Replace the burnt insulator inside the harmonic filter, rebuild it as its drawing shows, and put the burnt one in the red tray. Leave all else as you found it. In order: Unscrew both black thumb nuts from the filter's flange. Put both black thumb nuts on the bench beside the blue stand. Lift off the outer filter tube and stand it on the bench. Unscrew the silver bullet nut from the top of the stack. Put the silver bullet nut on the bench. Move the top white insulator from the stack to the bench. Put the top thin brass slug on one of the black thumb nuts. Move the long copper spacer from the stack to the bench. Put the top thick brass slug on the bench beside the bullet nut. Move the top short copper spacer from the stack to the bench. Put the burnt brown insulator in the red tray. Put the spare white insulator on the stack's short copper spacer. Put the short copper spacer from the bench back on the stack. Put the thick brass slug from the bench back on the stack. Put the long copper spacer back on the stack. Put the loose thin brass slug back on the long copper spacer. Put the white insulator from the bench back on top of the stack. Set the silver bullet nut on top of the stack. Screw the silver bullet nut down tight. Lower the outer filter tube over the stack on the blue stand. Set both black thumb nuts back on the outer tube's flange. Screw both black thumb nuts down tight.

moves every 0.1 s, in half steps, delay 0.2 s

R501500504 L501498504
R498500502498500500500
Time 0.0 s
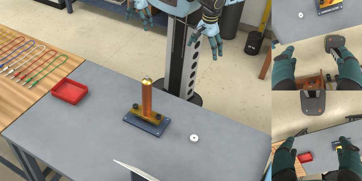C545 R501684551500600500567500426112t519434631i519566631m481566631r481434631e452640608 L569681491500600500433500574112t519566631i519434631m481434631r481566631e634630531

R494502493494502499500
R485508477486506501500
R469514456474510502500e489496515
R452518435462512503500e483492524
R432516417448512506500e475492534
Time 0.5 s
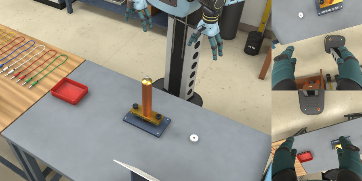C545 R500685548500600496566497425112t519434631i519566631m481566631r481434631e451641609 L569681491500600500433500574112t519566631i519434631m481434631r481566631e634630531

R414512402436512506500e469494544
R396502394425508511500e465496553
R383488391415500513500e463494562
R379474398410490518500e461496570
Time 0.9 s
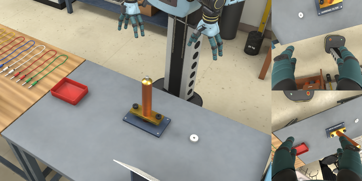C545 R489688534496595470561478424112t519434631i519566631m481566631r481434631e448640613 L569681491500600500433500574112t519566631i519434631m481434631r481566631e634630531

R382458414406478521500e459496581
R397444435407464525500e462496586
R425422458408448527500e465502588
R463394480409434531500e471502582
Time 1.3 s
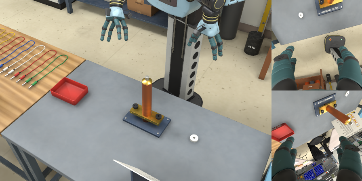C545 R470684517491570429568453444112t519434631i519566631m481566631r481434631e442639623 L569681491500600501433500574112t519566631i519434631m481434631r481566631e634630531

R503372503411420534500e478502575
R538372532421406538500e484500567
R560398566441396546500e487504560
R565440598461392554500e491502551
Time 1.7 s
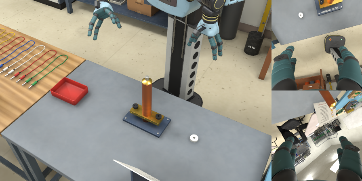C545 R464666512512528405587451496112t519434631i519566631m481566631r481434631e438638636 L569681491500600500433500574112t519566631i519434631m481434631r481566631e634630531

R554486623485394563500e494500544
R528526635508402572500e498496535
R492548635528414580500e500494527
R448560631546434586500e502490516
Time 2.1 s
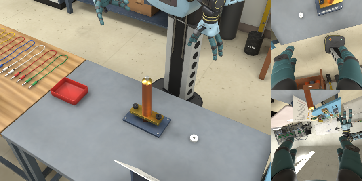C545 R475656526557520420582481554112t519434631i519566631m481566631r481434631e437638645 L569681491500600501433500574112t519566631i519434631m481434631r481566631e634630531

R407562624557456590500e504486507
R373556617565478588500e504486507
R353540611566496583500e505486505
R349522604562510576500e505488503
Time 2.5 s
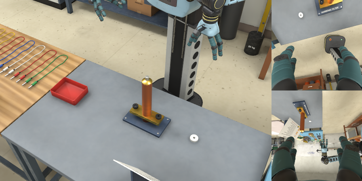C545 R468666547562562452562499578112t519434631i519566631m481566631r481434631e436637650 L569681491500600500433500574112t519566631i519434631m481434631r481566631e634630531

R358504596556518567500e504488501
R376492586548522557500e504490501
R400486574539522546500e502494500
R425486558528520535500 L500500502
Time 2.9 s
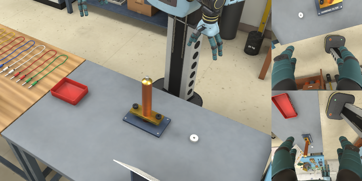C545 R445671563530592476566499575112t519434631i519566631m481566631r481434631e437635652 L569681491500600500433500574112t519566631i519434631m481434631r481566631e634630531

R454488539519514522500
hold
hold
R497498505
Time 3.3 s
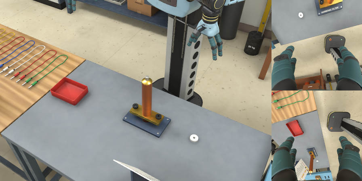C545 R433669572511599488574500568112t519434631i519566631m481566631r481434631e437635652 L569681491500600500433500574112t519566631i519434631m481434631r481566631e634630531

hold
hold
hold
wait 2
R501498504
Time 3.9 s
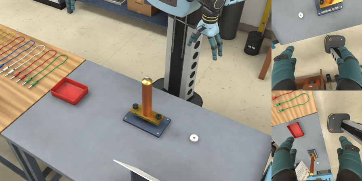C545 R432669573510599490574500567112t519434631i519566631m481566631r481434631e437634652 L569681491500600500433500574112t519566631i519434631m481434631r481566631e634630531

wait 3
L498500500501494504500
L491504498504484509500e503522487
L478510493510468516500e504546472
L460516488520452524500e502574454
L439522485529436528500e490594437
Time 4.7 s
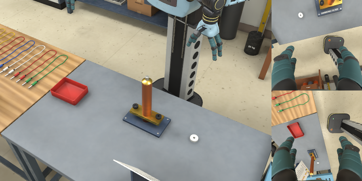C545 R432669573510599490574500567112t519434631i519566631m481566631r481434631e437634652 L568682490498600502430497571112t519566631i519434631m481434631r481566631e634631530

L413524485537426528500e472610420
L383522490546420522500e446610406
L354512498552420513500
R501500504e500502498 L330498512553422500500e380576394
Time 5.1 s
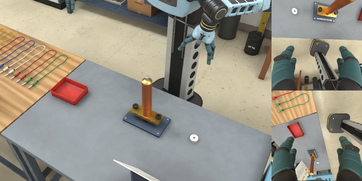C545 R432669573510599490574500567112t519434631i519566631m481566631r481434631e437634652 L558685488480597514412476541112t519566631i519434631m481434631r481566631e633644522

Re500500498 L317482527548424487500e354544398
Re500500500 L314466540537428473500e337504412
L321450553522430462500e326468431
L339440557506430456500e332436454
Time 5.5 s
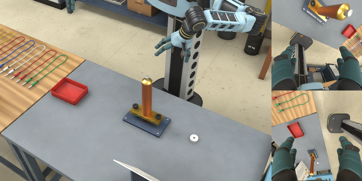C545 R432669573509599490574500567112t519434631i519566631m481566631r481434631e437634652 L531685490471591531404472492112t519566631i519434631m481434631r481566631e617658505

L363436556494432456500e345416478
L390436547483434461500e370406499
L417442539478442468500e394412512
L441452530476452477500e420426518
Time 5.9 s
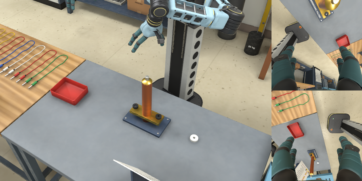C545 R432669573510599490574500567112t519434631i519566631m481566631r481434631e438634652 L506677498483595527410496456112t519566631i519434631m481434631r481566631e590651496

L462464521482466486500e444448517
L480478511488480494500
hold
L500498502498496500500
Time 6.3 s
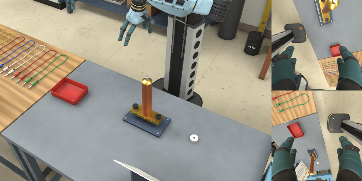C545 R432669573510599490574500567112t519434631i519566631m481566631r481434631e437634653 L496669502491599512424501435112t519566631i519434631m481434631r481566631e575639499

L502500502
hold
hold
hold
hold
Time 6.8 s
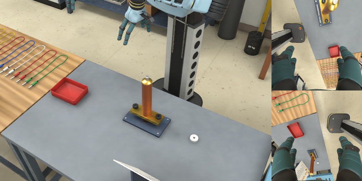C545 R432669573510599490574500567112t519434631i519566631m481566631r481434631e438634653 L496669502491599510426500433112t519566631i519434631m481434631r481566631e574637499

L505498503
hold
hold
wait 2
B501501501
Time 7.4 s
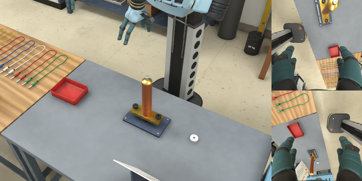C545 R432669573510599490574500567112t519434631i519566631m481566631r481434631e437634653 L496669502491599511426500433112t519566631i519434631m481434631r481566631e574637499

B504508506
B511520515
B517533526
B523544534
B526552540
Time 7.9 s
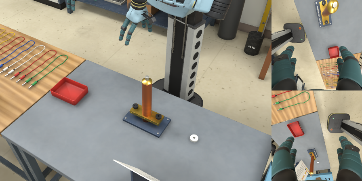C545 R433669569510599489573500568112t519434631i519566631m481566631r481434631e438634647 L498668499491599510427500432112t519566631i519434631m481434631r481566631e577637496

B529557543
B529559545
B528556543
B526550539
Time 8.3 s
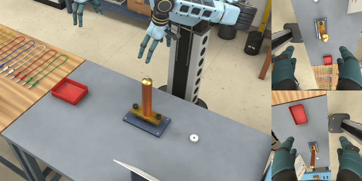C545 R446669532511599491565500576112t519434631i519566631m481566631r481434631e442634612 L519669470490599510435500424112t519566631i519434631m481434631r481566631e597637477

B522542532
B516531524
B509518514
hold
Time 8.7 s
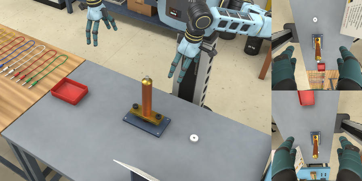C545 R464669498512599492556500583112t519434631i519566631m481566631r481434631e450634578 L543669444488599508444500417112t519566631i519434631m481434631r481566631e619637461

hold
hold
L500500500
hold
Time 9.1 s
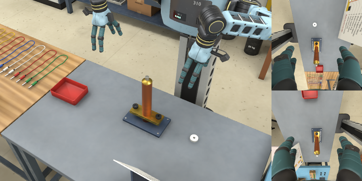C545 R468669492512599492554500584112t519434631i519566631m481566631r481434631e452634571 L548669440488599508446500416112t519566631i519434631m481434631r481566631e624637457

hold
hold
hold
hold
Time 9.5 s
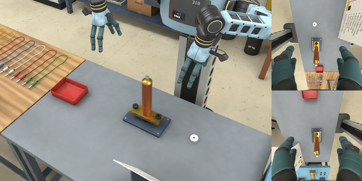C545 R468669492512599493554500584112t519434631i519566631m481566631r481434631e452634570 L548669440488599508446500416112t519566631i519434631m481434631r481566631e624637457

hold
hold
hold
hold
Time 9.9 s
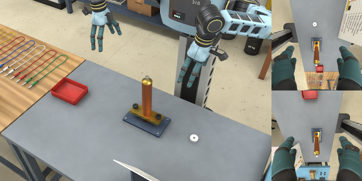C545 R467669492512599492554500584112t519434631i519566631m481566631r481434631e452634570 L548669440488599508446500416112t519566631i519434631m481434631r481566631e624637457

R506514501t500505500i500495500m500495500r500505500 L497514505t500495500i500505500m500505500r500495500
R512534497t500512500i500488500m500488500r500512500 L492532510t500488500i500512500m500512500r500488500
R521568491t500512500i500488500m500488500r500512500 L483568514t500488500i500512500m500512500r500488500
R527596486t500511500i500489500m500489500r500511500 L475596518t500489500i500511500m500511500r500489500
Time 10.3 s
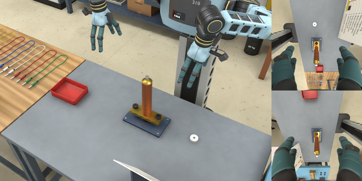C545 R468669492512599492554500584112t519435631i519565631m481565631r481435631e452634570 L548669440488599508446500416112t519565631i519435631m481435631r481565631e624637457

R532618480t500511500i500489500m500489500r500511500 L470618521t500489500i500511500m500511500r500489500
R536628479t500511500i500489500m500489500r500511500 L466630524t500489500i500511500m500511500r500489500
R540634479t500511500i500489500m500489500r500511500 L465634526t500489500i500511500m500511500r500489500
R540636479t500511500i500489500m500489500r500511500e501540467 L465636528t500489500i500511500m500511500r500489500
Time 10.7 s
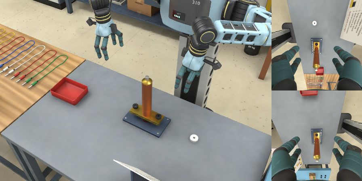C545 R471682490512599493554500584085t519450631i519551631m481551631r481449631e451638569 L544682442489599508446500416086t519550631i519449631m481449631r481551631e623642456

R540636479t500511500i500489500m500489500r500511500 L465636528t500489500i500511500m500511500r500489500
R540636479t500511500i500489500m500489500r500511500 L465636528t500489500i500511500m500511500r500489500e467546491
R542636478t500512500i500489500m500489500r500512500 L463636527t500488500i500512500m500512500r500488500e459542493
R544634476t500505500i500488500m500488500r500512500 L461634529t500495500i500512500m500512500r500488500e452544495
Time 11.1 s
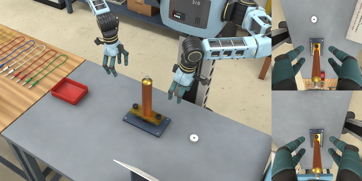C545 R477704486512599493554499584059t519464631i519539632m481539632r481461632e451645564 L538703446489599508446501416059t519536631i519461631m481461631r481539631e620649454

R549624472t500506500i500494500m500494500r500506500 L456626532t500494500i500506500m500506500r500494500e448548495
R555614469i500494499m500494499r500506499 L449614536i500506500m500506500r500494500
R562598465t500509498i500489497m500489497r500511497 L443600539t500491498i500511497m500511497r500489497
R564588465t500502499i500498499m500498499r500502499 L439588540t500498499i500502499m500502499r500497499
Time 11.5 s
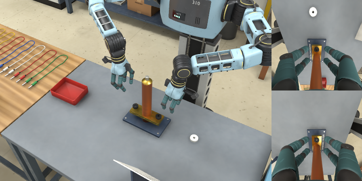C545 R483725482512599493554499584037t519473631i519527632m481527632r481473632e453653556 L532725451489599508446501416037t519527631i519473632m481473632r481527632e613656453

R553576472i500499500m500499500r500501500 L452576533i500501500m500501500
R537566481t500497501r500497501 L466564524t500503501i500497501m500497501r500503501
R519556492 L483554514
R509546496 L494544508
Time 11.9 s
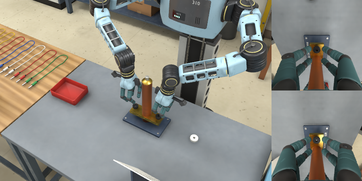C545 R493740476512599493554499584027t519478630i519522630m481522630r481478630e458660547 L523740456489599508446501416027t519522630i519478630m481478630r481521630e603664454

R504530499 L497530505
L500516502
R500504502
hold
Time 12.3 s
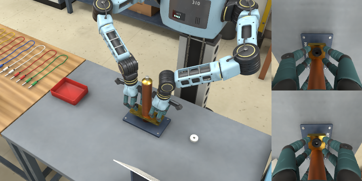C545 R495748474512599493554499584030t519476631i519523631m481523631r481477631e460664544 L521748458489599508446501416030t519524631i519477631m481477631r481523631e599668455

hold
R486504493 L515504511
R472508486 L529510518
R463508492 L538510514
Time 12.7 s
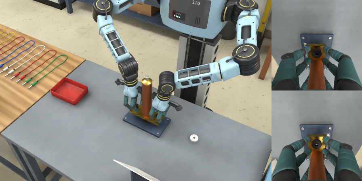C545 R495749474512599492554500584030t519476631i519523631m481523631r481477631e460665544 L521749458488599508446500416031t519524631i519477631m481477631r481523631e599668455

R462504504 L541506499
R459500518 L542502486
R457500526 L542504478r500492499
R471500533m500489499 L528502471r500487498
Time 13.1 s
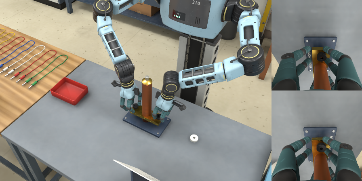C545 R490750473513599493554499584030t519476631i519523631m481531632r481477631e460666544 L526750459488599507446499416031t519524631i519477631m481477631r481532632e603668454

R491500541m500486498 L510502463r500485498
R512498544m500488498 L489498461r500487497
R530498540m500496499 L474498465r500496499
R537500520m500501500 L465498483r500501500
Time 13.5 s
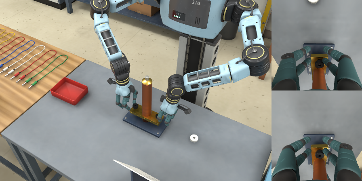C545 R486750478512599492554500584030t519476631i519523631m481522631r481477631e457665549 L530751454488599508446500416031t519524631i519477631m481477631r481522631e608668454

R539500501m500503501 L462500503r500504501
R540500487e521498467 L461498517
R542500478r500506499e525500464 L461498525498498502500m500506499
R532500470m500501500r500511499 L473498533m500511498
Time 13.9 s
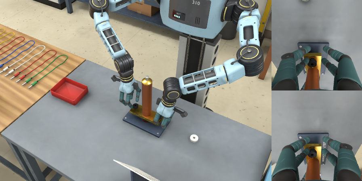C545 R491750481511599492555501584030t519476631i519523631m481521631r481470632e456664550 L525751451489599508445501416031t519524631i519477631m481469632r481521631e603669455

R514500462r500514498 L491498541m500514498
R493498459500498500500r500514498 L512498544m500513498
R475498461r500507499 L528498543m500505499
R465498481r500499500 L538498522m500499500
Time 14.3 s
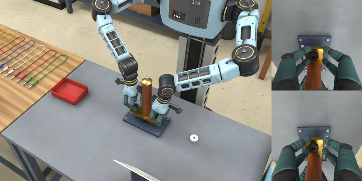C545 R495750476512599493554500584030t519476631i519523631m481523631r481477631e459664545 L521751456488599507446500416031t519524631i519477631m481477631r481523631e599669455

R461498501 L542498503
R455498518 L546500486m500497501e536490494
R453500527m500493499 L546502475r500492499
R467500536m500487498 L533502466r500486498
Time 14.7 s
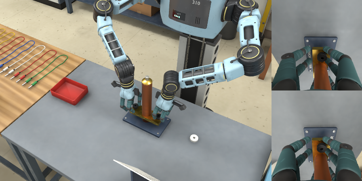C545 R490750473512599493554499584030t519476631i519523631m481532632r481479631e461665544 L526750459487599507446499416031t519524631i519477631m481479631r481533633e603668455

R490498545m500485497 L513500458r500483497
R513498548m500487497 L490498455r500486497
R531498544m500497499 L471498461r500496499
R540500522m500502501 L459498483r500502501
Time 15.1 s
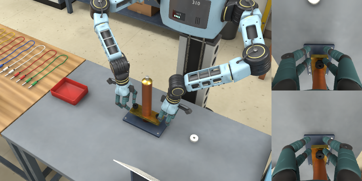C545 R485750479512599492554500584030t519476631i519523631m481522631r481478631e457665549 L530750454488599507446500416031t519524631i519477631m481477631r481522631e608667454

R543500500 L456498504r500504501
R545500484m500503501 L455498520
R550498474 L455498529r500502500
R537500465r500511499 L469500536m500513498
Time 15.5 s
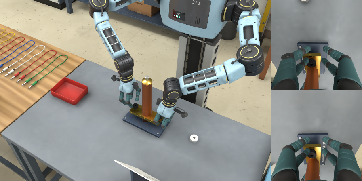C545 R490750482511599492555501584030t519476631i519523631m481522631r481470632e456664551 L525750451489599508446501416031t519524631i519477631m481468632r481521631e603668455

R517500459r500515498 L489500543m500516497
R490498457r500514498 L515498548m500514497
R471498463r500505499 L532498544m500505499
R461498482r500499500 L542498523m500499500
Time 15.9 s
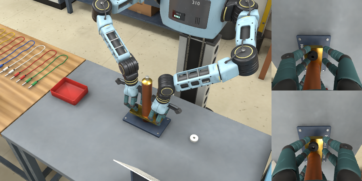C545 R495750476512599493554500584030t519476631i519523631m481523631r481477631e459665545 L520750456488599507446500416031t519524631i519477631m481477631r481523631e598669456

R458498503 L545500500m500496501
R455500518 L547500483
R453500527m500493499 L548502475r500492499
R467500536m500487498 L534500468r500486498
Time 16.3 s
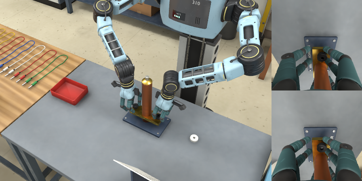C545 R490750473513599493554499584030t519476631i519523631m481532632r481478631e461666544 L526750459487599507446499416031t519524631i519477631m481479631r481532632e603668454

R488498546m500485497 L513500458r500484498
R513498548m500487497e481486527 L490498455r500486497
R530498542m500497499e491486512 L471498461r500496499
R542500521m500502501 L461498482r500502500
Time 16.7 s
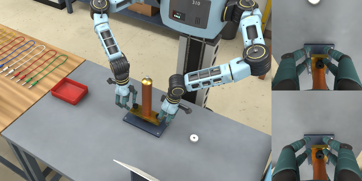C545 R485750479512599492554500584030t519476631i519523631m481522631r481478631e457665549 L530750454488599508446500416031t519524631i519477631m481477631r481522631e608667454

R543498500 L458500503r500504501
R546500486m500503501 L457500520
R550500476 L453498529
R536502467r500511499 L468500538m500512499
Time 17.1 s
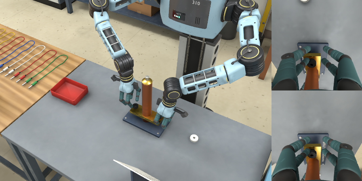C545 R490750482511599492555501584030t519476631i519523631m481522631r481470632e456663550 L525750451489599508446501416031t519524631i519477631m481469632r481521631e603668455

R515500460r500515498 L487498544m500515498r500501500e484492502
R490498455r500515498 L515498548m500514498
R473496461r500506499 L532498542m500505499
R461498482r500499500 L542498521m500499500
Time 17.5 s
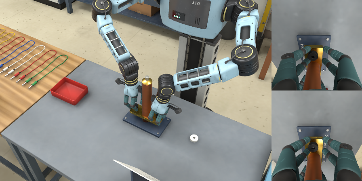C545 R495750476512599493554500584030t519476631i519523631m481523631r481476631e459665545 L520750456488599507446500416031t519524631i519477631m481477631r481523631e598669456

R458498503 L545500500m500497501
R453500519 L548500485
R451500529m500493499 L548502477m500498500r500492499
R468500538m500487498 L533502466r500486498
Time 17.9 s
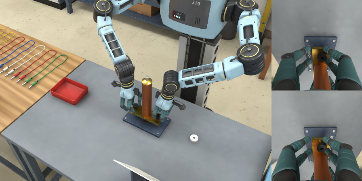C545 R490750473512599493554499584030t519476631i519523631m481532632r481478631e461666544 L526750459487599507446499416031t519524631i519477631m481479631r481532632e603667454

R490498545m500485497 L513502458r500484498
R513498548m500487497 L490500455r500486497
R530498542m500497499 L471498461r500496499
R540500522m500502501 L461498482r500502500
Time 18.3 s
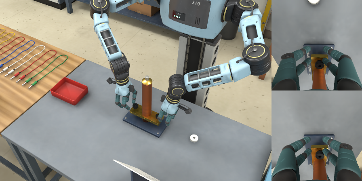C545 R485750479512599492554500584030t519476631i519523631m481522631r481478631e457665549 L530750454488599507446500416031t519524631i519477631m481477631r481522631e608667454

R545500500 L458498503r500504501
R545500484m500503501 L457498518
R550498474 L455498529
R537500465r500511499 L467498536m500512499
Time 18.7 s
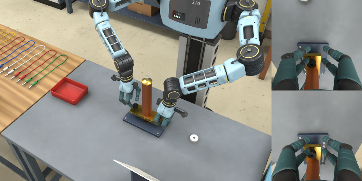C545 R490750482511599492555501584030t519476631i519523631m481522631r481470632e455664551 L525750451489599508446501416031t519524631i519477631m481469632r481522631e603668454

R517500459r500515498 L488498546m500515498
R490500457r500514498 L513498548m500514498
R471498463r500505499 L532498544m500505499
R461498482r500499500 L542498521m500499500
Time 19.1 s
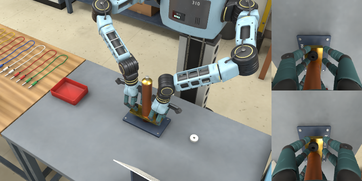C545 R495750476512599493554500584030t519476631i519523631m481523631r481477631e459665545 L520750456488599507446500416031t519524631i519477631m481477631r481522631e598668455

R458498503 L545498500
R455498518 L547500483m500497501
R453500527m500493499e478490530 L550502474r500492499
R467500536m500487498 L533502466r500486498
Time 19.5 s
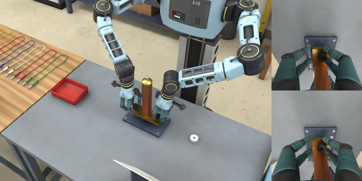C545 R490750473512599493554499584030t519476631i519523631m481532632r481478631e460666544 L525750459487599507446499416031t519524631i519477631m481479631r481532632e603667454

R488498546m500485497 L513502458r500484498
R513498548m500487497 L490500455r500486497
R530498542m500497499 L471498461r500497499
R540500522m500502501 L461498482r500502500
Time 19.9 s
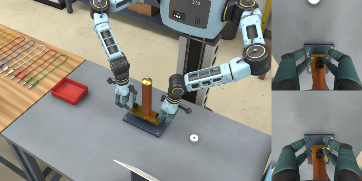C545 R485750479512599492554500584030t519476631i519523631m481522631r481478631e457665549 L530750454488599508446500416031t519524631i519477631m481477631r481522631e608667454

R543500500 L456498504r500504501
R546498486m500503501 L457498520
R550498476 L455498529m500506499
R534500468r500511499 L471500535m500512498r500501500
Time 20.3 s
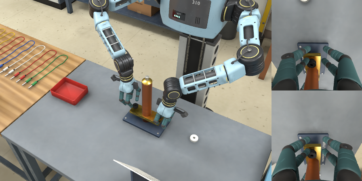C545 R490750482511599492555501584030t519476631i519523631m481522631r481471632e456664551 L525750451489599508446501416031t519524631i519477631m481469632r481522631e603668455

R514502462r500515498 L491500541m500515497
R501500469r500515498 L506498534m500514497
Rr500507499 L507498523m500507499
Rr500500499 Lm500499500
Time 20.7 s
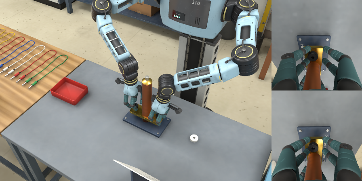C545 R495750476512599493554500584030t519476631i519523631m481523631r481476631e459665546 L520750456488599507446500416031t519524631i519477631m481477631r481523631e598668455

R500498500r500497500 Lm500497501
Lm500496501
Rr500498501
hold
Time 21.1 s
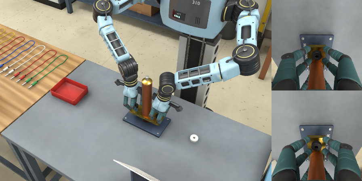C545 R495750475512599493554500584030t519476631i519523631m481523631r481479630e460666544 L521750458488599507446500416031t519524631i519477631m481479631r481523631e599668455

R498498500 L503498503
R490498490 L513498513e508494498
R477498481 L526498523e520492496
R466500487 L536498514e527488494
R460500503 L541500501
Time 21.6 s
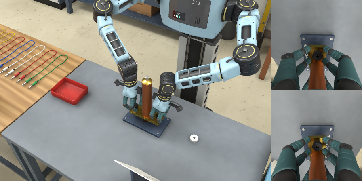C545 R494750474512599493554500584030t519476631i519523631m481523631r481477631e460665544 L522750459488599507446500416031t519524631i519477631m481477631r481523631e600668455

R455500518 L545500484
R453500529m500492499 L548502477r500492499
R468500538m500486498 L533502466r500486498
R488498546m500484498 L513500458r500484498
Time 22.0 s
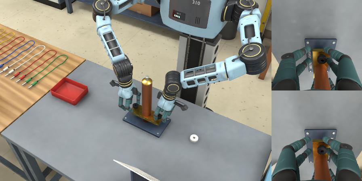C545 R488750474512599493554499584030t519476631i519523631m481535632r481477631e460666545 L528750458487599507446499416031t519524631i519477631m481477631r481535632e604666454

R513498548m500486497 L488500456r500486497
R530498542m500497499 L471498461r500496499
R542498523m500502500 L461498482r500502500
R543500500m500504501 L458498503r500504501
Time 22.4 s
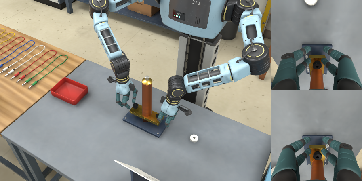C545 R486750481512599492554500584030t519476631i519523631m481519630r481477631e456665551 L529750452488599508446500416031t519524631i519477631m481477631r481519630e607666454

R546500486m500504501 L457498518
R550500474r500504499 L455498529m500506499
R535500465r500511498 L469498536m500512498
R517500457r500515498 L490498545m500516498
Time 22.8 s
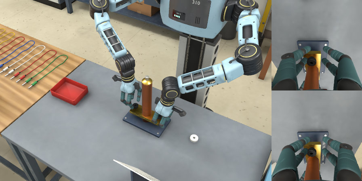C545 R492749481511599492555501584030t519476631i519523631m481522631r481466633e456664550 L523750452489599508446501416031t519524631i519477631m481466632r481522631e601667455

R490498457r500515497 L513498548m500514498
R473498463r500506499 L532498544m500506499
R462498484r500499500 L542498521m500499500
R458498503 L545498500m500496501
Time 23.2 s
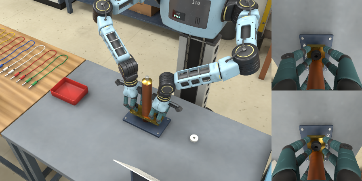C545 R494750474512599493554500584030t519476631i519523631m481523631r481480630e460666544 L521750458488599507446500416031t519524631i519477631m481480631r481522631e599667455

R455498518e484492518 L547500483
R453500527m500493499 L548502475r500492499
R467500536m500487498 L533502466m500499500r500486498
R488498546m500485497 L513502458r500484497
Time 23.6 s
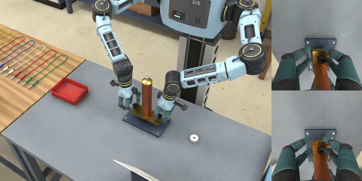C545 R488750474512599493554499584030t519476631i519523631m481534632r481478631e460666545 L528749458487599507446499416031t519524631i519477631m481478631r481534633e605666454

R513498548m500487497 L490500455r500486497
R530498542m500497499 L471498463r500497499
R540500522m500502501 L461498482r500502501
R545500500 L456498504r500504501e452500507
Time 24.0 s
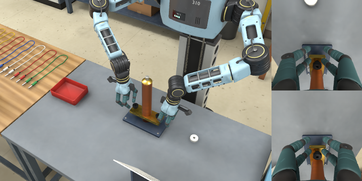C545 R486750481512599492554500584030t519476631i519523631m481520630r481478631e456664551 L529750452488599508446500416031t519524631i519477631m481477631r481519630e607667454

R546500486m500503501 L457498518
R550498474r500503500 L455498529
R536500467r500511499 L469498536m500512498
R515500460r500515498 L490498545m500515498r500501500
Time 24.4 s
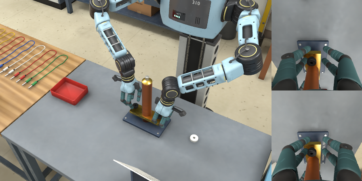C545 R492749481511599492555501584030t519476631i519523631m481522631r481466632e456664550 L523750452489599508446501416031t519524631i519477631m481466632r481522631e601667455

R490500457r500514498 L513498548m500514497
R473498461r500506499 L532498542m500506499
R463498482r500499500 L542500521m500499500
R458498503 L545500500
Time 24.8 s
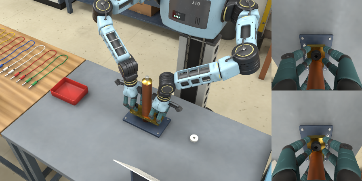C545 R494750474512599493554500584030t519476631i519523631m481523631r481479631e460665544 L521750458488599507446500416031t519524631i519477631m481480630r481523631e599667455

R455498518 L548500485
R451500528m500493499 L548500475m500498501r500492499
R467500536m500487498 L533500466r500486498
R488498546m500485497 L513500458r500483498
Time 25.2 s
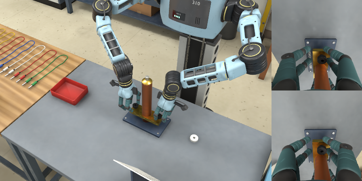C545 R488749474512599493554499584030t519476631i519523631m481534632r481478631e460666545 L528750458487599507446499416031t519524631i519477631m481478631r481535632e604666454

R513498548m500487497 L488500456r500486497
R531498544m500497499 L471500461r500497500
R542500521m500502501 L461498482r500502500
R545500500 L458498503r500504501
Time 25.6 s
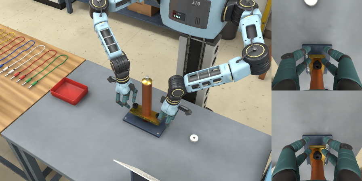C545 R486749481512599492554500584030t519476631i519523631m481520630r481478631e456665551 L529750452488599508446500416031t519524631i519477631m481477631r481519630e607666454

R545500484m500503501 L457498520
R550498474 L453498529m500506499
R536500467r500511499e528502461 L467500536m500512498
R515500460r500515498 L489500543m500515497r500501500
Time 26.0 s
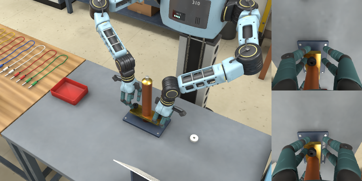C545 R492749481511599492555501584030t519476631i519523631m481522631r481466632e456665550 L523750452489599508445501416031t519524631i519477631m481466633r481522631e601667455

R490500457r500514498 L515498548m500514497
R473498461r500506499 L532498544m500505499
R463498482r500499500 L542498523m500499501
R458498503 L545498500m500497501
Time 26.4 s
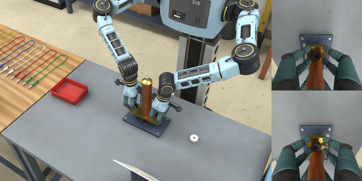C545 R494750474512599493554499584030t519476631i519523631m481523631r481480631e460665544 L521750458488599507446500416031t519524631i519477631m481480630r481523631e599667455

R453498519 L547500483m500497501
R451500529m500493499 L548500475r500492499
R467498536m500487498 L533502466r500486498
R490498545m500485497 L513500458r500484498
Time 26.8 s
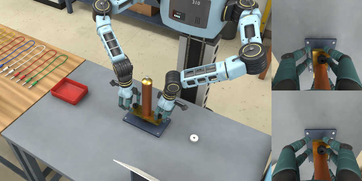C545 R488749474512599493554499584030t519476631i519523631m481534632r481478631e460666545 L528749458487599507446499416031t519524631i519477631m481478631r481534632e605666454

R513498548m500487497 L488500456r500486497
R530500542m500497499 L471498461r500497499
R540500522m500502501 L461498482r500502500
R545500500 L458498503r500504501
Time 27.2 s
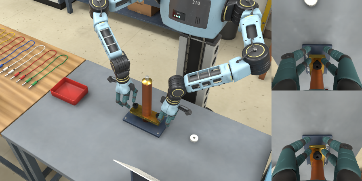C545 R486749481512599492554500584030t519476631i519523631m481519630r481478631e456665551 L529750452488599508446500416031t519524631i519477631m481477631r481519630e607666454

R546498486m500503501 L457498520
R550498474 L453498529e455500508
R535500465r500511499 L468500538m500512498r500501500e466496506
R517500457r500515498 L489498543m500515498
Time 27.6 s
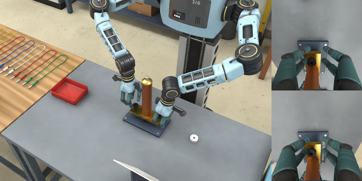C545 R492749481511599492555500584030t519476631i519523631m481522631r481466632e456664550 L523750452489599508445501416031t519524631i519477631m481466632r481522631e601667455

R492498457r500514498 L517498547m500513497
R473498463r500505499 L534498542m500504499
R461498482r500499500 L542498521m500498500
R458498503 L543498500
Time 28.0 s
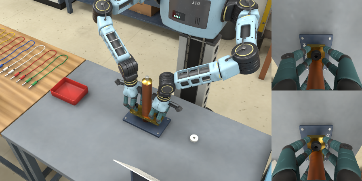C545 R494749474512599493554499584030t519476631i519523631m481522631r481479631e460666544 L521750458488599507446500416031t519524631i519477631m481480630r481523631e598666455

R453500519 L545500484m500497501
R451500529m500493499 L546502477r500492499
R466500539m500487498e476490532 L532502468r500487499
R488498546m500485497e478486530 L512502460r500486498
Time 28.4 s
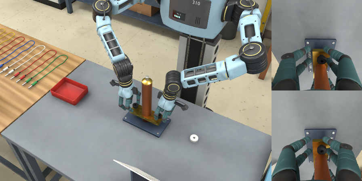C545 R488749474512599493554499584030t519476631i519523631m481534632r481478631e459667545 L528749458487599507446499416031t519524631i519477631m481478631r481533632e604665454

R513498548m500487497 L486500456r500488498
R530500542m500498500 L471498461r500497499
R542498521m500502501 L461498482r500502500
R545500500m500504501 L458498503
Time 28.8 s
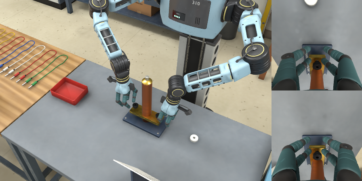C545 R486749481512599492554500584030t519476631i519523631m481519630r481478631e456665551 L529750452488599508446500416031t519524631i519477631m481477631r481519630e607666454

R545500484 L457498520r500503501
R550500474 L455498529
R534500468r500511499 L473500533m500512498
R514500464r500514498 L492500539m500514498
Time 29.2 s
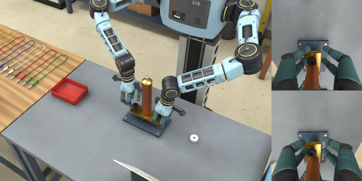C545 R492749481511599492555501584030t519476631i519523631m481523631r481467632e456664550 L523749452489599508446501416031t519524631i519477631m481467632r481522631e601667455

R500500471r500513498 L506500534m500513498
R498498482r500506499 Lm500506499
Rr500499500 Lm500499500
hold
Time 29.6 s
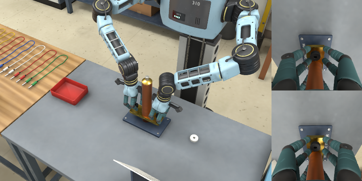C545 R495749475512599493554500584030t519476631i519523631m481523631r481479631e460665545 L521750457488599507446500416031t519524631i519477631m481480631r481523631e599667455

Lm500496501
hold
R497498505501500504500t500498500i500503500m500503500r500496500 L506498501500500498500t500502500i500497500m500496500r500503500
R490498508504500507500 L511498495496500493500
R483498514507500513500 L519496492493500487500i500498500
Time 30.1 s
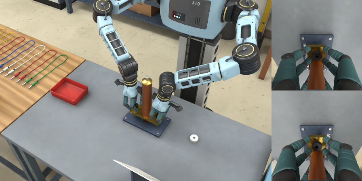C545 R494749475512599493554500584030t519476631i519523631m481523631r481478631e460666544 L521750458488599507446500416031t519524631i519477631m481477631r481523631e599667455

R481498515509500514500m500501500 L522496487491500486500
R482498512509500512500 L520496489491500486500
R488498509506500509500
Rt500512500i500488500m500488500r500511500 L508500498t500488500i500512500m500512500r500488500
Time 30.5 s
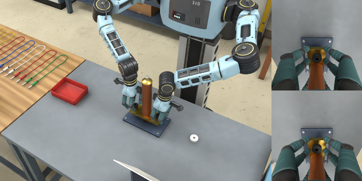C545 R492749476507600496554500584035t519475631i519525631m481526631r481474631e460665544 L523749456493600505446500416035t519525631i519475631m481475631r481526631e598666455

R497498505
R499498504t500506500r500511500 L504500501t500494500i500505500m500506500r500494500
Rt500504500m500501500r500499500 Lt500499498i500504498m500505498r500494497
Rt500503499i500498499m500494498r500505498 Lt500497497i500507496m500510496r500489495
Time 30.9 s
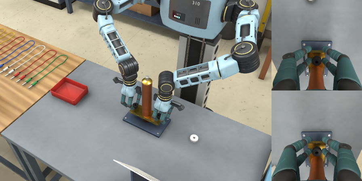C545 R490749477503600498554500584020t519483632i519518631m481520631r481480631e461664543 L525749455497600502446500416020t519517632i519482631m481480631r481520632e598665455

Rt500507497i500494497m500489496r500511496 Lt500495497i500510495m500513495r500486494
R500496502t500508496i500490495m500484494r500515494 L500494502i500508497
R500488502i500491496r500515495 L502488502
R500480502t500503499r500514495 L502480502i500501500
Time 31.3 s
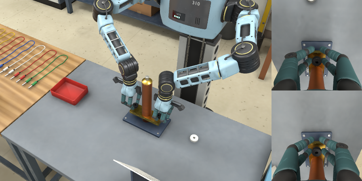C545 R490749477503600498554500584009t519488630i519513630m481519632r481480631e461664543 L525749455497600502446500416009t519513629i519489628m481481631r481519631e598665455

R500476502i500498499 L502476502
R500478502t500498501i500502501m500490497r500510497 L500478502
Rt500496502i500506503m500494499r500505499
Rt500497501i500504502m500492498r500507498 L500492502
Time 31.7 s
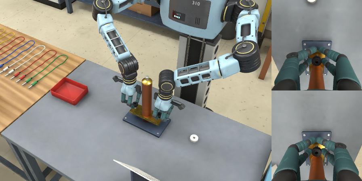C545 R490747477503600498554500584000t519492628i519506627m481519631r481481631e460663544 L525747455497600502446500416003t519511628i519493627m481481631r481519631e598664455

Rt500501499i500498499m500487495r500513496
Rt500504498i500494497m500485494r500514495
hold
Ri500497499
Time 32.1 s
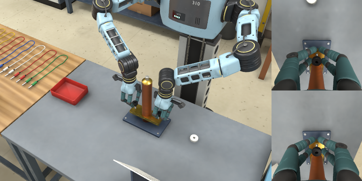C545 R490745477503600498554500584004t519490629i519510629m481519632r481480631e460662544 L525745455497600502446500416003t519511628i519493627m481481631r481519631e599663455

Rm500486495
Rt500498501i500503501m500491497r500509497
Rt500497502i500504502m500492498r500508498
Rt500501500i500499500m500487496r500513496
Ri500497499m500486495r500515495
Ri500496498
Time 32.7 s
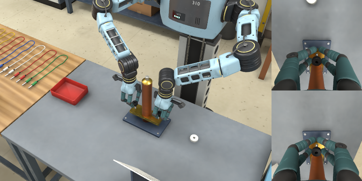C545 R490745477503600498554500584002t519490629i519509628m481519631r481480631e460662544 L525745455497600502446500416003t519511628i519493627m481481631r481519631e599663455

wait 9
R490496508 L513496493e506490499
R473494516 L526496480e518488496
R441500530 L552500459e541492493
R417512541 L573512442
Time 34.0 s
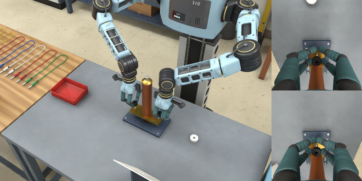C545 R489745478503600498554500584000t519492629i519506627m481518631r481480631e460662544 L526745455497600502446500416003t519511628i519493627m481481631r481519631e599663455

R408540545 L582540436
R415566542 L577566442
R439584530 L556586459
R462588521r500514495 L537590473m500512496
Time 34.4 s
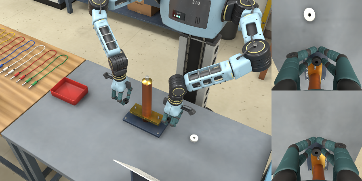C545 R477748484503600498554500584000t519492629i519506627m481518631r481480631e455662551 L536748446497600502446500416003t519511628i519493627m481481631r481519631e607662454

R482572512t500496501i500504501m500491497r500509497 L520574487t500504501i500495501m500508497r500492497
R493552506t500488502i500513503m500501499r500500499 L510554498t500510502i500487503m500499499r500501499
R498528502t500483503i500519504m500507500r500494500 L502530502t500514503i500482504m500494500r500507500
R501514504t500485502i500517503m500508500r500493500 Lt500512502i500485503m500493500r500507500
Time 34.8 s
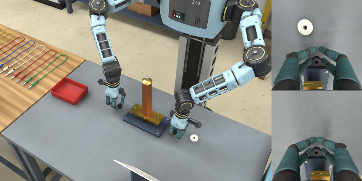C545 R471761487503600499554499584001t519490629i519508628m481519631r481480631e455668553 L542762441497600503446501416006t519513629i519491627m481480631r481520631e609669454

R500504502m500508500 L500504502t500507501m500494501r500507501
R502500502m500504500r500497500 L500498502m500497500r500503500
R502484502m500501500 L500484502m500499500
R500466502500498500500 L500462502500502500500
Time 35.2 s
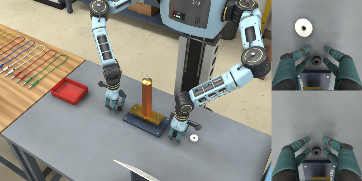C545 R471764487503600498554500584035t519474631i519525631m481527631r481474631e455670553 L542765441497600502446500416035t519526631i519475631m481474631r481526631e609671454

R497440503500490502500 L497432503500510500500
R495422505503480505500 L491408506500520500500t500504500i500495500m500496500r500504500
R492420508504468509500 L483402508500532500500
R488430511505460511500 L478406511500542498500i500496500
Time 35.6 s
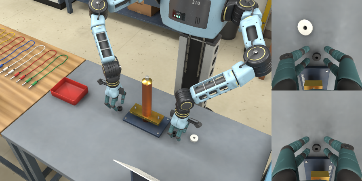C545 R470758487503600498552500586037t519473631i519526631m481527631r481473631e454668554 L542758441497600502444500417037t519527631i519474631m481473631r481527631e610668454

R486442511505456511500e496464501 L474412514500548498500
R486448509505454513500 L473416514500552498500e483462498
R486452511505454513500 L473416516500552498500e480462501
R486452511503452514500 L473416516500552498500e482460502
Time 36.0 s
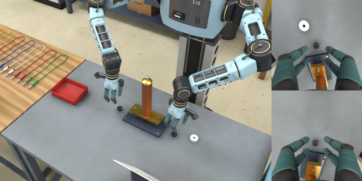C545 R469747488497600500533501595037t519473631i519526631m481527631r481473631e453662556 L539744443498600502427500431045t519530631i519470631m481470631r481530631e611662453

R489452513503452514500 L473418518498552500500
R488452511501452514500 L473418518498552500500
R490452510501452514500 L474418520498552500500
R490452510499454515500 L476418520500552498500
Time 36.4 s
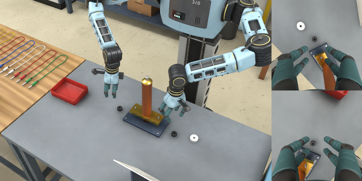C545 R466740490489599500507500600037t519473631i519526631m481527631r481473631e452656557 L534731445499600502411500455045t519530631i519470631m481470631r481531631e608656453

R491452512499452513500 L478418519500552498500
R491452512497452513500 L478418519500552498500
R491452514497452513500 L478418521500552500500
R491454514497454513500 L480418521500552500500
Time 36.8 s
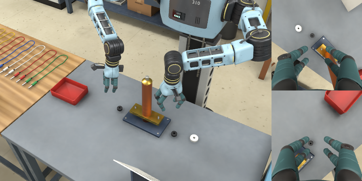C545 R464732491482598496481500598037t519473631i519526631m481527631r481473631e451652561 L530718448500600501402500482045t519530631i519470631m481470631r481531631e606651454

R493452514495454513500 L480418521498552500500
R493454514494454512500 L480418521498552500500
R494458512494458512500 L481418523498552500500
R494464512496464509500 L479420525500552500500
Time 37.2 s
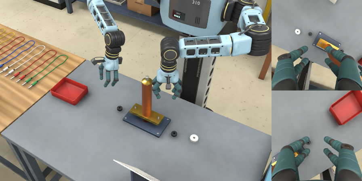C545 R462725493477597488456500590037t519473631i519526631m481527631r481473631e449649567 L526705451500600501401500511045t519530631i519470631m481470631r481531631e603646455

L474426529500552500500
R499488504498488502500 L461438537500550500500
L440466551498540500500
L424496562500530500500
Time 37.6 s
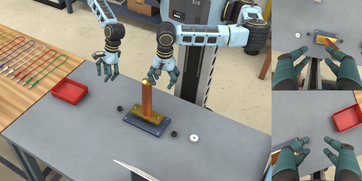C545 R461720494475595482440500580037t519473631i519526631m481527631r481473631e448647573 L523692455500600500408500539045t519530631i519470631m481470631r481531631e600641457

R500498502 L425516560e424500527
L441522548
L465518528
hold
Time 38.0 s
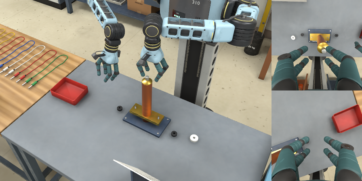C545 R461720494475595481439500580037t519473631i519526631m481527631r481473631e448647573 L511691464501600500415500553045t519530631i519470631m481470631r481531631e589640460

L499504504498500502500
hold
hold
hold
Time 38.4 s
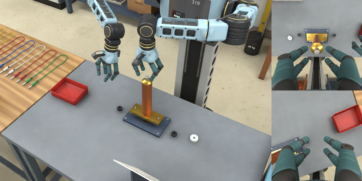C545 R461719494475595481439500580037t519473631i519526631m481527631r481473631e448647574 L508693466500600500416500554045t519530631i519470631m481470631r481531631e584640462

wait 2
R504498499
hold
L504498501
hold
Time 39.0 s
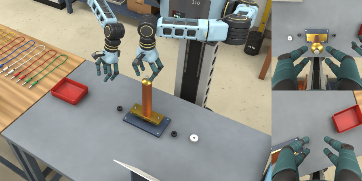C545 R461719494475595481439500580037t519473631i519526631m481527631r481473631e448647574 L508693466500600500416500554045t519530631i519470631m481470631r481531631e585640462

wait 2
L502514500
L502530500
L502556502
L502574502
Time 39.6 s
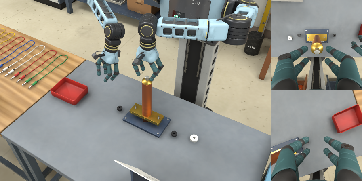C545 R461719494475595481439500580037t519473631i519526631m481527631r481473631e448647573 L508693466500600500416500554045t519530631i519470631m481470631r481531631e585640462

L502584502
L502580502
L502564502
L502548502t500494500i500506500m500506500r500495500
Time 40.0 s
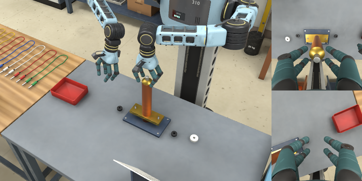C545 R461719494476595481439500580037t519473631i519526631m481527631r481473631e448647573 L508703466500600500416500554045t519530631i519470631m481470631r481531631e584645461

L502528502t500488500i500512500m500512500r500489500
L502516502t500488500m500512500r500489500
Lt500493500i500510500m500510500r500489500
Lt500501500i500499500m500499500r500496500
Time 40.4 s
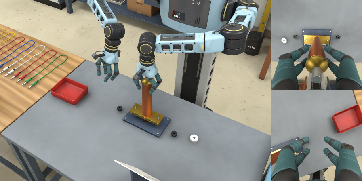C545 R461719494476595481439500580037t519473631i519526631m481527631r481473631e448647573 L508712466500600500416500554035t519525631i519474631m481474631r481527631e584649461

Lt500491496i500514495m500514495r500488496
Lt500481492i500527487m500528487r500475488
Lt500474488i500538479m500538479r500465480
L502496502i500536480r500466481
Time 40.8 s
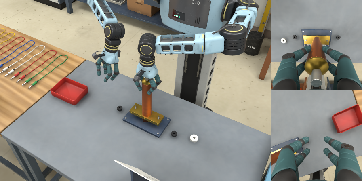C545 R461719494475595481439500580037t519473631i519526631m481527631r481473631e448647573 L508713466500600500416500554025t519520631i519479631m481479631r481520631e584649460

L502484502t499477490
L502468502t498479490r500466481
L502448502t498480491
L502424502
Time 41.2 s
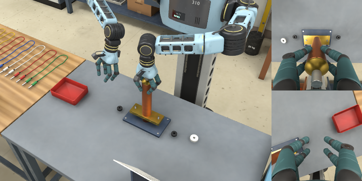C545 R461720494476595481439500580037t519473631i519526631m481527631r481473631e448647573 L508713466500600500416500554019t520516629i519481630m481480631r481520630e584649460

L505400503
L505374503
L504364501
L503360503
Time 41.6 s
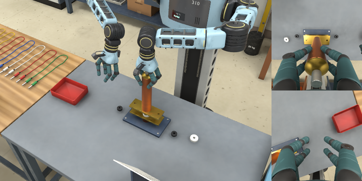C545 R461719494475595481439500580037t519473631i519526631m481527631r481473631e448647573 L508702466500600500416500554019t520516629i519481630m481480631r481520630e585646461

L503362503
L503362503
L503362503
R504498501t500506500i500495500m500495500r500505500 L505366503
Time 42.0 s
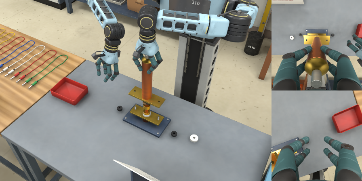C545 R461719494476595481439500580037t519473631i519526631m481527631r481473631e448647573 L508682466500600500416500554019t520516629i519481630m481480631r481520630e584637463

R514492497498492502500 L505386503
R527486492495482505500i500495500m500495500r500505500 L506410501
R540478487494470508500t500503499i500496499m500495499r500504499e504488491 L512442489
R551474482490462508500t500510497i500486496m500486496r500514496e506484490 L524466472
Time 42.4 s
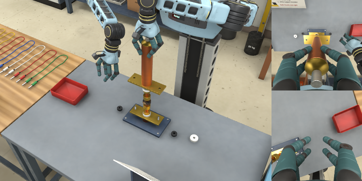C545 R462719494475595481438500579028t519478631i519523631m481523631r481477631e448647573 L508663466500600500416500554019t520516629i519481630m481480631r481520630e582629468

R555472481490458508500t500501500i500499500m500499500r500502500 L544480443
R559470479488456509500 L563488416i501535480m501536479r501465480
R559470480488456509500 L575496397500500500500i501535480m501536479r501465480e553510472
R559470479488454509500m500503501 L582510389i501535480m501536479r501465480e555512469
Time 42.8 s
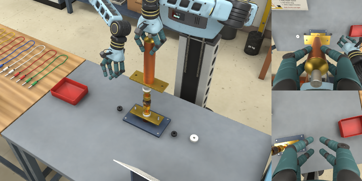C545 R469715491476593471424500565016t519484630i519516630m481516630r481484630e449644572 L511658460500600500416500554019t520516629i519481630m481480631r481520630e583627469

R559470480487454507500t500499500 L580528390i501535480m501536479r501465480e555520469
R558470483487454505500 L579546394i501535480m501536479r501465480e555528469
R558470483485456505500 L574560399t498481491i501535480m501536479r501465480e553536472
R556470483484456504500 L573568404i501535480m501536479r501465480e547540473
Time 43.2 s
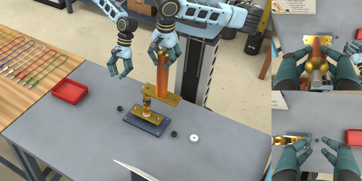C545 R478711486480589460410500544023t519480631i519520631m481520631r481481631e449643572 L523661443500600501416499554019t520516629i519481630m481480631r481520630e592629463

R558470483484454504500 L569574406i502535480m502536479r502465480e542542476
R556470483484454504500 L568580409i502535480m502536479r502465480e534542478
R556470483484454502500 L564584412i502535480m502536479r502465480e529544481
R556470483485454499500 L561588416i502535481m502536480r502465480e523544485
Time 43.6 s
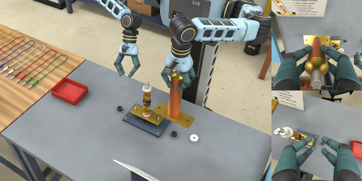C545 R487706483489585449402500521024t519480631i519520631m481520631r481481631e449642572 L534673426500600501416500554019t520516629i519481630m481480631r481520630e601636458

R556470483485454499500 L558592419t498481492i502535481m502536480r502465480e513544487
R554470484485454497500 L556594422i502535481m502536480r502465480
R553478480485456497500 L555598424i502535481m502536480r502465480
R552488474485458497500 L555598426i502534481m502537479r502465480
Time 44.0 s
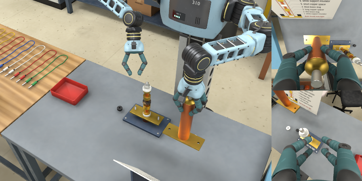C545 R496702479502581441400500495024t519480631i519520631m481520631r481481631e449641572 L543689412500600501416500554019t520516630i519481630m481480631r481520630e606643455

R545508465487468497500 L551602433i502534480m502537479r502465480
R538528461491478498500 L544604441i502534480m502537479r502465480
R526538461495488497500 L532602458i502534480m502536479r502465479
R518538469498494498500 L519600475t499485494i502527487m502528486r502472486
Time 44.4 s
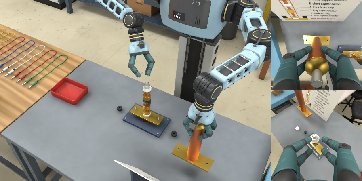C545 R504700474516577438403500474024t519480631i519520631m481520631r481481631e450642569 L551706399500600501416499554019t520517630i519481630m481480631r481520630e606651454

R508526482 L508578492t499495499i501510497m501510497r501490497
L503552503t500501500i500499500m500499500r500501500
L499522506t500503500i500497500m500497500r500503500
L500506508t500504499i500495499m500495499r500504499
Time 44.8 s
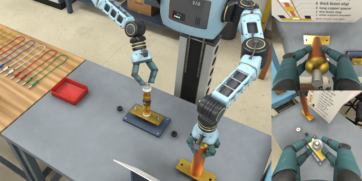C545 R507706468519576438404500471024t519480631i519520631m481520631r481481631e451645563 L555723394500600501416500554021t520518630i519481631m481480631r481521631e604659454

Lt499512500i500490499m500491499r500510499
Lt499513501i500490500m500490500r500508500
Lt499508501i500492500m500494500
L501496504i500497501m500499501r500502501
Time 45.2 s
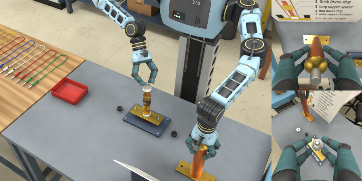C545 R507706469519576437404500471024t519480631i519520631m481520631r481481631e451646562 L555725395500600500416500554037t520526630i519473630m481472631r481527630e603661454

L501478504i500500501m500501500
L501456504t499499500i500501500
L501424504
L501400504i500501500
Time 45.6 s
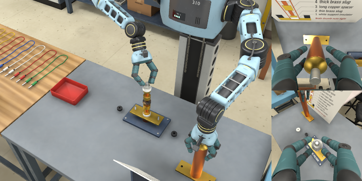C545 R507706468519576437404500471024t519480631i519520631m481520631r481481631e451646562 L555724394500600500416500554047t519531631i519468631m481469631r481531631e603660454

L501398504
L501414504
L501446504
L501472504
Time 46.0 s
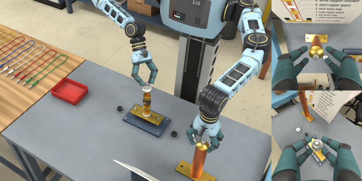C545 R507706468519576437404500471024t519480631i519520631m481520631r481481631e451646562 L555709394500600500416500554045t518530631i519469631m481469631r481531631e604655454

hold
hold
hold
hold
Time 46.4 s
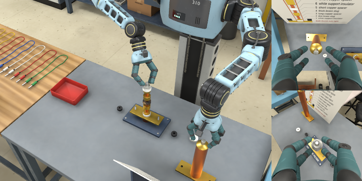C545 R507706468519576437404500471024t519480631i519520631m481520631r481481631e451646562 L555705394500600500416500554045t518530631i519469631m481469631r481531631e603652454

hold
L501498506
R498498502 L499498506
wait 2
R501500504
hold
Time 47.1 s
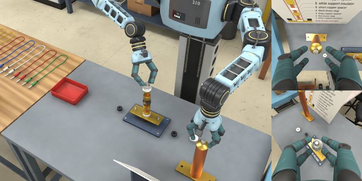C545 R507706468519576437404500471024t519480631i519520631m481520631r481481631e451646562 L554704395500600500416500554045t518530631i519469631m481469631r481531631e603652454

hold
R517498502 L498496519495508503500t500501500i500499500m500499500r500501500
R533498499 L491492535489514507500
R538498487e515496466 L484488557484526512500
R532498476e520494461 L481484570479532517500
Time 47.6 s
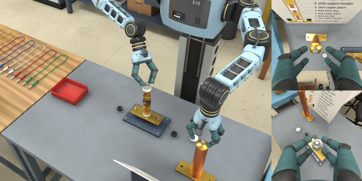C545 R508706469519576437404500471024t519480631i519520631m481520631r481481631e451646562 L554704396499600499417500555046t518531631i519469631m481469631r481531631e604652454

R523498466 L477482581478536521500e594492506
R518500455m500495499 L476484583479538523500e587490511
R505500448m500492499 L480490583481540525500e579496513
R486500454m500487498 L480494583481540525500
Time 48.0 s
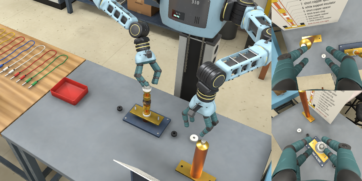C545 R511706466518576438404500472024t519480631i519520631m481528632r481481631e454645557 L550702407490599488427501568047t518531631i519469631m481469631r481532631e619650454

R466498475m500487498 L479496587483540526500
R456496496m500495499 L472496593483540526500
R459498518m500501500 L470500593484540528500
R470500529 L469506591486540528500
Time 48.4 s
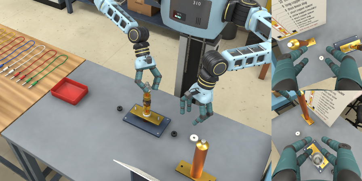C545 R509706459519576438404500470024t519480631i519520631m481517631r481481631e455645553 L547701418474595481443500582047t518531631i519469631m481469631r481532631e631650456

R478500540 L473512588488540529500
R483500545r500508498 L473516590489540531500
R500500547r500512497 L471518591491540531500
R518500543r500514497 L471520589493540530500
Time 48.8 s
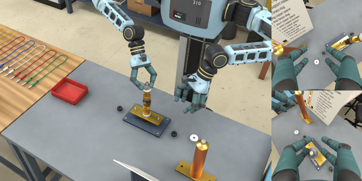C545 R506706463519575437404500471024t519480631i519520631m481519631r481470633e453645558 L542702432456588481462500592047t518531631i519469631m481469631r481532631e640653459

R536500531r500514497 L476520577494536526500
R545500518r500504499 L485518561497528523500
R542498495r500498500 L493510541497518515500
R531498473r500496501e521494458 L497504521500510508500
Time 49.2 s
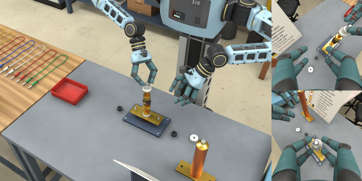C545 R508706469519575437404500471024t519480631i519520631m481519631r481483630e451646562 L537705446440579488482500598047t518531631i519469631m481469631r481532631e646657461

R523498456e526494451
R520498444
R507500441m500491499
R489500449m500487498
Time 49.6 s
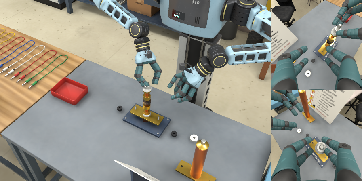C545 R511706466518576437404500472024t519480631i519520631m481529632r481481631e454645557 L536706450435576492488500599047t518531631i519469631m481469631r481532631e648658462

R465498473m500489498
R452496496m500497500
R456498522m500501500
R466500540m500503501
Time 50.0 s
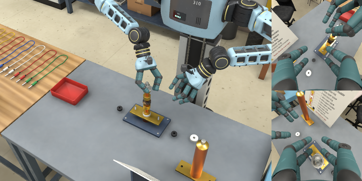C545 R510706458519576438404500470024t519480631i519520631m481518630r481480631e456645552 L537706449435575492488500599047t518531631i519469631m481469631r481532631e648658462

R477500552 L500500502
R481500560
R495498561r500511498
R516498552r500514497e494492520
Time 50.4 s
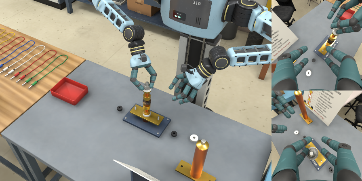C545 R506706463519575437404500471024t519480631i519520631m481520631r481470633e453646558 L537706449435575492488499599047t518531631i519469631m481469631r481532631e648658462

R538500530r500511497
R549500509r500502499
R545500484r500498501
R533500466r500497501
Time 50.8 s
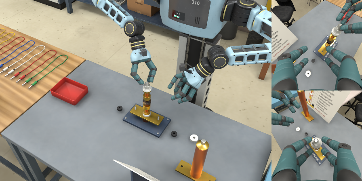C545 R507706470519575437404500471024t519480631i519520631m481520631r481483630e451645563 L536706450435576492488500599047t518531631i519469631m481469631r481532631e648659462

R524498453
R520498444m500495499
R507500441m500490498
R487500450m500487498
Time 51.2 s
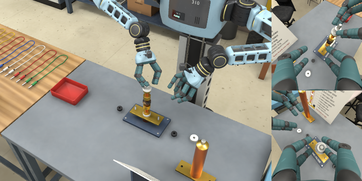C545 R511706466518576437404500471024t519480631i519520631m481530633r481481631e454645557 L536706450435576492488500599047t518531631i519469631m481469631r481532631e648659462

R465498473m500489498
R452496496m500498500
R456498522m500501500
R466498540e479496542
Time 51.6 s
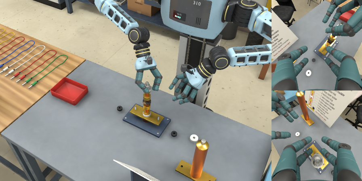C545 R510706457519576438404500470024t519480631i519520631m481517631r481480631e456646552 L537706449435576492488500599047t518531631i519469631m481469631r481532631e648659462

R477500552m500502500e480494546
R481500562
R495500561r500511498
R516500552r500514497
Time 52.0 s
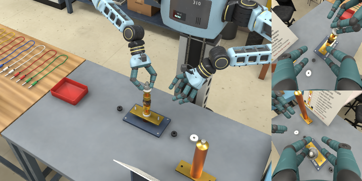C545 R506706462519575437404500471024t519480631i519520631m481519631r481470633e453646558 L537706449435575492488499599047t518531631i519469631m481469631r481532631e648658462

R538500530r500511497
R549500509r500502499
R546498486r500498500
R535498465r500497501
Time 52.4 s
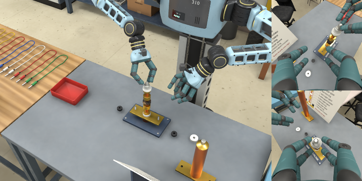C545 R507706470519575437404500471024t519480631i519520631m481520631r481483630e451645563 L536706450435576492488500599047t518531631i519469631m481469631r481532631e648658462

R524500453
R520498444
R507500441m500490499
R487498450m500486498
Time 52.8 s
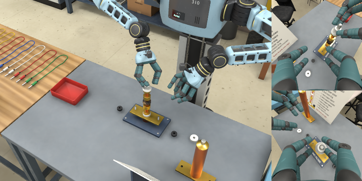C545 R511706466518576438404500472024t519480631i519520631m481530632r481480631e453645557 L536706450435576492488500599047t518531631i519469631m481469631r481532631e648658462

R465498473m500488498e498500502
R452498496m500497500
R456498522m500502500
R466498540
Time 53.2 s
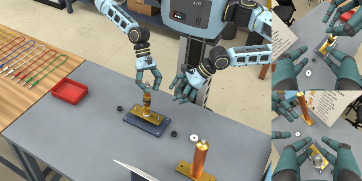C545 R510706458519576438404500470024t519480631i519520631m481517630r481480631e456646552 L537706449435576492488500599047t518531631i519469631m481469631r481532631e648658462

R477498552
R481500560
R495500561r500511497
R516500552r500514497
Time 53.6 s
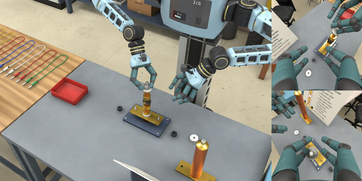C545 R506706463519575437404500471024t519480631i519520631m481520631r481470633e453646558 L537706449435575492488499599047t518531631i519469631m481469631r481532631e648658462

R538500532r500511497
R549498509r500502500
R544498484r500498501
R533500466e524492452
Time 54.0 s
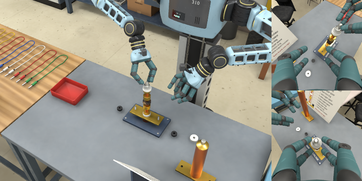C545 R507706470519575437404500471024t519480631i519520631m481520631r481483630e451646563 L536706450435576492488500599047t518531631i519469631m481469631r481532631e648658462

R524500453
R520498444m500496500
R507500441m500491500
R487500450m500487499
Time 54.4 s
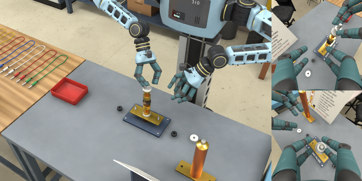C545 R511706466518576437404500472024t519480631i519520631m481529632r481480631e453645557 L536706450435576492488500599047t518531631i519469631m481469631r481532631e648658462

R465498473m500489498
R452496496m500497499
R456498522m500501500
R466498540
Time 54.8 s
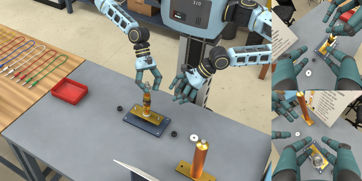C545 R510706458519576438404500470024t519480631i519520631m481518631r481480631e456645552 L537706449435576492488500599047t518531631i519469631m481469631r481532631e648658462

R477500552
R481500560r500507498
R495500552m500501500r500511497
R513500540r500514497
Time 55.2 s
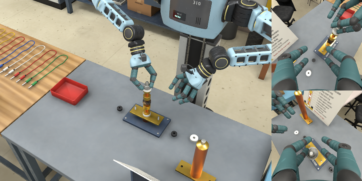C545 R506706463519575437404500471024t519480631i519520631m481519631r481470633e453646558 L537706449435575492488499599047t518531631i519469631m481469631r481532631e648658462

R521500522r500512497
Rr500503500
Rr500498500
Rr500496501
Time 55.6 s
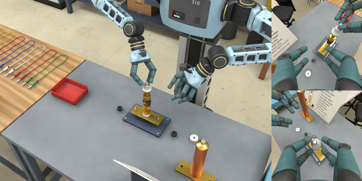C545 R506706469519575437404500471024t519480631i519520631m481520631r481483630e451646563 L536706449435576492488500599047t518531631i519469631m481469631r481532631e648658462

hold
hold
hold
hold
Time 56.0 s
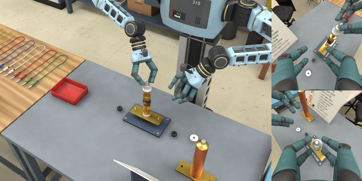C545 R507706469519576437404500471024t519480631i519520631m481520631r481480631e451646562 L537706449435576492488500599047t518531631i519469631m481469631r481532631e648658462

L500500500
hold
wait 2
R516498507
R530498507e510492481
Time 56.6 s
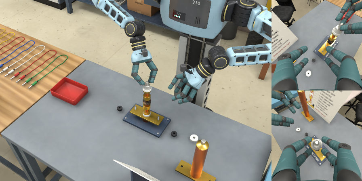C545 R507706469519576437404500471024t519480631i519520631m481520631r481480631e451646562 L536706449435576492488500599047t518531631i519469631m481469631r481532631e648658462

R537500492
R533500472
R525500455
R522498444
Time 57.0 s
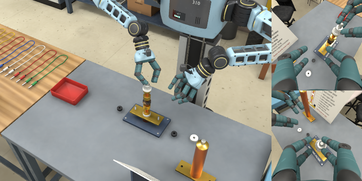C545 R511706469519576437404500471024t519480631i519520631m481522631r481480631e452645560 L536706449435576492488500599047t518531631i519469631m481469631r481532631e648659462

R507500441m500490499
R487500450m500487498
R465496473m500488498
R452496496m500497499
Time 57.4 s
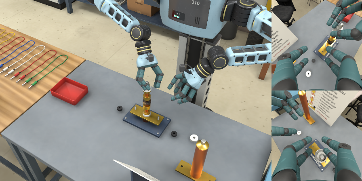C545 R512706460519576438404500471024t519480631i519520631m481524632r481480631e455645553 L536706449435576492488500599047t518531631i519469631m481469631r481532631e648659462

R456498522m500501500
R466500540
R477500552
R481500560r500507498
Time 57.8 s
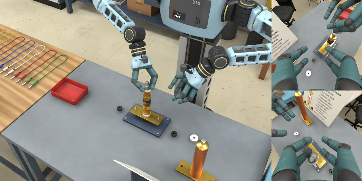C545 R506705459520575437404500470024t519480631i519520631m481518631r481477632e454646555 L536706449435576492488500599047t518531631i519469631m481469631r481532631e648659462

R495500561m500501500r500512497e486492538
R516500552r500515497
R538500532
R549500509r500502500
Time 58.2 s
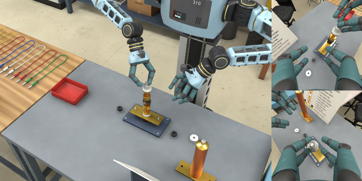C545 R504706468519575437404500471024t519480631i519520631m481519631r481477631e451646563 L536706449435576492488500599047t518531631i519469631m481469631r481532631e648659462

R545498484r500498501
R535498465r500497501
R524498453
R520498444
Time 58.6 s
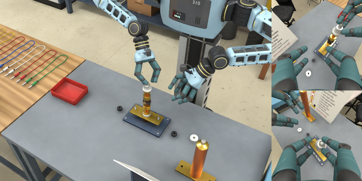C545 R511706469519576437404500471024t519480631i519520631m481522631r481482631e452645561 L536706449435576492488500599047t518531631i519469631m481469631r481532631e648658462

R507500441m500490499
R487500450m500487499
R465498473m500488498
R452498496m500497500
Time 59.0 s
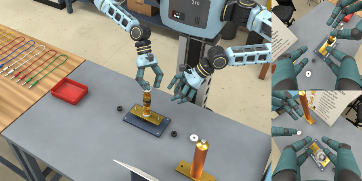C545 R512706460519576438404500471024t519480631i519520631m481523632r481481631e455645553 L536706449435576492488500599047t518531631i519469631m481469631r481532631e648658462

R456498522m500501500
R466498540
R477498552e478496548
R481500562m500502500e479492552
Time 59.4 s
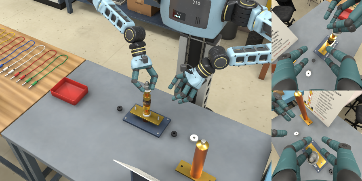C545 R506705459520575437404500470024t519480631i519520631m481518631r481477632e454646555 L536706449435576492488500599047t518531631i519469631m481469631r481532631e648658462

R495500561m500501500r500511497e485494540
R516500552r500514496
R538500530r500510497
R549498509r500502500
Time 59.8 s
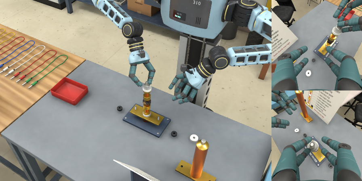C545 R504705468519575437404500471024t519480631i519520631m481520631r481477632e451646563 L537706449435576492488500599047t518531631i519469631m481469631r481532631e648659462

R544498484r500498501
R533500466
R524500453
R520500444
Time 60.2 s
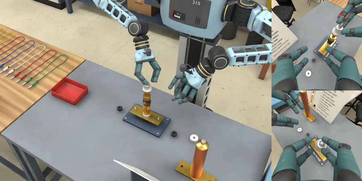C545 R511705469519576437404500471024t519480631i519520631m481522631r481481631e452645561 L536706449435576492488500599047t518531631i519469631m481469631r481532631e648659462

R507500441m500491499
R487498450m500487498
R465496473m500489498
R452496496m500497499
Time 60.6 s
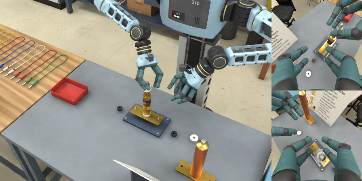C545 R512706460519576438404500471024t519480631i519520631m481524632r481480631e455646553 L536706449435576492488500599047t518531631i519469631m481469631r481532631e648659462

R456498522m500501500e483498533
R466500540e479498542
R477500552e478496548
R481500562r500507498e478498550
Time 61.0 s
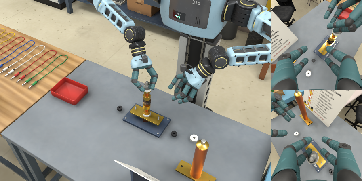C545 R506705459520575437404500470024t519480631i519520631m481518631r481476632e454646555 L536706449435576492488500599047t518531631i519469631m481469631r481532631e648659462

R495500561r500512497
R516500552r500514497
R538500530r500510498
R549500509r500502500
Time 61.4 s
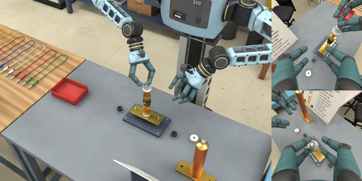C545 R504705468519575437404500471024t519480631i519520631m481519631r481478631e451646563 L536706449435576492488500599047t518531631i519469631m481469631r481532631e648658462

R545498484r500498501
R535498465
R524498453
R520498444
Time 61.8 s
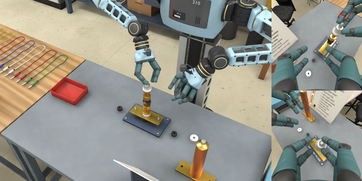C545 R511706469519576438404500471024t519480631i519520631m481522631r481482631e452646561 L536706449435576492488500599047t518531631i519469631m481469631r481532631e648658462

R507500441m500491499
R487500450m500487498
R465498473m500489498e498500502
R452496496m500497500
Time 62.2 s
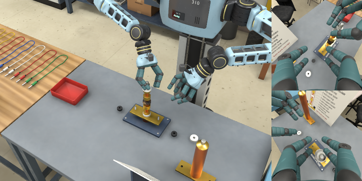C545 R512706460519576438404500471024t519480631i519520631m481524632r481480631e455646553 L536706449435576492488500599047t518531631i519469631m481469631r481532631e648658462

R456498522m500501500
R466498540
R477500552
R481500562r500507498
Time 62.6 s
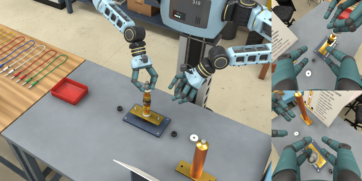C545 R506705459520575437404500470024t519480631i519520631m481518631r481477632e454646555 L536706449435576492488500599047t518531631i519469631m481469631r481532631e648658462

R495500561r500512497
R516500552r500514496
R538500530r500510497
R549500509r500502500
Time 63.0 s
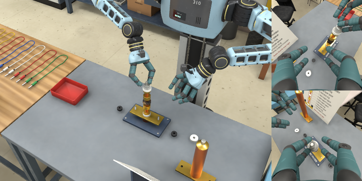C545 R504705468519575437404500471024t519480631i519520631m481519631r481478632e451646563 L537706449435576492488500599047t518531631i519469631m481469631r481532631e648658462

R546498486r500498501
R535498465e524492452
R524498453
R520498444m500496500
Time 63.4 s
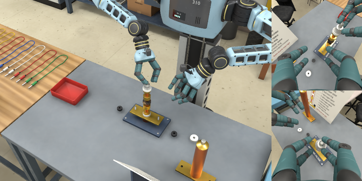C545 R511705469519576438404500471024t519480631i519520631m481522631r481482631e452646561 L536706449435576492488500599047t518531631i519469631m481469631r481532631e648658462

R507500441m500491499
R487500450m500487498
R465498471m500488498
R452496496m500497500
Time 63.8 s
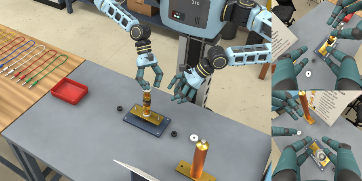C545 R512705460519576438404500471024t519480631i519520631m481524632r481481631e455645553 L536706449435576492488500599047t518531631i519469631m481469631r481532631e648659462

R456498522m500501500
R466498540
R477500552
R481500560
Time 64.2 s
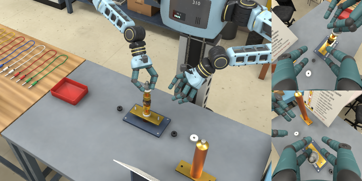C545 R506705459520575437404500470024t519480631i519520631m481518631r481476632e454646555 L536706449435576492488500599047t518531631i519469631m481469631r481532631e648659462

R496500554r500512497
R513500538r500514497
R523500519r500510498
Rr500502500
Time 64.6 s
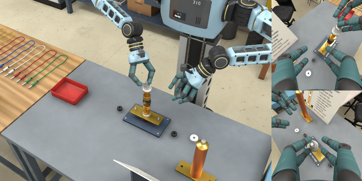C545 R504705468519575437404500471024t519480631i519520631m481519631r481478631e451647563 L536706449435576492488500599047t518531631i519469631m481469631r481532631e648659462

Rr500498501
hold
hold
hold
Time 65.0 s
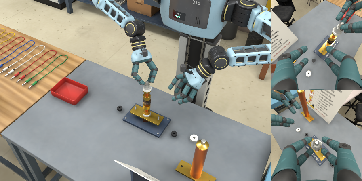C545 R507705469519576437404500471024t519480631i519520631m481520631r481482631e451646563 L537706449435576492488500599047t518531631i519469631m481469631r481532631e648659462

R516500507r500499500e506490490
R530500507e510492481
R538498494
R531500473
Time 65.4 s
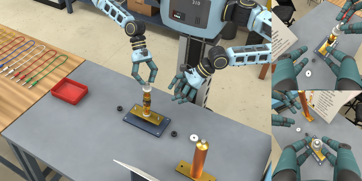C545 R508705469519575437404500471024t519480631i519520631m481520631r481481631e451646562 L536706449435576492488500599047t518531631i519469631m481469631r481532631e648659462

R523498456
R521500446m500496500
R508500443m500490499
R487500452m500487498
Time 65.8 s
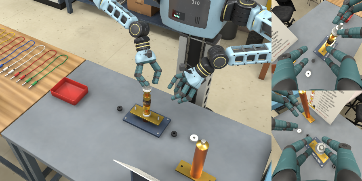C545 R511705465519576437404500471024t519480631i519520631m481530632r481480631e453645557 L536706450435576492488500599047t518531631i519469631m481469631r481532631e648659462

R463498473m500489498
R452498496m500497499
R456498522m500501500
R466498540m500503501
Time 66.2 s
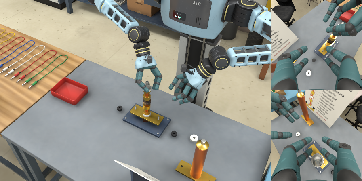C545 R510705458519576438404500470024t519480631i519520631m481517631r481480631e456646553 L537706449435576492488500599047t518531631i519469631m481469631r481532631e648659462

R477498552
R480500558r500507498
R495500550m500501500r500512497e487494534
R512500536r500514497
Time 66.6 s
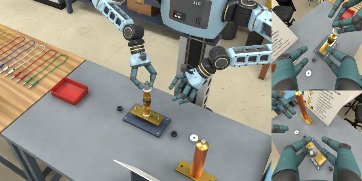C545 R505705463519575437404500471024t519480631i519520631m481519631r481470633e452646559 L537706449435575492488500599047t518531631i519469631m481469631r481532631e648659462

R523500519
R521500510r500501500
Rr500498501
hold
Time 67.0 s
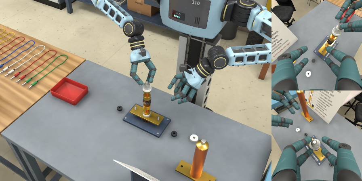C545 R506705469519575437404500471024t519480631i519520631m481520631r481483630e451646563 L536706449435576492488500599047t518531631i519469631m481469631r481532631e648659462

hold
hold
R503500495t500495500i500504500m500504500r500495500
R507500486
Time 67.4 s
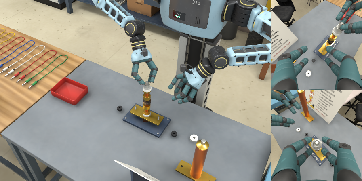C545 R507705469519576437404500471024t519480631i519520631m481520631r481481631e451646563 L536706449435576492488500599047t518531631i519469631m481469631r481532631e648659462

R509500477m500504500
R509500475t500499500
R506500482r500499500
Rt500506500i500494500m500494500r500506500
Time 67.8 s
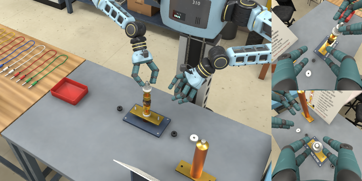C545 R508705466519576438404500471033t519475631i519524631m481524631r481476631e452646561 L536706449435576492488500599047t518531631i519469631m481469631r481532631e648659462

Rt500504500i500498500m500498500r500502500
R502498500t500505499i500492498m500492498r500508498
Rt500505500i500495500m500495500r500505500
Rt500505500
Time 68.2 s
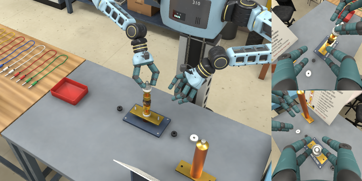C545 R508705464519576437404500471026t519479631i519521631m481521631r481479631e453646558 L536706449435576492488500599047t518531631i519469631m481469631r481532631e648659462

R500500502i500497501m500501501r500498501
R500498502t500504500i500496500r500498500
R500492502t500501500i500498500m500496499r500504499
R500484502t500504498i500494497m500490497r500510497
R500478502t500507497i500489496m500484495r500516495
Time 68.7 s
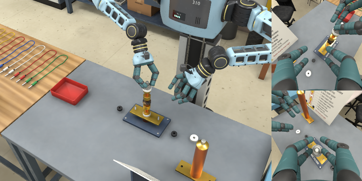C545 R508705464519576437404500471015t519485631i519516631m481520632r481480631e453646558 L536706449435576492488500599047t518531631i519469631m481469631r481532631e648659462

R500476502t500507497i500489496m500484495r500515495
R501482504i500492497r500515495
hold
Rt500499501i500502501m500490497r500511497
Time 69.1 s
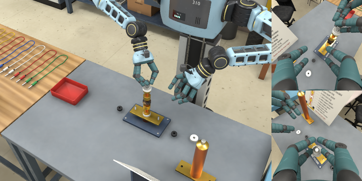C545 R509703464519576437404500471000t519491628i519507628m481518631r481483631e453645558 L536706449435576492488500599047t518531631i519469631m481469631r481532631e648659462

Rt500496502i500506502m500494498r500506498
hold
Rt500501500i500500499m500489496r500511496
R491498498t500505498i500494497m500485494r500515494 L494496508
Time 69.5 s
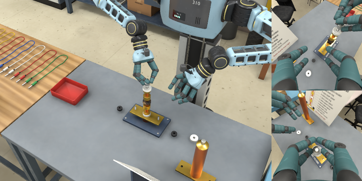C545 R509702464519576437404500471000t519491629i519507628m481518632r481482631e453644559 L536706449435576492488500599047t518531631i519469631m481469631r481532631e648659462

R478496493 L483492516
R450498480r500515495 L469488527
R419502469t500501499i500497499 L455484539e458488479
R399522461t500496501i500505502m500494498r500506498 L447480547e447488475
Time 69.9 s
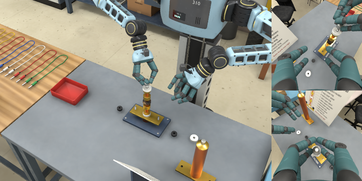C545 R508701464519576437404500471000t519492629i519506627m481518631r481483631e453644559 L536706450435576492488500599047t518531631i519469631m481469631r481532631e647658462

R395550460 L442478552e441482474
R403582462t500498501i500503502m500492498r500508498 L440478553
R414602466t500503499i500496499m500487495r500514495 L440478553
R424616472t500504498i500493497m500485494r500515494e505560476 L437484549
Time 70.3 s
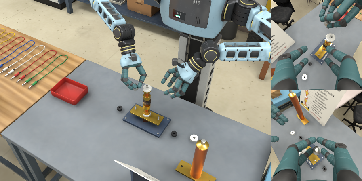C545 R494704458520576438404500470002t519490629i519508628m481518631r481482631e452647560 L528703456435576492488500599047t518531631i519469631m481469631r481532631e640657458

R433622474m500485495 L434496546
R437626477r500515495 L430516534
R442630478t500499501i500502501m500490497r500511497 L427538523
R447632481t500496502i500506502m500494498r500506498 L437550510
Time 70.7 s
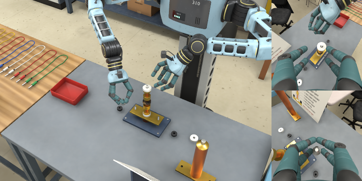C545 R481721453520576438405501470000t519492628i519506627m481518631r481483631e452657558 L518701463435576492487500599047t518531631i519469631m481469631r481532631e629655455

R453632484r500506498 L451546503
R464626488t500501500i500500501m500489496r500511496 L471534500t500488500i500512500m500512500r500488500
R478618493t500505498i500494497m500485494r500515494 L485518499
R489598498t500503498i500495498m500487495r500513495 Lt500488500i500512500m500512500r500488500
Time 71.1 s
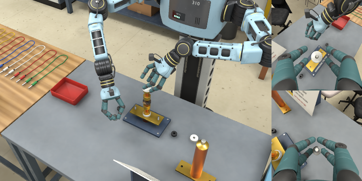C545 R472742449520576438405501470004t519489630i519509629m481518631r481482631e455670554 L507707466436576492488500599047t518531631i519469631m481469631r481532631e617657453

R496574501t500494501i500505501m500495498r500505498 Lt500499499i500503499m500503499r500496499
R500546502t500485503i500516504m500504500r500495500 L500502502t500499499i500505498m500508498r500491497
R502524502t500484503i500519504m500507500r500492500 Lt500497498i500508496m500513496r500487495
R500510502m500508500r500492500 L500498502m500513496r500487496
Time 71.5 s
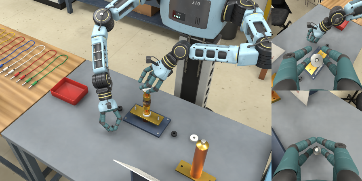C545 R469759448520576438405500470000t519491628i519507628m481518631r481482631e460682551 L506709466435576492488500599023t518519631i519480631m481475632r481525632e615659453

R502504502m500506500 L500492502r500487496
R502494502i500503500 L500478500
R502478502 L500464500i500501500
R502462502 L500456500
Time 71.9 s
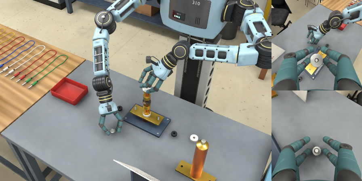C545 R468762448519575437404500471033t519475631i519524631m481524631r481476631e461684550 L506709466435576492488500599013t518516629i519487628m481476631r481524631e615659453

R502450502 L500460502
R503454503m500499500r500501500 L500470502
hold
hold
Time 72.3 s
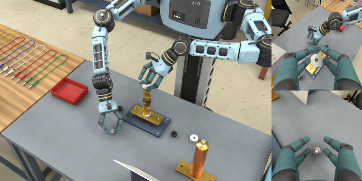C545 R468758448519576437404500471034t519475631i519525631m481526631r481474631e460681551 L505704466435576492488500599012t518516629i519488628m481476631r481524631e615656453

R500494502
hold
hold
hold
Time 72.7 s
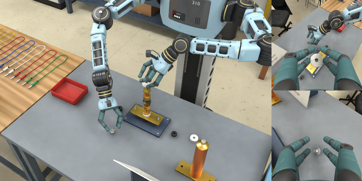C545 R469754448519576437404500471034t519475631i519525631m481525631r481475631e458679551 L505702466435576492488500599012t518516629i519488628m481476631r481524631e615656453

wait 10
R508484508t500495500i500504500m500504500r500496500 L514498489
R517468519e484466510 L527498473
R528438535t500496500r500496500e470436523 L551502445
R541416552 L571514424500502500500
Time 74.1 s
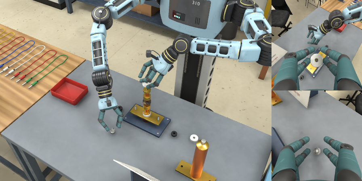C545 R469754448519576437404500471038t519473631i519527631m481527631r481473631e458679552 L506702465435576492488500599012t518516629i519488628m481476631r481524631e616656453

R551396562 L580544416500506500500
R557386569 L578576417500508500500
R557382571 L569600425500510500500
R557382571 L564614430498512500500e540540514
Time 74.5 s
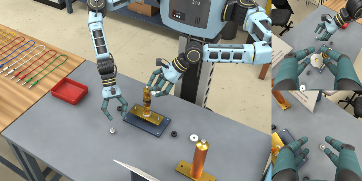C545 R475741455519575437404499471043t519470631i519529631m481529631r481471631e453667557 L516705453435576493489500599012t518516629i519488628m481476631r481524631e627657454

R559382571 L561618433498512500500e529538512
R564384567 L561620433498512500500e521536510
R573386561 L563620433500510500500
R585394550 L563620434500510500500
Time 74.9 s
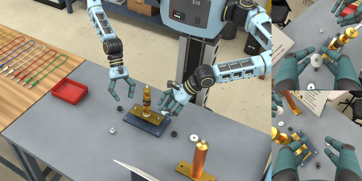C545 R483722466519575437404499471043t519470631i519529631m481529631r481471631e448656567 L526723442434575498496500600012t518516629i519488628m481476631r481524631e635663457

R600416527e509460484 L560622437498510500500
R607446500e519466447 L553622445498510500500
R594492473e525484421 L538620459498508500500
R569530454 L527612473
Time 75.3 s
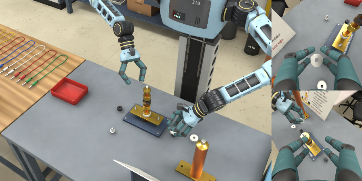C545 R497706473519575437404500471043t519470631i519529631m481529631r481471631e448649573 L535742431434575502502499600012t518516629i519488628m481476631r481524631e637670458

R541546454 L514588489t500504501i500495502m500508498r500492498
R523542464t500506500i500494500m500494500r500506500 L505562497t500510502i500487503m500499500r500501500
R510526481t500512500i500488500m500488500r500512500 L500532502498500498500t500514502i500482503m500493500r500507500
R505514493t500512500i500487500m500488500r500512500 L499516504t500512501i500484502m500493500r500508500
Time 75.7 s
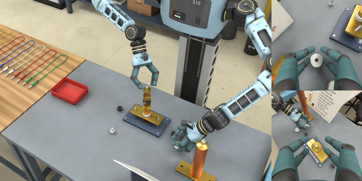C545 R508710466519576438404500471042t519470631i519529631m481529631r481471631e451648560 L539760427434575504505499600016t518518629i519486628m481475631r481524631e633680459

Rt500502499i500497499m500498499r500502499 Lm500493500r500507500
Rt500501499i500496498m500495498r500505498 L500500502r500503500
Rt500503497i500493496m500489496r500510496 L500488500m500495500r500502500
R500500498t500506498i500490496m500487496r500512496 L500472500r500502500
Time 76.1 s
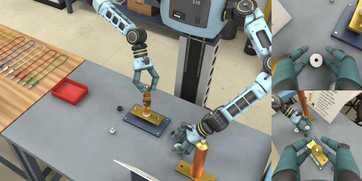C545 R509712464519576437404500471022t519480631i519519631m481523631r481477631e453650557 L539762427434575503505500600046t518531631i519470631m481470631r481530631e632682460

R500490500 L500456502
R500478502i500496499 L501450504m500501500
R500458502i500499500 L500462502r500499500
R500444502 L500478502r500499500
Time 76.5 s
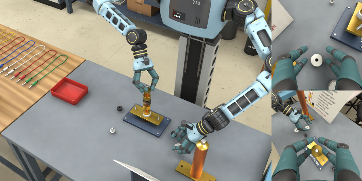C545 R508712464519576438404500471009t519485629i519510627m481522630r481478630e453650557 L540758427435576503505500600047t518532631i519469631m481467631r481532631e633680460

R500444502
R500456502
R500472502
hold
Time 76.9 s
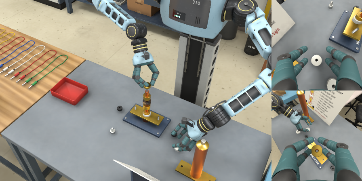C545 R508704464519576437404500471008t519486629i519510627m481522630r481478630e453647558 L540755427435576503505500600047t518532631i519469631m481468631r481532631e634678459

hold
hold
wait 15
R486498511 L499488513t500495500i500505500m500505500r500495500
R466498522e489496531 L496474528500498500500
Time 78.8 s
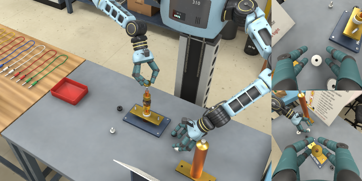C545 R508702464519576437404500471008t519486629i519510627m481522630r481478630e453645559 L540755427435576504505500600047t518532631i519469631m481468631r481531631e634678459

R435504539 L493450551500496500500i500505500m500505500r500495500
R411518553 L488428573500492500500t500496500i500504500m500505500r500496500
R406552554 L483412590500492500500i500505499m500504499r500496499
R413588550 L479404597500490500500i500502500m500502500r500498500
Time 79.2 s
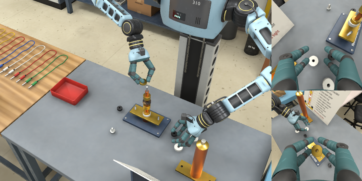C545 R503702467519575437404500471008t519486629i519510627m481522630r481478630e451645563 L539751431435576503504500600038t518527631i519473631m481472631r481527631e636676459

R425616541 L471400597500490500500t500497499i500505499m500505499r500495499
R435628537e490552535 L463398592500490502500t501500500i500500501m500500501r500500501
R440634536e493548524 L454398586500490502500i500499500e488466491
R442634536e496546517 L445398582500492500500t500501501e472470484
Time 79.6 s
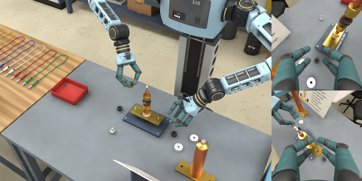C545 R489716475520575437404500470008t519486629i519510627m481522630r481479630e447652575 L536736445435576498498500600031t518524630i519477631m481476630r481523630e642668460

R444634535e499546506 L435398576500492500500i500499500r500501500
R450634532 L428402570502490500500
R463628525 L418414562502490500500
R477616517 L410432553500492502500t500496500i500503500m500504500r500497500
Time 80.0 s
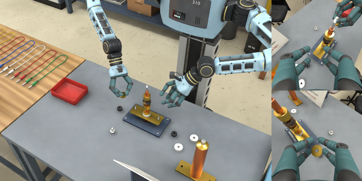C545 R480737480520575437404500471008t519486629i519510627m481522630r481479630e446659578 L527720458435576495493500600033t519525631i519476631m481475631r481525631e639663458

R490588508t500496501i500505501m500493498r500507498 L410474537500494502500t500496499i500505499m500506499r500494499
R497562505t500490502i500513503m500501500r500498500 L419514520t500497500i500503500m500503500r500497500
R500534502t500486502i500518503m500507500r500493500 L438536508t500496499i500505499m500506498r500495499
R502516502i500516503m500508501r500492501 L460538503t500495500i500504500m500506500r500495500
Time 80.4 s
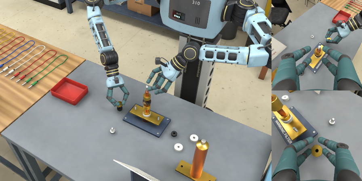C545 R475755482520575437405500470012t519484629i519512628m481522630r481478630e447668577 L513711465435576492488500599027t519521631i519478631m481479631r481521631e625661454

Rt500493501r500493501 L480526501t500496500m500503500r500497500
R502498502r500497500 L492514500t500497499i500505499m500505499r500495499
R502484502t500499500m500501500r500499500 L498506498t500496500i500503500m500503500r500497500
R502470500 Li500503501m500504501r500496501
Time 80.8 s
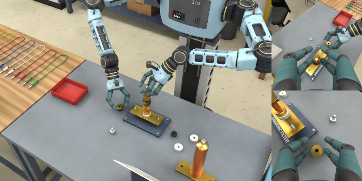C545 R475758482519575437404500470041t519471631i519528631m481529631r481471631e447671576 L506716466435576492488500599019t519517631i519482630m481483631r481517631e616664453

R502458500 Lt500497501i500503501m500503501r500497501
R504454499 Lt500496500m500498500r500502500
R504466499 Lt501500500i500501500m500502499r500498499
R504480499 L502498502t500498498i500504498m500507497r500493497
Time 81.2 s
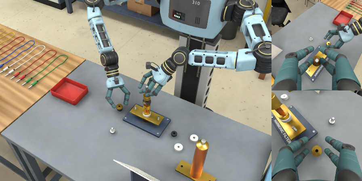C545 R475754482519576437404500471043t519471631i519529631m481529631r481470631e447669577 L505717466435575492488500599011t519513631i519486631m481485632r481515632e615664453

L502490502t500497498i500506497m500510497r500491497
L502480502e496482499
Re501494494 L502460502t500498500e500474498
L500440502
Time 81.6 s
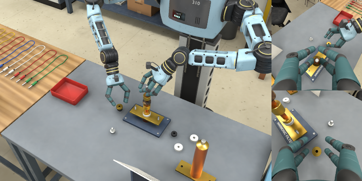C545 R475750482519576437404500471043t519471631i519529631m481529631r481470631e447666578 L505716466435575492488500599004t519510629i519490629m481487631r481514631e615664453

L502426502i500501500
R502498502 L502422502
L502436502
L502452502
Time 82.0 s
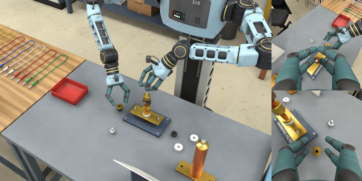C545 R476751482519576437404500471043t519471631i519529631m481529631r481470631e447666577 L505707466435575492488500599000t519509629i519492628m481487631r481514631e616660453

L500472502
hold
hold
L502498502
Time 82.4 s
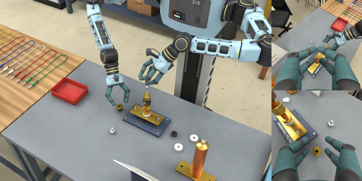C545 R476750482519576437404500471043t519471631i519529631m481529631r481470631e447666577 L505700466435575492488500599000t519509629i519493628m481487631r481514631e616656453

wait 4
L504500501
hold
hold
L502498502
hold
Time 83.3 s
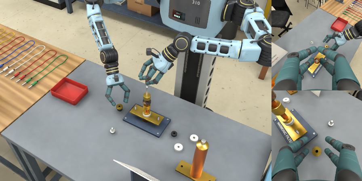C545 R475750482519576437404500471043t519471631i519529631m481529631r481470631e447666577 L506700466435575492488500599000t519509629i519493628m481487631r481514631e616656453

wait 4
R512486499 L503498485
R522470497 L505498466
R540442495 L505502433
R556418494 L508512408
R570398490 L506542400
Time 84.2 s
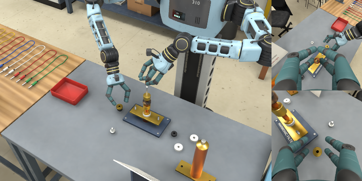C545 R477749482519575437404500471043t519471631i519529631m481529631r481470631e447666577 L506699464435575492488500599000t519509629i519493628m481487631r481514631e617656453

R576388491 L507574404
R578384491e500460484 L506602419
R578382491e503456477 L506618429
R579382488e507452466 L506624437
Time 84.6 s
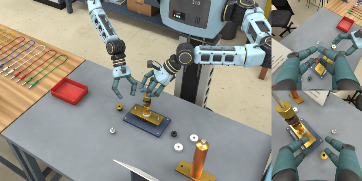C545 R486735480519575437404500471043t519471631i519530631m481529631r481470631e446662578 L506705449435576493488499599000t519509629i519493628m481487631r481514631e618659453

R578392484e511454457 L507628439
R575430469 L505628439e473552506
R567478450 L505626441
R551526437 L504626446
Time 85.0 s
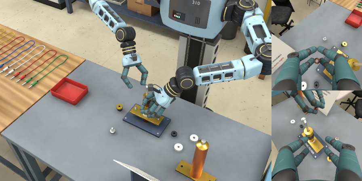C545 R498716478519575437404500471043t519471631i519530631m481529631r481470631e447655574 L506724438435576493488499599000t519509629i519493628m481487631r481514631e617668454

R537552436 L504624452
R523556450 L503618469
R515544466t500506500i500494500m500494500r500506500 L502606481
R508528482t500512500i500488500m500488500r500512500 L503582493t500503500i500496501m500504498r500496498
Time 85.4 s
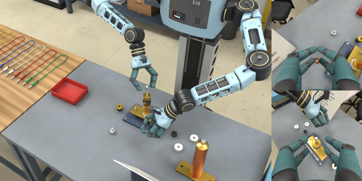C545 R507716469519576438404500471043t519471631i519530631m481529631r481470631e450655561 L507744429435576493488499599000t519509629i519493628m481487631r481514631e611677455

R504514491t500512500i500488500m500488500r500512500 L502556500t500508501i500491502m500497500r500502500
Rt500501499i500497499m500497499r500502499 L501530504t500511501i500487502m500492500r500506500
Rt500500499i500496498m500494498r500505498 L501514504t500509501i500489502m500492500r500507500
R500502500t500503498i500492496m500488495r500511496
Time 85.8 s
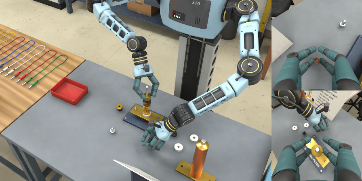C545 R509722464519576438404500471024t519480631i519521631m481523632r481478631e452658556 L507759426435575493488499599006t519512630i519490629m481486631r481515631e607685458

R500500500t500508497i500487495m500484494r500515495 L500500502r500503500
R500490502i500490496 L500484502m500499500
R500474502i500494498 L500468502
R502448502t500501500 L500454502
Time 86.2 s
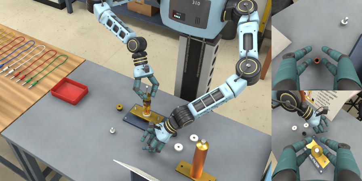C545 R509722464519576437404500471014t519483629i519513628m481522630r481478631e453658556 L507761426435575492488500599025t519520631i519480631m481479631r481521631e606686459

R502422502i500499500 L501452504
R503404503i500501500 L501462504
R503400503i500501500
R502416502e502456508
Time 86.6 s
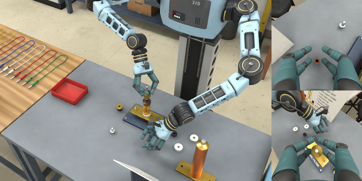C545 R509716464519576437404500471005t519487628i519508626m481521630r481478631e452655557 L507755426435575492488500599025t519520631i519479631m481479631r481521631e608683458

R500438502
R500464502
R500482502
hold
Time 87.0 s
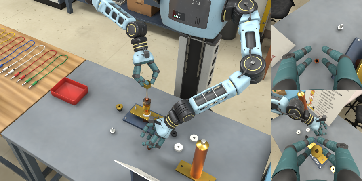C545 R509702464519576437404500471005t519487628i519509626m481521630r481478631e452648558 L507753426435575492488500599025t519520631i519479631m481479631r481521631e609682457

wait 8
R501498504
hold
hold
R500498502
hold
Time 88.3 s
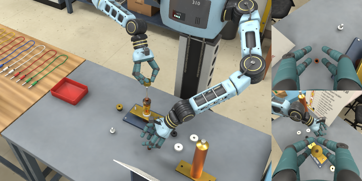C545 R508700464519576437404500471006t519487628i519509626m481521630r481478631e452647559 L507753426435575492488500599025t519520631i519479631m481479631r481521631e609682457

R500498502
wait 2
R484496502 L507488513t500504500i500496500m500497500r500503500
R465496500 L517476523
R432502497 L534454540
R405514497 L547434555
R395544497 L555418572
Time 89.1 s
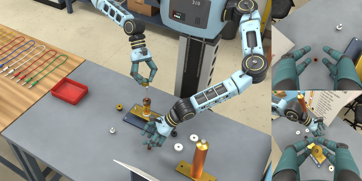C545 R505700463519575437404500471006t519487628i519509626m481521630r481478631e452647560 L508751428435575492488500599031t519524631i519476631m481477631r481524631e610681457

R399574498 L555410582
R413600497 L547406590
R421616497e495550507 L538404594
R428622498e498546500 L526404597
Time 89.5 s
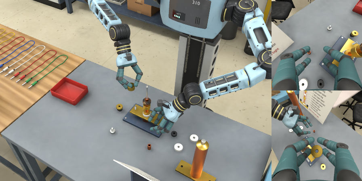C545 R490707463520575437405500470006t519487628i519509626m481521630r481478631e449652566 L517739438435575491487500599033t519524631i519475631m481476631r481524631e623674455

R430624499 L515404601
R430624499 L501408604e503466497
R432626499 L486416602t500497500i500504500m500503500r500497500
R436626500 L464454584i500505499m500505499r500495499
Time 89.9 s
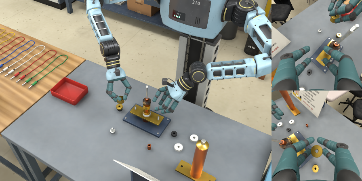C545 R478727462520576438405500470006t519487628i519509626m481521630r481478631e448659567 L521724453435575491487500599033t519524631i519475631m481476631r481524631e632668456

R445624500 L444498560i500503500m500503500r500497500
R461618501 L433538531t500498499i500504499m500504499r500496499
R475606499 L433558511t500501500i500499500m500499500r500501500
R490582500t500496501i500505502m500491497r500509497 L447554502t500497499i500504499m500504499r500496499
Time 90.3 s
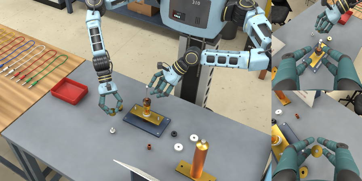C545 R468747462520576438405501470006t519487628i519509626m481521630r481478631e450669565 L515717466435576492487500599027t519522631i519479631m481479630r481521630e627665455

R496556501t500489503i500514504m500501500r500500499 L463542500t500497501i500503501m500503501r500497501
R502532502t500485503i500520505m500507501r500493501 L480524501t500490501i500510501m500509501r500490501
Rt500487502m500508501r500492501 L490512500t500499500i500500501m500500501r500500501
Rm500507501r500492501 Lt500496499i500507498m500507498r500493498
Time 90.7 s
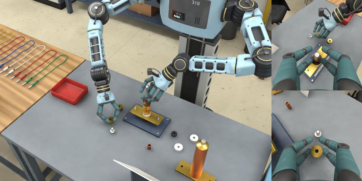C545 R465760462520576438405500470019t519480630i519516629m481523630r481477630e453679562 L506725466435576492488499599021t519519631i519482631m481482630r481518630e616670454

R504498501t500497500m500504500r500496500 L500502500t500499500i500501500m500502500r500499500
R502484502r500499500 Lt500495499i500507498m500507498r500493498
R502468502 Lt500495499i500507498m500508498r500492498
R502456502
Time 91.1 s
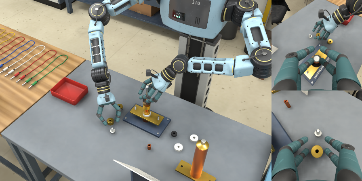C545 R465761462519576437404500471042t519471631i519529631m481530631r481470631e454680562 L505726466435575492488500599011t519514631i519487630m481485631r481515631e615671454

R502452502 L500498502
R503464503 L500492502
L500480502
L502458502
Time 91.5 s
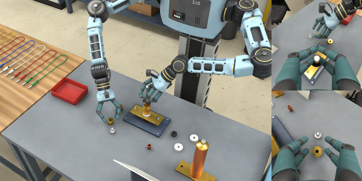C545 R465755462519575437404500471042t519470631i519529631m481530631r481470631e452677563 L506726466435575492488500599001t519510629i519493629m481486631r481514631e615671454

L502438502
L503418503
L500406502
L500404502e499454496
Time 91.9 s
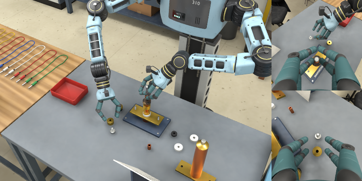C545 R465753462519576437404500471042t519470631i519529631m481530631r481470631e451675564 L506720466435575492488500599000t519510629i519494628m481486631r481514631e615669454

L500412502e495452497
Re501496496 L502432502e498464498
L502452502
L502472502
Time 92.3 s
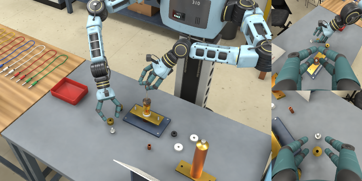C545 R466753462519576437404500471042t519470631i519529631m481530631r481470631e451675564 L505706466435575492488500599000t519510629i519494628m481486631r481514631e616662453

hold
hold
hold
L500498502
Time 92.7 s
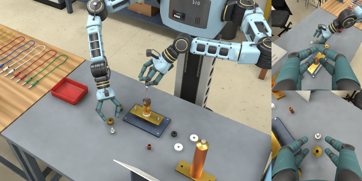C545 R466753462519576437404500471042t519470631i519529631m481530631r481470631e451674563 L506701466435575492488500599000t519510629i519494628m481486631r481514631e616659453

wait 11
R512484506t500498500i500503500m500502500r500498500 L508498488
R523468509 L516498470
R543438519m500501500 L529502436
R563412527 L539512411500502500500
R581396533 L543542402500506500500
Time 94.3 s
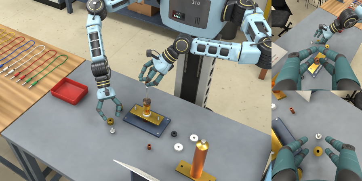C545 R467752462519576437404500471045t519469631i519530631m481531631r481469631e451673564 L506701464435575492488500599000t519510629i519494628m481486631r481514631e617659453

R590388537 L541574409498508500500
R595390540 L537602420498510500500
R600394543 L533618429498510500500
R607402546 L530624434500512500500
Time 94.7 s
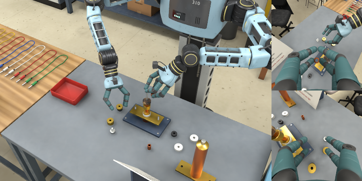C545 R477737466519575437404500471047t519469631i519531631m481531631r481469631e448664569 L512706450435575494490499600000t519510629i519494628m481486631r481514631e624662454

R612414542 L529624436500512500500
R607450521e507484468 L529624436500512500500
R597492494 L529626438498512500500
R574536465 L526626443498510500500
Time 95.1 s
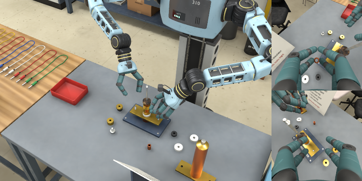C545 R493722473519575437404499471047t519469631i519532631m481531631r481469631e447659572 L516725439434575499497499600000t519510629i519494628m481486631r481514631e626670455

R552560447 L523626450498508500500
R532560450 L517618465498506500500
R518548463t500506500i500494500m500494500r500506500 L510606481
R510528479t500512500i500488500m500488500r500512500 L505582493t500503500i500496501m500504498r500497498
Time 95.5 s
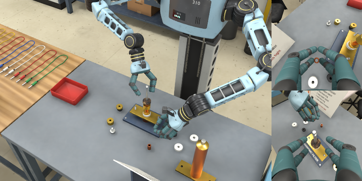C545 R506723469519576438404500471047t519469631i519532631m481531631r481469631e450661562 L520745429434575503503499600000t519510629i519494628m481486631r481514631e623679457

R504514491t500512500i500488500m500488500r500512500 L502556500t500507501i500490502m500498499r500503499
R502506498t500502499i500496499m500496499r500504499 L500532502t500510502i500486503m500493500r500507500
Rt500502499i500494498m500492498r500508498 L501516504t500508501m500493500r500507500
Rt500505497i500489495m500486495r500514495 Lt500505501i500493501
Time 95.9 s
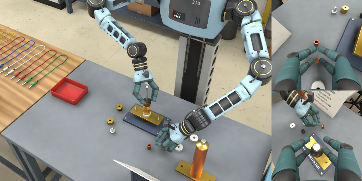C545 R508730464519576438404500471028t519478631i519523631m481524631r481476632e453665556 L522760426434575504505500600006t519513630i519491629m481486631r481515631e619687459

R500500500t500508497i500487495m500483494r500517494 L500498502r500502500
R500492502t500506498m500484495r500516495 L500482502
R500478502 L507464505t500506500i500494500m500494500r500506500
R500454502i500499500 L538454514t500511500i500489500m500490500r500510500e547464489
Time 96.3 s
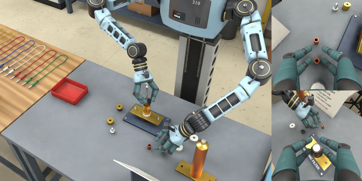C545 R509730464519576437404500471014t519483629i519513628m481523631r481477631e453665556 L522762427434575503505500600025t519521631i519480631m481479631r481521631e618688460

R500430502 L574454526
R502408502 L609468539
R502396502e497442507 L632482548m500497500r500503500
R502394502 L639494551
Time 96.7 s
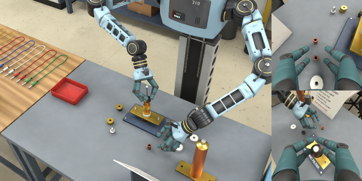C545 R508725464519576437404500471007t519486628i519509626m481523631r481477631e452662557 L526756428434575502504501600042t519530631i519472631m481472631r481529631e624684459

R500402502 L637500551
R500422502 L614500542
R500444502 L586502534
R500468502 L550500522
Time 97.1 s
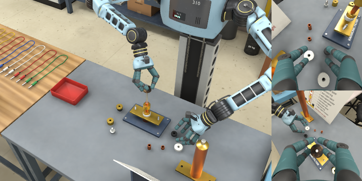C545 R509709464519575437404500471007t519486628i519509627m481523631r481477631e452654558 L547754434434575502504501600047t519532631i519469631m481469631r481531631e644678463

L523500511
hold
hold
hold
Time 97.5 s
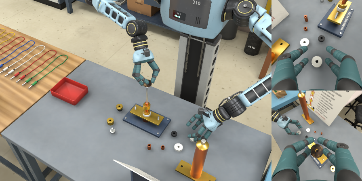C545 R509702464519576437404500471007t519486628i519509627m481523631r481477631e452651559 L558754438434575503505500600047t519532631i519469631m481469631r481531631e653675468

hold
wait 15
R486498509 L501514504
R467496518 L501532504
R434496533500502500500 L501544504
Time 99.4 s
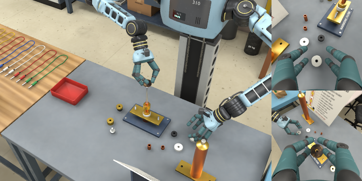C545 R509702464519576437404500471007t519486628i519509627m481523631r481477631e452651559 L558755438434575503505500600047t519532631i519469631m481469631r481531631e653675468

R406500546502506500500 L499544504t500494500i500506500m500506500r500494500
R387514554504512501500e473510590 L501532504t500488500i500512500m500512500r500488500
R380530558507518503500e479510589 L500518502t500488500i500512500
R380546558509524502500e486512581 L500508502t500498499i500503499m500503499r500497499
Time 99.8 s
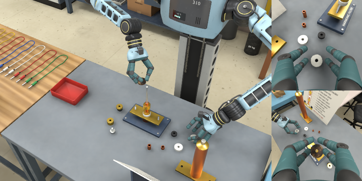C545 R501701467519576437404500471007t519486628i519509627m481523631r481477631e449652566 L558760438434575503505500600045t519531631i519469631m481470631r481531631e651678467

R380554558511530502500 Lt500498499i500505498m500507498r500493498
R381558556511532502500 Lt500495497i500510496m500513496r500487496
R381558554513534501500 L500500502t500491497i500514495m500517495r500484495
R381558554513534501500 L500486502i500511496m500516495
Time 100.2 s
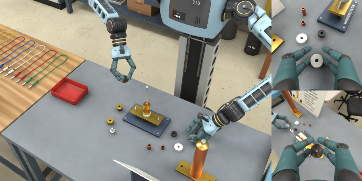C545 R482707477511578438402500483007t519486628i519509627m481523631r481477631e446654580 L558762439434575503505500600028t519522631i519479631m481475631r481525631e650679467

R381558556513534501500 L500466502t500497499i500505498
R384560557511532502500 L493432506
R382558557511532502500 L484404512500498500500
R382558557511532502500 L466386520500496500500
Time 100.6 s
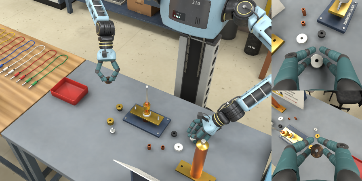C545 R462717485500582442400501501007t519486628i519509627m481523631r481477631e446657590 L558761439434575503505500600007t519514628i519491626m481476631r481524630e651678467

R381558556512532499500e501506522 L451378528500494500500
R381558556512534499500 L438376535500492500500
R381558556512532497500 L430376536500492500500
R381558556510532498500 L427380539500490500500e474476477
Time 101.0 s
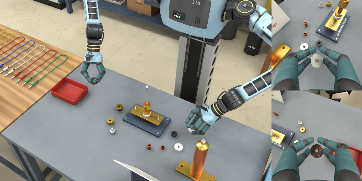C545 R443726494491585448402500518007t519486628i519509627m481523631r481477631e447660597 L554745441434575502503500600007t519514628i519491626m481477631r481524630e654672468

R383558555510532498500 L423382542500490500500
R385556555510532498500 L418386545500490500500
R391552551510532498500 L414388546500490502500
R409544543508526498500 L411394549500490502500
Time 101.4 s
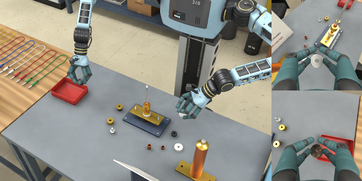C545 R424736503484588455406501535007t519486628i519509627m481523631r481477631e447661598 L542726447435576498498500600007t519514628i519491626m481477631r481524630e651668465

R433532531506520499500 L409400549500488502500
R461516519 L407416552500490502500
L407436552500490502500
L411462551
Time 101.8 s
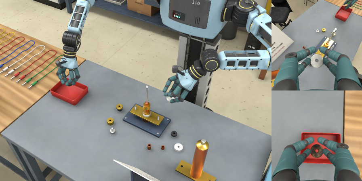C545 R409744510480590462413501548007t519486628i519509627m481523631r481477631e447663596 L528709454435576495492500600007t519514628i519491626m481477631r481524630e641666459

L414482548e401494479
L427496541
L442502534
L466502522
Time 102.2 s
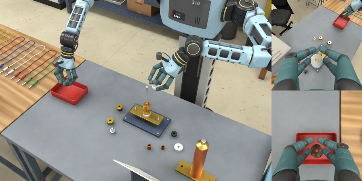C545 R406745512479591464414500550007t519486628i519509627m481523631r481477631e447663596 L513701462435576492488500599007t519514628i519491626m481477631r481524630e625665454

L486502511500500500500
hold
hold
hold
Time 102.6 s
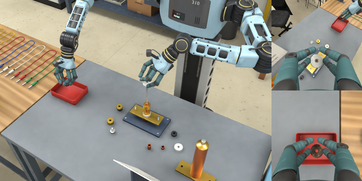C545 R406745512479591464414500550007t519486628i519509627m481523631r481477631e446663596 L505701466435576492488500599007t519514628i519491626m481477631r481524630e616665453

hold
hold
hold
R504498499 L504500499
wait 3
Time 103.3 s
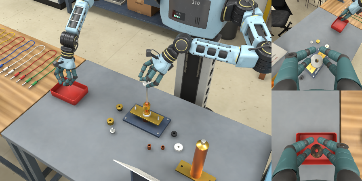C545 R406745512479591463414500550007t519486628i519509627m481523631r481477631e447663596 L505701466435576492488500599007t519514628i519491626m481477631r481524630e616665453

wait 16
R504512501 L504506499
R504528501e498502484 L502514500
R506552501 L502524500
R506568499 L502532500
R504570501 L502550500
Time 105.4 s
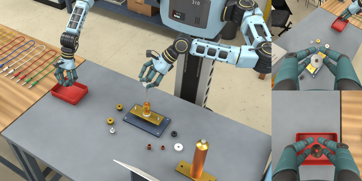C545 R406747512479591464414500551007t519486628i519509627m481523631r481477631e446664595 L506702466435576492488500599007t519514628i519491626m481477631r481524630e616665453

R504564501 L502568502
R502546502t500496501i500505502m500490497r500510497 L504584501
R502534502t500488503i500515504m500500499r500500499 L504588501
R502520502t500484503i500521504m500507500r500493500 L504588501
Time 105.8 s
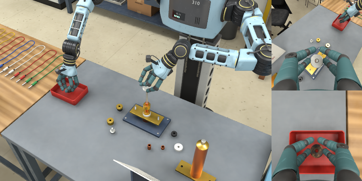C545 R407757511479591464414500550007t519486628i519509627m481523631r481477631e446667591 L505710466435576492488500599007t519514628i519491626m481477631r481524630e616668454

R504510501t500486502i500518503m500508500r500492500 L502580502
Rm500508501r500492501 L502564502t500505501i500495502m500510497r500490497
R502498502t500497500 L502544502t500512503i500485504m500499500r500500499
R502486502m500505501 L502526502t500516503i500479504m500493500r500507500
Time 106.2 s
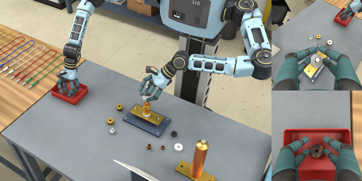C545 R407762511479591463414500550039t519471631i519526631m481527630r481472631e446669589 L505723466435576492488500599007t519514628i519491626m481477630r481524630e616675455

R500466502r500497500 L502514502t500513502i500482503m500492500r500508500
R502434502m500501500r500499500 Lm500492501r500508501
R506408499m500499500r500501500 L507498503m500496501r500504501
R520402487498494502500 L515486503r500501500
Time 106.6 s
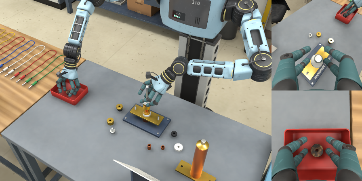C545 R407761511479591464414500551046t519469631i519531631m481533631r481467631e446668589 L505730466435576492488500599038t519528631i519474630m481472631r481528630e616678456

R539412471497486503500i500499500r500501500 L528470504r500499500
R566444446493474504500t500504500i500494499m500494499r500506499 L546448506m500501500r500499500
R588478429489466505500t500502500i500498500m500497500r500503500e497492476 L564434504t500494500i500506500m500507499r500494500
R604504417487460505500t500504500i500494499m500493499r500507499e497504458 L577448487500502500500t500499500i500502500m500503499r500498500
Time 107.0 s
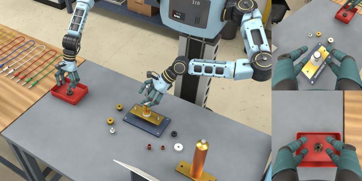C545 R409747510479590462412500548047t519469631i519531631m481533631r481468631e446664595 L507728466435576492488500599046t519531631i519469631m481468631r481532631e617677456

R610516414486456503500t500499500i500501500m500500501r500499500e497506451 L584478465500506500500t500495499i500508499m500508498r500492499
R611518411486456503500t500499500m500501500r500499500 L578524437500510500500t500495500i500505500m500505500r500495500e578480517
R611520411484456502500 L565560418500512500500t500495500
R609520412484456502500 L546584405500512500500t500496501i500504501m500503501r500496501
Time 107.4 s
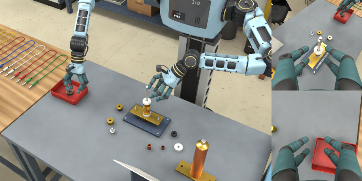C545 R423745497485587453405500530039t519472631i519527631m481527631r481473631e446663591 L517720464435575492488500599040t519528631i519473631m481472631r481528631e629672456

R609522412484454502500 L532596398500512500500t500499500i500502500r500498500
R609522412484454500500 L515600396500512500500t500495499i500509498m500509498r500491498
R610520414484454500500 L503600395500512500500t500498499i500503499m500503499r500497499
R608520414485456497500 L487596396498512500500t500494499i500508498m500508498r500491498
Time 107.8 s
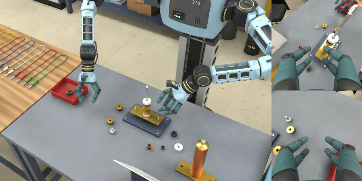C545 R440748483496583444400500506042t519470631i519529631m481530631r481471631e446666581 L526731451434575497495500600029t519523631i519478631m481477631r481523631e636672458

R603518419485458497500 L478590401498510500500t500501501i500497501m500498501r500502501
R585516434487466497500 L476574419498508500500
R565512451489474498500 L481554443498506500500
R537506473 L487532468
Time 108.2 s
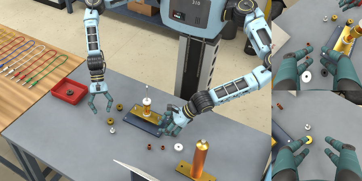C545 R457752468511579439402500482043t519470631i519529631m481530631r481471631e449671569 L525747434434575502502499600019t519519630i519484630m481483630r481517630e628678458

R520502489
R508498498498498498500 L498504498
hold
hold
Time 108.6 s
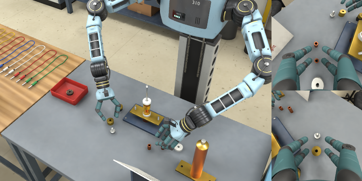C545 R465753462519576438404500471043t519470631i519529631m481530631r481471631e451675564 L522754426434575504505500600026t519521631i519479631m481480631r481521631e621684458

hold
hold
hold
hold
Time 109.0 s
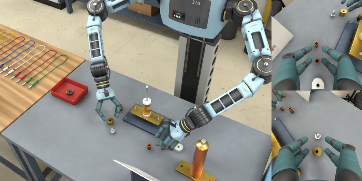C545 R465753462519575437404500471043t519470631i519529631m481530631r481471631e451675564 L522754426434575503505500600026t519521631i519479631m481480631r481521631e621684458

R501498504 L498496502
hold
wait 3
L503514503
L503530503
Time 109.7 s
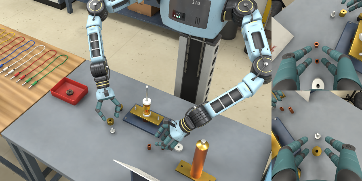C545 R465753462519575437404500471043t519470631i519529631m481530631r481471631e451675564 L521754426434575503505500600026t519521631i519479631m481480631r481521631e620684458

L503542505
L503542503t500494500i500505500m500506500r500494500
L503532503t500498500i500502500m500502500r500498500
L502520502t500495498i500507498m500508498r500492498
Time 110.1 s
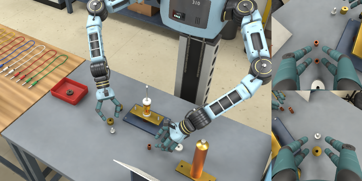C545 R465753462519575437404500471043t519470631i519529631m481530631r481471631e451675564 L522759427434575503505500600026t519521631i519479631m481480631r481521631e620686459

Lt500494500i500504500m500505500r500495500
Lt500495500
Li500502501m500498501r500502501
R500500502 Lt500497500i500503500
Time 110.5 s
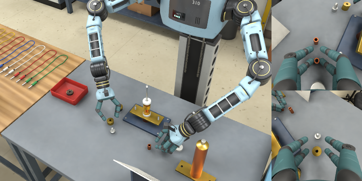C545 R465753462519575437404500471043t519470631i519529631m481530631r481471631e451675564 L522762427434575503505500600013t519514631i519485630m481485631r481515631e618688460

Lt500499500i500500501m500501500r500499500
L500496502t500497499i500504498m500507498r500493498
L500482502t500496498i500506497m500510497r500490497
L501462504
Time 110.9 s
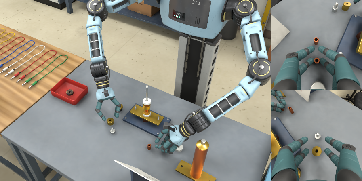C545 R465753462519575437404500471043t519470631i519529631m481530631r481471631e451675564 L522762427434575503505500600009t519511631i519487631m481485631r481515631e618688460

L498430509500498500500
L494404520i500502500
L489382533500494500500
L482372547500492500500e529432483
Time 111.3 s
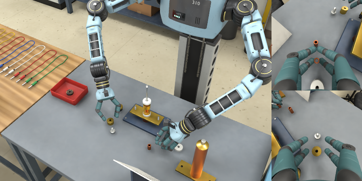C545 R465753462519575437404500471043t519470631i519529631m481530631r481471631e451675564 L522756427434575503505500600000t519508629i519492628m481487631r481514631e620686459

L478368558502490500500e523428485
L475368563502488500500
L474368567502488500500
L472368568500488500500
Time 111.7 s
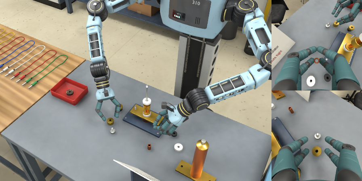C545 R465753462519575437404500471043t519470631i519529631m481530631r481471631e451675564 L519736434434575500500500600000t519508629i519493629m481487631r481514631e625675456

L472368568500488500500
L472370568500488500500
L471384572500490500500
L469406579500492500500
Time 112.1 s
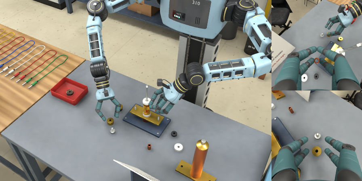C545 R465753462519575437404500471043t519470631i519529631m481530631r481471631e451675564 L515716444435576495493500600000t519508629i519493629m481487631r481514631e626666455

L466438586502494500500
L466468586
L469490579
R502498502 L476500565
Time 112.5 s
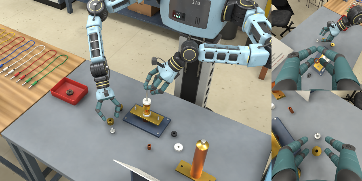C545 R465753462519575437404500471043t519470631i519529631m481530631r481471631e451675564 L510701456435576492488500599000t519508629i519493629m481487631r481514631e622660454

L485502542e475494497
hold
hold
hold
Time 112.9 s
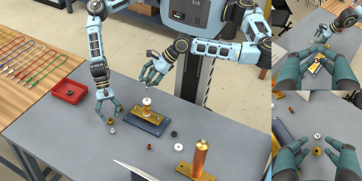C545 R465753462519575437404500471043t519470631i519529631m481530631r481471631e451675564 L506701465435576492488500599000t519508629i519493629m481487631r481514631e616659453

hold
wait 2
R502514502 L500506502
R502530502 L500516502
R502542502 L500532502
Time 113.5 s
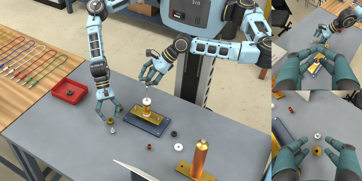C545 R465753462519575437404500471043t519470631i519529631m481530631r481471631e451675564 L506701466435576492488500599000t519508629i519493629m481487631r481514631e616658453

R502542502t500506500i500495500m500494500r500506500 L500544500
R502530502t500512500i500489500m500488500r500512500 L502564500
R500518502t500512500i500489500m500488500r500512500 L502584502
Rt500505500i500495500m500495500r500505500 L502594502
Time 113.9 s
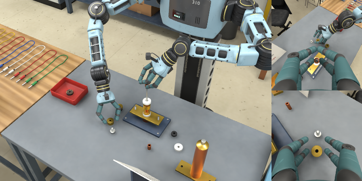C545 R465760462520575437404500471038t519473631i519527631m481528631r481473631e453679563 L505706466435576492488500599000t519508629i519493629m481487631r481514631e615660453

Rt500500499i500498499m500496498r500504498 L503594503
Rt500502498i500494497m500490496r500510496 L502578502t500503501i500497501m500504499r500496499
R502498502t500506497i500488495m500485494r500516494 L500556502t500509502i500491502m500497500r500502500
R502482502m500485495 L502532502t500512502i500487502m500493500r500507500
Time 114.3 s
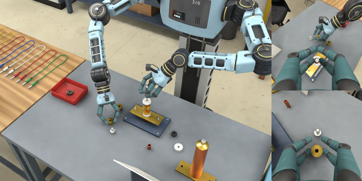C545 R465761462519575437404500471022t519481630i519519630m481522631r481478631e454680562 L505721466435576492488500599000t519508629i519493629m481487631r481514631e615667454

R503462503i500493498r500515495 L500516502t500510501m500492500r500507500
R511428502i500498499 Li500493501r500506500
R519402504 L505498503m500497500r500503500
R538380504e478426513 L515486505t500501500r500501500
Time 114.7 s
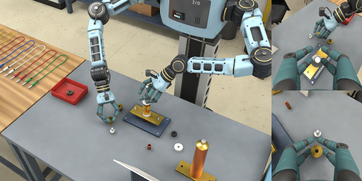C545 R465758462519575437404500471006t519487628i519508626m481521631r481478631e453679563 L505727466435576492488500599022t519519631i519481631m481480631r481519631e615671454

R552372505 L528470506
R565368506 L549446507e545466498
R571368506 L566430503
R573368506i500500501 L578446484
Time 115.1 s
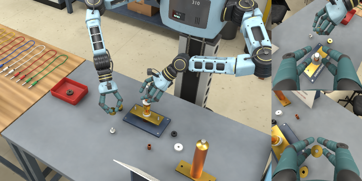C545 R470741462519575437404500471006t519487628i519509626m481521631r481478631e449668566 L507724466435576492488500599025t519521631i519480631m481479631r481521631e616670454

R575366506 L579478460500500500500
R575366506e503440495 L560526429
R575370506 L535564408
R579384505 L503588397
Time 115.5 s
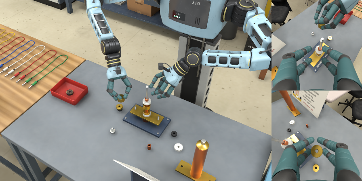C545 R481720463519575437404500471006t519487628i519509627m481521631r481478631e448659568 L519717463435575492488500599026t519521631i519479631m481479631r481521631e628665455

R585404505 L479600398
R592438508 L461602400
R594466507 L452602404
R586488507 L446602408
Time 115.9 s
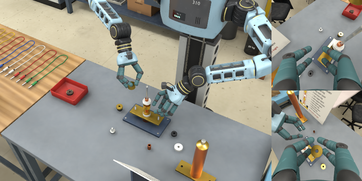C545 R494702463519575437404500471006t519487628i519509627m481521631r481478631e449650566 L519730447435576493488499599026t519521631i519479631m481479631r481521631e630668456

R569498507 L445598412
R544502506 L453580427
L465560446
L479534470
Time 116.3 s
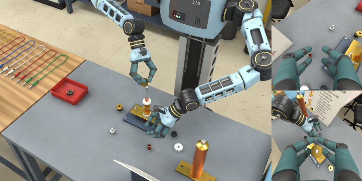C545 R507700463519575437404500471006t519487628i519509627m481521631r481478631e452648560 L511746432435576493488499599026t519521631i519479631m481479631r481521631e617675455

hold
hold
hold
hold
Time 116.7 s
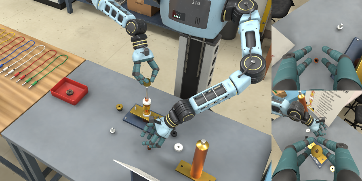C545 R508700464519575437404500471006t519487628i519509627m481521631r481478631e452648559 L507753427435576493488499599026t519521631i519479631m481479631r481521631e609681457

R500498502
L500498502
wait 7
R500504502 L500514502
R500512502 L500530502
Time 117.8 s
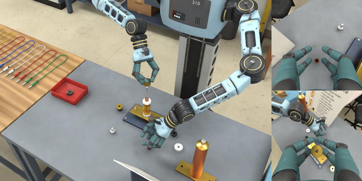C545 R508700464519575437404500471006t519487628i519509627m481521631r481478631e452648559 L507753426435576492488500599026t519521631i519479631m481479631r481521631e609681457

R500524502 L500542502
R500534502e501512494 L501542504t500494500i500505500m500506500r500494500
R500552502e500518492 L503530503t500490500m500511500r500489500
R501568504 L503518503t500495500i500505500r500495500
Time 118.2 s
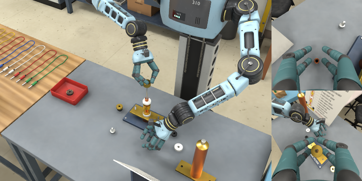C545 R508703464519575437404500471006t519487628i519509627m481521631r481478631e452649559 L507757426435576492488500599025t519521631i519479631m481479631r481521631e607683458

R501582504 Lt500495500i500505500m500505500r500495500
R501582504m500486495 Lt500497500i500505500m500500499r500499500
R503568503t500496501i500505501m500491497r500509497 Lt500499500i500502500m500503499r500497499
R503546503t500489502i500514503m500501499r500500499 Lt500497498i500505497m500508497r500492497
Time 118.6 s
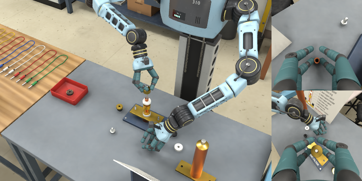C545 R508714464519575437404500471006t519487628i519509627m481521631r481478631e452652557 L507760426435576492488500599012t519513631i519485631m481486632r481515632e606685459

R500526502t500485503i500520504m500507500r500493500 Lt500497498i500505497m500509497r500491496
Rt500487502i500517503m500508500r500492500 L501496504
R500504502m500507501r500492501 L501482504r500492497
R501500504m500504501r500496501 L501464504i500501500
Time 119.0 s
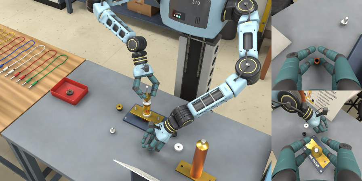C545 R508721464519575437404500471031t519475630i519522630m481525630r481475631e452658556 L507760426435576492488500599003t519509629i519491629m481487631r481514631e606685459

R499488513 L500432508
R494476526 L500404516
R484460549r500501500 L499382531
R472458568 L500372545e536426479
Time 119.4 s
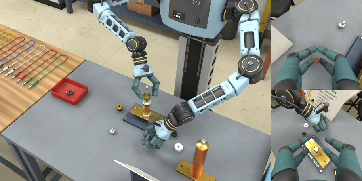C545 R508721464519575437404500471043t519470631i519529631m481530631r481470631e452658556 L507754427435576492488500599001t519509629i519492629m481487631r481514631e607683458

R456492580e472488584 L499368558
R442538581 L498366564
R432578571 L499366566
R425600558 L498368564
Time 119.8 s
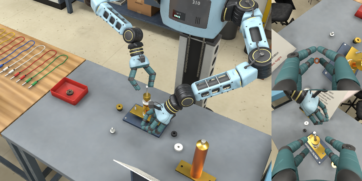C545 R503717474519575437404500471043t519470631i519529631m481530631r481470631e449655566 L507735433435575491487500599000t519509629i519492629m481487631r481514631e613671454

R419608541 L496366564
R415610525 L497370566
R414608509 L498384572
R413600497 L498406580
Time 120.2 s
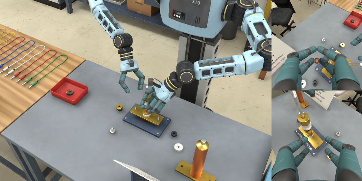C545 R491732483520575437404500471043t519470631i519529631m481530631r481470631e446660578 L506714443435575491487500599000t519509629i519492629m481487631r481514631e618662453

R428582492 L497438587
R444558490 L496468591
R468532495 L498488582
R485514497 L499498568
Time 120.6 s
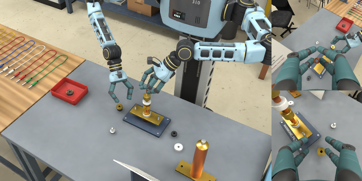C545 R478747483520575437404501470043t519470631i519529631m481530631r481470631e446665579 L506700455435575492487500599000t519509629i519492629m481487631r481514631e618655453

L500500545
hold
L502500510
hold
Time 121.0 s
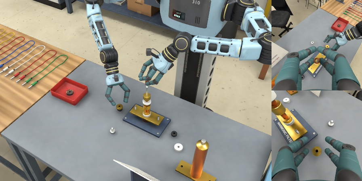C545 R475750482519575437404500471043t519470631i519529631m481530631r481470631e447665577 L505699465435576492487500599000t519509629i519492629m481487631r481514631e616654453

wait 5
R504500501
hold
hold
R502498502
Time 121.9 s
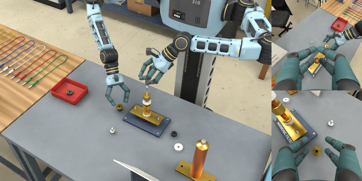C545 R475751482519575437404500471043t519470631i519529631m481530631r481470631e447665577 L506699466435576492488500599000t519509629i519492629m481487631r481514631e616654453

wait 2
R502514502 L500508502
R502530502 L500516500
R502542502 L500532500e494510499
R502544502t500506500i500494500m500494499r500507499 L500544500e494516499
R500532502t500512500i500488500m500488499r500513499 L502562502e494522499
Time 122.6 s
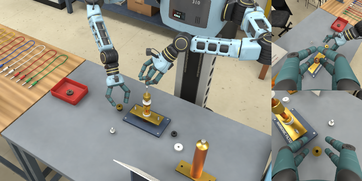C545 R476752482519575437404500471043t519470631i519529631m481530631r481470631e447666576 L505700466435576492488500599000t519509629i519492629m481487631r481514631e616655453

R502520502m500488500r500512500e503510487 L503574503
Rr500507500 L502568502t500503501i500497501m500504498r500496498
R502502502t500500499i500497499m500496499r500504499 L502554502t500508502i500491502m500497500r500502500
Rt500502498i500494497m500490496r500510496 L502534502t500512502i500488502m500493500r500507500
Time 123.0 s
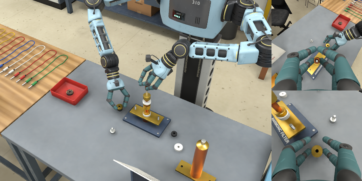C545 R476758482519575437404500471025t519480631i519521631m481523631r481478631e447670575 L505709466435576492488500599000t519509629i519492629m481487631r481514631e615658453

R502498502t500506497i500488495m500484494r500516494 Li500489502m500492500r500507500
R502486502
R502468502i500493498m500485495 L504498501m500497500
R506438499i500498499 L513486503r500501500
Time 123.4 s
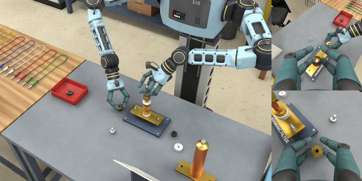C545 R476758482519575437404500471014t519483629i519514629m481522631r481479631e448670575 L505716466435576492488500599021t519519631i519482631m481482631r481519631e614661453

R513412495 L528472504
R524390490 L555462500
R537378483e497440503 L580464492500502500500t500506500i500494500m500494500r500505500e546490504
R549374479 L595500474500506500500t500511500i500489500m500489500r500510500e600498516
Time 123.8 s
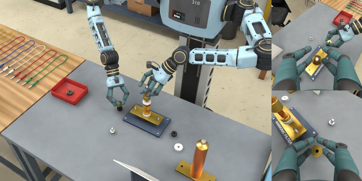C545 R476751482519575437404500471004t519487628i519507626m481522631r481479631e447666576 L507715466435576492488500599026t519521631i519479631m481479631r481521631e616660453

R553374474 L599544457500510500500m500490500e599510523
R555374473 L595582440500512500500i500494500
R555374471 L587600431500510500500
R555374473 L577606423500510500500
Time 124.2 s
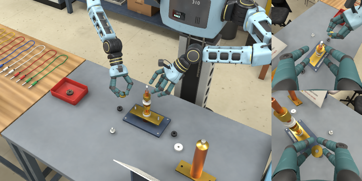C545 R482732479519575437404500471004t519487628i519507626m481522631r481479631e446657577 L519713463435576493490500600043t519530631i519471631m481471631r481528631e630659455

R557378473e514444470 L567608417500510500500
R563394471 L555606410500510500500
R568418466 L543606402500510500500
R576450462 L534604398498510500500
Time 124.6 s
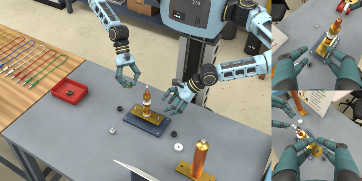C545 R490712474519575437404500471004t519487628i519507626m481522631r481479631e447649574 L532730451434575498496500600047t519532631i519469631m481469631r481531631e640664459

R575476460 L525600400498510500500
R568494466 L518582416498508500500
R556502475 L513560438498506500500
R536502486 L507534466
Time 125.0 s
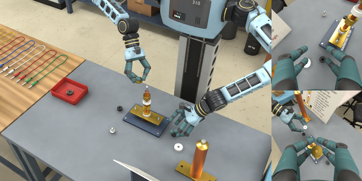C545 R502702468519576437404500471004t519487628i519507626m481522631r481479631e451643565 L538747435434575502502499600047t519532631i519469631m481468631r481531631e638670459

L503514485
hold
hold
hold
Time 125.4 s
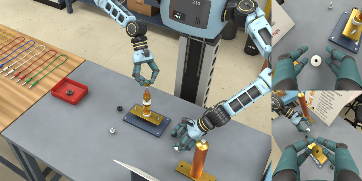C545 R509702464519576437404500471004t519487628i519507626m481522631r481479631e454642558 L539754427434575504505499600047t519532631i519469631m481468631r481531631e634676459

hold
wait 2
R497498505
hold
hold
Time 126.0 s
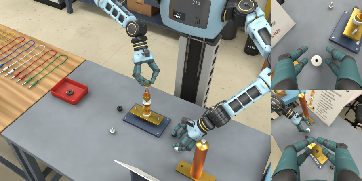C545 R509702464519575437404500471004t519487628i519507626m481522631r481479631e454643558 L539755427434575503505500600047t519532631i519469631m481468631r481531631e634677459

hold
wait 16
R502504502 L498516502
R502512502 L498532502
R502520502 L498544502
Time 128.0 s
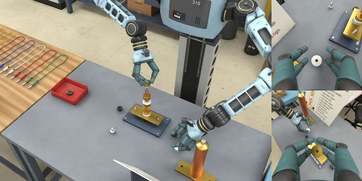C545 R508702464519575437404500471004t519487628i519507626m481522631r481479631e453643559 L539755427434575503505500600047t519532631i519469631m481468631r481531631e634677459

R500526502e502506491 L498544502t500494500i500506500m500506500r500494500
R500534502 L500532502t500488500i500512500m500512500r500488500
R498538502 Lt500488500i500513500m500512500r500488500
R501538504t500496502i500505502m500490497r500509497 Lt500498499i500504499m500503499r500497499
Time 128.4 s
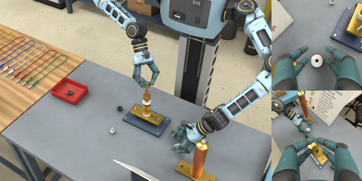C545 R509705464519575437404500471004t519487628i519507626m481522631r481479631e454644558 L539760426434575503505500600045t519531631i519470631m481469631r481530631e632680459

R501530504t500489503i500515504m500500499r500499499 L501504504t500498499i500505498m500507498r500493498
R500520502t500484503i500521505m500507500r500492500 L500504502t500495498i500509496m500513496r500487496
R500512502i500518503m500508500r500492500 L500500502t500492497i500513495m500517495r500484495
Rm500508500r500492500 L500488502i500510496r500484495
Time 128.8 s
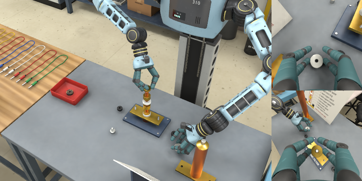C545 R509711464519575437404500471012t519483629i519512628m481522631r481478631e454646556 L539762427434575503505500600027t519522631i519480631m481475631r481525631e631681459

R501500504t500497500m500504500r500496500 L501468504
R497488513m500501500r500499500 L495436507i500501499
R493474524 L489408517500498500500
R481454543 L476388532500496500500e520434489
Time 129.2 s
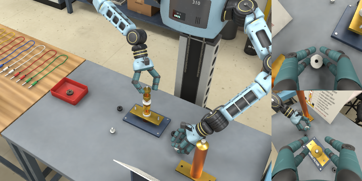C545 R509712464519575437404500471041t519471631i519529631m481530631r481470631e454647556 L539761427434575503505500600008t519515628i519491626m481476631r481524631e631680459

R465446555t500504500i500496500m500496500r500504500 L465380545500494500500e514428489
R435470549t500503500 L455378553500492500500
R409508533t500503500 L450380560500490500500
R398550505t500504499i500495499m500495499r500506499e483524543 L448380561500490500500
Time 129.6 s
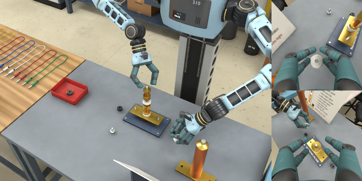C545 R506707469519575437404500471042t519471631i519529631m481529631r481471631e451644562 L536746430434575502503500600007t519514628i519491626m481476631r481524631e635671458

R403578481t500501500i500500501m500500501r500501500 L447380563500490500500
R417598461t500504499i500494499m500494499r500506499 L446380561502490500500
R429606450t500499501i500501501m500501501r500499501 L449382563502490500500
R438610442 L449382563502490500500
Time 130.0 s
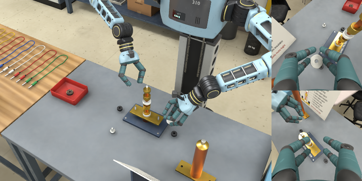C545 R492711471520575437404500471033t519475630i519524631m481525631r481476630e448647571 L528727439434575498497501600008t519514628i519491626m481476631r481524631e635661457

R441612439 L449386565500490500500
R443612439i500502500m500501500 L446402568500490500500e453450492
R445612439r500499500 L442428571
R447610438 L441462573500496500500
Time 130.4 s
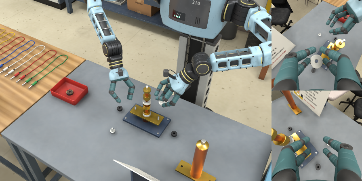C545 R481728463520576438405501470034t519475631i519524631m481525631r481475631e449655564 L520708449435576494491500600008t519514628i519491626m481476631r481524631e631654456

R451604439 L442490571
R460588452 L449506563500498502500
R472566465 L460510550
R483538481 L477508534
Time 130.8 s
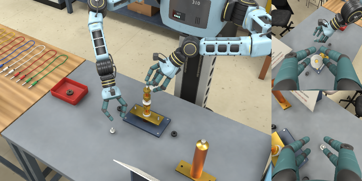C545 R472746453520576438405501470035t519474631i519526631m481525631r481475631e454668555 L511700459435576492488500599008t519514628i519491626m481476631r481524631e622648454

L490504519
hold
hold
hold
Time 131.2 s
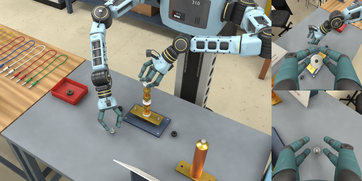C545 R468754448520575437404501470035t519474631i519526631m481525631r481475631e458677551 L505701466435576492487500599008t519514628i519491626m481476631r481524631e615648454

hold
hold
hold
R504496501
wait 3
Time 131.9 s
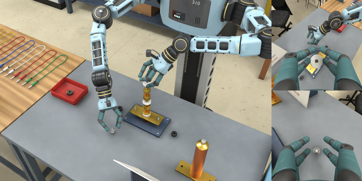C545 R468755448519575437404500471035t519474631i519526631m481525631r481475631e458677551 L505701466435575492487500599008t519514628i519491626m481476631r481524631e615648454

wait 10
R500514502 L500506502i500500501m500515496
R500530502 L498514502t500501501i500499501m500514496r500486496
R501544504 L498524502
R503546503t500507500i500494500m500494500r500506500 L500532500t500501501i500498501m500513496r500487496
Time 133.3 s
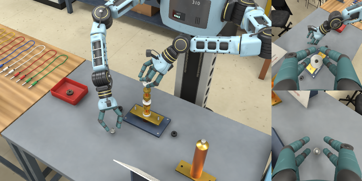C545 R468755448519575437404500471035t519474631i519526631m481525631r481475631e459677550 L505702466435575492487500599008t519514628i519491626m481476631r481524631e615648454

R503534503t500513500i500488500m500488500r500512500 L502534502t500504501i500494502m500508498r500492498
Ri500488500m500488500r500512500 L502530502t500511502i500485504m500499500r500501500
R502506502t500504499i500494499m500495499r500506499 L503522503t500515502i500480503m500494500r500507500
Rt500504497i500493497m500491496r500510496 Li500483502m500493500r500508500
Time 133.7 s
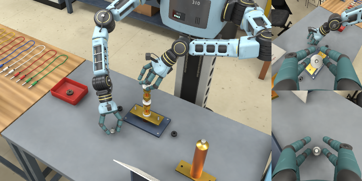C545 R468762448520575437404500471025t519480632i519521631m481521631r481479631e461682550 L505706466435575492487500599011t519516629i519489627m481476631r481524631e614651454

Rt500505496i500491495m500486494r500514494 L500506500m500493500
R500502502 L502500500t500503500m500497500r500503500
R500486502t500503499 L511488502
R503466503i500498499 L525474503
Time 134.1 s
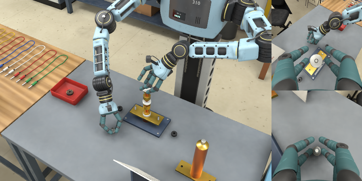C545 R469762448519575437404500471007t519488629i519511629m481518631r481482631e462683549 L505709466435575492487500599044t519530631i519470631m481469631r481531631e614652453

R507430505i500499500 L549454501e551474507
R516396509 L573446496
R530374514e464398514 L594460473
R544364521 L607486449
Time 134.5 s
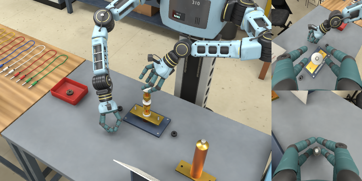C545 R469758448519575437404500471000t519491628i519507626m481518631r481482631e460680550 L508706466435575492487500599047t519532631i519469631m481468631r481531631e618651454

R555362525 L613512429
R559360526 L608524422
R560360528 L589524433
R561360527 L567520452
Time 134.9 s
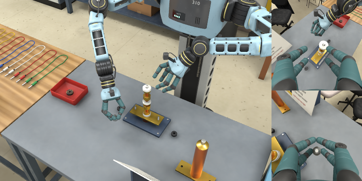C545 R474738450519575437404499471000t519491628i519506627m481518631r481482631e454663553 L523702459434575492487500599047t519532631i519469631m481468631r481531631e635650457

R564362529 L539512473
R566368530
R577388534e507436515
R587414540e512440508
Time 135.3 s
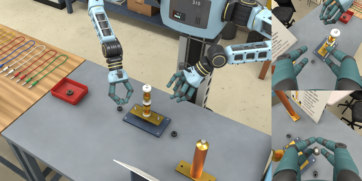C545 R483717454519575437404500471000t519491628i519506627m481518631r481482631e452649558 L536705450434575492488500599047t519532631i519469631m481468631r481531631e647654462

R594448542
R594476542
R584496536
R566504530
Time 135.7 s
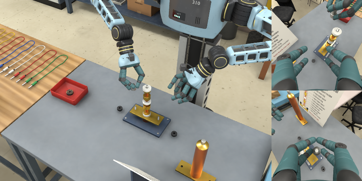C545 R496701459519575437404500471000t519491628i519506627m481518631r481482631e454639560 L536706449435575492487500599047t519532631i519469631m481468631r481531631e648654462

R543504519
hold
hold
hold
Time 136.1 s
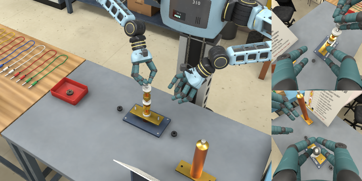C545 R508701463519575437404500471000t519491628i519506627m481518631r481482631e455637558 L536706449435575492487500599047t519532631i519469631m481468631r481531631e647654462

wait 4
R499498504
hold
hold
R498500502
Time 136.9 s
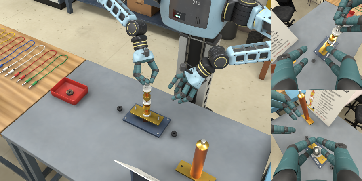C545 R509701464519575437404500471000t519491628i519506627m481518631r481482631e455637558 L536706449435575492487500599047t519532631i519469631m481468631r481531631e648654462

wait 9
R501504504
R501512504m500488495r500513495
R501518504t500496501i500505501m500492497r500508497
R499520504t500489502i500513503m500501499r500499499
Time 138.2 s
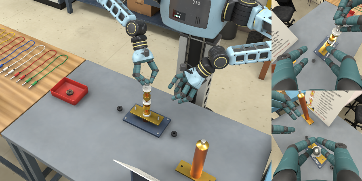C545 R508702464519575437404500471000t519491628i519506627m481518631r481482631e455637558 L536706449435575492487500599047t519532631i519469631m481468631r481531631e648654462

R499514504t500485503i500518504m500507500r500493500
R498508502t500487502i500515503m500508500r500492500
Rm500507501r500493500
R500502502m500503501r500497501
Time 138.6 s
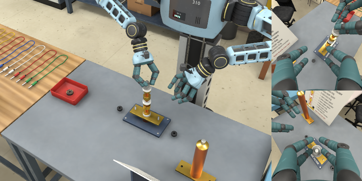C545 R508705464519575437404500471018t519482630i519516629m481520630r481480631e455639558 L536706449435575492487500599047t519532631i519469631m481468631r481531631e648654462

Rr500499500
R501500504
R499498513
R495498522t500505500i500496501m500494500r500505500
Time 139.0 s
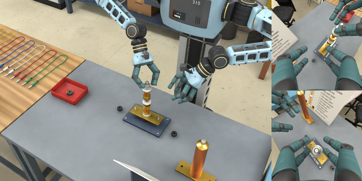C545 R508705464519575437404500471034t519474631i519525631m481526631r481474631e455639557 L536706449435575492487500599047t519532631i519469631m481468631r481531631e648654462

R492498528
R493500530i500496500
R493500522t500502500i500496499m500495499r500504499
Rt500506498i500490497m500490497r500509497
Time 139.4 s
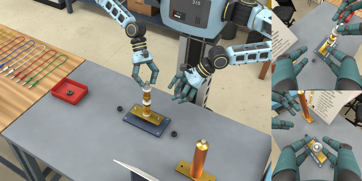C545 R508705467519575437404500471028t519478631i519522631m481521631r481478631e454639559 L536706449435575492487500599047t519532631i519469631m481468631r481531631e648654462

Rt500501500i500499500m500500499r500501500
Rm500502501
hold
Rm500503501
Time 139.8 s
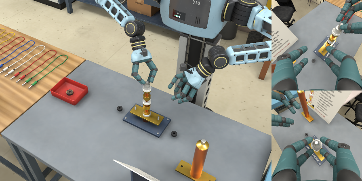C545 R507705469519575437404500471019t519482630i519517630m481516630r481483630e453639562 L536706449435575492487500599047t519532631i519469631m481468631r481531631e647654462

R492498500 L503496495499498496500t500498500i500503500m500503500r500497500
R478498495e501494504 L508492482500492492500t500493499i500510499m500510499r500490499
R474498483 L512486460503482485500t500497500i500504500m500504500r500496500
R486500466 L517482441505472478500t500501500i500498500m500498500r500502500
R502500454 L522478425506466474500i500495501e468470487
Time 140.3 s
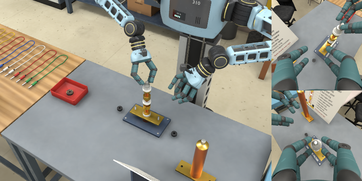C545 R506705468519575437404500471023t519480631i519519631m481520631r481480631e453639562 L537705448436576491486500599043t519530631i519471630m481471631r481529631e647654462

R512500444 L527478418507464470500
R524500443r500506500 L527480412509462469500
R537502457r500513499 L529484409511462469500
R546500486r500514498 L528486414514460470500
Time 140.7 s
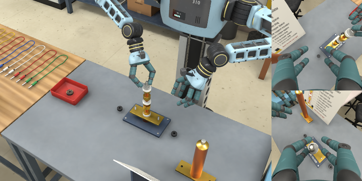C545 R505705464520576438405500470023t519480631i519520631m481520631r481470632e455639558 L540702438448584484471500596044t519530631i519470631m481470631r481530631e643650460

R549498516r500506499 L529486420514460472500
R535496537r500500499 L530490424514460472500
R515496548r500498500 L529496422516462472500
R495498552e481496535 L529502418519462473500
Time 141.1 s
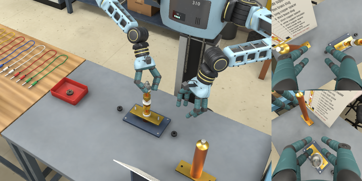C545 R511706458519576438404500471023t519480631i519520631m481520631r481482631e458638552 L545701423466592483451499587045t519530631i519470631m481469631r481531631e636647458

R485502561e479494544 L526508416519462475500
R476500559m500490498 L527510420519462475500
R463498545m500486497 L530510424519462477500
R455498518m500485496 L529512430520464479500
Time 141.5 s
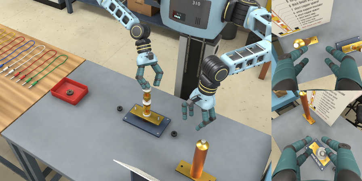C545 R512705464519575437404499471023t519480631i519520631m481531633r481481631e456638556 L549702409484598487434499575045t519530631i519470631m481469631r481531631e625645455

R451500491m500494498 L524514435519468483500
R465502471m500501500 L516514453514476489500
R486502458m500503501 L508508474
R505500452
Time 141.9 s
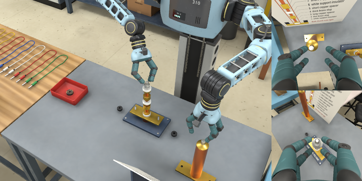C545 R506705470519575437404500471023t519480631i519520631m481517630r481480631e453638563 L554703398497600497421499561045t519530631i519470631m481469631r481531631e609647454

R514496445
R526498443r500507499
R537502455r500513498e530496450
R545502484r500515497
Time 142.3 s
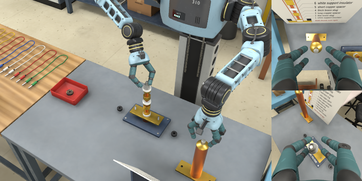C545 R505705464520576438405500470023t519480631i519520631m481519631r481470632e455638558 L555703395499600500417499556045t519530631i519470631m481469631r481531631e603649455

R548498514r500507499
R537494537r500501500
R515496550r500497501
R496498554
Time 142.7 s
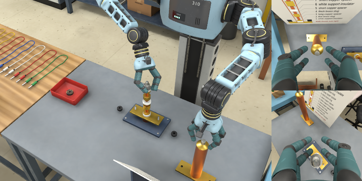C545 R511706458519576438404500471023t519480631i519520631m481520631r481483630e459637552 L555705393500600500417499556045t519530631i519470631m481469631r481531631e603649455

R485502561
R474502559m500490498
R463498545m500486497
R455498518m500485497
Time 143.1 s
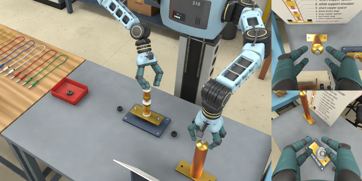C545 R512705464519575437404499470023t519480631i519520631m481531633r481480631e456637556 L555705393500600500417499556045t519530631i519470631m481469631r481531631e603649455

R453500492m500495499e495498513
R466502469m500501500
R486502456m500503501
R505500450
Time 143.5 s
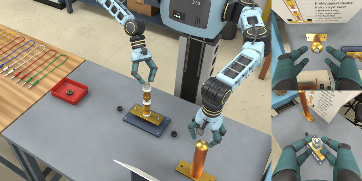C545 R506705470519575437404500471023t519480631i519520631m481517630r481480631e453638563 L555704394499600500417500556045t519530631i519470631m481469631r481531631e603649455

R514498445
R524498443r500508499
R537500457r500513498
R546502486r500515497
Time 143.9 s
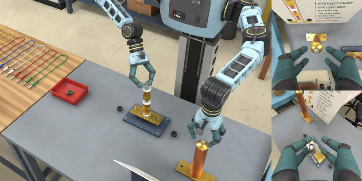C545 R505705464520576438405500470023t519480631i519520631m481519631r481469633e455637558 L555703395499600500417500556045t519530631i519470631m481469631r481531631e603649455

R549498516r500506499
R537496537r500501500
R515496550r500497501e494492518
R496498554
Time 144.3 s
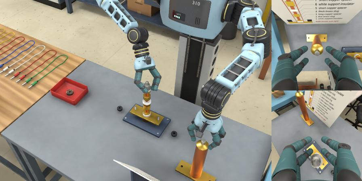C545 R511706458519576438404500471023t519480631i519520631m481520631r481483630e459637552 L555705393500600500417499556045t519530631i519470631m481469631r481531631e603649455

R485502561r500498500
R476500559m500490497
R463498545m500486497
R455498518m500485496
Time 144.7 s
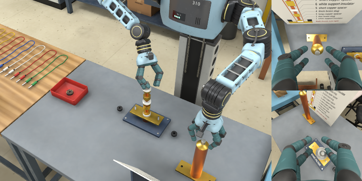C545 R512706464519575437404499471023t519480631i519520631m481531633r481480631e457636556 L555705393500600500417499556045t519530631i519470631m481469631r481531631e603649455

R453500490m500495499
R464502469m500501500
R486502456m500503501
R505500452
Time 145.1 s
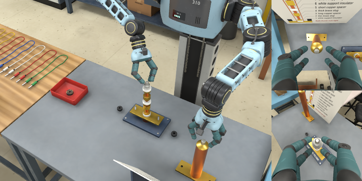C545 R506705470519575437404500471023t519480631i519520631m481517630r481480631e454637563 L555704394499600500417500556045t519530631i519470631m481469631r481531631e603649455

R514498445
R524500443r500508499e529496446
R537502457r500513498
R545500484r500515498
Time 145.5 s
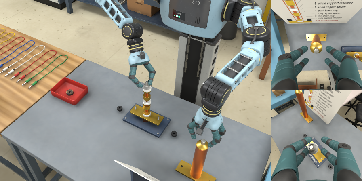C545 R505705464520576438405500470023t519480631i519520631m481519631r481470632e455637558 L555703395499600500417500556045t519530631i519470631m481469631r481531631e603649455

R548496514r500506499
R535494537r500501500
R515498550r500497500
R496500554
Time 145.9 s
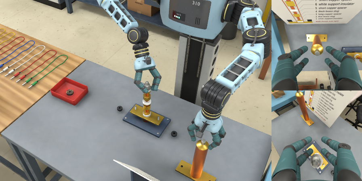C545 R511706458519576438404500471023t519480631i519520631m481520631r481483631e459636552 L555705393500600500417499556045t519530631i519470631m481469631r481531631e603649455

R485502561
R474500559m500490498
R463498545m500486497
R455498520m500486497
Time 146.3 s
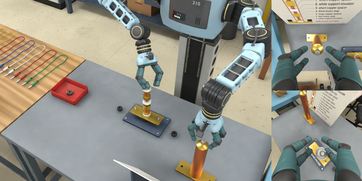C545 R512706464519575437404499471023t519480631i519520631m481531633r481480631e457636556 L555705393500600500417499556045t519530631i519470631m481469631r481531631e603649455

R453502492m500495499e497496513
R467504471m500501500e506496490
R486502456
R505500450
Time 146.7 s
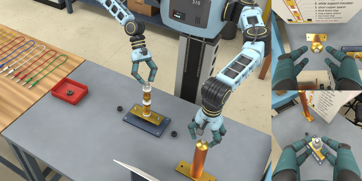C545 R506705470519575437404500471023t519480631i519520631m481517630r481480631e454637563 L555704394499600500417500556045t519530631i519470631m481469631r481531631e603649455

R514496444
R524498443r500507500
R537500457r500513499
R546502486r500515498
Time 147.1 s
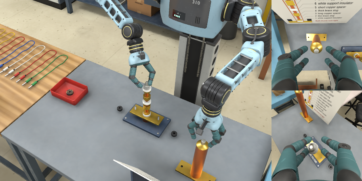C545 R505706464520576438405500470024t519480631i519520631m481519631r481470632e456636558 L555703395499600500417500556045t519530631i519470631m481469631r481531631e603649455

R549496516r500507499
R537494537r500501499
R515496550r500498500
R496500554r500497500e483494533
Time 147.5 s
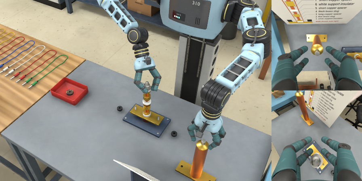C545 R511706458519576438404500471023t519480631i519520631m481520631r481483631e459636552 L555705393500600500417499556045t519530631i519470631m481469631r481531631e603649455

R485504561
R478502556m500490498
R470498538m500486497
R471498515m500485497
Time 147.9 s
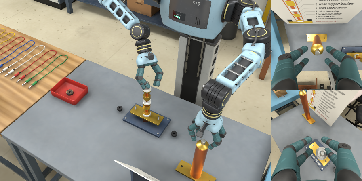C545 R512706464519575437404499471023t519480631i519520631m481531633r481480631e457635556 L555705393500600500417499556045t519530631i519470631m481469631r481531631e603649455

R477500499m500494499
R487502495m500500501
Rm500503501
hold
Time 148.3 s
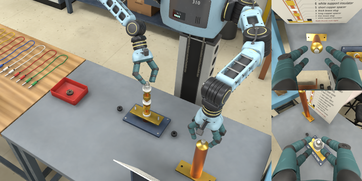C545 R508706469519575437404500471023t519480631i519520631m481517630r481480631e455635561 L555704394499600500417500556045t519530631i519470631m481469631r481531631e603649455

hold
hold
hold
hold
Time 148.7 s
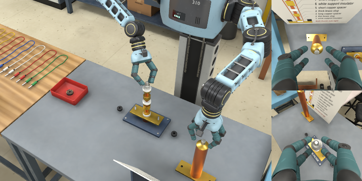C545 R507706469519575437404500471023t519480631i519520631m481519631r481480631e455635561 L555704394500600500417500556045t519530631i519470631m481469631r481531631e603649455

L501500504
hold
hold
hold
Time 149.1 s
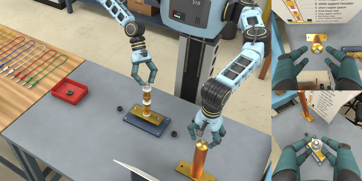C545 R507706469519575437404500471023t519480631i519520631m481520631r481480631e455635561 L555704394500600500417500556045t519530631i519470631m481469631r481531631e603649455

R485498497
R473498490
R478500474
R493500461
R511500450
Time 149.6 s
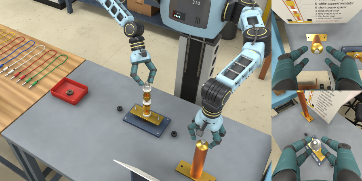C545 R505706468519575437404500471023t519480631i519520631m481520631r481480631e454635561 L555704394499600500417500556045t519530631i519470631m481469631r481531631e603649455

R518498443r500504500
R531500446r500510499e531498448
R544502468r500514498
R547500500r500512498
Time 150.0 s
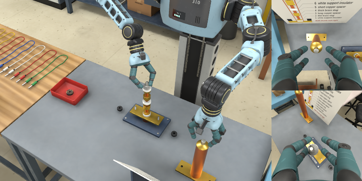C545 R505706463520576438405500470023t519480631i519520631m481520631r481469632e457636556 L555704395499600500417500556045t519530631i519470631m481469631r481531631e603649455

R543494527r500503500
R525494546r500499500
R506498552
R490502556r500498500 L501500504
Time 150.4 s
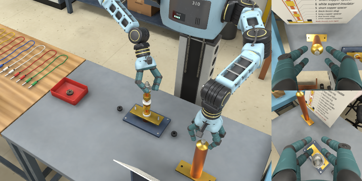C545 R512706459519576437404500471023t519480631i519520631m481520631r481483631e460635551 L555704394500600500417499556045t519530631i519470631m481469631r481531631e603649455

R483502561m500493498
R469498554m500488497
R458498534m500485496e482496539
R452500505m500489497
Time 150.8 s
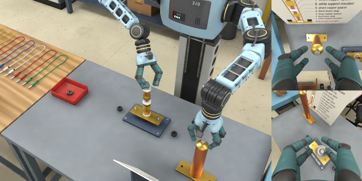C545 R511706466519575437404500471023t519480631i519520631m481531633r481481631e457635557 L555705393500600500417499556045t519530631i519470631m481469631r481531631e604649455

R458502479m500498500
R477502460m500502501
R496500454
R511498450
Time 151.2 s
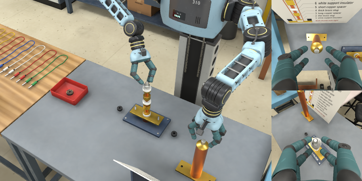C545 R505706469519575437404500471023t519480631i519520631m481517630r481480631e455635562 L555704394499600500417500556045t519530631i519470631m481469631r481531631e603649455

R518498443
R531500446m500501500r500510499
R543502466r500514498
R549498499r500512498
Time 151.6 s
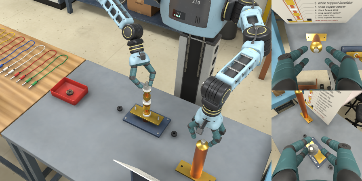C545 R505706463520576438405500470024t519480631i519520631m481519631r481469632e457635556 L555704395499600500417500556045t519530631i519470631m481469631r481531631e603649455

R545496527r500503499e510490492
R525496546r500499500
R506498554
R490500558m500499500r500498501
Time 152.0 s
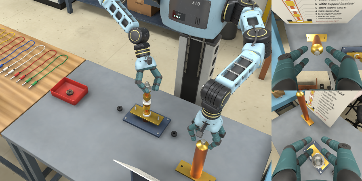C545 R512706458519576437404500471023t519480631i519520631m481520631r481483630e460634551 L555705394500600500417500556045t519530631i519470631m481469631r481531631e604649454

R481502562
R469500554m500487497
R457498534m500484497
R452498505m500489497
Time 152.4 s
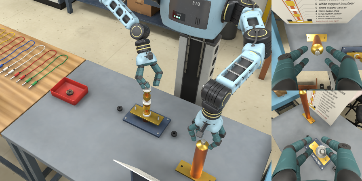C545 R511706466519575437404500471023t519480631i519520631m481531633r481480631e457634557 L555705393500600500417499556045t519530631i519470631m481469631r481531631e604649454

R456500479m500498500
R477502460m500502501
R498502453
R513500450m500503501e526496451
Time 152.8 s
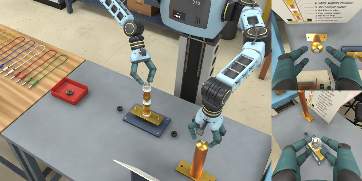C545 R505706469519575437404500471023t519480631i519520631m481517630r481480631e455634562 L555704394499600500417500556045t519530631i519470631m481469631r481531631e603649455

R520498442
R531500446m500501500r500509498
R542502468r500514497
R547500500r500512497
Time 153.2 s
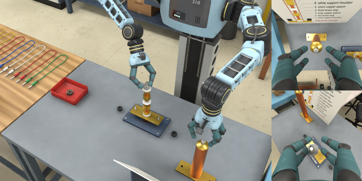C545 R505706463520576438405501470024t519480631i519520631m481520631r481470633e458634556 L555704395499600500417500556045t519530631i519470631m481469631r481531631e603649455

R543496527r500503500
R525494546r500499501
R506498554r500497501
R492500557
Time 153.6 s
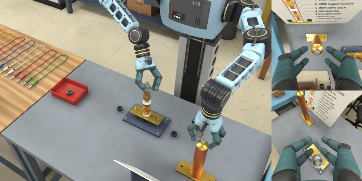C545 R512706459519576437404500471023t519480631i519520631m481520631r481483630e461634551 L555704394500600500417500556045t519530631i519470631m481469631r481531631e604649454

R483502561m500493498
R469498552m500487497e481494543
R458498532m500484496e484494538
R455498500
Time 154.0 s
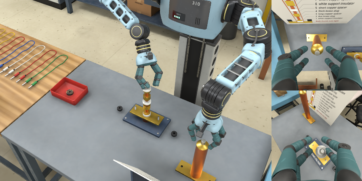C545 R511706466519575437404500471023t519480631i519520631m481531633r481481631e458634557 L555705393500600500417499556045t519530631i519470631m481469631r481531631e604649454

R461502472m500498500
R478502458m500502501
R495502458m500503501
R507498457
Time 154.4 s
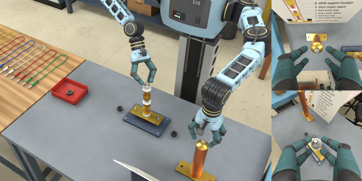C545 R505706469519575437404500471023t519480631i519520631m481517630r481480631e456633561 L555704394499600500417500556045t519530631i519470631m481469631r481531631e603649455

R514500452
R526500459r500510498
R538502479r500514497
R544498506r500513497
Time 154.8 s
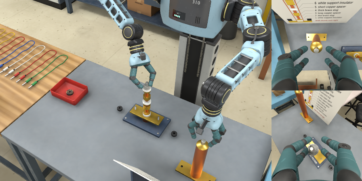C545 R505706463520576438405500470023t519480631i519520631m481519631r481470633e458633556 L555704395499600500417500556045t519530631i519470631m481469631r481531631e603649455

R543496525r500505499e510492490
R527496537r500499500
R509498541r500497501
R496502544
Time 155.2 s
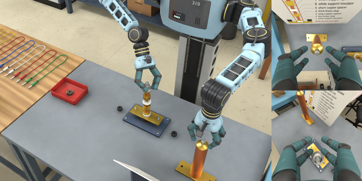C545 R511706460519575437404500471023t519480631i519520631m481519631r481483630e460633552 L555704394500600500417500556045t519530631i519470631m481469631r481531631e604649454

R488500548m500491498
R474500541m500487497
R463498525m500485497
R457500501m500486497
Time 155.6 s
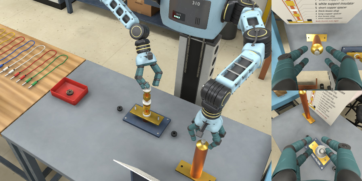C545 R511706465519575437404499471023t519480631i519520631m481530633r481481631e458632556 L555705394500600500417499556045t519530631i519470631m481469631r481531631e604649454

R459502481m500496499
R475502469m500502501
R492500465m500504501
R503498460m500504501e520496463
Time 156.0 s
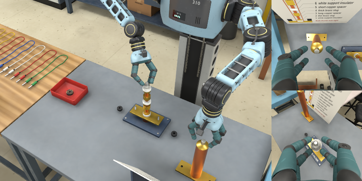C545 R506706468519575437404500471023t519480631i519520631m481515630r481481631e456633560 L555704394499600500417500556045t519530631i519470631m481469631r481531631e603649455

R514500454r500505500
R526502459r500510499
R540502477r500514498
R546500504r500513497
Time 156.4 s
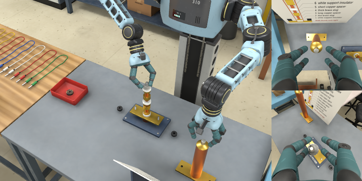C545 R505706463520576438405500470023t519480631i519520631m481519631r481469632e458632556 L555704395499600500417500556045t519530631i519470631m481469631r481531631e603649455

R543496525r500506499
R525496537r500499500
R507498541
R496500544
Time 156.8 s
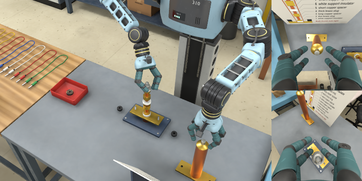C545 R511707460519576437404500471023t519480631i519520631m481520631r481483630e461632552 L555704394500600500417500556045t519530631i519470631m481469631r481531631e604649454

R488500548m500491498
R477500542m500487497e487494532
R469500527m500484496r500499500e488494529
R472500512m500486496
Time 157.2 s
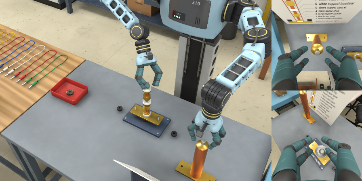C545 R511706465519575437404499471023t519480631i519520631m481531633r481481631e458632556 L555705394500600500417499556045t519530631i519470631m481469631r481531631e604649454

Rm500496499
Rm500502501
Rm500504502
hold
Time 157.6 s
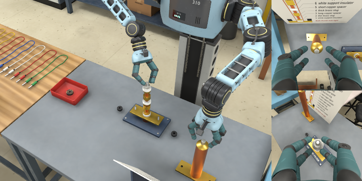C545 R507706469519575437404500471023t519480631i519520631m481516629r481480631e457632560 L555704394499600500417500556045t519530631i519470631m481469631r481531631e603649455

Rm500502501
hold
R498500500m500501500
R486500491e496512499
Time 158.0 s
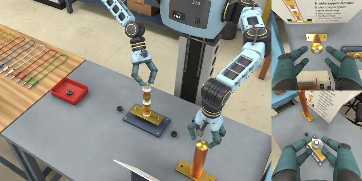C545 R507706469519575437404500471023t519480631i519520631m481519631r481480631e457632560 L555704394500600500417500556045t519530631i519470631m481469631r481531631e603649455

R475500481e491522498
R481500471e495522489
R493500467
R505500460r500502500
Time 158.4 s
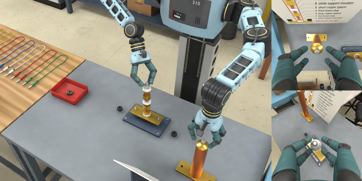C545 R505706467519575437404500471023t519480631i519520631m481520631r481480631e456633560 L555704394499600500417500556045t519530631i519470631m481469631r481531631e603649455

R514500452r500505500
R528500459r500510499
R539500475r500514498
R544498502r500514498
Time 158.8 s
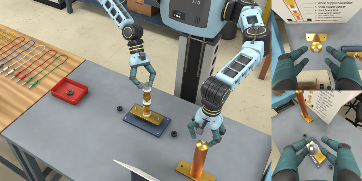C545 R505706463520576438405500470023t519480631i519520631m481520631r481470632e457634556 L555704395499600500417500556045t519530631i519470631m481469631r481531631e603649455

R543496525r500505499
R527496537r500499500
R509498541
R496502544
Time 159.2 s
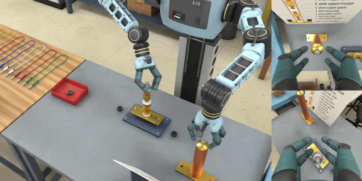C545 R511707460519576437404500471023t519480631i519520631m481520631r481483631e460634552 L555704394500600500417500556045t519530631i519470631m481469631r481531631e604649454

R486502548m500491498r500498500
R473500543m500487497
R461498527m500484496e487494532
R455500502m500485496
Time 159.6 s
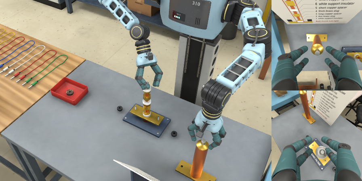C545 R511707465519575437404499470023t519480631i519520631m481531633r481481631e457635556 L555705393500600500417499556045t519530631i519470631m481469631r481531631e604649454

R457500481m500496499
R475502469m500502501
R492500465m500504501
R505500460m500504501
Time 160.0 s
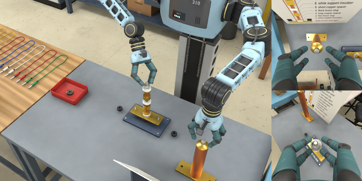C545 R505706468519575437404500471023t519480631i519520631m481515629r481480631e456634560 L555704394499600500417500556045t519530631i519470631m481469631r481531631e603649455

R514500454r500506500
R529500457r500508500
R540502470r500513499
R545500500r500514498
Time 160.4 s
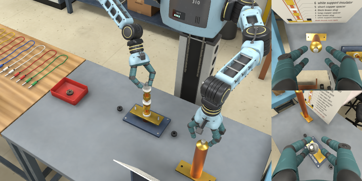C545 R505706464520576438405501470023t519480631i519520631m481519631r481470632e457634557 L555703395500600500417500556045t519530631i519470631m481469631r481531631e603649455

R542496523r500506499
R525496539r500500499
R510498543r500497500e491494516
R496500544
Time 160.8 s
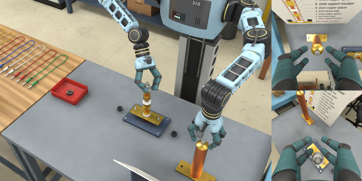C545 R511707460519576437404500471023t519480631i519520631m481520631r481483631e460634552 L555705394500600500417499556045t519530631i519470631m481469631r481531631e604649454

R488500548m500491498
R474500541m500487497
R461500527m500484497
R455500502m500485497
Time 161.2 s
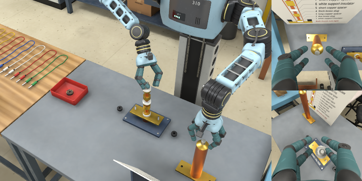C545 R511707465519575437404499470023t519480631i519520631m481531633r481481631e458633556 L555705393500600500417499556045t519530631i519470631m481469631r481531631e604649454

R457500483m500496499
R475502469m500502500
R494500462m500504501
R505500458
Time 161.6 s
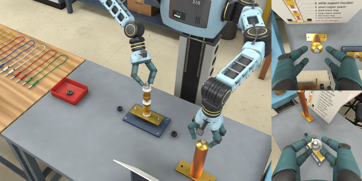C545 R505707468519575437404500471023t519480631i519520631m481515630r481481631e456634560 L555704394499600500417500556045t519530631i519470631m481469631r481531631e603649455

R514500452m500502501
R530502452r500504501
R543502464r500510500e526496461
R546502496r500513499
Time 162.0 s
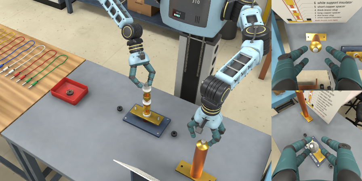C545 R505706465520576438405501470023t519480631i519520631m481519631r481472631e457634557 L555703396500600500417500556045t519530631i519470631m481469631r481531631e603649455

R542494523r500506499
R526494541r500501499
R508496545r500498500
R494502546
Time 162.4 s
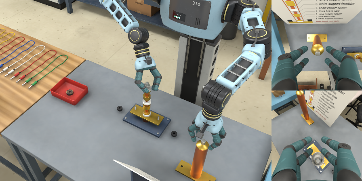C545 R511707460519576438404500471023t519480631i519520631m481520631r481482631e460633552 L555705393500600500417499556045t519530631i519470631m481469631r481531631e604649454

R488500548m500491498
R476500540m500487497
R467498528m500484496
R472500512m500485496
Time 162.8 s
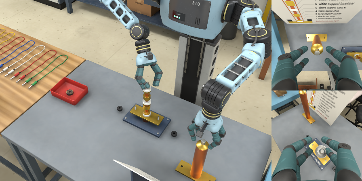C545 R511707465519575437404499470023t519480631i519520631m481531633r481480631e458633556 L555705394500600500417499556045t519530631i519470631m481469631r481531631e604649454

R480502502m500495499
Rm500502501
hold
Rm500504501
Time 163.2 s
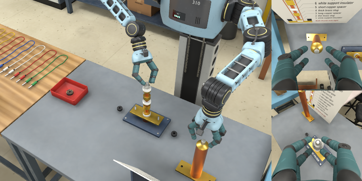C545 R507706469519575437404500471023t519480631i519520631m481515630r481480631e456633560 L555704394499600500417500556045t519530631i519470631m481469631r481531631e603649455

hold
hold
R499486513 L501512504
R493474524e499480523 L501528504
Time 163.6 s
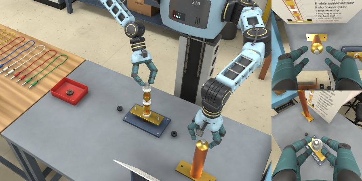C545 R507707469519575437404500471023t519480631i519520631m481519631r481480631e456633561 L555704394500600500417500556045t519530631i519470631m481469631r481531631e603649455

R485454540502506502500e496470544 L501550504
R478446550504514501500t500494500i500506500m500506500r500494500e496468554 L501566504
R476458547509526502500i500507500m500507500r500493500 L501578504
R476480532513538501500t500494500 L501580504
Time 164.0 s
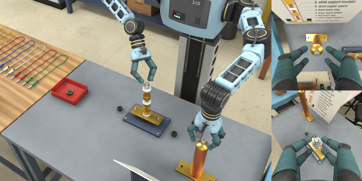C545 R506703471519575437404500471023t519480631i519520631m481520631r481480631e455631564 L555708394500600500417500556045t519530631i519470631m481469631r481531631e604650454

R475502516515546503500 L501570504
R477514507517548502500t500499500 L500554502t500495500i500506500m500505500r500495500
R478520503515550501500 L500534502t500489500i500512500m500512500r500489500
R478524503515550501500 Lt500488500i500512500r500489500
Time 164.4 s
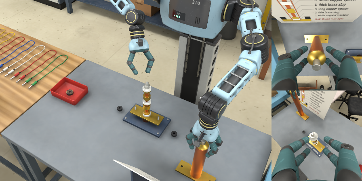C545 R502699477508579439401500488036t519474631i519526631m481526631r481474631e456627569 L555720394500600500417500556045t519530631i519470631m481469631r481531631e603656454

R478526503514550499500e525490455 Lt500490500i500511500m500511500r500489500
R476528503516548498500 L501500504t500495499i500510497m500509498r500491498
R476530503516548496500 Lt500487494i500523489m500523490r500478491
R476534503516548496500 Lt500478489i500535480m500535481r500466482
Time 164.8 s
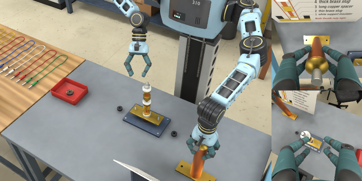C545 R498702477492584446401500515037t519473631i519527631m481527631r481473631e459626563 L555724394500600500417500556026t519520631i519479632m481478631r481522631e603658454

R476536503513550495500 Li500535480m500535481r500466481
R477538505513550495500 L501496506i500533482r500466481
R477538505513550493500 L501482506t499482492m500534481
R477540505513548493500 L499462506m500533482
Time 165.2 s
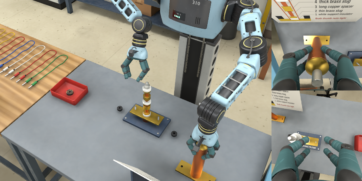C545 R493708478481588457409500541037t519473631i519527631m481527631r481473631e462626556 L555725394500600500417500556019t520517629i519482630m481480630r481521631e602658454

R475542508511548493500 L496428511t498483492i500532482
R474542510510548492500 L490394519m500534481
R474544512510548490500e508524472 L480366539
R474544514510548490500 L468360557
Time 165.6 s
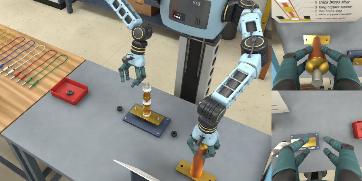C545 R489715478475592470423500564037t519473631i519527631m481527631r481473631e463629551 L555722394500600500417500556017t520516629i519483630m481480630r481521631e604656454

R474546512508548488500 L457364573e500434508
R476546512508550488500 L447374584e494438512
R476548510506550488500 L443380591502498500500e489442515
R474548512506550488500 L441382593e481446517
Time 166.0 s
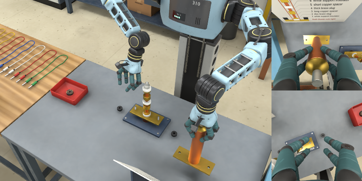C545 R485722480474595482442500582037t519473631i519527631m481527631r481473631e464632547 L551703400499600500417500556017t520516629i519483630m481480630r481521631e607647454

R476548512505548487500e490546490 L441384593e474448520
R476546514503548485500e481558498 L441384593e466450522
R476546514503548485500e478560503 L442386595500498500500e461450525
R474546514501548485500 L440388598e455452527
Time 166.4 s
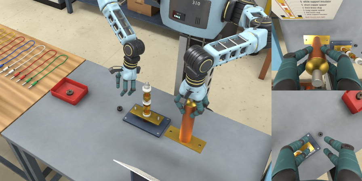C545 R482730481477597492467500594037t519473631i519527631m481527631r481473631e464638545 L542686414500600500417500555017t520516629i519483630m481480630r481521631e606638457

R476546514501548485500 L437392600e450454532
R476546514501548485500 L435400603e444456535
R481548515499548486500 L431414610500498500500e441460538
R481548515497550486500 L428430615e437466539
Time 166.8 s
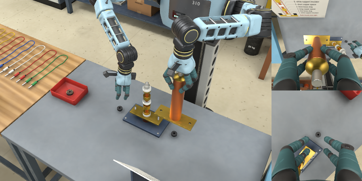C545 R478738482484599499493500600037t519473631i519527631m481527631r481473631e460646545 L533670428500600500416500555017t520516629i519483630m481480630r481521631e601630460

R481548515497550486500 L428452617t498484493i501531483m501534481r501465480e439474536
R481546515497550486500 L429470614e442482534
R480546513495548487500 L433484610e444488533
R482546512493548487500 L437492602e444492533
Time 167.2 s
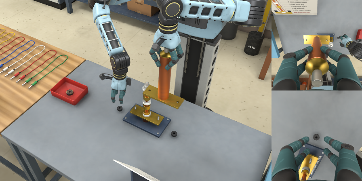C545 R475745484492600502520500598037t519473631i519527631m481527631r481473631e458651547 L522659445500600500416500554017t520516629i519483630m481480630r481521631e593624466

R484542512493542487500 L448496588e451496529
R488534511493536489500 L460496568e461498525
R494520508496524493500 L477494544i501530483m501534481r501465480e473500516
R499510506 Le484500510
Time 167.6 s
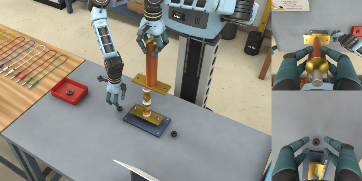C545 R472753486500600500545500589037t519473631i519527631m481527631r481473631e456656549 L511658461500600500416500554017t520516629i519483630m481480630r481521631e585622471

Li501530483m501534481r501465480
Li501530483m501534481r501465480
Li501530484m501534481r501465480
L505492503i501530484m501534481r501465480
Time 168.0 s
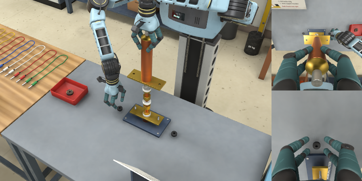C545 R470756487503600499554499584037t519473631i519527631m481527631r481473631e456658550 L507658466500600500416500554017t520516629i519483630m481480630r481521631e582622473

Lt498484494i501530484m501534481r501465480
Li501530484m501534481r501465480
R504496501 Li501530483m501534480r501465479
Li502530483m501534480r501465479
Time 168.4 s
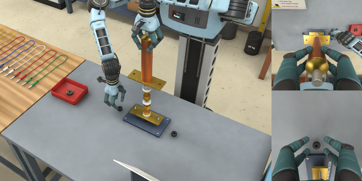C545 R471756487503600499554499584037t519473631i519527631m481527631r481473631e456658550 L508659466500600500416500554017t520516629i519483630m481480630r481521631e582622473

Li502530484m502534481r501465480
Li502530484m502534481r502465480
Li502530484m502534481r502465480
Li502530483m502534480r502465479
Li502530484m502534481r502464479
L505496503i502530484m502534481r502464479
L504508501502500500500i502530484m502534481r502464479
L504522501i502530484m502534481r502464479
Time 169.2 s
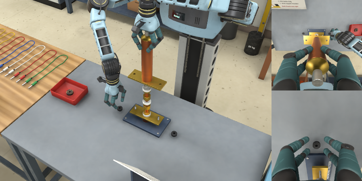C545 R471756487503600499554499584037t519473631i519527631m481527631r481473631e456658550 L508659466500600500416500554017t519517629i519483630m481480630r481521631e582622473

L504532499i502530484m502534481r502464479
L504540501i502530484m502534480r502464479
L504544501500498502500i502530484m502534480r502464479
L505550503i502530484m502534480r502464479
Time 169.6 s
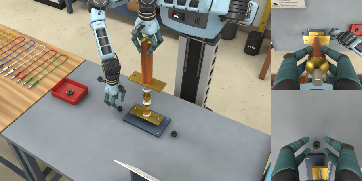C545 R471756487503600499554499584037t519473631i519527631m481527631r481473631e456658550 L508662466500600501416500554017t519517629i519483630m481480630r481521631e583624471

L505558503i502530484m502534480r502464479
L505566503i502530484m502534480r502464479
L505572503t498484493i502530484m502534480r502464479e503526485
L505574503i502530484m502534480r502464479e501526485
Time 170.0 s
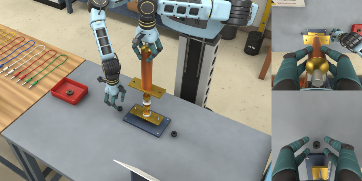C545 R471756487503600499554499584037t519473631i519527631m481527631r481473631e456658550 L508671466500600501415499553017t519517629i519483630m481480630r481521631e584627468

L503574503i502529484m502534480r502464478e499526488
L503572503i502529484m502534480r502464478e497528488
L503572505i502529484m502534480r502464478e495530489
L505572503i502529484m502534480r502464478e495532489
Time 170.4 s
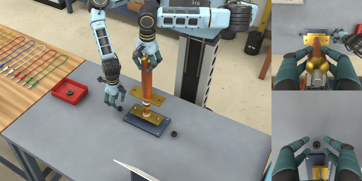C545 R471756487503600499554499584037t519473631i519527631m481527631r481473631e456658550 L508685466500600501415499553017t519517629i519483630m481480630r481521631e585631466

L505572503i502529484m502534480r502464478e495532489
L505564503i502529484m502534480r502464478e494530491
L503552503i502529484m502534480r502464478e494526493
L503534503i502529484m502534480r502464478e495518497
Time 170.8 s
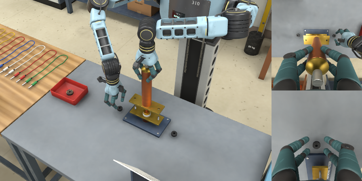C545 R471756487503600499554499584037t519473631i519527631m481527631r481473631e456658550 L508698466500600501415499553017t519517629i519483630m481480630r481521631e584636464

Li502529484m502534480r502464478e496510499
Li502529484m502534480r502464478
Li502529484m502534480r502464478
Li502529484m502534480r502464478
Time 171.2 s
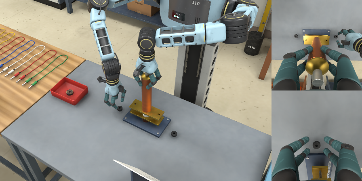C545 R471756487503600499554499584037t519473631i519527631m481527631r481473631e456658550 L508706466500600501415499553017t519517629i519483630m481480630r481521631e584639463

Li502529484m502534480r502464478
Li502529484m502534480r502464478
Li503529484m502534480r502464478
L505490503i503529485m502534480r502464478
Lt498485494i503529485m502534480r502464478
Li503529485m502534480r502464478
L505490503i503529485m502534480r502464478
Li503529485m503534480r502464478
Li503529485m503534480r502464478
Li503529485m503534480r502464478
Li503529485m503534480r503464478
L505496503i503529485m503534480r503464478
L505502503i503529485m503534480r503464478
L505510503i503529485m503534480r503464478
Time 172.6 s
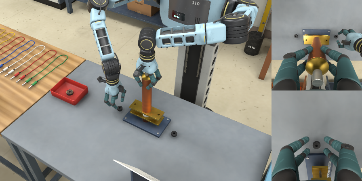C545 R471756487503600499554499584037t519473631i519527631m481527631r481473631e456658550 L508706466499600501415499553017t519517630i519483630m481480630r481521631e584639463

L503522503t499488496i502523490m502527487r502471485
L503526503t499496499i501508498m501510497r501489497
L503526503t500501500i500499500m500499500r500501500
L503516503t500503500i500497500m500497500r500503500
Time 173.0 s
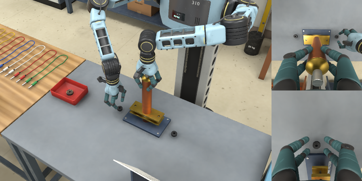C545 R471756487503600499554499584037t519473631i519527631m481527631r481473631e456658550 L508709466500600501415499553018t520517630i519483630m481480630r481521631e584640463

L505506503t500505499i500496499m500496499r500504499
Lt499512501i500489500m500491500r500509500
L502504502t499513501i500487500m500490500r500509500
Lt499511501m500495500r500505500
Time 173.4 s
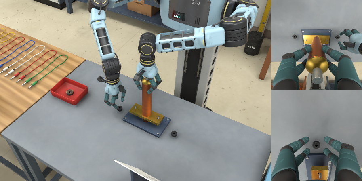C545 R471756487503600498554499584037t519473631i519527631m481527631r481473631e456658550 L508712466499600501415499553027t520521630i519478631m481476631r481525631e584642462

R502498502 L502498500t499503500i500496500m500498500r500501500
L502482502t500499500
L505460503i500502500
L505430503498502500500
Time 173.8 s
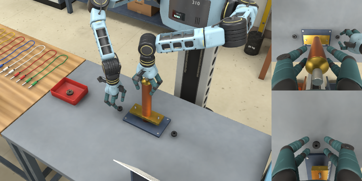C545 R471756487503600499554499584037t519473631i519527631m481527631r481473631e456658550 L508712466500600501415499553049t518533631i519468631m481469631r481531631e583642462

L504404501
L508390498498496498500
L517392494500490498500
L533422482500476498500
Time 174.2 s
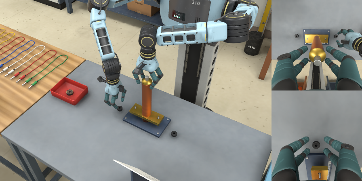C545 R471756487503600499554499584037t519473631i519527631m481527631r481473631e456658550 L508702466499600500416499554046t519531631i519469631m481469631r481531631e585639463

L548456469500464498500e542474495
L560484458500454500500e550484487
L564502455502448500500e554490486
L562514457502446500500
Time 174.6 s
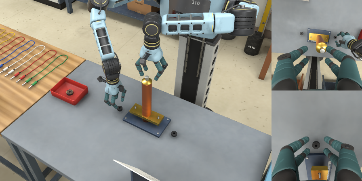C545 R471756487503600499554499584037t519473631i519527631m481527631r481473631e456658550 L513690463500600500409500542046t519531631i519469631m481469631r481531631e589633463

L557528461502446500500t500496500i500504500m500504500r500496500
L551544464500448498500t500494499i500509499m500509499r500491499
L544560468500448498500t500496500i500504500m500504500r500496500
L539578471500448500500t500492498i500513497m500513497r500487497
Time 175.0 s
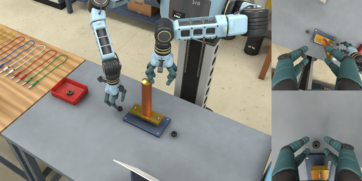C545 R471756487503600499554499584037t519473631i519527631m481527631r481473631e456658550 L522692456499600501401499514042t519529631i519471631m481470631r481529631e598631461

L533592474502448500500t500500501i500498501m500499501r500501501
L532604476502448500500i500497501
L530606479502448500500
L530610479500448500500
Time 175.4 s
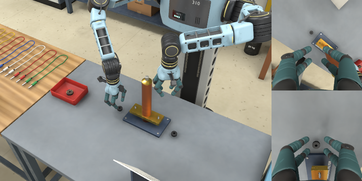C545 R471756487503600499554499584037t519473631i519527631m481527631r481473631e456658550 L528705451500600501401500485030t519524630i519478630m481478630r481522630e603635458

L531610481500448502500
L532610480500448502500e502540489
L532608480500446502500
L535608482500446502500
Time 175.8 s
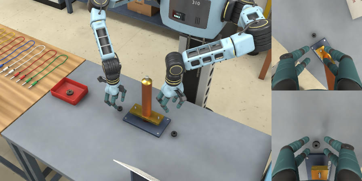C545 R471756487503600499554499584037t519473631i519527631m481527631r481473631e456658550 L532722447499600502409500458036t519526631i519474631m481474631r481526631e605642456

L535610484500446502500
L535610484500448502500
L533606484500450502500e511564493
L530590489500456502500e511558495
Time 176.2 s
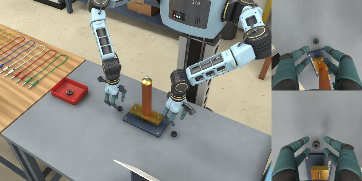C545 R471756487503600499554499584037t519473631i519527631m481527631r481473631e456658550 L538740444498600502426500433037t519526631i519473631m481474631r481526631e605648454

L525570492500464502500e507548496
L516544496e502528500
Le498516500
L502506502498496500500
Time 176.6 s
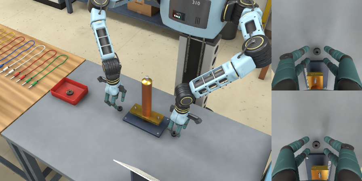C545 R471756487503600499554499584037t519473631i519527631m481527631r481473631e456658550 L542754442497600503444501417037t519526631i519473631m481474631r481526631e607657453

hold
hold
hold
hold
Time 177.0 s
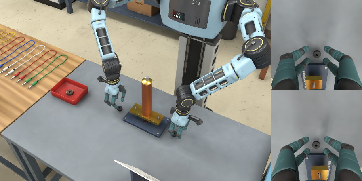C545 R471756487503600499554499584037t519473631i519527631m481527631r481473631e456658550 L542756441497600502446500416037t519526631i519473631m481474631r481526631e607659453

hold
hold
L500500500
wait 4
R500514500 L500514502
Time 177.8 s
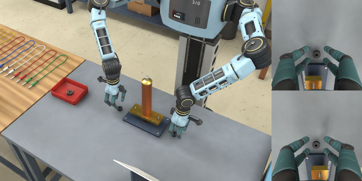C545 R471756487503600499554499584037t519473631i519527631m481527631r481473631e456658550 L542756441497600502446500416037t519526631i519473631m481474631r481526631e607659453

R500530500 L502530502
R500542500e506538492 L502542502
R500544500t500506500i500494500m500494500r500506500e505542497 L502544500t500494500i500506500m500506500r500493500
R500532502t500512500i500488500m500488500r500512500e502536502 L502532500t500487500i500512500m500512500r500488500
R500520502t500512500i500488500m500488500r500513500 L500518502i500512500m500512500
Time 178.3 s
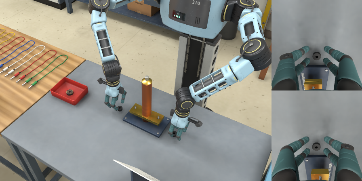C545 R471759487503600499554499584037t519473631i519527631m481527631r481473631e456661549 L542760441497600502446500416037t519526631i519473631m481474631r481526631e606661454

Rt500502499i500496499m500496499r500505499 Lt500496498i500506498m500506498r500493498
Rt500501498i500495497m500493497r500508496 Lt500498498i500507497m500510496r500490496
Rt500503497i500492496m500488495r500513494 L502504502t500497497i500509495m500513494r500486494
R500498502t500505498r500513495 L500500500i500508497m500513495
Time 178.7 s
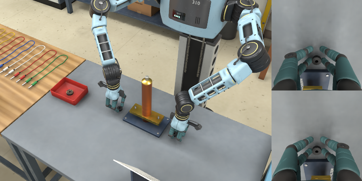C545 R471763486503600498554499584016t519484631i519516631m481520632r481480632e456665549 L542764441497600502446500416014t519514631i519484631m481480632r481520632e605663454

R502484502 L502486502i500505498
R502466502 L500466502
R512436497 L492434508
R525412492 L482410519
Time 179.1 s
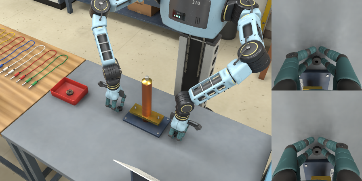C545 R471763486503600499554499584006t519487628i519509627m481520631r481481630e456665550 L542764441497600502446500416004t519512628i519492627m481480631r481519631e605664454

R547402481 L461402536
R566412473 L444412550
R578438466 L431438559
R582466465 L429466559
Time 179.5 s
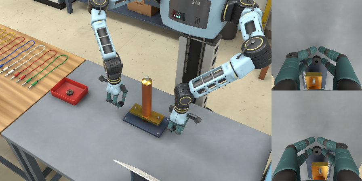C545 R474752485503600498554500584005t519488628i519508627m481520631r481481630e455659551 L540752443497600501446499416003t519512628i519492627m481480631r481519631e606657453

R573488469500500500500 L438490553
R558500477 L452502542
R538504487 L469504527
hold
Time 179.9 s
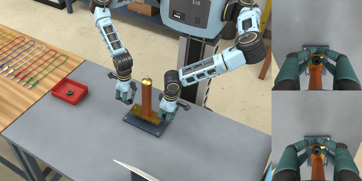C545 R486744479503600499554500584005t519488628i519508627m481519631r481481630e459656545 L529745452497600502446500416003t519512628i519492627m481480631r481519631e599654455

hold
hold
hold
hold
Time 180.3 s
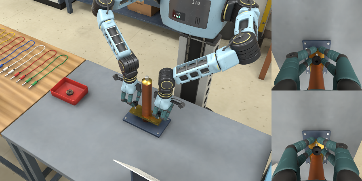C545 R491745477503600498554500584005t519488628i519508627m481519631r481481630e462656542 L525745455497600502446500416003t519512628i519492627m481480631r481519631e595655456

hold
R500500500
R498500500
hold
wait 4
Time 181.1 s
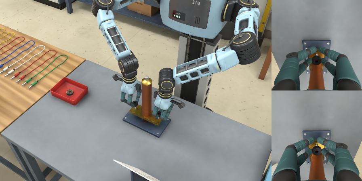C545 R490745477503600498554500584005t519488628i519508627m481519631r481481630e462657542 L525745455497600502446500416003t519512628i519492627m481480631r481519631e595655456

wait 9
R502504502 L501504504
R502510502 L501510504i500499500
R502514502t500496501i500504501m500493497r500507497 L501516504t500503501i500495501m500508497r500492497
R502516502t500490502i500512503m500501499r500499499 L500518502t500510502i500487503m500500499r500501499
R502512502t500487503i500517504m500506501r500493501 L500514502t500514503i500483504m500494500r500507500
R500508502t500489502i500515503m500507501r500492501 L500510502t500512502i500485503m500493500r500508500
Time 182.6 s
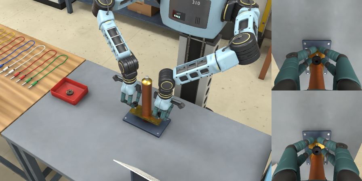C545 R490746477503600498554500584005t519487628i519509627m481520631r481481630e462657542 L525747455497600502446500416005t519512628i519491627m481480631r481519631e595656456

Rt500494501m500506501r500493501 Lm500493501
Rm500503500r500497500 Lm500497500r500503500
hold
R502500502
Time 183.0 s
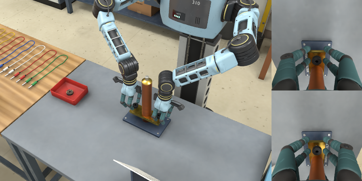C545 R490748477503600498554500584034t519474631i519525631m481526631r481474631e462658541 L525749455497600502446500416035t519526631i519475631m481474631r481526631e594657456

R510500498497500495500 L494498508503500505500
R517502492494500491500t500503500i500497500m500496500r500503500 L486500511507500511500t500497500i500503500m500504500r500496500
R522502489491500486500t500503499i500495499m500495499r500505499 L481500515509500514500i500505499r500495499
R522502487491500486500t500503500i500497500m500497500r500503500e498506502 L481502515509500514500t500497500i500503500r500497500
R517502492493500489500t500503499i500495499m500495499r500505499e500506500 L486500509507500511500t500497499i500504499m500503499r500496499
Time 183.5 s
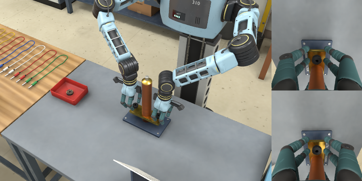C545 R491748477505600497554500584036t519474631i519526631m481526631r481474631e462659541 L524749456495600503446500416036t519526631i519474631m481474631r481526631e594657456

Rt500499500i500501500m500501500r500499500 Lt499500500i500499500m500499500r500501500e500502498
Rt500500501i500501500m500501500r500500501 Lt500500501i500500501m500500501r500500501
Rr500499501 Lt500500501i500499501r500501501
Ri500501501
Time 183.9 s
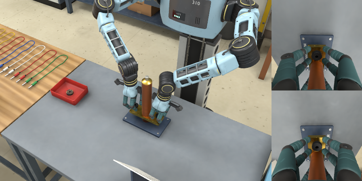C545 R494749475511599493554500584028t519477630i519522630m481522630r481478630e462660542 L521749458489599507446500416029t519523630i519478630m481478630r481522630e595659456

hold
R505500511 L499500494
R510500526 L491500479
R506500538 L497500468
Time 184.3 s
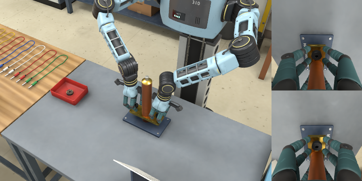C545 R494749475511599493554500584031t519477632i519524631m481523631r481477631e462660542 L521749458488599508446500416030t519523631i519477631m481477631r481523631e595658456

R490498539 L510498465
R473498535 L530498469
R460500534 L542500470m500505499
R456502524r500512498 L548500477m500511498
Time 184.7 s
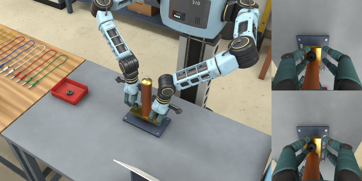C545 R495749479512599492554500584031t519477632i519524631m481523631r481469633e460659544 L521749454488599508446500416030t519523631i519477631m481470633r481523631e595659456

R456502504r500515497 L549500497m500515497
R461500480r500515497 L542500521m500516497
R471498461r500508498 L532498542m500510498
R490498457r500500501 L513500548m500501500
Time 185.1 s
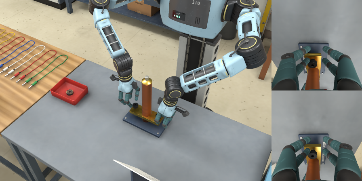C545 R488749482512599493554500584031t519477632i519524631m481523631r481476631e457658549 L528749451488599507446500416030t519523631i519477631m481476631r481523631e601659454

R512498460498500500500r500497501 L491500543m500497501
R529500467r500496501 L473498537m500496501
R542498470m500498500 L461498536
R547498479m500491500 L455500527m500498500r500491499
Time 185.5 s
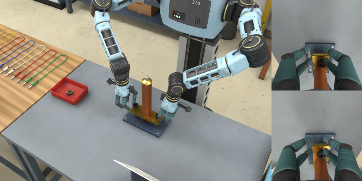C545 R486749476512599494553499585031t519477632i519524631m481528631r481479631e459660546 L530749456488599507447500415030t519523631i519477631m481479631r481528632e603657454

R547500498m500485499 L454502506r500486498
R542498521m500484498 L461500482r500485497
R532498542m500489498 L471498463
R513498548m500499500 L488498458r500499500
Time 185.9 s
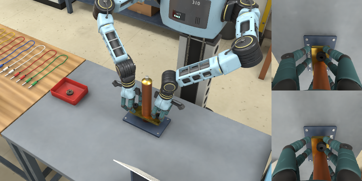C545 R493749473512599493554500584031t519477632i519524631m481525632r481477631e462661542 L523750459489599507446500416030t519523631i519477631m481477631r481525632e597658455

R490500545m500503500 L512500460r500502501
R472500537 L529500467r500503501
R458500534m500503500 L542500468
R454502525r500511498 L548498477m500510499e537490492
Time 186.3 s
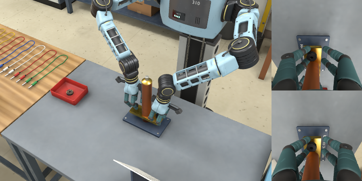C545 R495749479512599491554501584030t519477632i519524631m481521631r481470632e460659544 L521749454488599508446501416030t519523631i519477631m481471632r481521631e595660456

R456502504r500515498 L548498495m500515498r500501500e537488492
R461500480r500515497 L544498521m500515498e532482495
R471498461r500507499 L532500542m500509498
R490498457r500499500 L513500548m500501500
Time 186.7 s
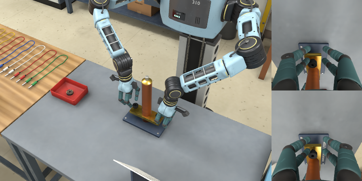C545 R488749482512599492554500584030t519477632i519524631m481523631r481476631e456659549 L528749451488599507446500416030t519523631i519477631m481476631r481522631e601659454

R512500460 L491500543m500497501
R529500467 L472498537
R542498470 L459498536m500497500
R547498479m500491499e527498465 L455500527r500491499
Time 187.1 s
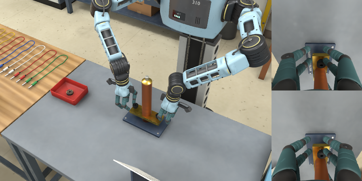C545 R486749476512599493553499585030t519477632i519524631m481528631r481478631e459661546 L530749456488599507447500415030t519523631i519477631m481479631r481528632e603657454

R547500498m500485499 L454500506r500486498
R542498521m500484498 L461500482r500485498
R532498542m500488498 L471498463
R513498548m500498500 L490498457r500499500
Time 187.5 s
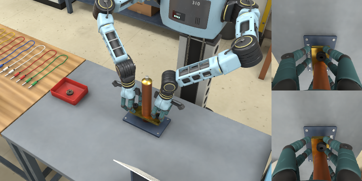C545 R493749473512599493554500584030t519477632i519524631m481525632r481478631e462661541 L523750459489599507447500416030t519523631i519477631m481477631r481525631e597658455

R490498545m500503500 L512498460r500503500
R473500537 L529500467
R461500536 L542500468m500504500
R456502524r500511499 L548500477m500510499
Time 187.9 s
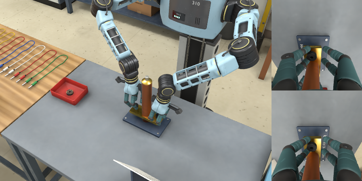C545 R495749479512599491554501584030t519477632i519524631m481521631r481470632e460658544 L521749454488599508446501416030t519523631i519477631m481471632r481521631e595660456

R454502504r500515498 L549500497m500515498
R459502481r500515498 L544500521m500516498
R469500462r500508499 L532500542m500509498e524484497
R490498457r500501500 L513498548m500501500e502488500
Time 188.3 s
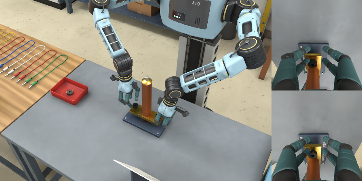C545 R488749482512599492554500584030t519477632i519524631m481523631r481476631e457658549 L528750451488599507446500416030t519523631i519477631m481476631r481523631e601660454

R514498460r500497500 L491500543m500497501e480494502
R529498467 L473500537m500496501
R542498470m500498500 L459500536
R549500479m500491499 L455500527r500491499
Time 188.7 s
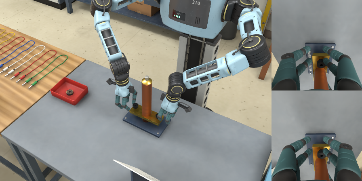C545 R486749476512599493553499585030t519477632i519524631m481528631r481479631e459660545 L530749456488599507447500415030t519523631i519477631m481479631r481528631e603657454

R549500497m500486499 L454500506r500485499
R542498521m500484498 L461500482r500485498
R532498542 L471498461
R513498548m500498500 L488498458r500499500
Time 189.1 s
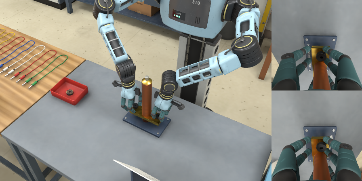C545 R493749473512599493554500584030t519477632i519524631m481526632r481477631e462660541 L523750459489599507446500416030t519523631i519477631m481477631r481525632e597658455

R490500545m500503500 L512498460r500503501
R473498537 L529498467
R458500534 L542500468
R456500524r500511499 L548500477m500510498r500501500
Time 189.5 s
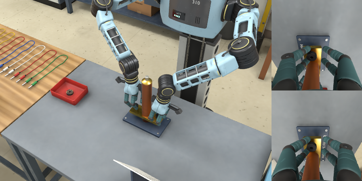C545 R495749479512599491554501584030t519477632i519524631m481521631r481470632e460658544 L521750454488599508446501416030t519523631i519477631m481471632r481521631e595660456

R456502504r500515498 L549500497m500515497
R461500482r500515498 L544498521m500516497
R469500462r500508499 L532498542m500510498
R490498455r500500499 L513498546m500501500
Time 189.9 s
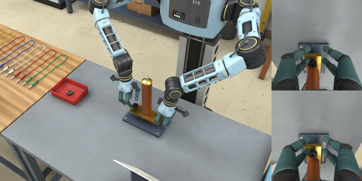C545 R488749482512599492554500584030t519477632i519524631m481523631r481476631e457658549 L528750451488599507446500416030t519523631i519477631m481476631r481523631e601659454

R511498459r500497500 L489500543m500497501
R530500469 L473500537m500496501
R542498470 L461500537
R549500479m500491500 L455500529r500491499
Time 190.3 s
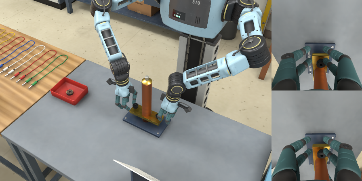C545 R486749476512599493553499585030t519477632i519524631m481528631r481479630e459660545 L530750456488599507447499415030t519523631i519477631m481479631r481528632e604658454

R547500498m500486499 L454502506r500486498
R542498521m500485498 L461500482m500499500r500485497
R532498542m500489498 L471498461
R513498548m500498500 L490498457r500499500
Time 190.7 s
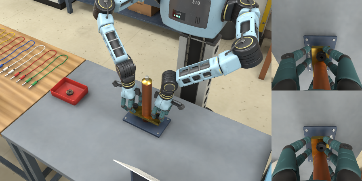C545 R493750473512599493554500584030t519477632i519524631m481525632r481478631e462661541 L523750459489599507446500416030t519523631i519477631m481478631r481525632e598659455

R490498545m500502501 L512498460r500502501
R472500537m500504501 L529500467r500503501e523494495
R458500534m500503500 L542500468
R454502525r500511499 L548500477m500511499
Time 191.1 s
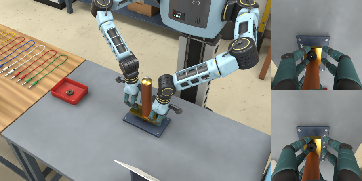C545 R495749479512599491554501584030t519477632i519524631m481521631r481470632e460658544 L521750454488599508446501416030t519523631i519477631m481471632r481521631e595661456

R456502504r500515499e492500510 L547500498m500515498r500501500
R461500480r500515498 L542500521m500515498
R471498461r500507499 L532498542
R490498457r500500499 L515498548m500501500
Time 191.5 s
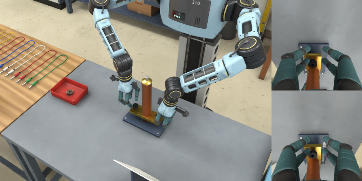C545 R488749482512599492554500584030t519477632i519524631m481523631r481476632e457658549 L528750451488599507446500416030t519523631i519477631m481476631r481523631e601659454

R514498460r500497500 L492500545m500497501
R529500467 L472500537
R542498470 L459500536m500497500
R545500480m500490499 L455500527r500491499
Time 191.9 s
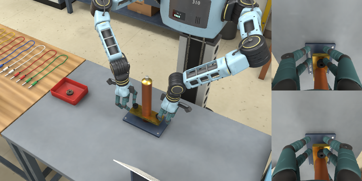C545 R486749476512599493553499585030t519477632i519524631m481528632r481479631e459660545 L530750457488599507447499415030t519523631i519477631m481479631r481528632e603657454

R543500500m500485498r500499500 L458502503r500486498
R534498515m500484498 L467500489r500485498
R522498517m500487497 L480498486r500489498
Rm500498499 Lr500498500
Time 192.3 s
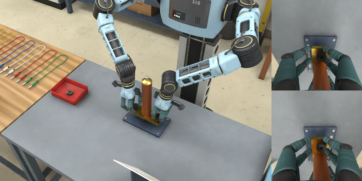C545 R492750473512599493554500584030t519477632i519524631m481526632r481478631e462660541 L523750459489599507446500416030t519523631i519477631m481477631r481525631e597658455

Rm500503500 Lr500503500
Rm500505501
hold
R503498503 L500500498
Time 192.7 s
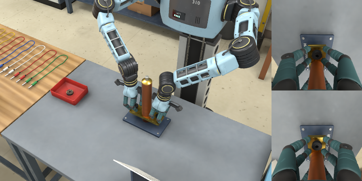C545 R494749475512599492554500584030t519477632i519524631m481520630r481477631e462659542 L521750458488599508446500416030t519523631i519477631m481477631r481521631e595659456

R508498519 L495500485
R509498533 L493500471
R499500539 L504500464
R482500537 L521500467
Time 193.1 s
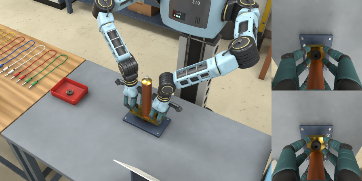C545 R495749476512599492554500584030t519477632i519524631m481523631r481477631e462659542 L521750457488599508446500416030t519523631i519477631m481477631r481523631e595660456

R467500534 L536500469
R458502532r500508499 L546500469m500508499
R456502516r500514498 L548498487m500514499
R456502494r500516498 L545498508m500516498
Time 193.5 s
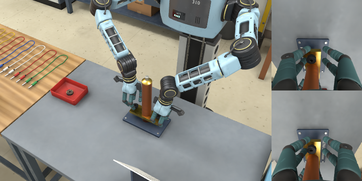C545 R492749481512599492554501584030t519477632i519524631m481523631r481466632e459658546 L523750452488599508446500416030t519523631i519477631m481466632r481523631e597660455

R464500469r500514498 L538498532m500514497
R478498456r500503499 L525500546m500504499
R502498456r500498500 L500500547m500498500
R523498464r500496501 L480500539m500496501
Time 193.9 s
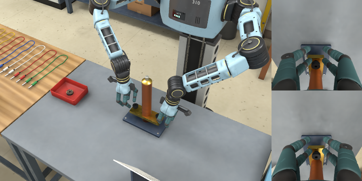C545 R486750479512599493554500584030t519477632i519524631m481523631r481481630e457659548 L530750453488599507446500416030t519523631i519477631m481481630r481523631e603659454

R536498469 L465498535
R545498471e529500465 L457500534r500495500
R548498487m500488499r500499500 L455500516r500489499
R545498508m500484498 L458500495m500499500r500485499
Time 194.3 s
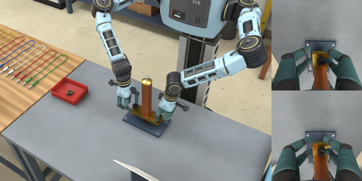C545 R488750474512599493553499585030t519477632i519524631m481534632r481478631e460660544 L527750458488599507447500415030t519523631i519477631m481478631r481534632e602658454

R538498532m500485498 L467498471r500487498
R523500548m500495499 L478498458r500496499
R500498547m500501500 L501498459r500501500
R481498541m500504501 L521498465r500503500
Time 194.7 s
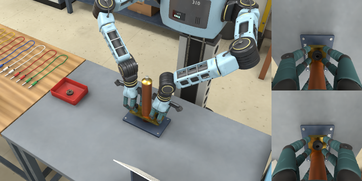C545 R495750475511599492554500584030t519477632i519524631m481520631r481477631e462659541 L521750457489599508446500416030t519523631i519477631m481477631r481520631e596660455

R467500536 L538500469e529492493
R458502532r500508499 L546500469m500507499
R456502514m500501500r500514498 L548500487m500514498
R457502493r500516498 L545500508m500516498
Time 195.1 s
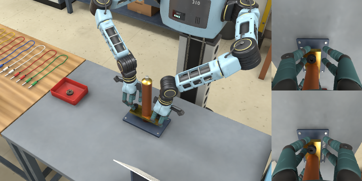C545 R492749481511599492554501584030t519477632i519524631m481522631r481466632e459657545 L523750452488599508446500416030t519523631i519477631m481465632r481522631e597661455

R464500469r500514497 L538500532m500514497
R478498458r500503500 L525500546m500504499
R500498457r500498501 L502498547m500498500
R521498465r500496501 L480498539m500496501
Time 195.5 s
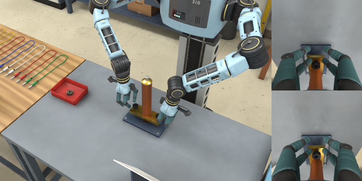C545 R486750479512599492554500584030t519477632i519524631m481523631r481481630e457658548 L530750453488599507446500416030t519523631i519477631m481481630r481523631e603659454

R536498469 L465498535
R547498471m500494499 L457500534
R546500487m500487499 L455500516r500489499
R545500508m500484498 L458500495r500486498
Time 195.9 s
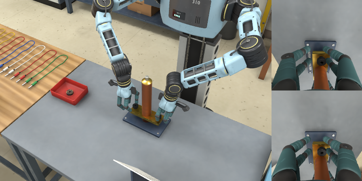C545 R488750474512599493553499585030t519477632i519524631m481535632r481478631e460660543 L527750458488599507447500415030t519523631i519477631m481478631r481534632e602658454

R534498533m500485497 L467498473r500486498
R519498547m500494499 L482498459r500495499
R498498548m500501500 L503498460r500501500
R482498539m500504501 L521500467
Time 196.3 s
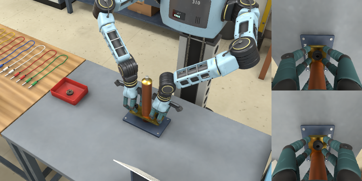C545 R495750475511599492554500584030t519477632i519524631m481520631r481477631e462659541 L521750457489599508446500416030t519523631i519477631m481478631r481520631e596660455

R470500531 L534500470
R463502529r500508498 L541500472
R460502513r500512498 L542500488m500512498
R462502494r500514498 L541500509m500514498
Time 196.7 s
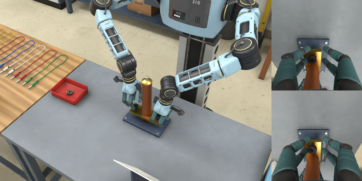C545 R492749480511599492554501584030t519477632i519524631m481522631r481467633e459658545 L523750452488599508446500416030t519523631i519477631m481467632r481522631e597661455

R469500472r500513498 L534500531m500514498
R481498461r500504499 L524498542m500505499
R499498461r500498500 L503498542m500499500
R517498467 L486500536
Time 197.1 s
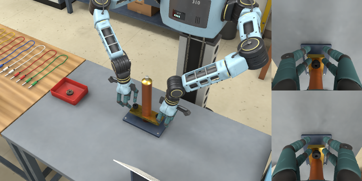C545 R486750479512599493554500584030t519477632i519524631m481523631r481480631e457658548 L529750453488599507446500416030t519523631i519477631m481480631r481522631e603660454

R533498472 L470500531m500497501e464498504
R539498475m500493499e527502465 L461500529
R541500491m500488498 L458500516r500489499
R539498510m500486497 L460500497m500499500r500487499
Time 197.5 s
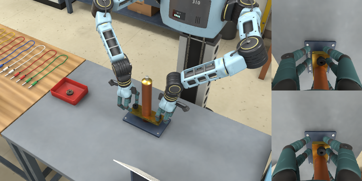C545 R489750474512599493553499585030t519477632i519524631m481533633r481478631e460660544 L527750458488599507447499415030t519523631i519477631m481478631r481533632e602659454

R534498531m500486497 L468498475r500487498
R522498542m500492498 L479498462r500494499
R502500545m500500501 L499498461r500501500
R484500537m500504501 L519500467
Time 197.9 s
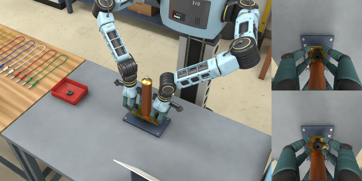C545 R494750475511599492554500584030t519477632i519524631m481520630r481478631e462659541 L521750457489599508446500416030t519523631i519477631m481477631r481520631e596660455

R470500531 L533498472
R463500529r500508499 L541500474m500507499
R460500513r500512498 L542500488m500512498
R460500495r500514498 L541498509m500514498
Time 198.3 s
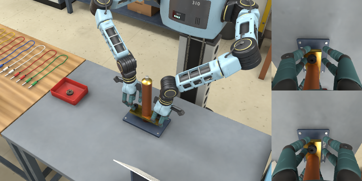C545 R492750480512599492554501584030t519477632i519524631m481522631r481467632e459657545 L523750452488599508446501416030t519523631i519477631m481467632r481522631e597661455

R467500473r500513497 L534498531m500513497
R481500461r500504499 L522498542m500505499
R501498461r500499500 L501500543m500499500
R519498467r500496501 L483500535m500497501
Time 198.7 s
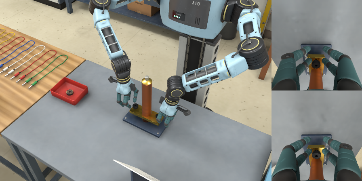C545 R486750479512599493554500584030t519477632i519524631m481523631r481480630e458658547 L529750453488599507446500416030t519523631i519477631m481480630r481522631e603660454

R531498473 L470500531m500497501
R541498474 L463500529
R546498487m500490499 L462500515r500489498
R544498506m500486498 L464500494m500499500r500487498
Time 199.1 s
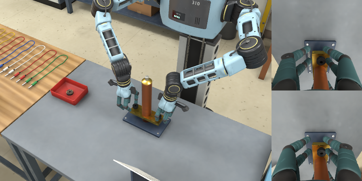C545 R488750475512599493553499585030t519477632i519524631m481533632r481478631e460659544 L527750458488599507447500415030t519523631i519477631m481478631r481533632e602659454

R535498529m500486498 L471498472r500487498
R522498544m500492499 L479498462r500494499
R502498545m500500501 L500498463r500501500
R484500538m500503501 L518498469
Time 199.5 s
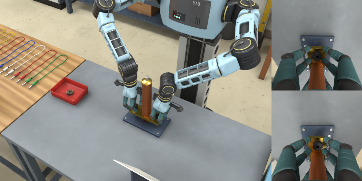C545 R494750475511599492554500584030t519477632i519524631m481521631r481477631e462659541 L522750457489599508446500416030t519523631i519477631m481477631r481520631e596661455

R470500531 L533500472
R461502527r500508499 L539500475m500508499e527490494
R458500514r500513498 L541500489m500512498r500501500e529492493
R460500495m500501500r500515498e498504502 L539498510m500514498e532486495
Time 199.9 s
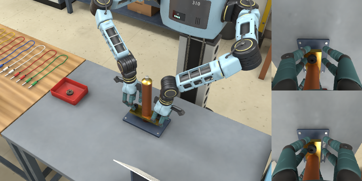C545 R493750480511599492554501584030t519477632i519524631m481522631r481466632e459657545 L524750452488599508446500416030t519523631i519477631m481467632r481522631e598661455

R467500473r500513498e509510486 L533498529m500513497
R481498459r500504499 L524498542m500506499
R501498461r500499500 L503500542m500499500
R520498469r500496501 L486500536m500496501
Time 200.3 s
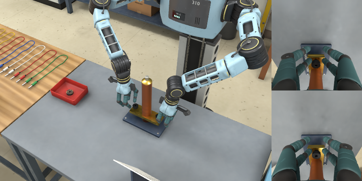C545 R486750479512599493554500584030t519477632i519524631m481523631r481480631e458658547 L529750453488599507446500416030t519523631i519477631m481480630r481522631e603659454

R531498473 L470500531
R539498475m500494499 L461500529r500495500
R544498488m500489498r500499500 L458500516r500490499
R542498505m500485498 L461500499r500487499
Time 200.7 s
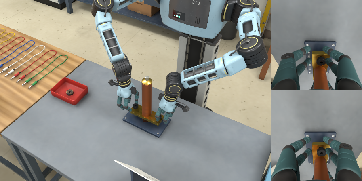C545 R488750474512599493553499585030t519477632i519524631m481533633r481478631e461659543 L527750458488599507447500415030t519523631i519477631m481478631r481532632e602658454

R530498514m500486497 L474498492r500487498
Rm500492498 L484498493r500495499
R508498508m500501500 Lr500501500
hold
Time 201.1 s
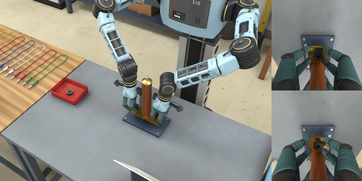C545 R494750474511599492554500584030t519477632i519524631m481520630r481477631e462659541 L522750458489599508446500416030t519523631i519477631m481477631r481520631e596660455

Rm500504501
Lr500502500
R502500510 L500498492
R506500525 L497498476
R500500537 L501498467
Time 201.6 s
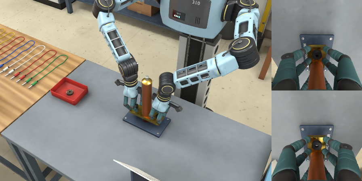C545 R495750475512599492554500584030t519477632i519524631m481522631r481477631e462658541 L521750458488599508446500416030t519523631i519477631m481477631r481522631e595660456

R488500538 L513500466
R475500534 L526500471
R464502533r500505499 L539500471
R460502521r500511498 L547500479m500509499
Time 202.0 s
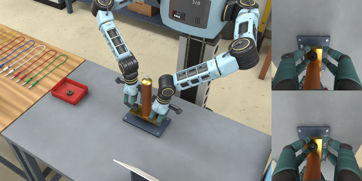C545 R495750478512599492554501584030t519477632i519524631m481522631r481473632e460657543 L521750454488599508446500416030t519523631i519477631m481473632r481523631e595661456

R462500503r500514497 L547498498m500514498
R467498481r500514497 L539498520m500515497
R474498465 L529498539
R489498461r500501500 L512500544m500501500
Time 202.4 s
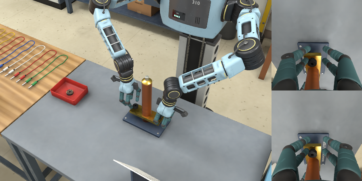C545 R489750482512599492554500584030t519477632i519524631m481523631r481473632e457657547 L527750451488599508446500416030t519523631i519477631m481472632r481523631e601660454

R509500465r500497501 L493500541m500497501
R526500471 L476500532
R537498471r500497501 L466498530
R543498480m500492499 L458500524r500492499
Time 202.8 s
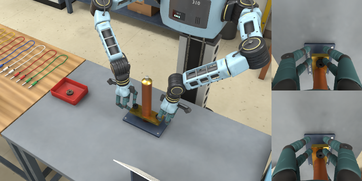C545 R486750476512599493554499584030t519477632i519524631m481526631r481480630e459659545 L530750456488599507447500415030t519523631i519477631m481480631r481526631e604659454

R543498499m500487498 L459500507r500488499
R536498512m500486498e506490490 L466500493r500486498
R524498515m500488498 Lr500489498
Rm500497500 Lr500498500
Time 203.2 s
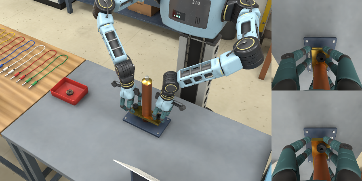C545 R492750473512599493553500585030t519477632i519524631m481529632r481477631e462660541 L524750459489599507447500415030t519523631i519477631m481478631r481528632e598660455

Rm500502500 Lr500502500
Lr500504501
hold
R500496502t500495500i500504500m500507501r500495500 L500496502t500505500i500495500m500494500r500507500
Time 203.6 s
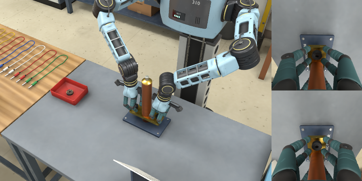C545 R494750475511599492554500584030t519477632i519524631m481520631r481477631e462658541 L521750458488599508446500416030t519523631i519477631m481478631r481520631e596661455

R500484502t500483500i500516500m500518501r500483500 L500484502t500517500i500483500m500483500r500518500
R500468502t500481499i500519500m500520500r500480500 L502468500t500520500i500481500m500480500r500520500
R495448505 L507448496
R485432514 L518432490
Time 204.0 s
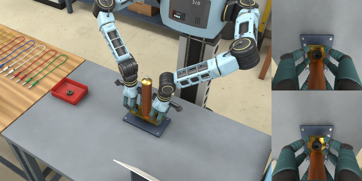C545 R494750475512599492554500584040t519472632i519527631m481527631r481473631e462658541 L521750458488599508446500416040t519528632i519472631m481472631r481528631e596661455

R459424528 L542426476e550454493
R436424543t500499500 L567424460e572458492
R414430556 L587428448e589462494
R405432562 L598432443e598472498
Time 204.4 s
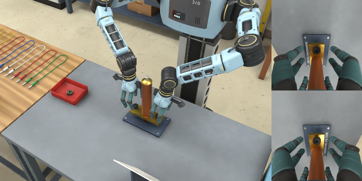C545 R492740476511599492554501584069t519457631i519542631m481542631r481457631e460653545 L523741456488599507446500416069t519543631i519458631m481458631r481543631e600656454

R403436563 L599436441e599476504
R407440560 L596440443e590482508
R423452550 L580452453e568486509
R443464538 L560464466
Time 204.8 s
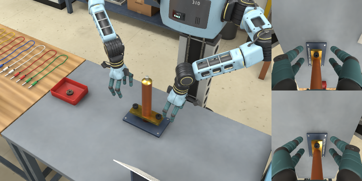C545 R478729485512599492554501584070t519457631i519543631m481543631r481457631e452648559 L537730447488599507446499416070t519543631i519458631m481457631r481543631e616650454

R466478524 L534480480
L518490490
R495496505
hold
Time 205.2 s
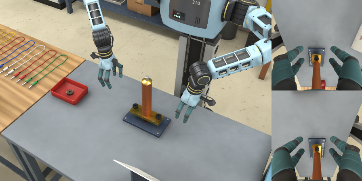C545 R468723492512599492554501584070t519457631i519543631m481543631r481457631e449646569 L548723441488599508446500416070t519543631i519458631m481457631r481543631e626648455

hold
hold
hold
hold
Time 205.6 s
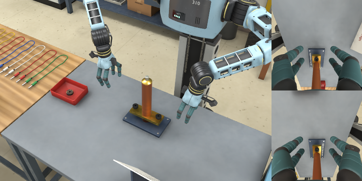C545 R467723492512599492554500584070t519457631i519543631m481543631r481457631e449646569 L549723440488599508446500416070t519543631i519458631m481457631r481543631e626648455

hold
hold
hold
hold
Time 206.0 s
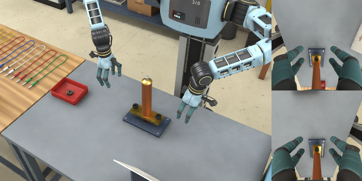C545 R467723492512599492554500584070t519457631i519543631m481543631r481457631e449646569 L549723440488599508446500416070t519543631i519458631m481457631r481543631e626648455

hold
hold
hold
hold
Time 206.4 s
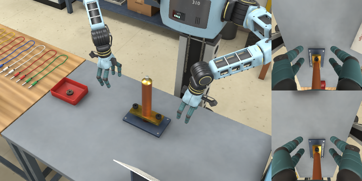C545 R467723492512599492554500584070t519457631i519543631m481543631r481457631e449646569 L549723440488599508446500416070t519543631i519458631m481457631r481543631e626648455

done
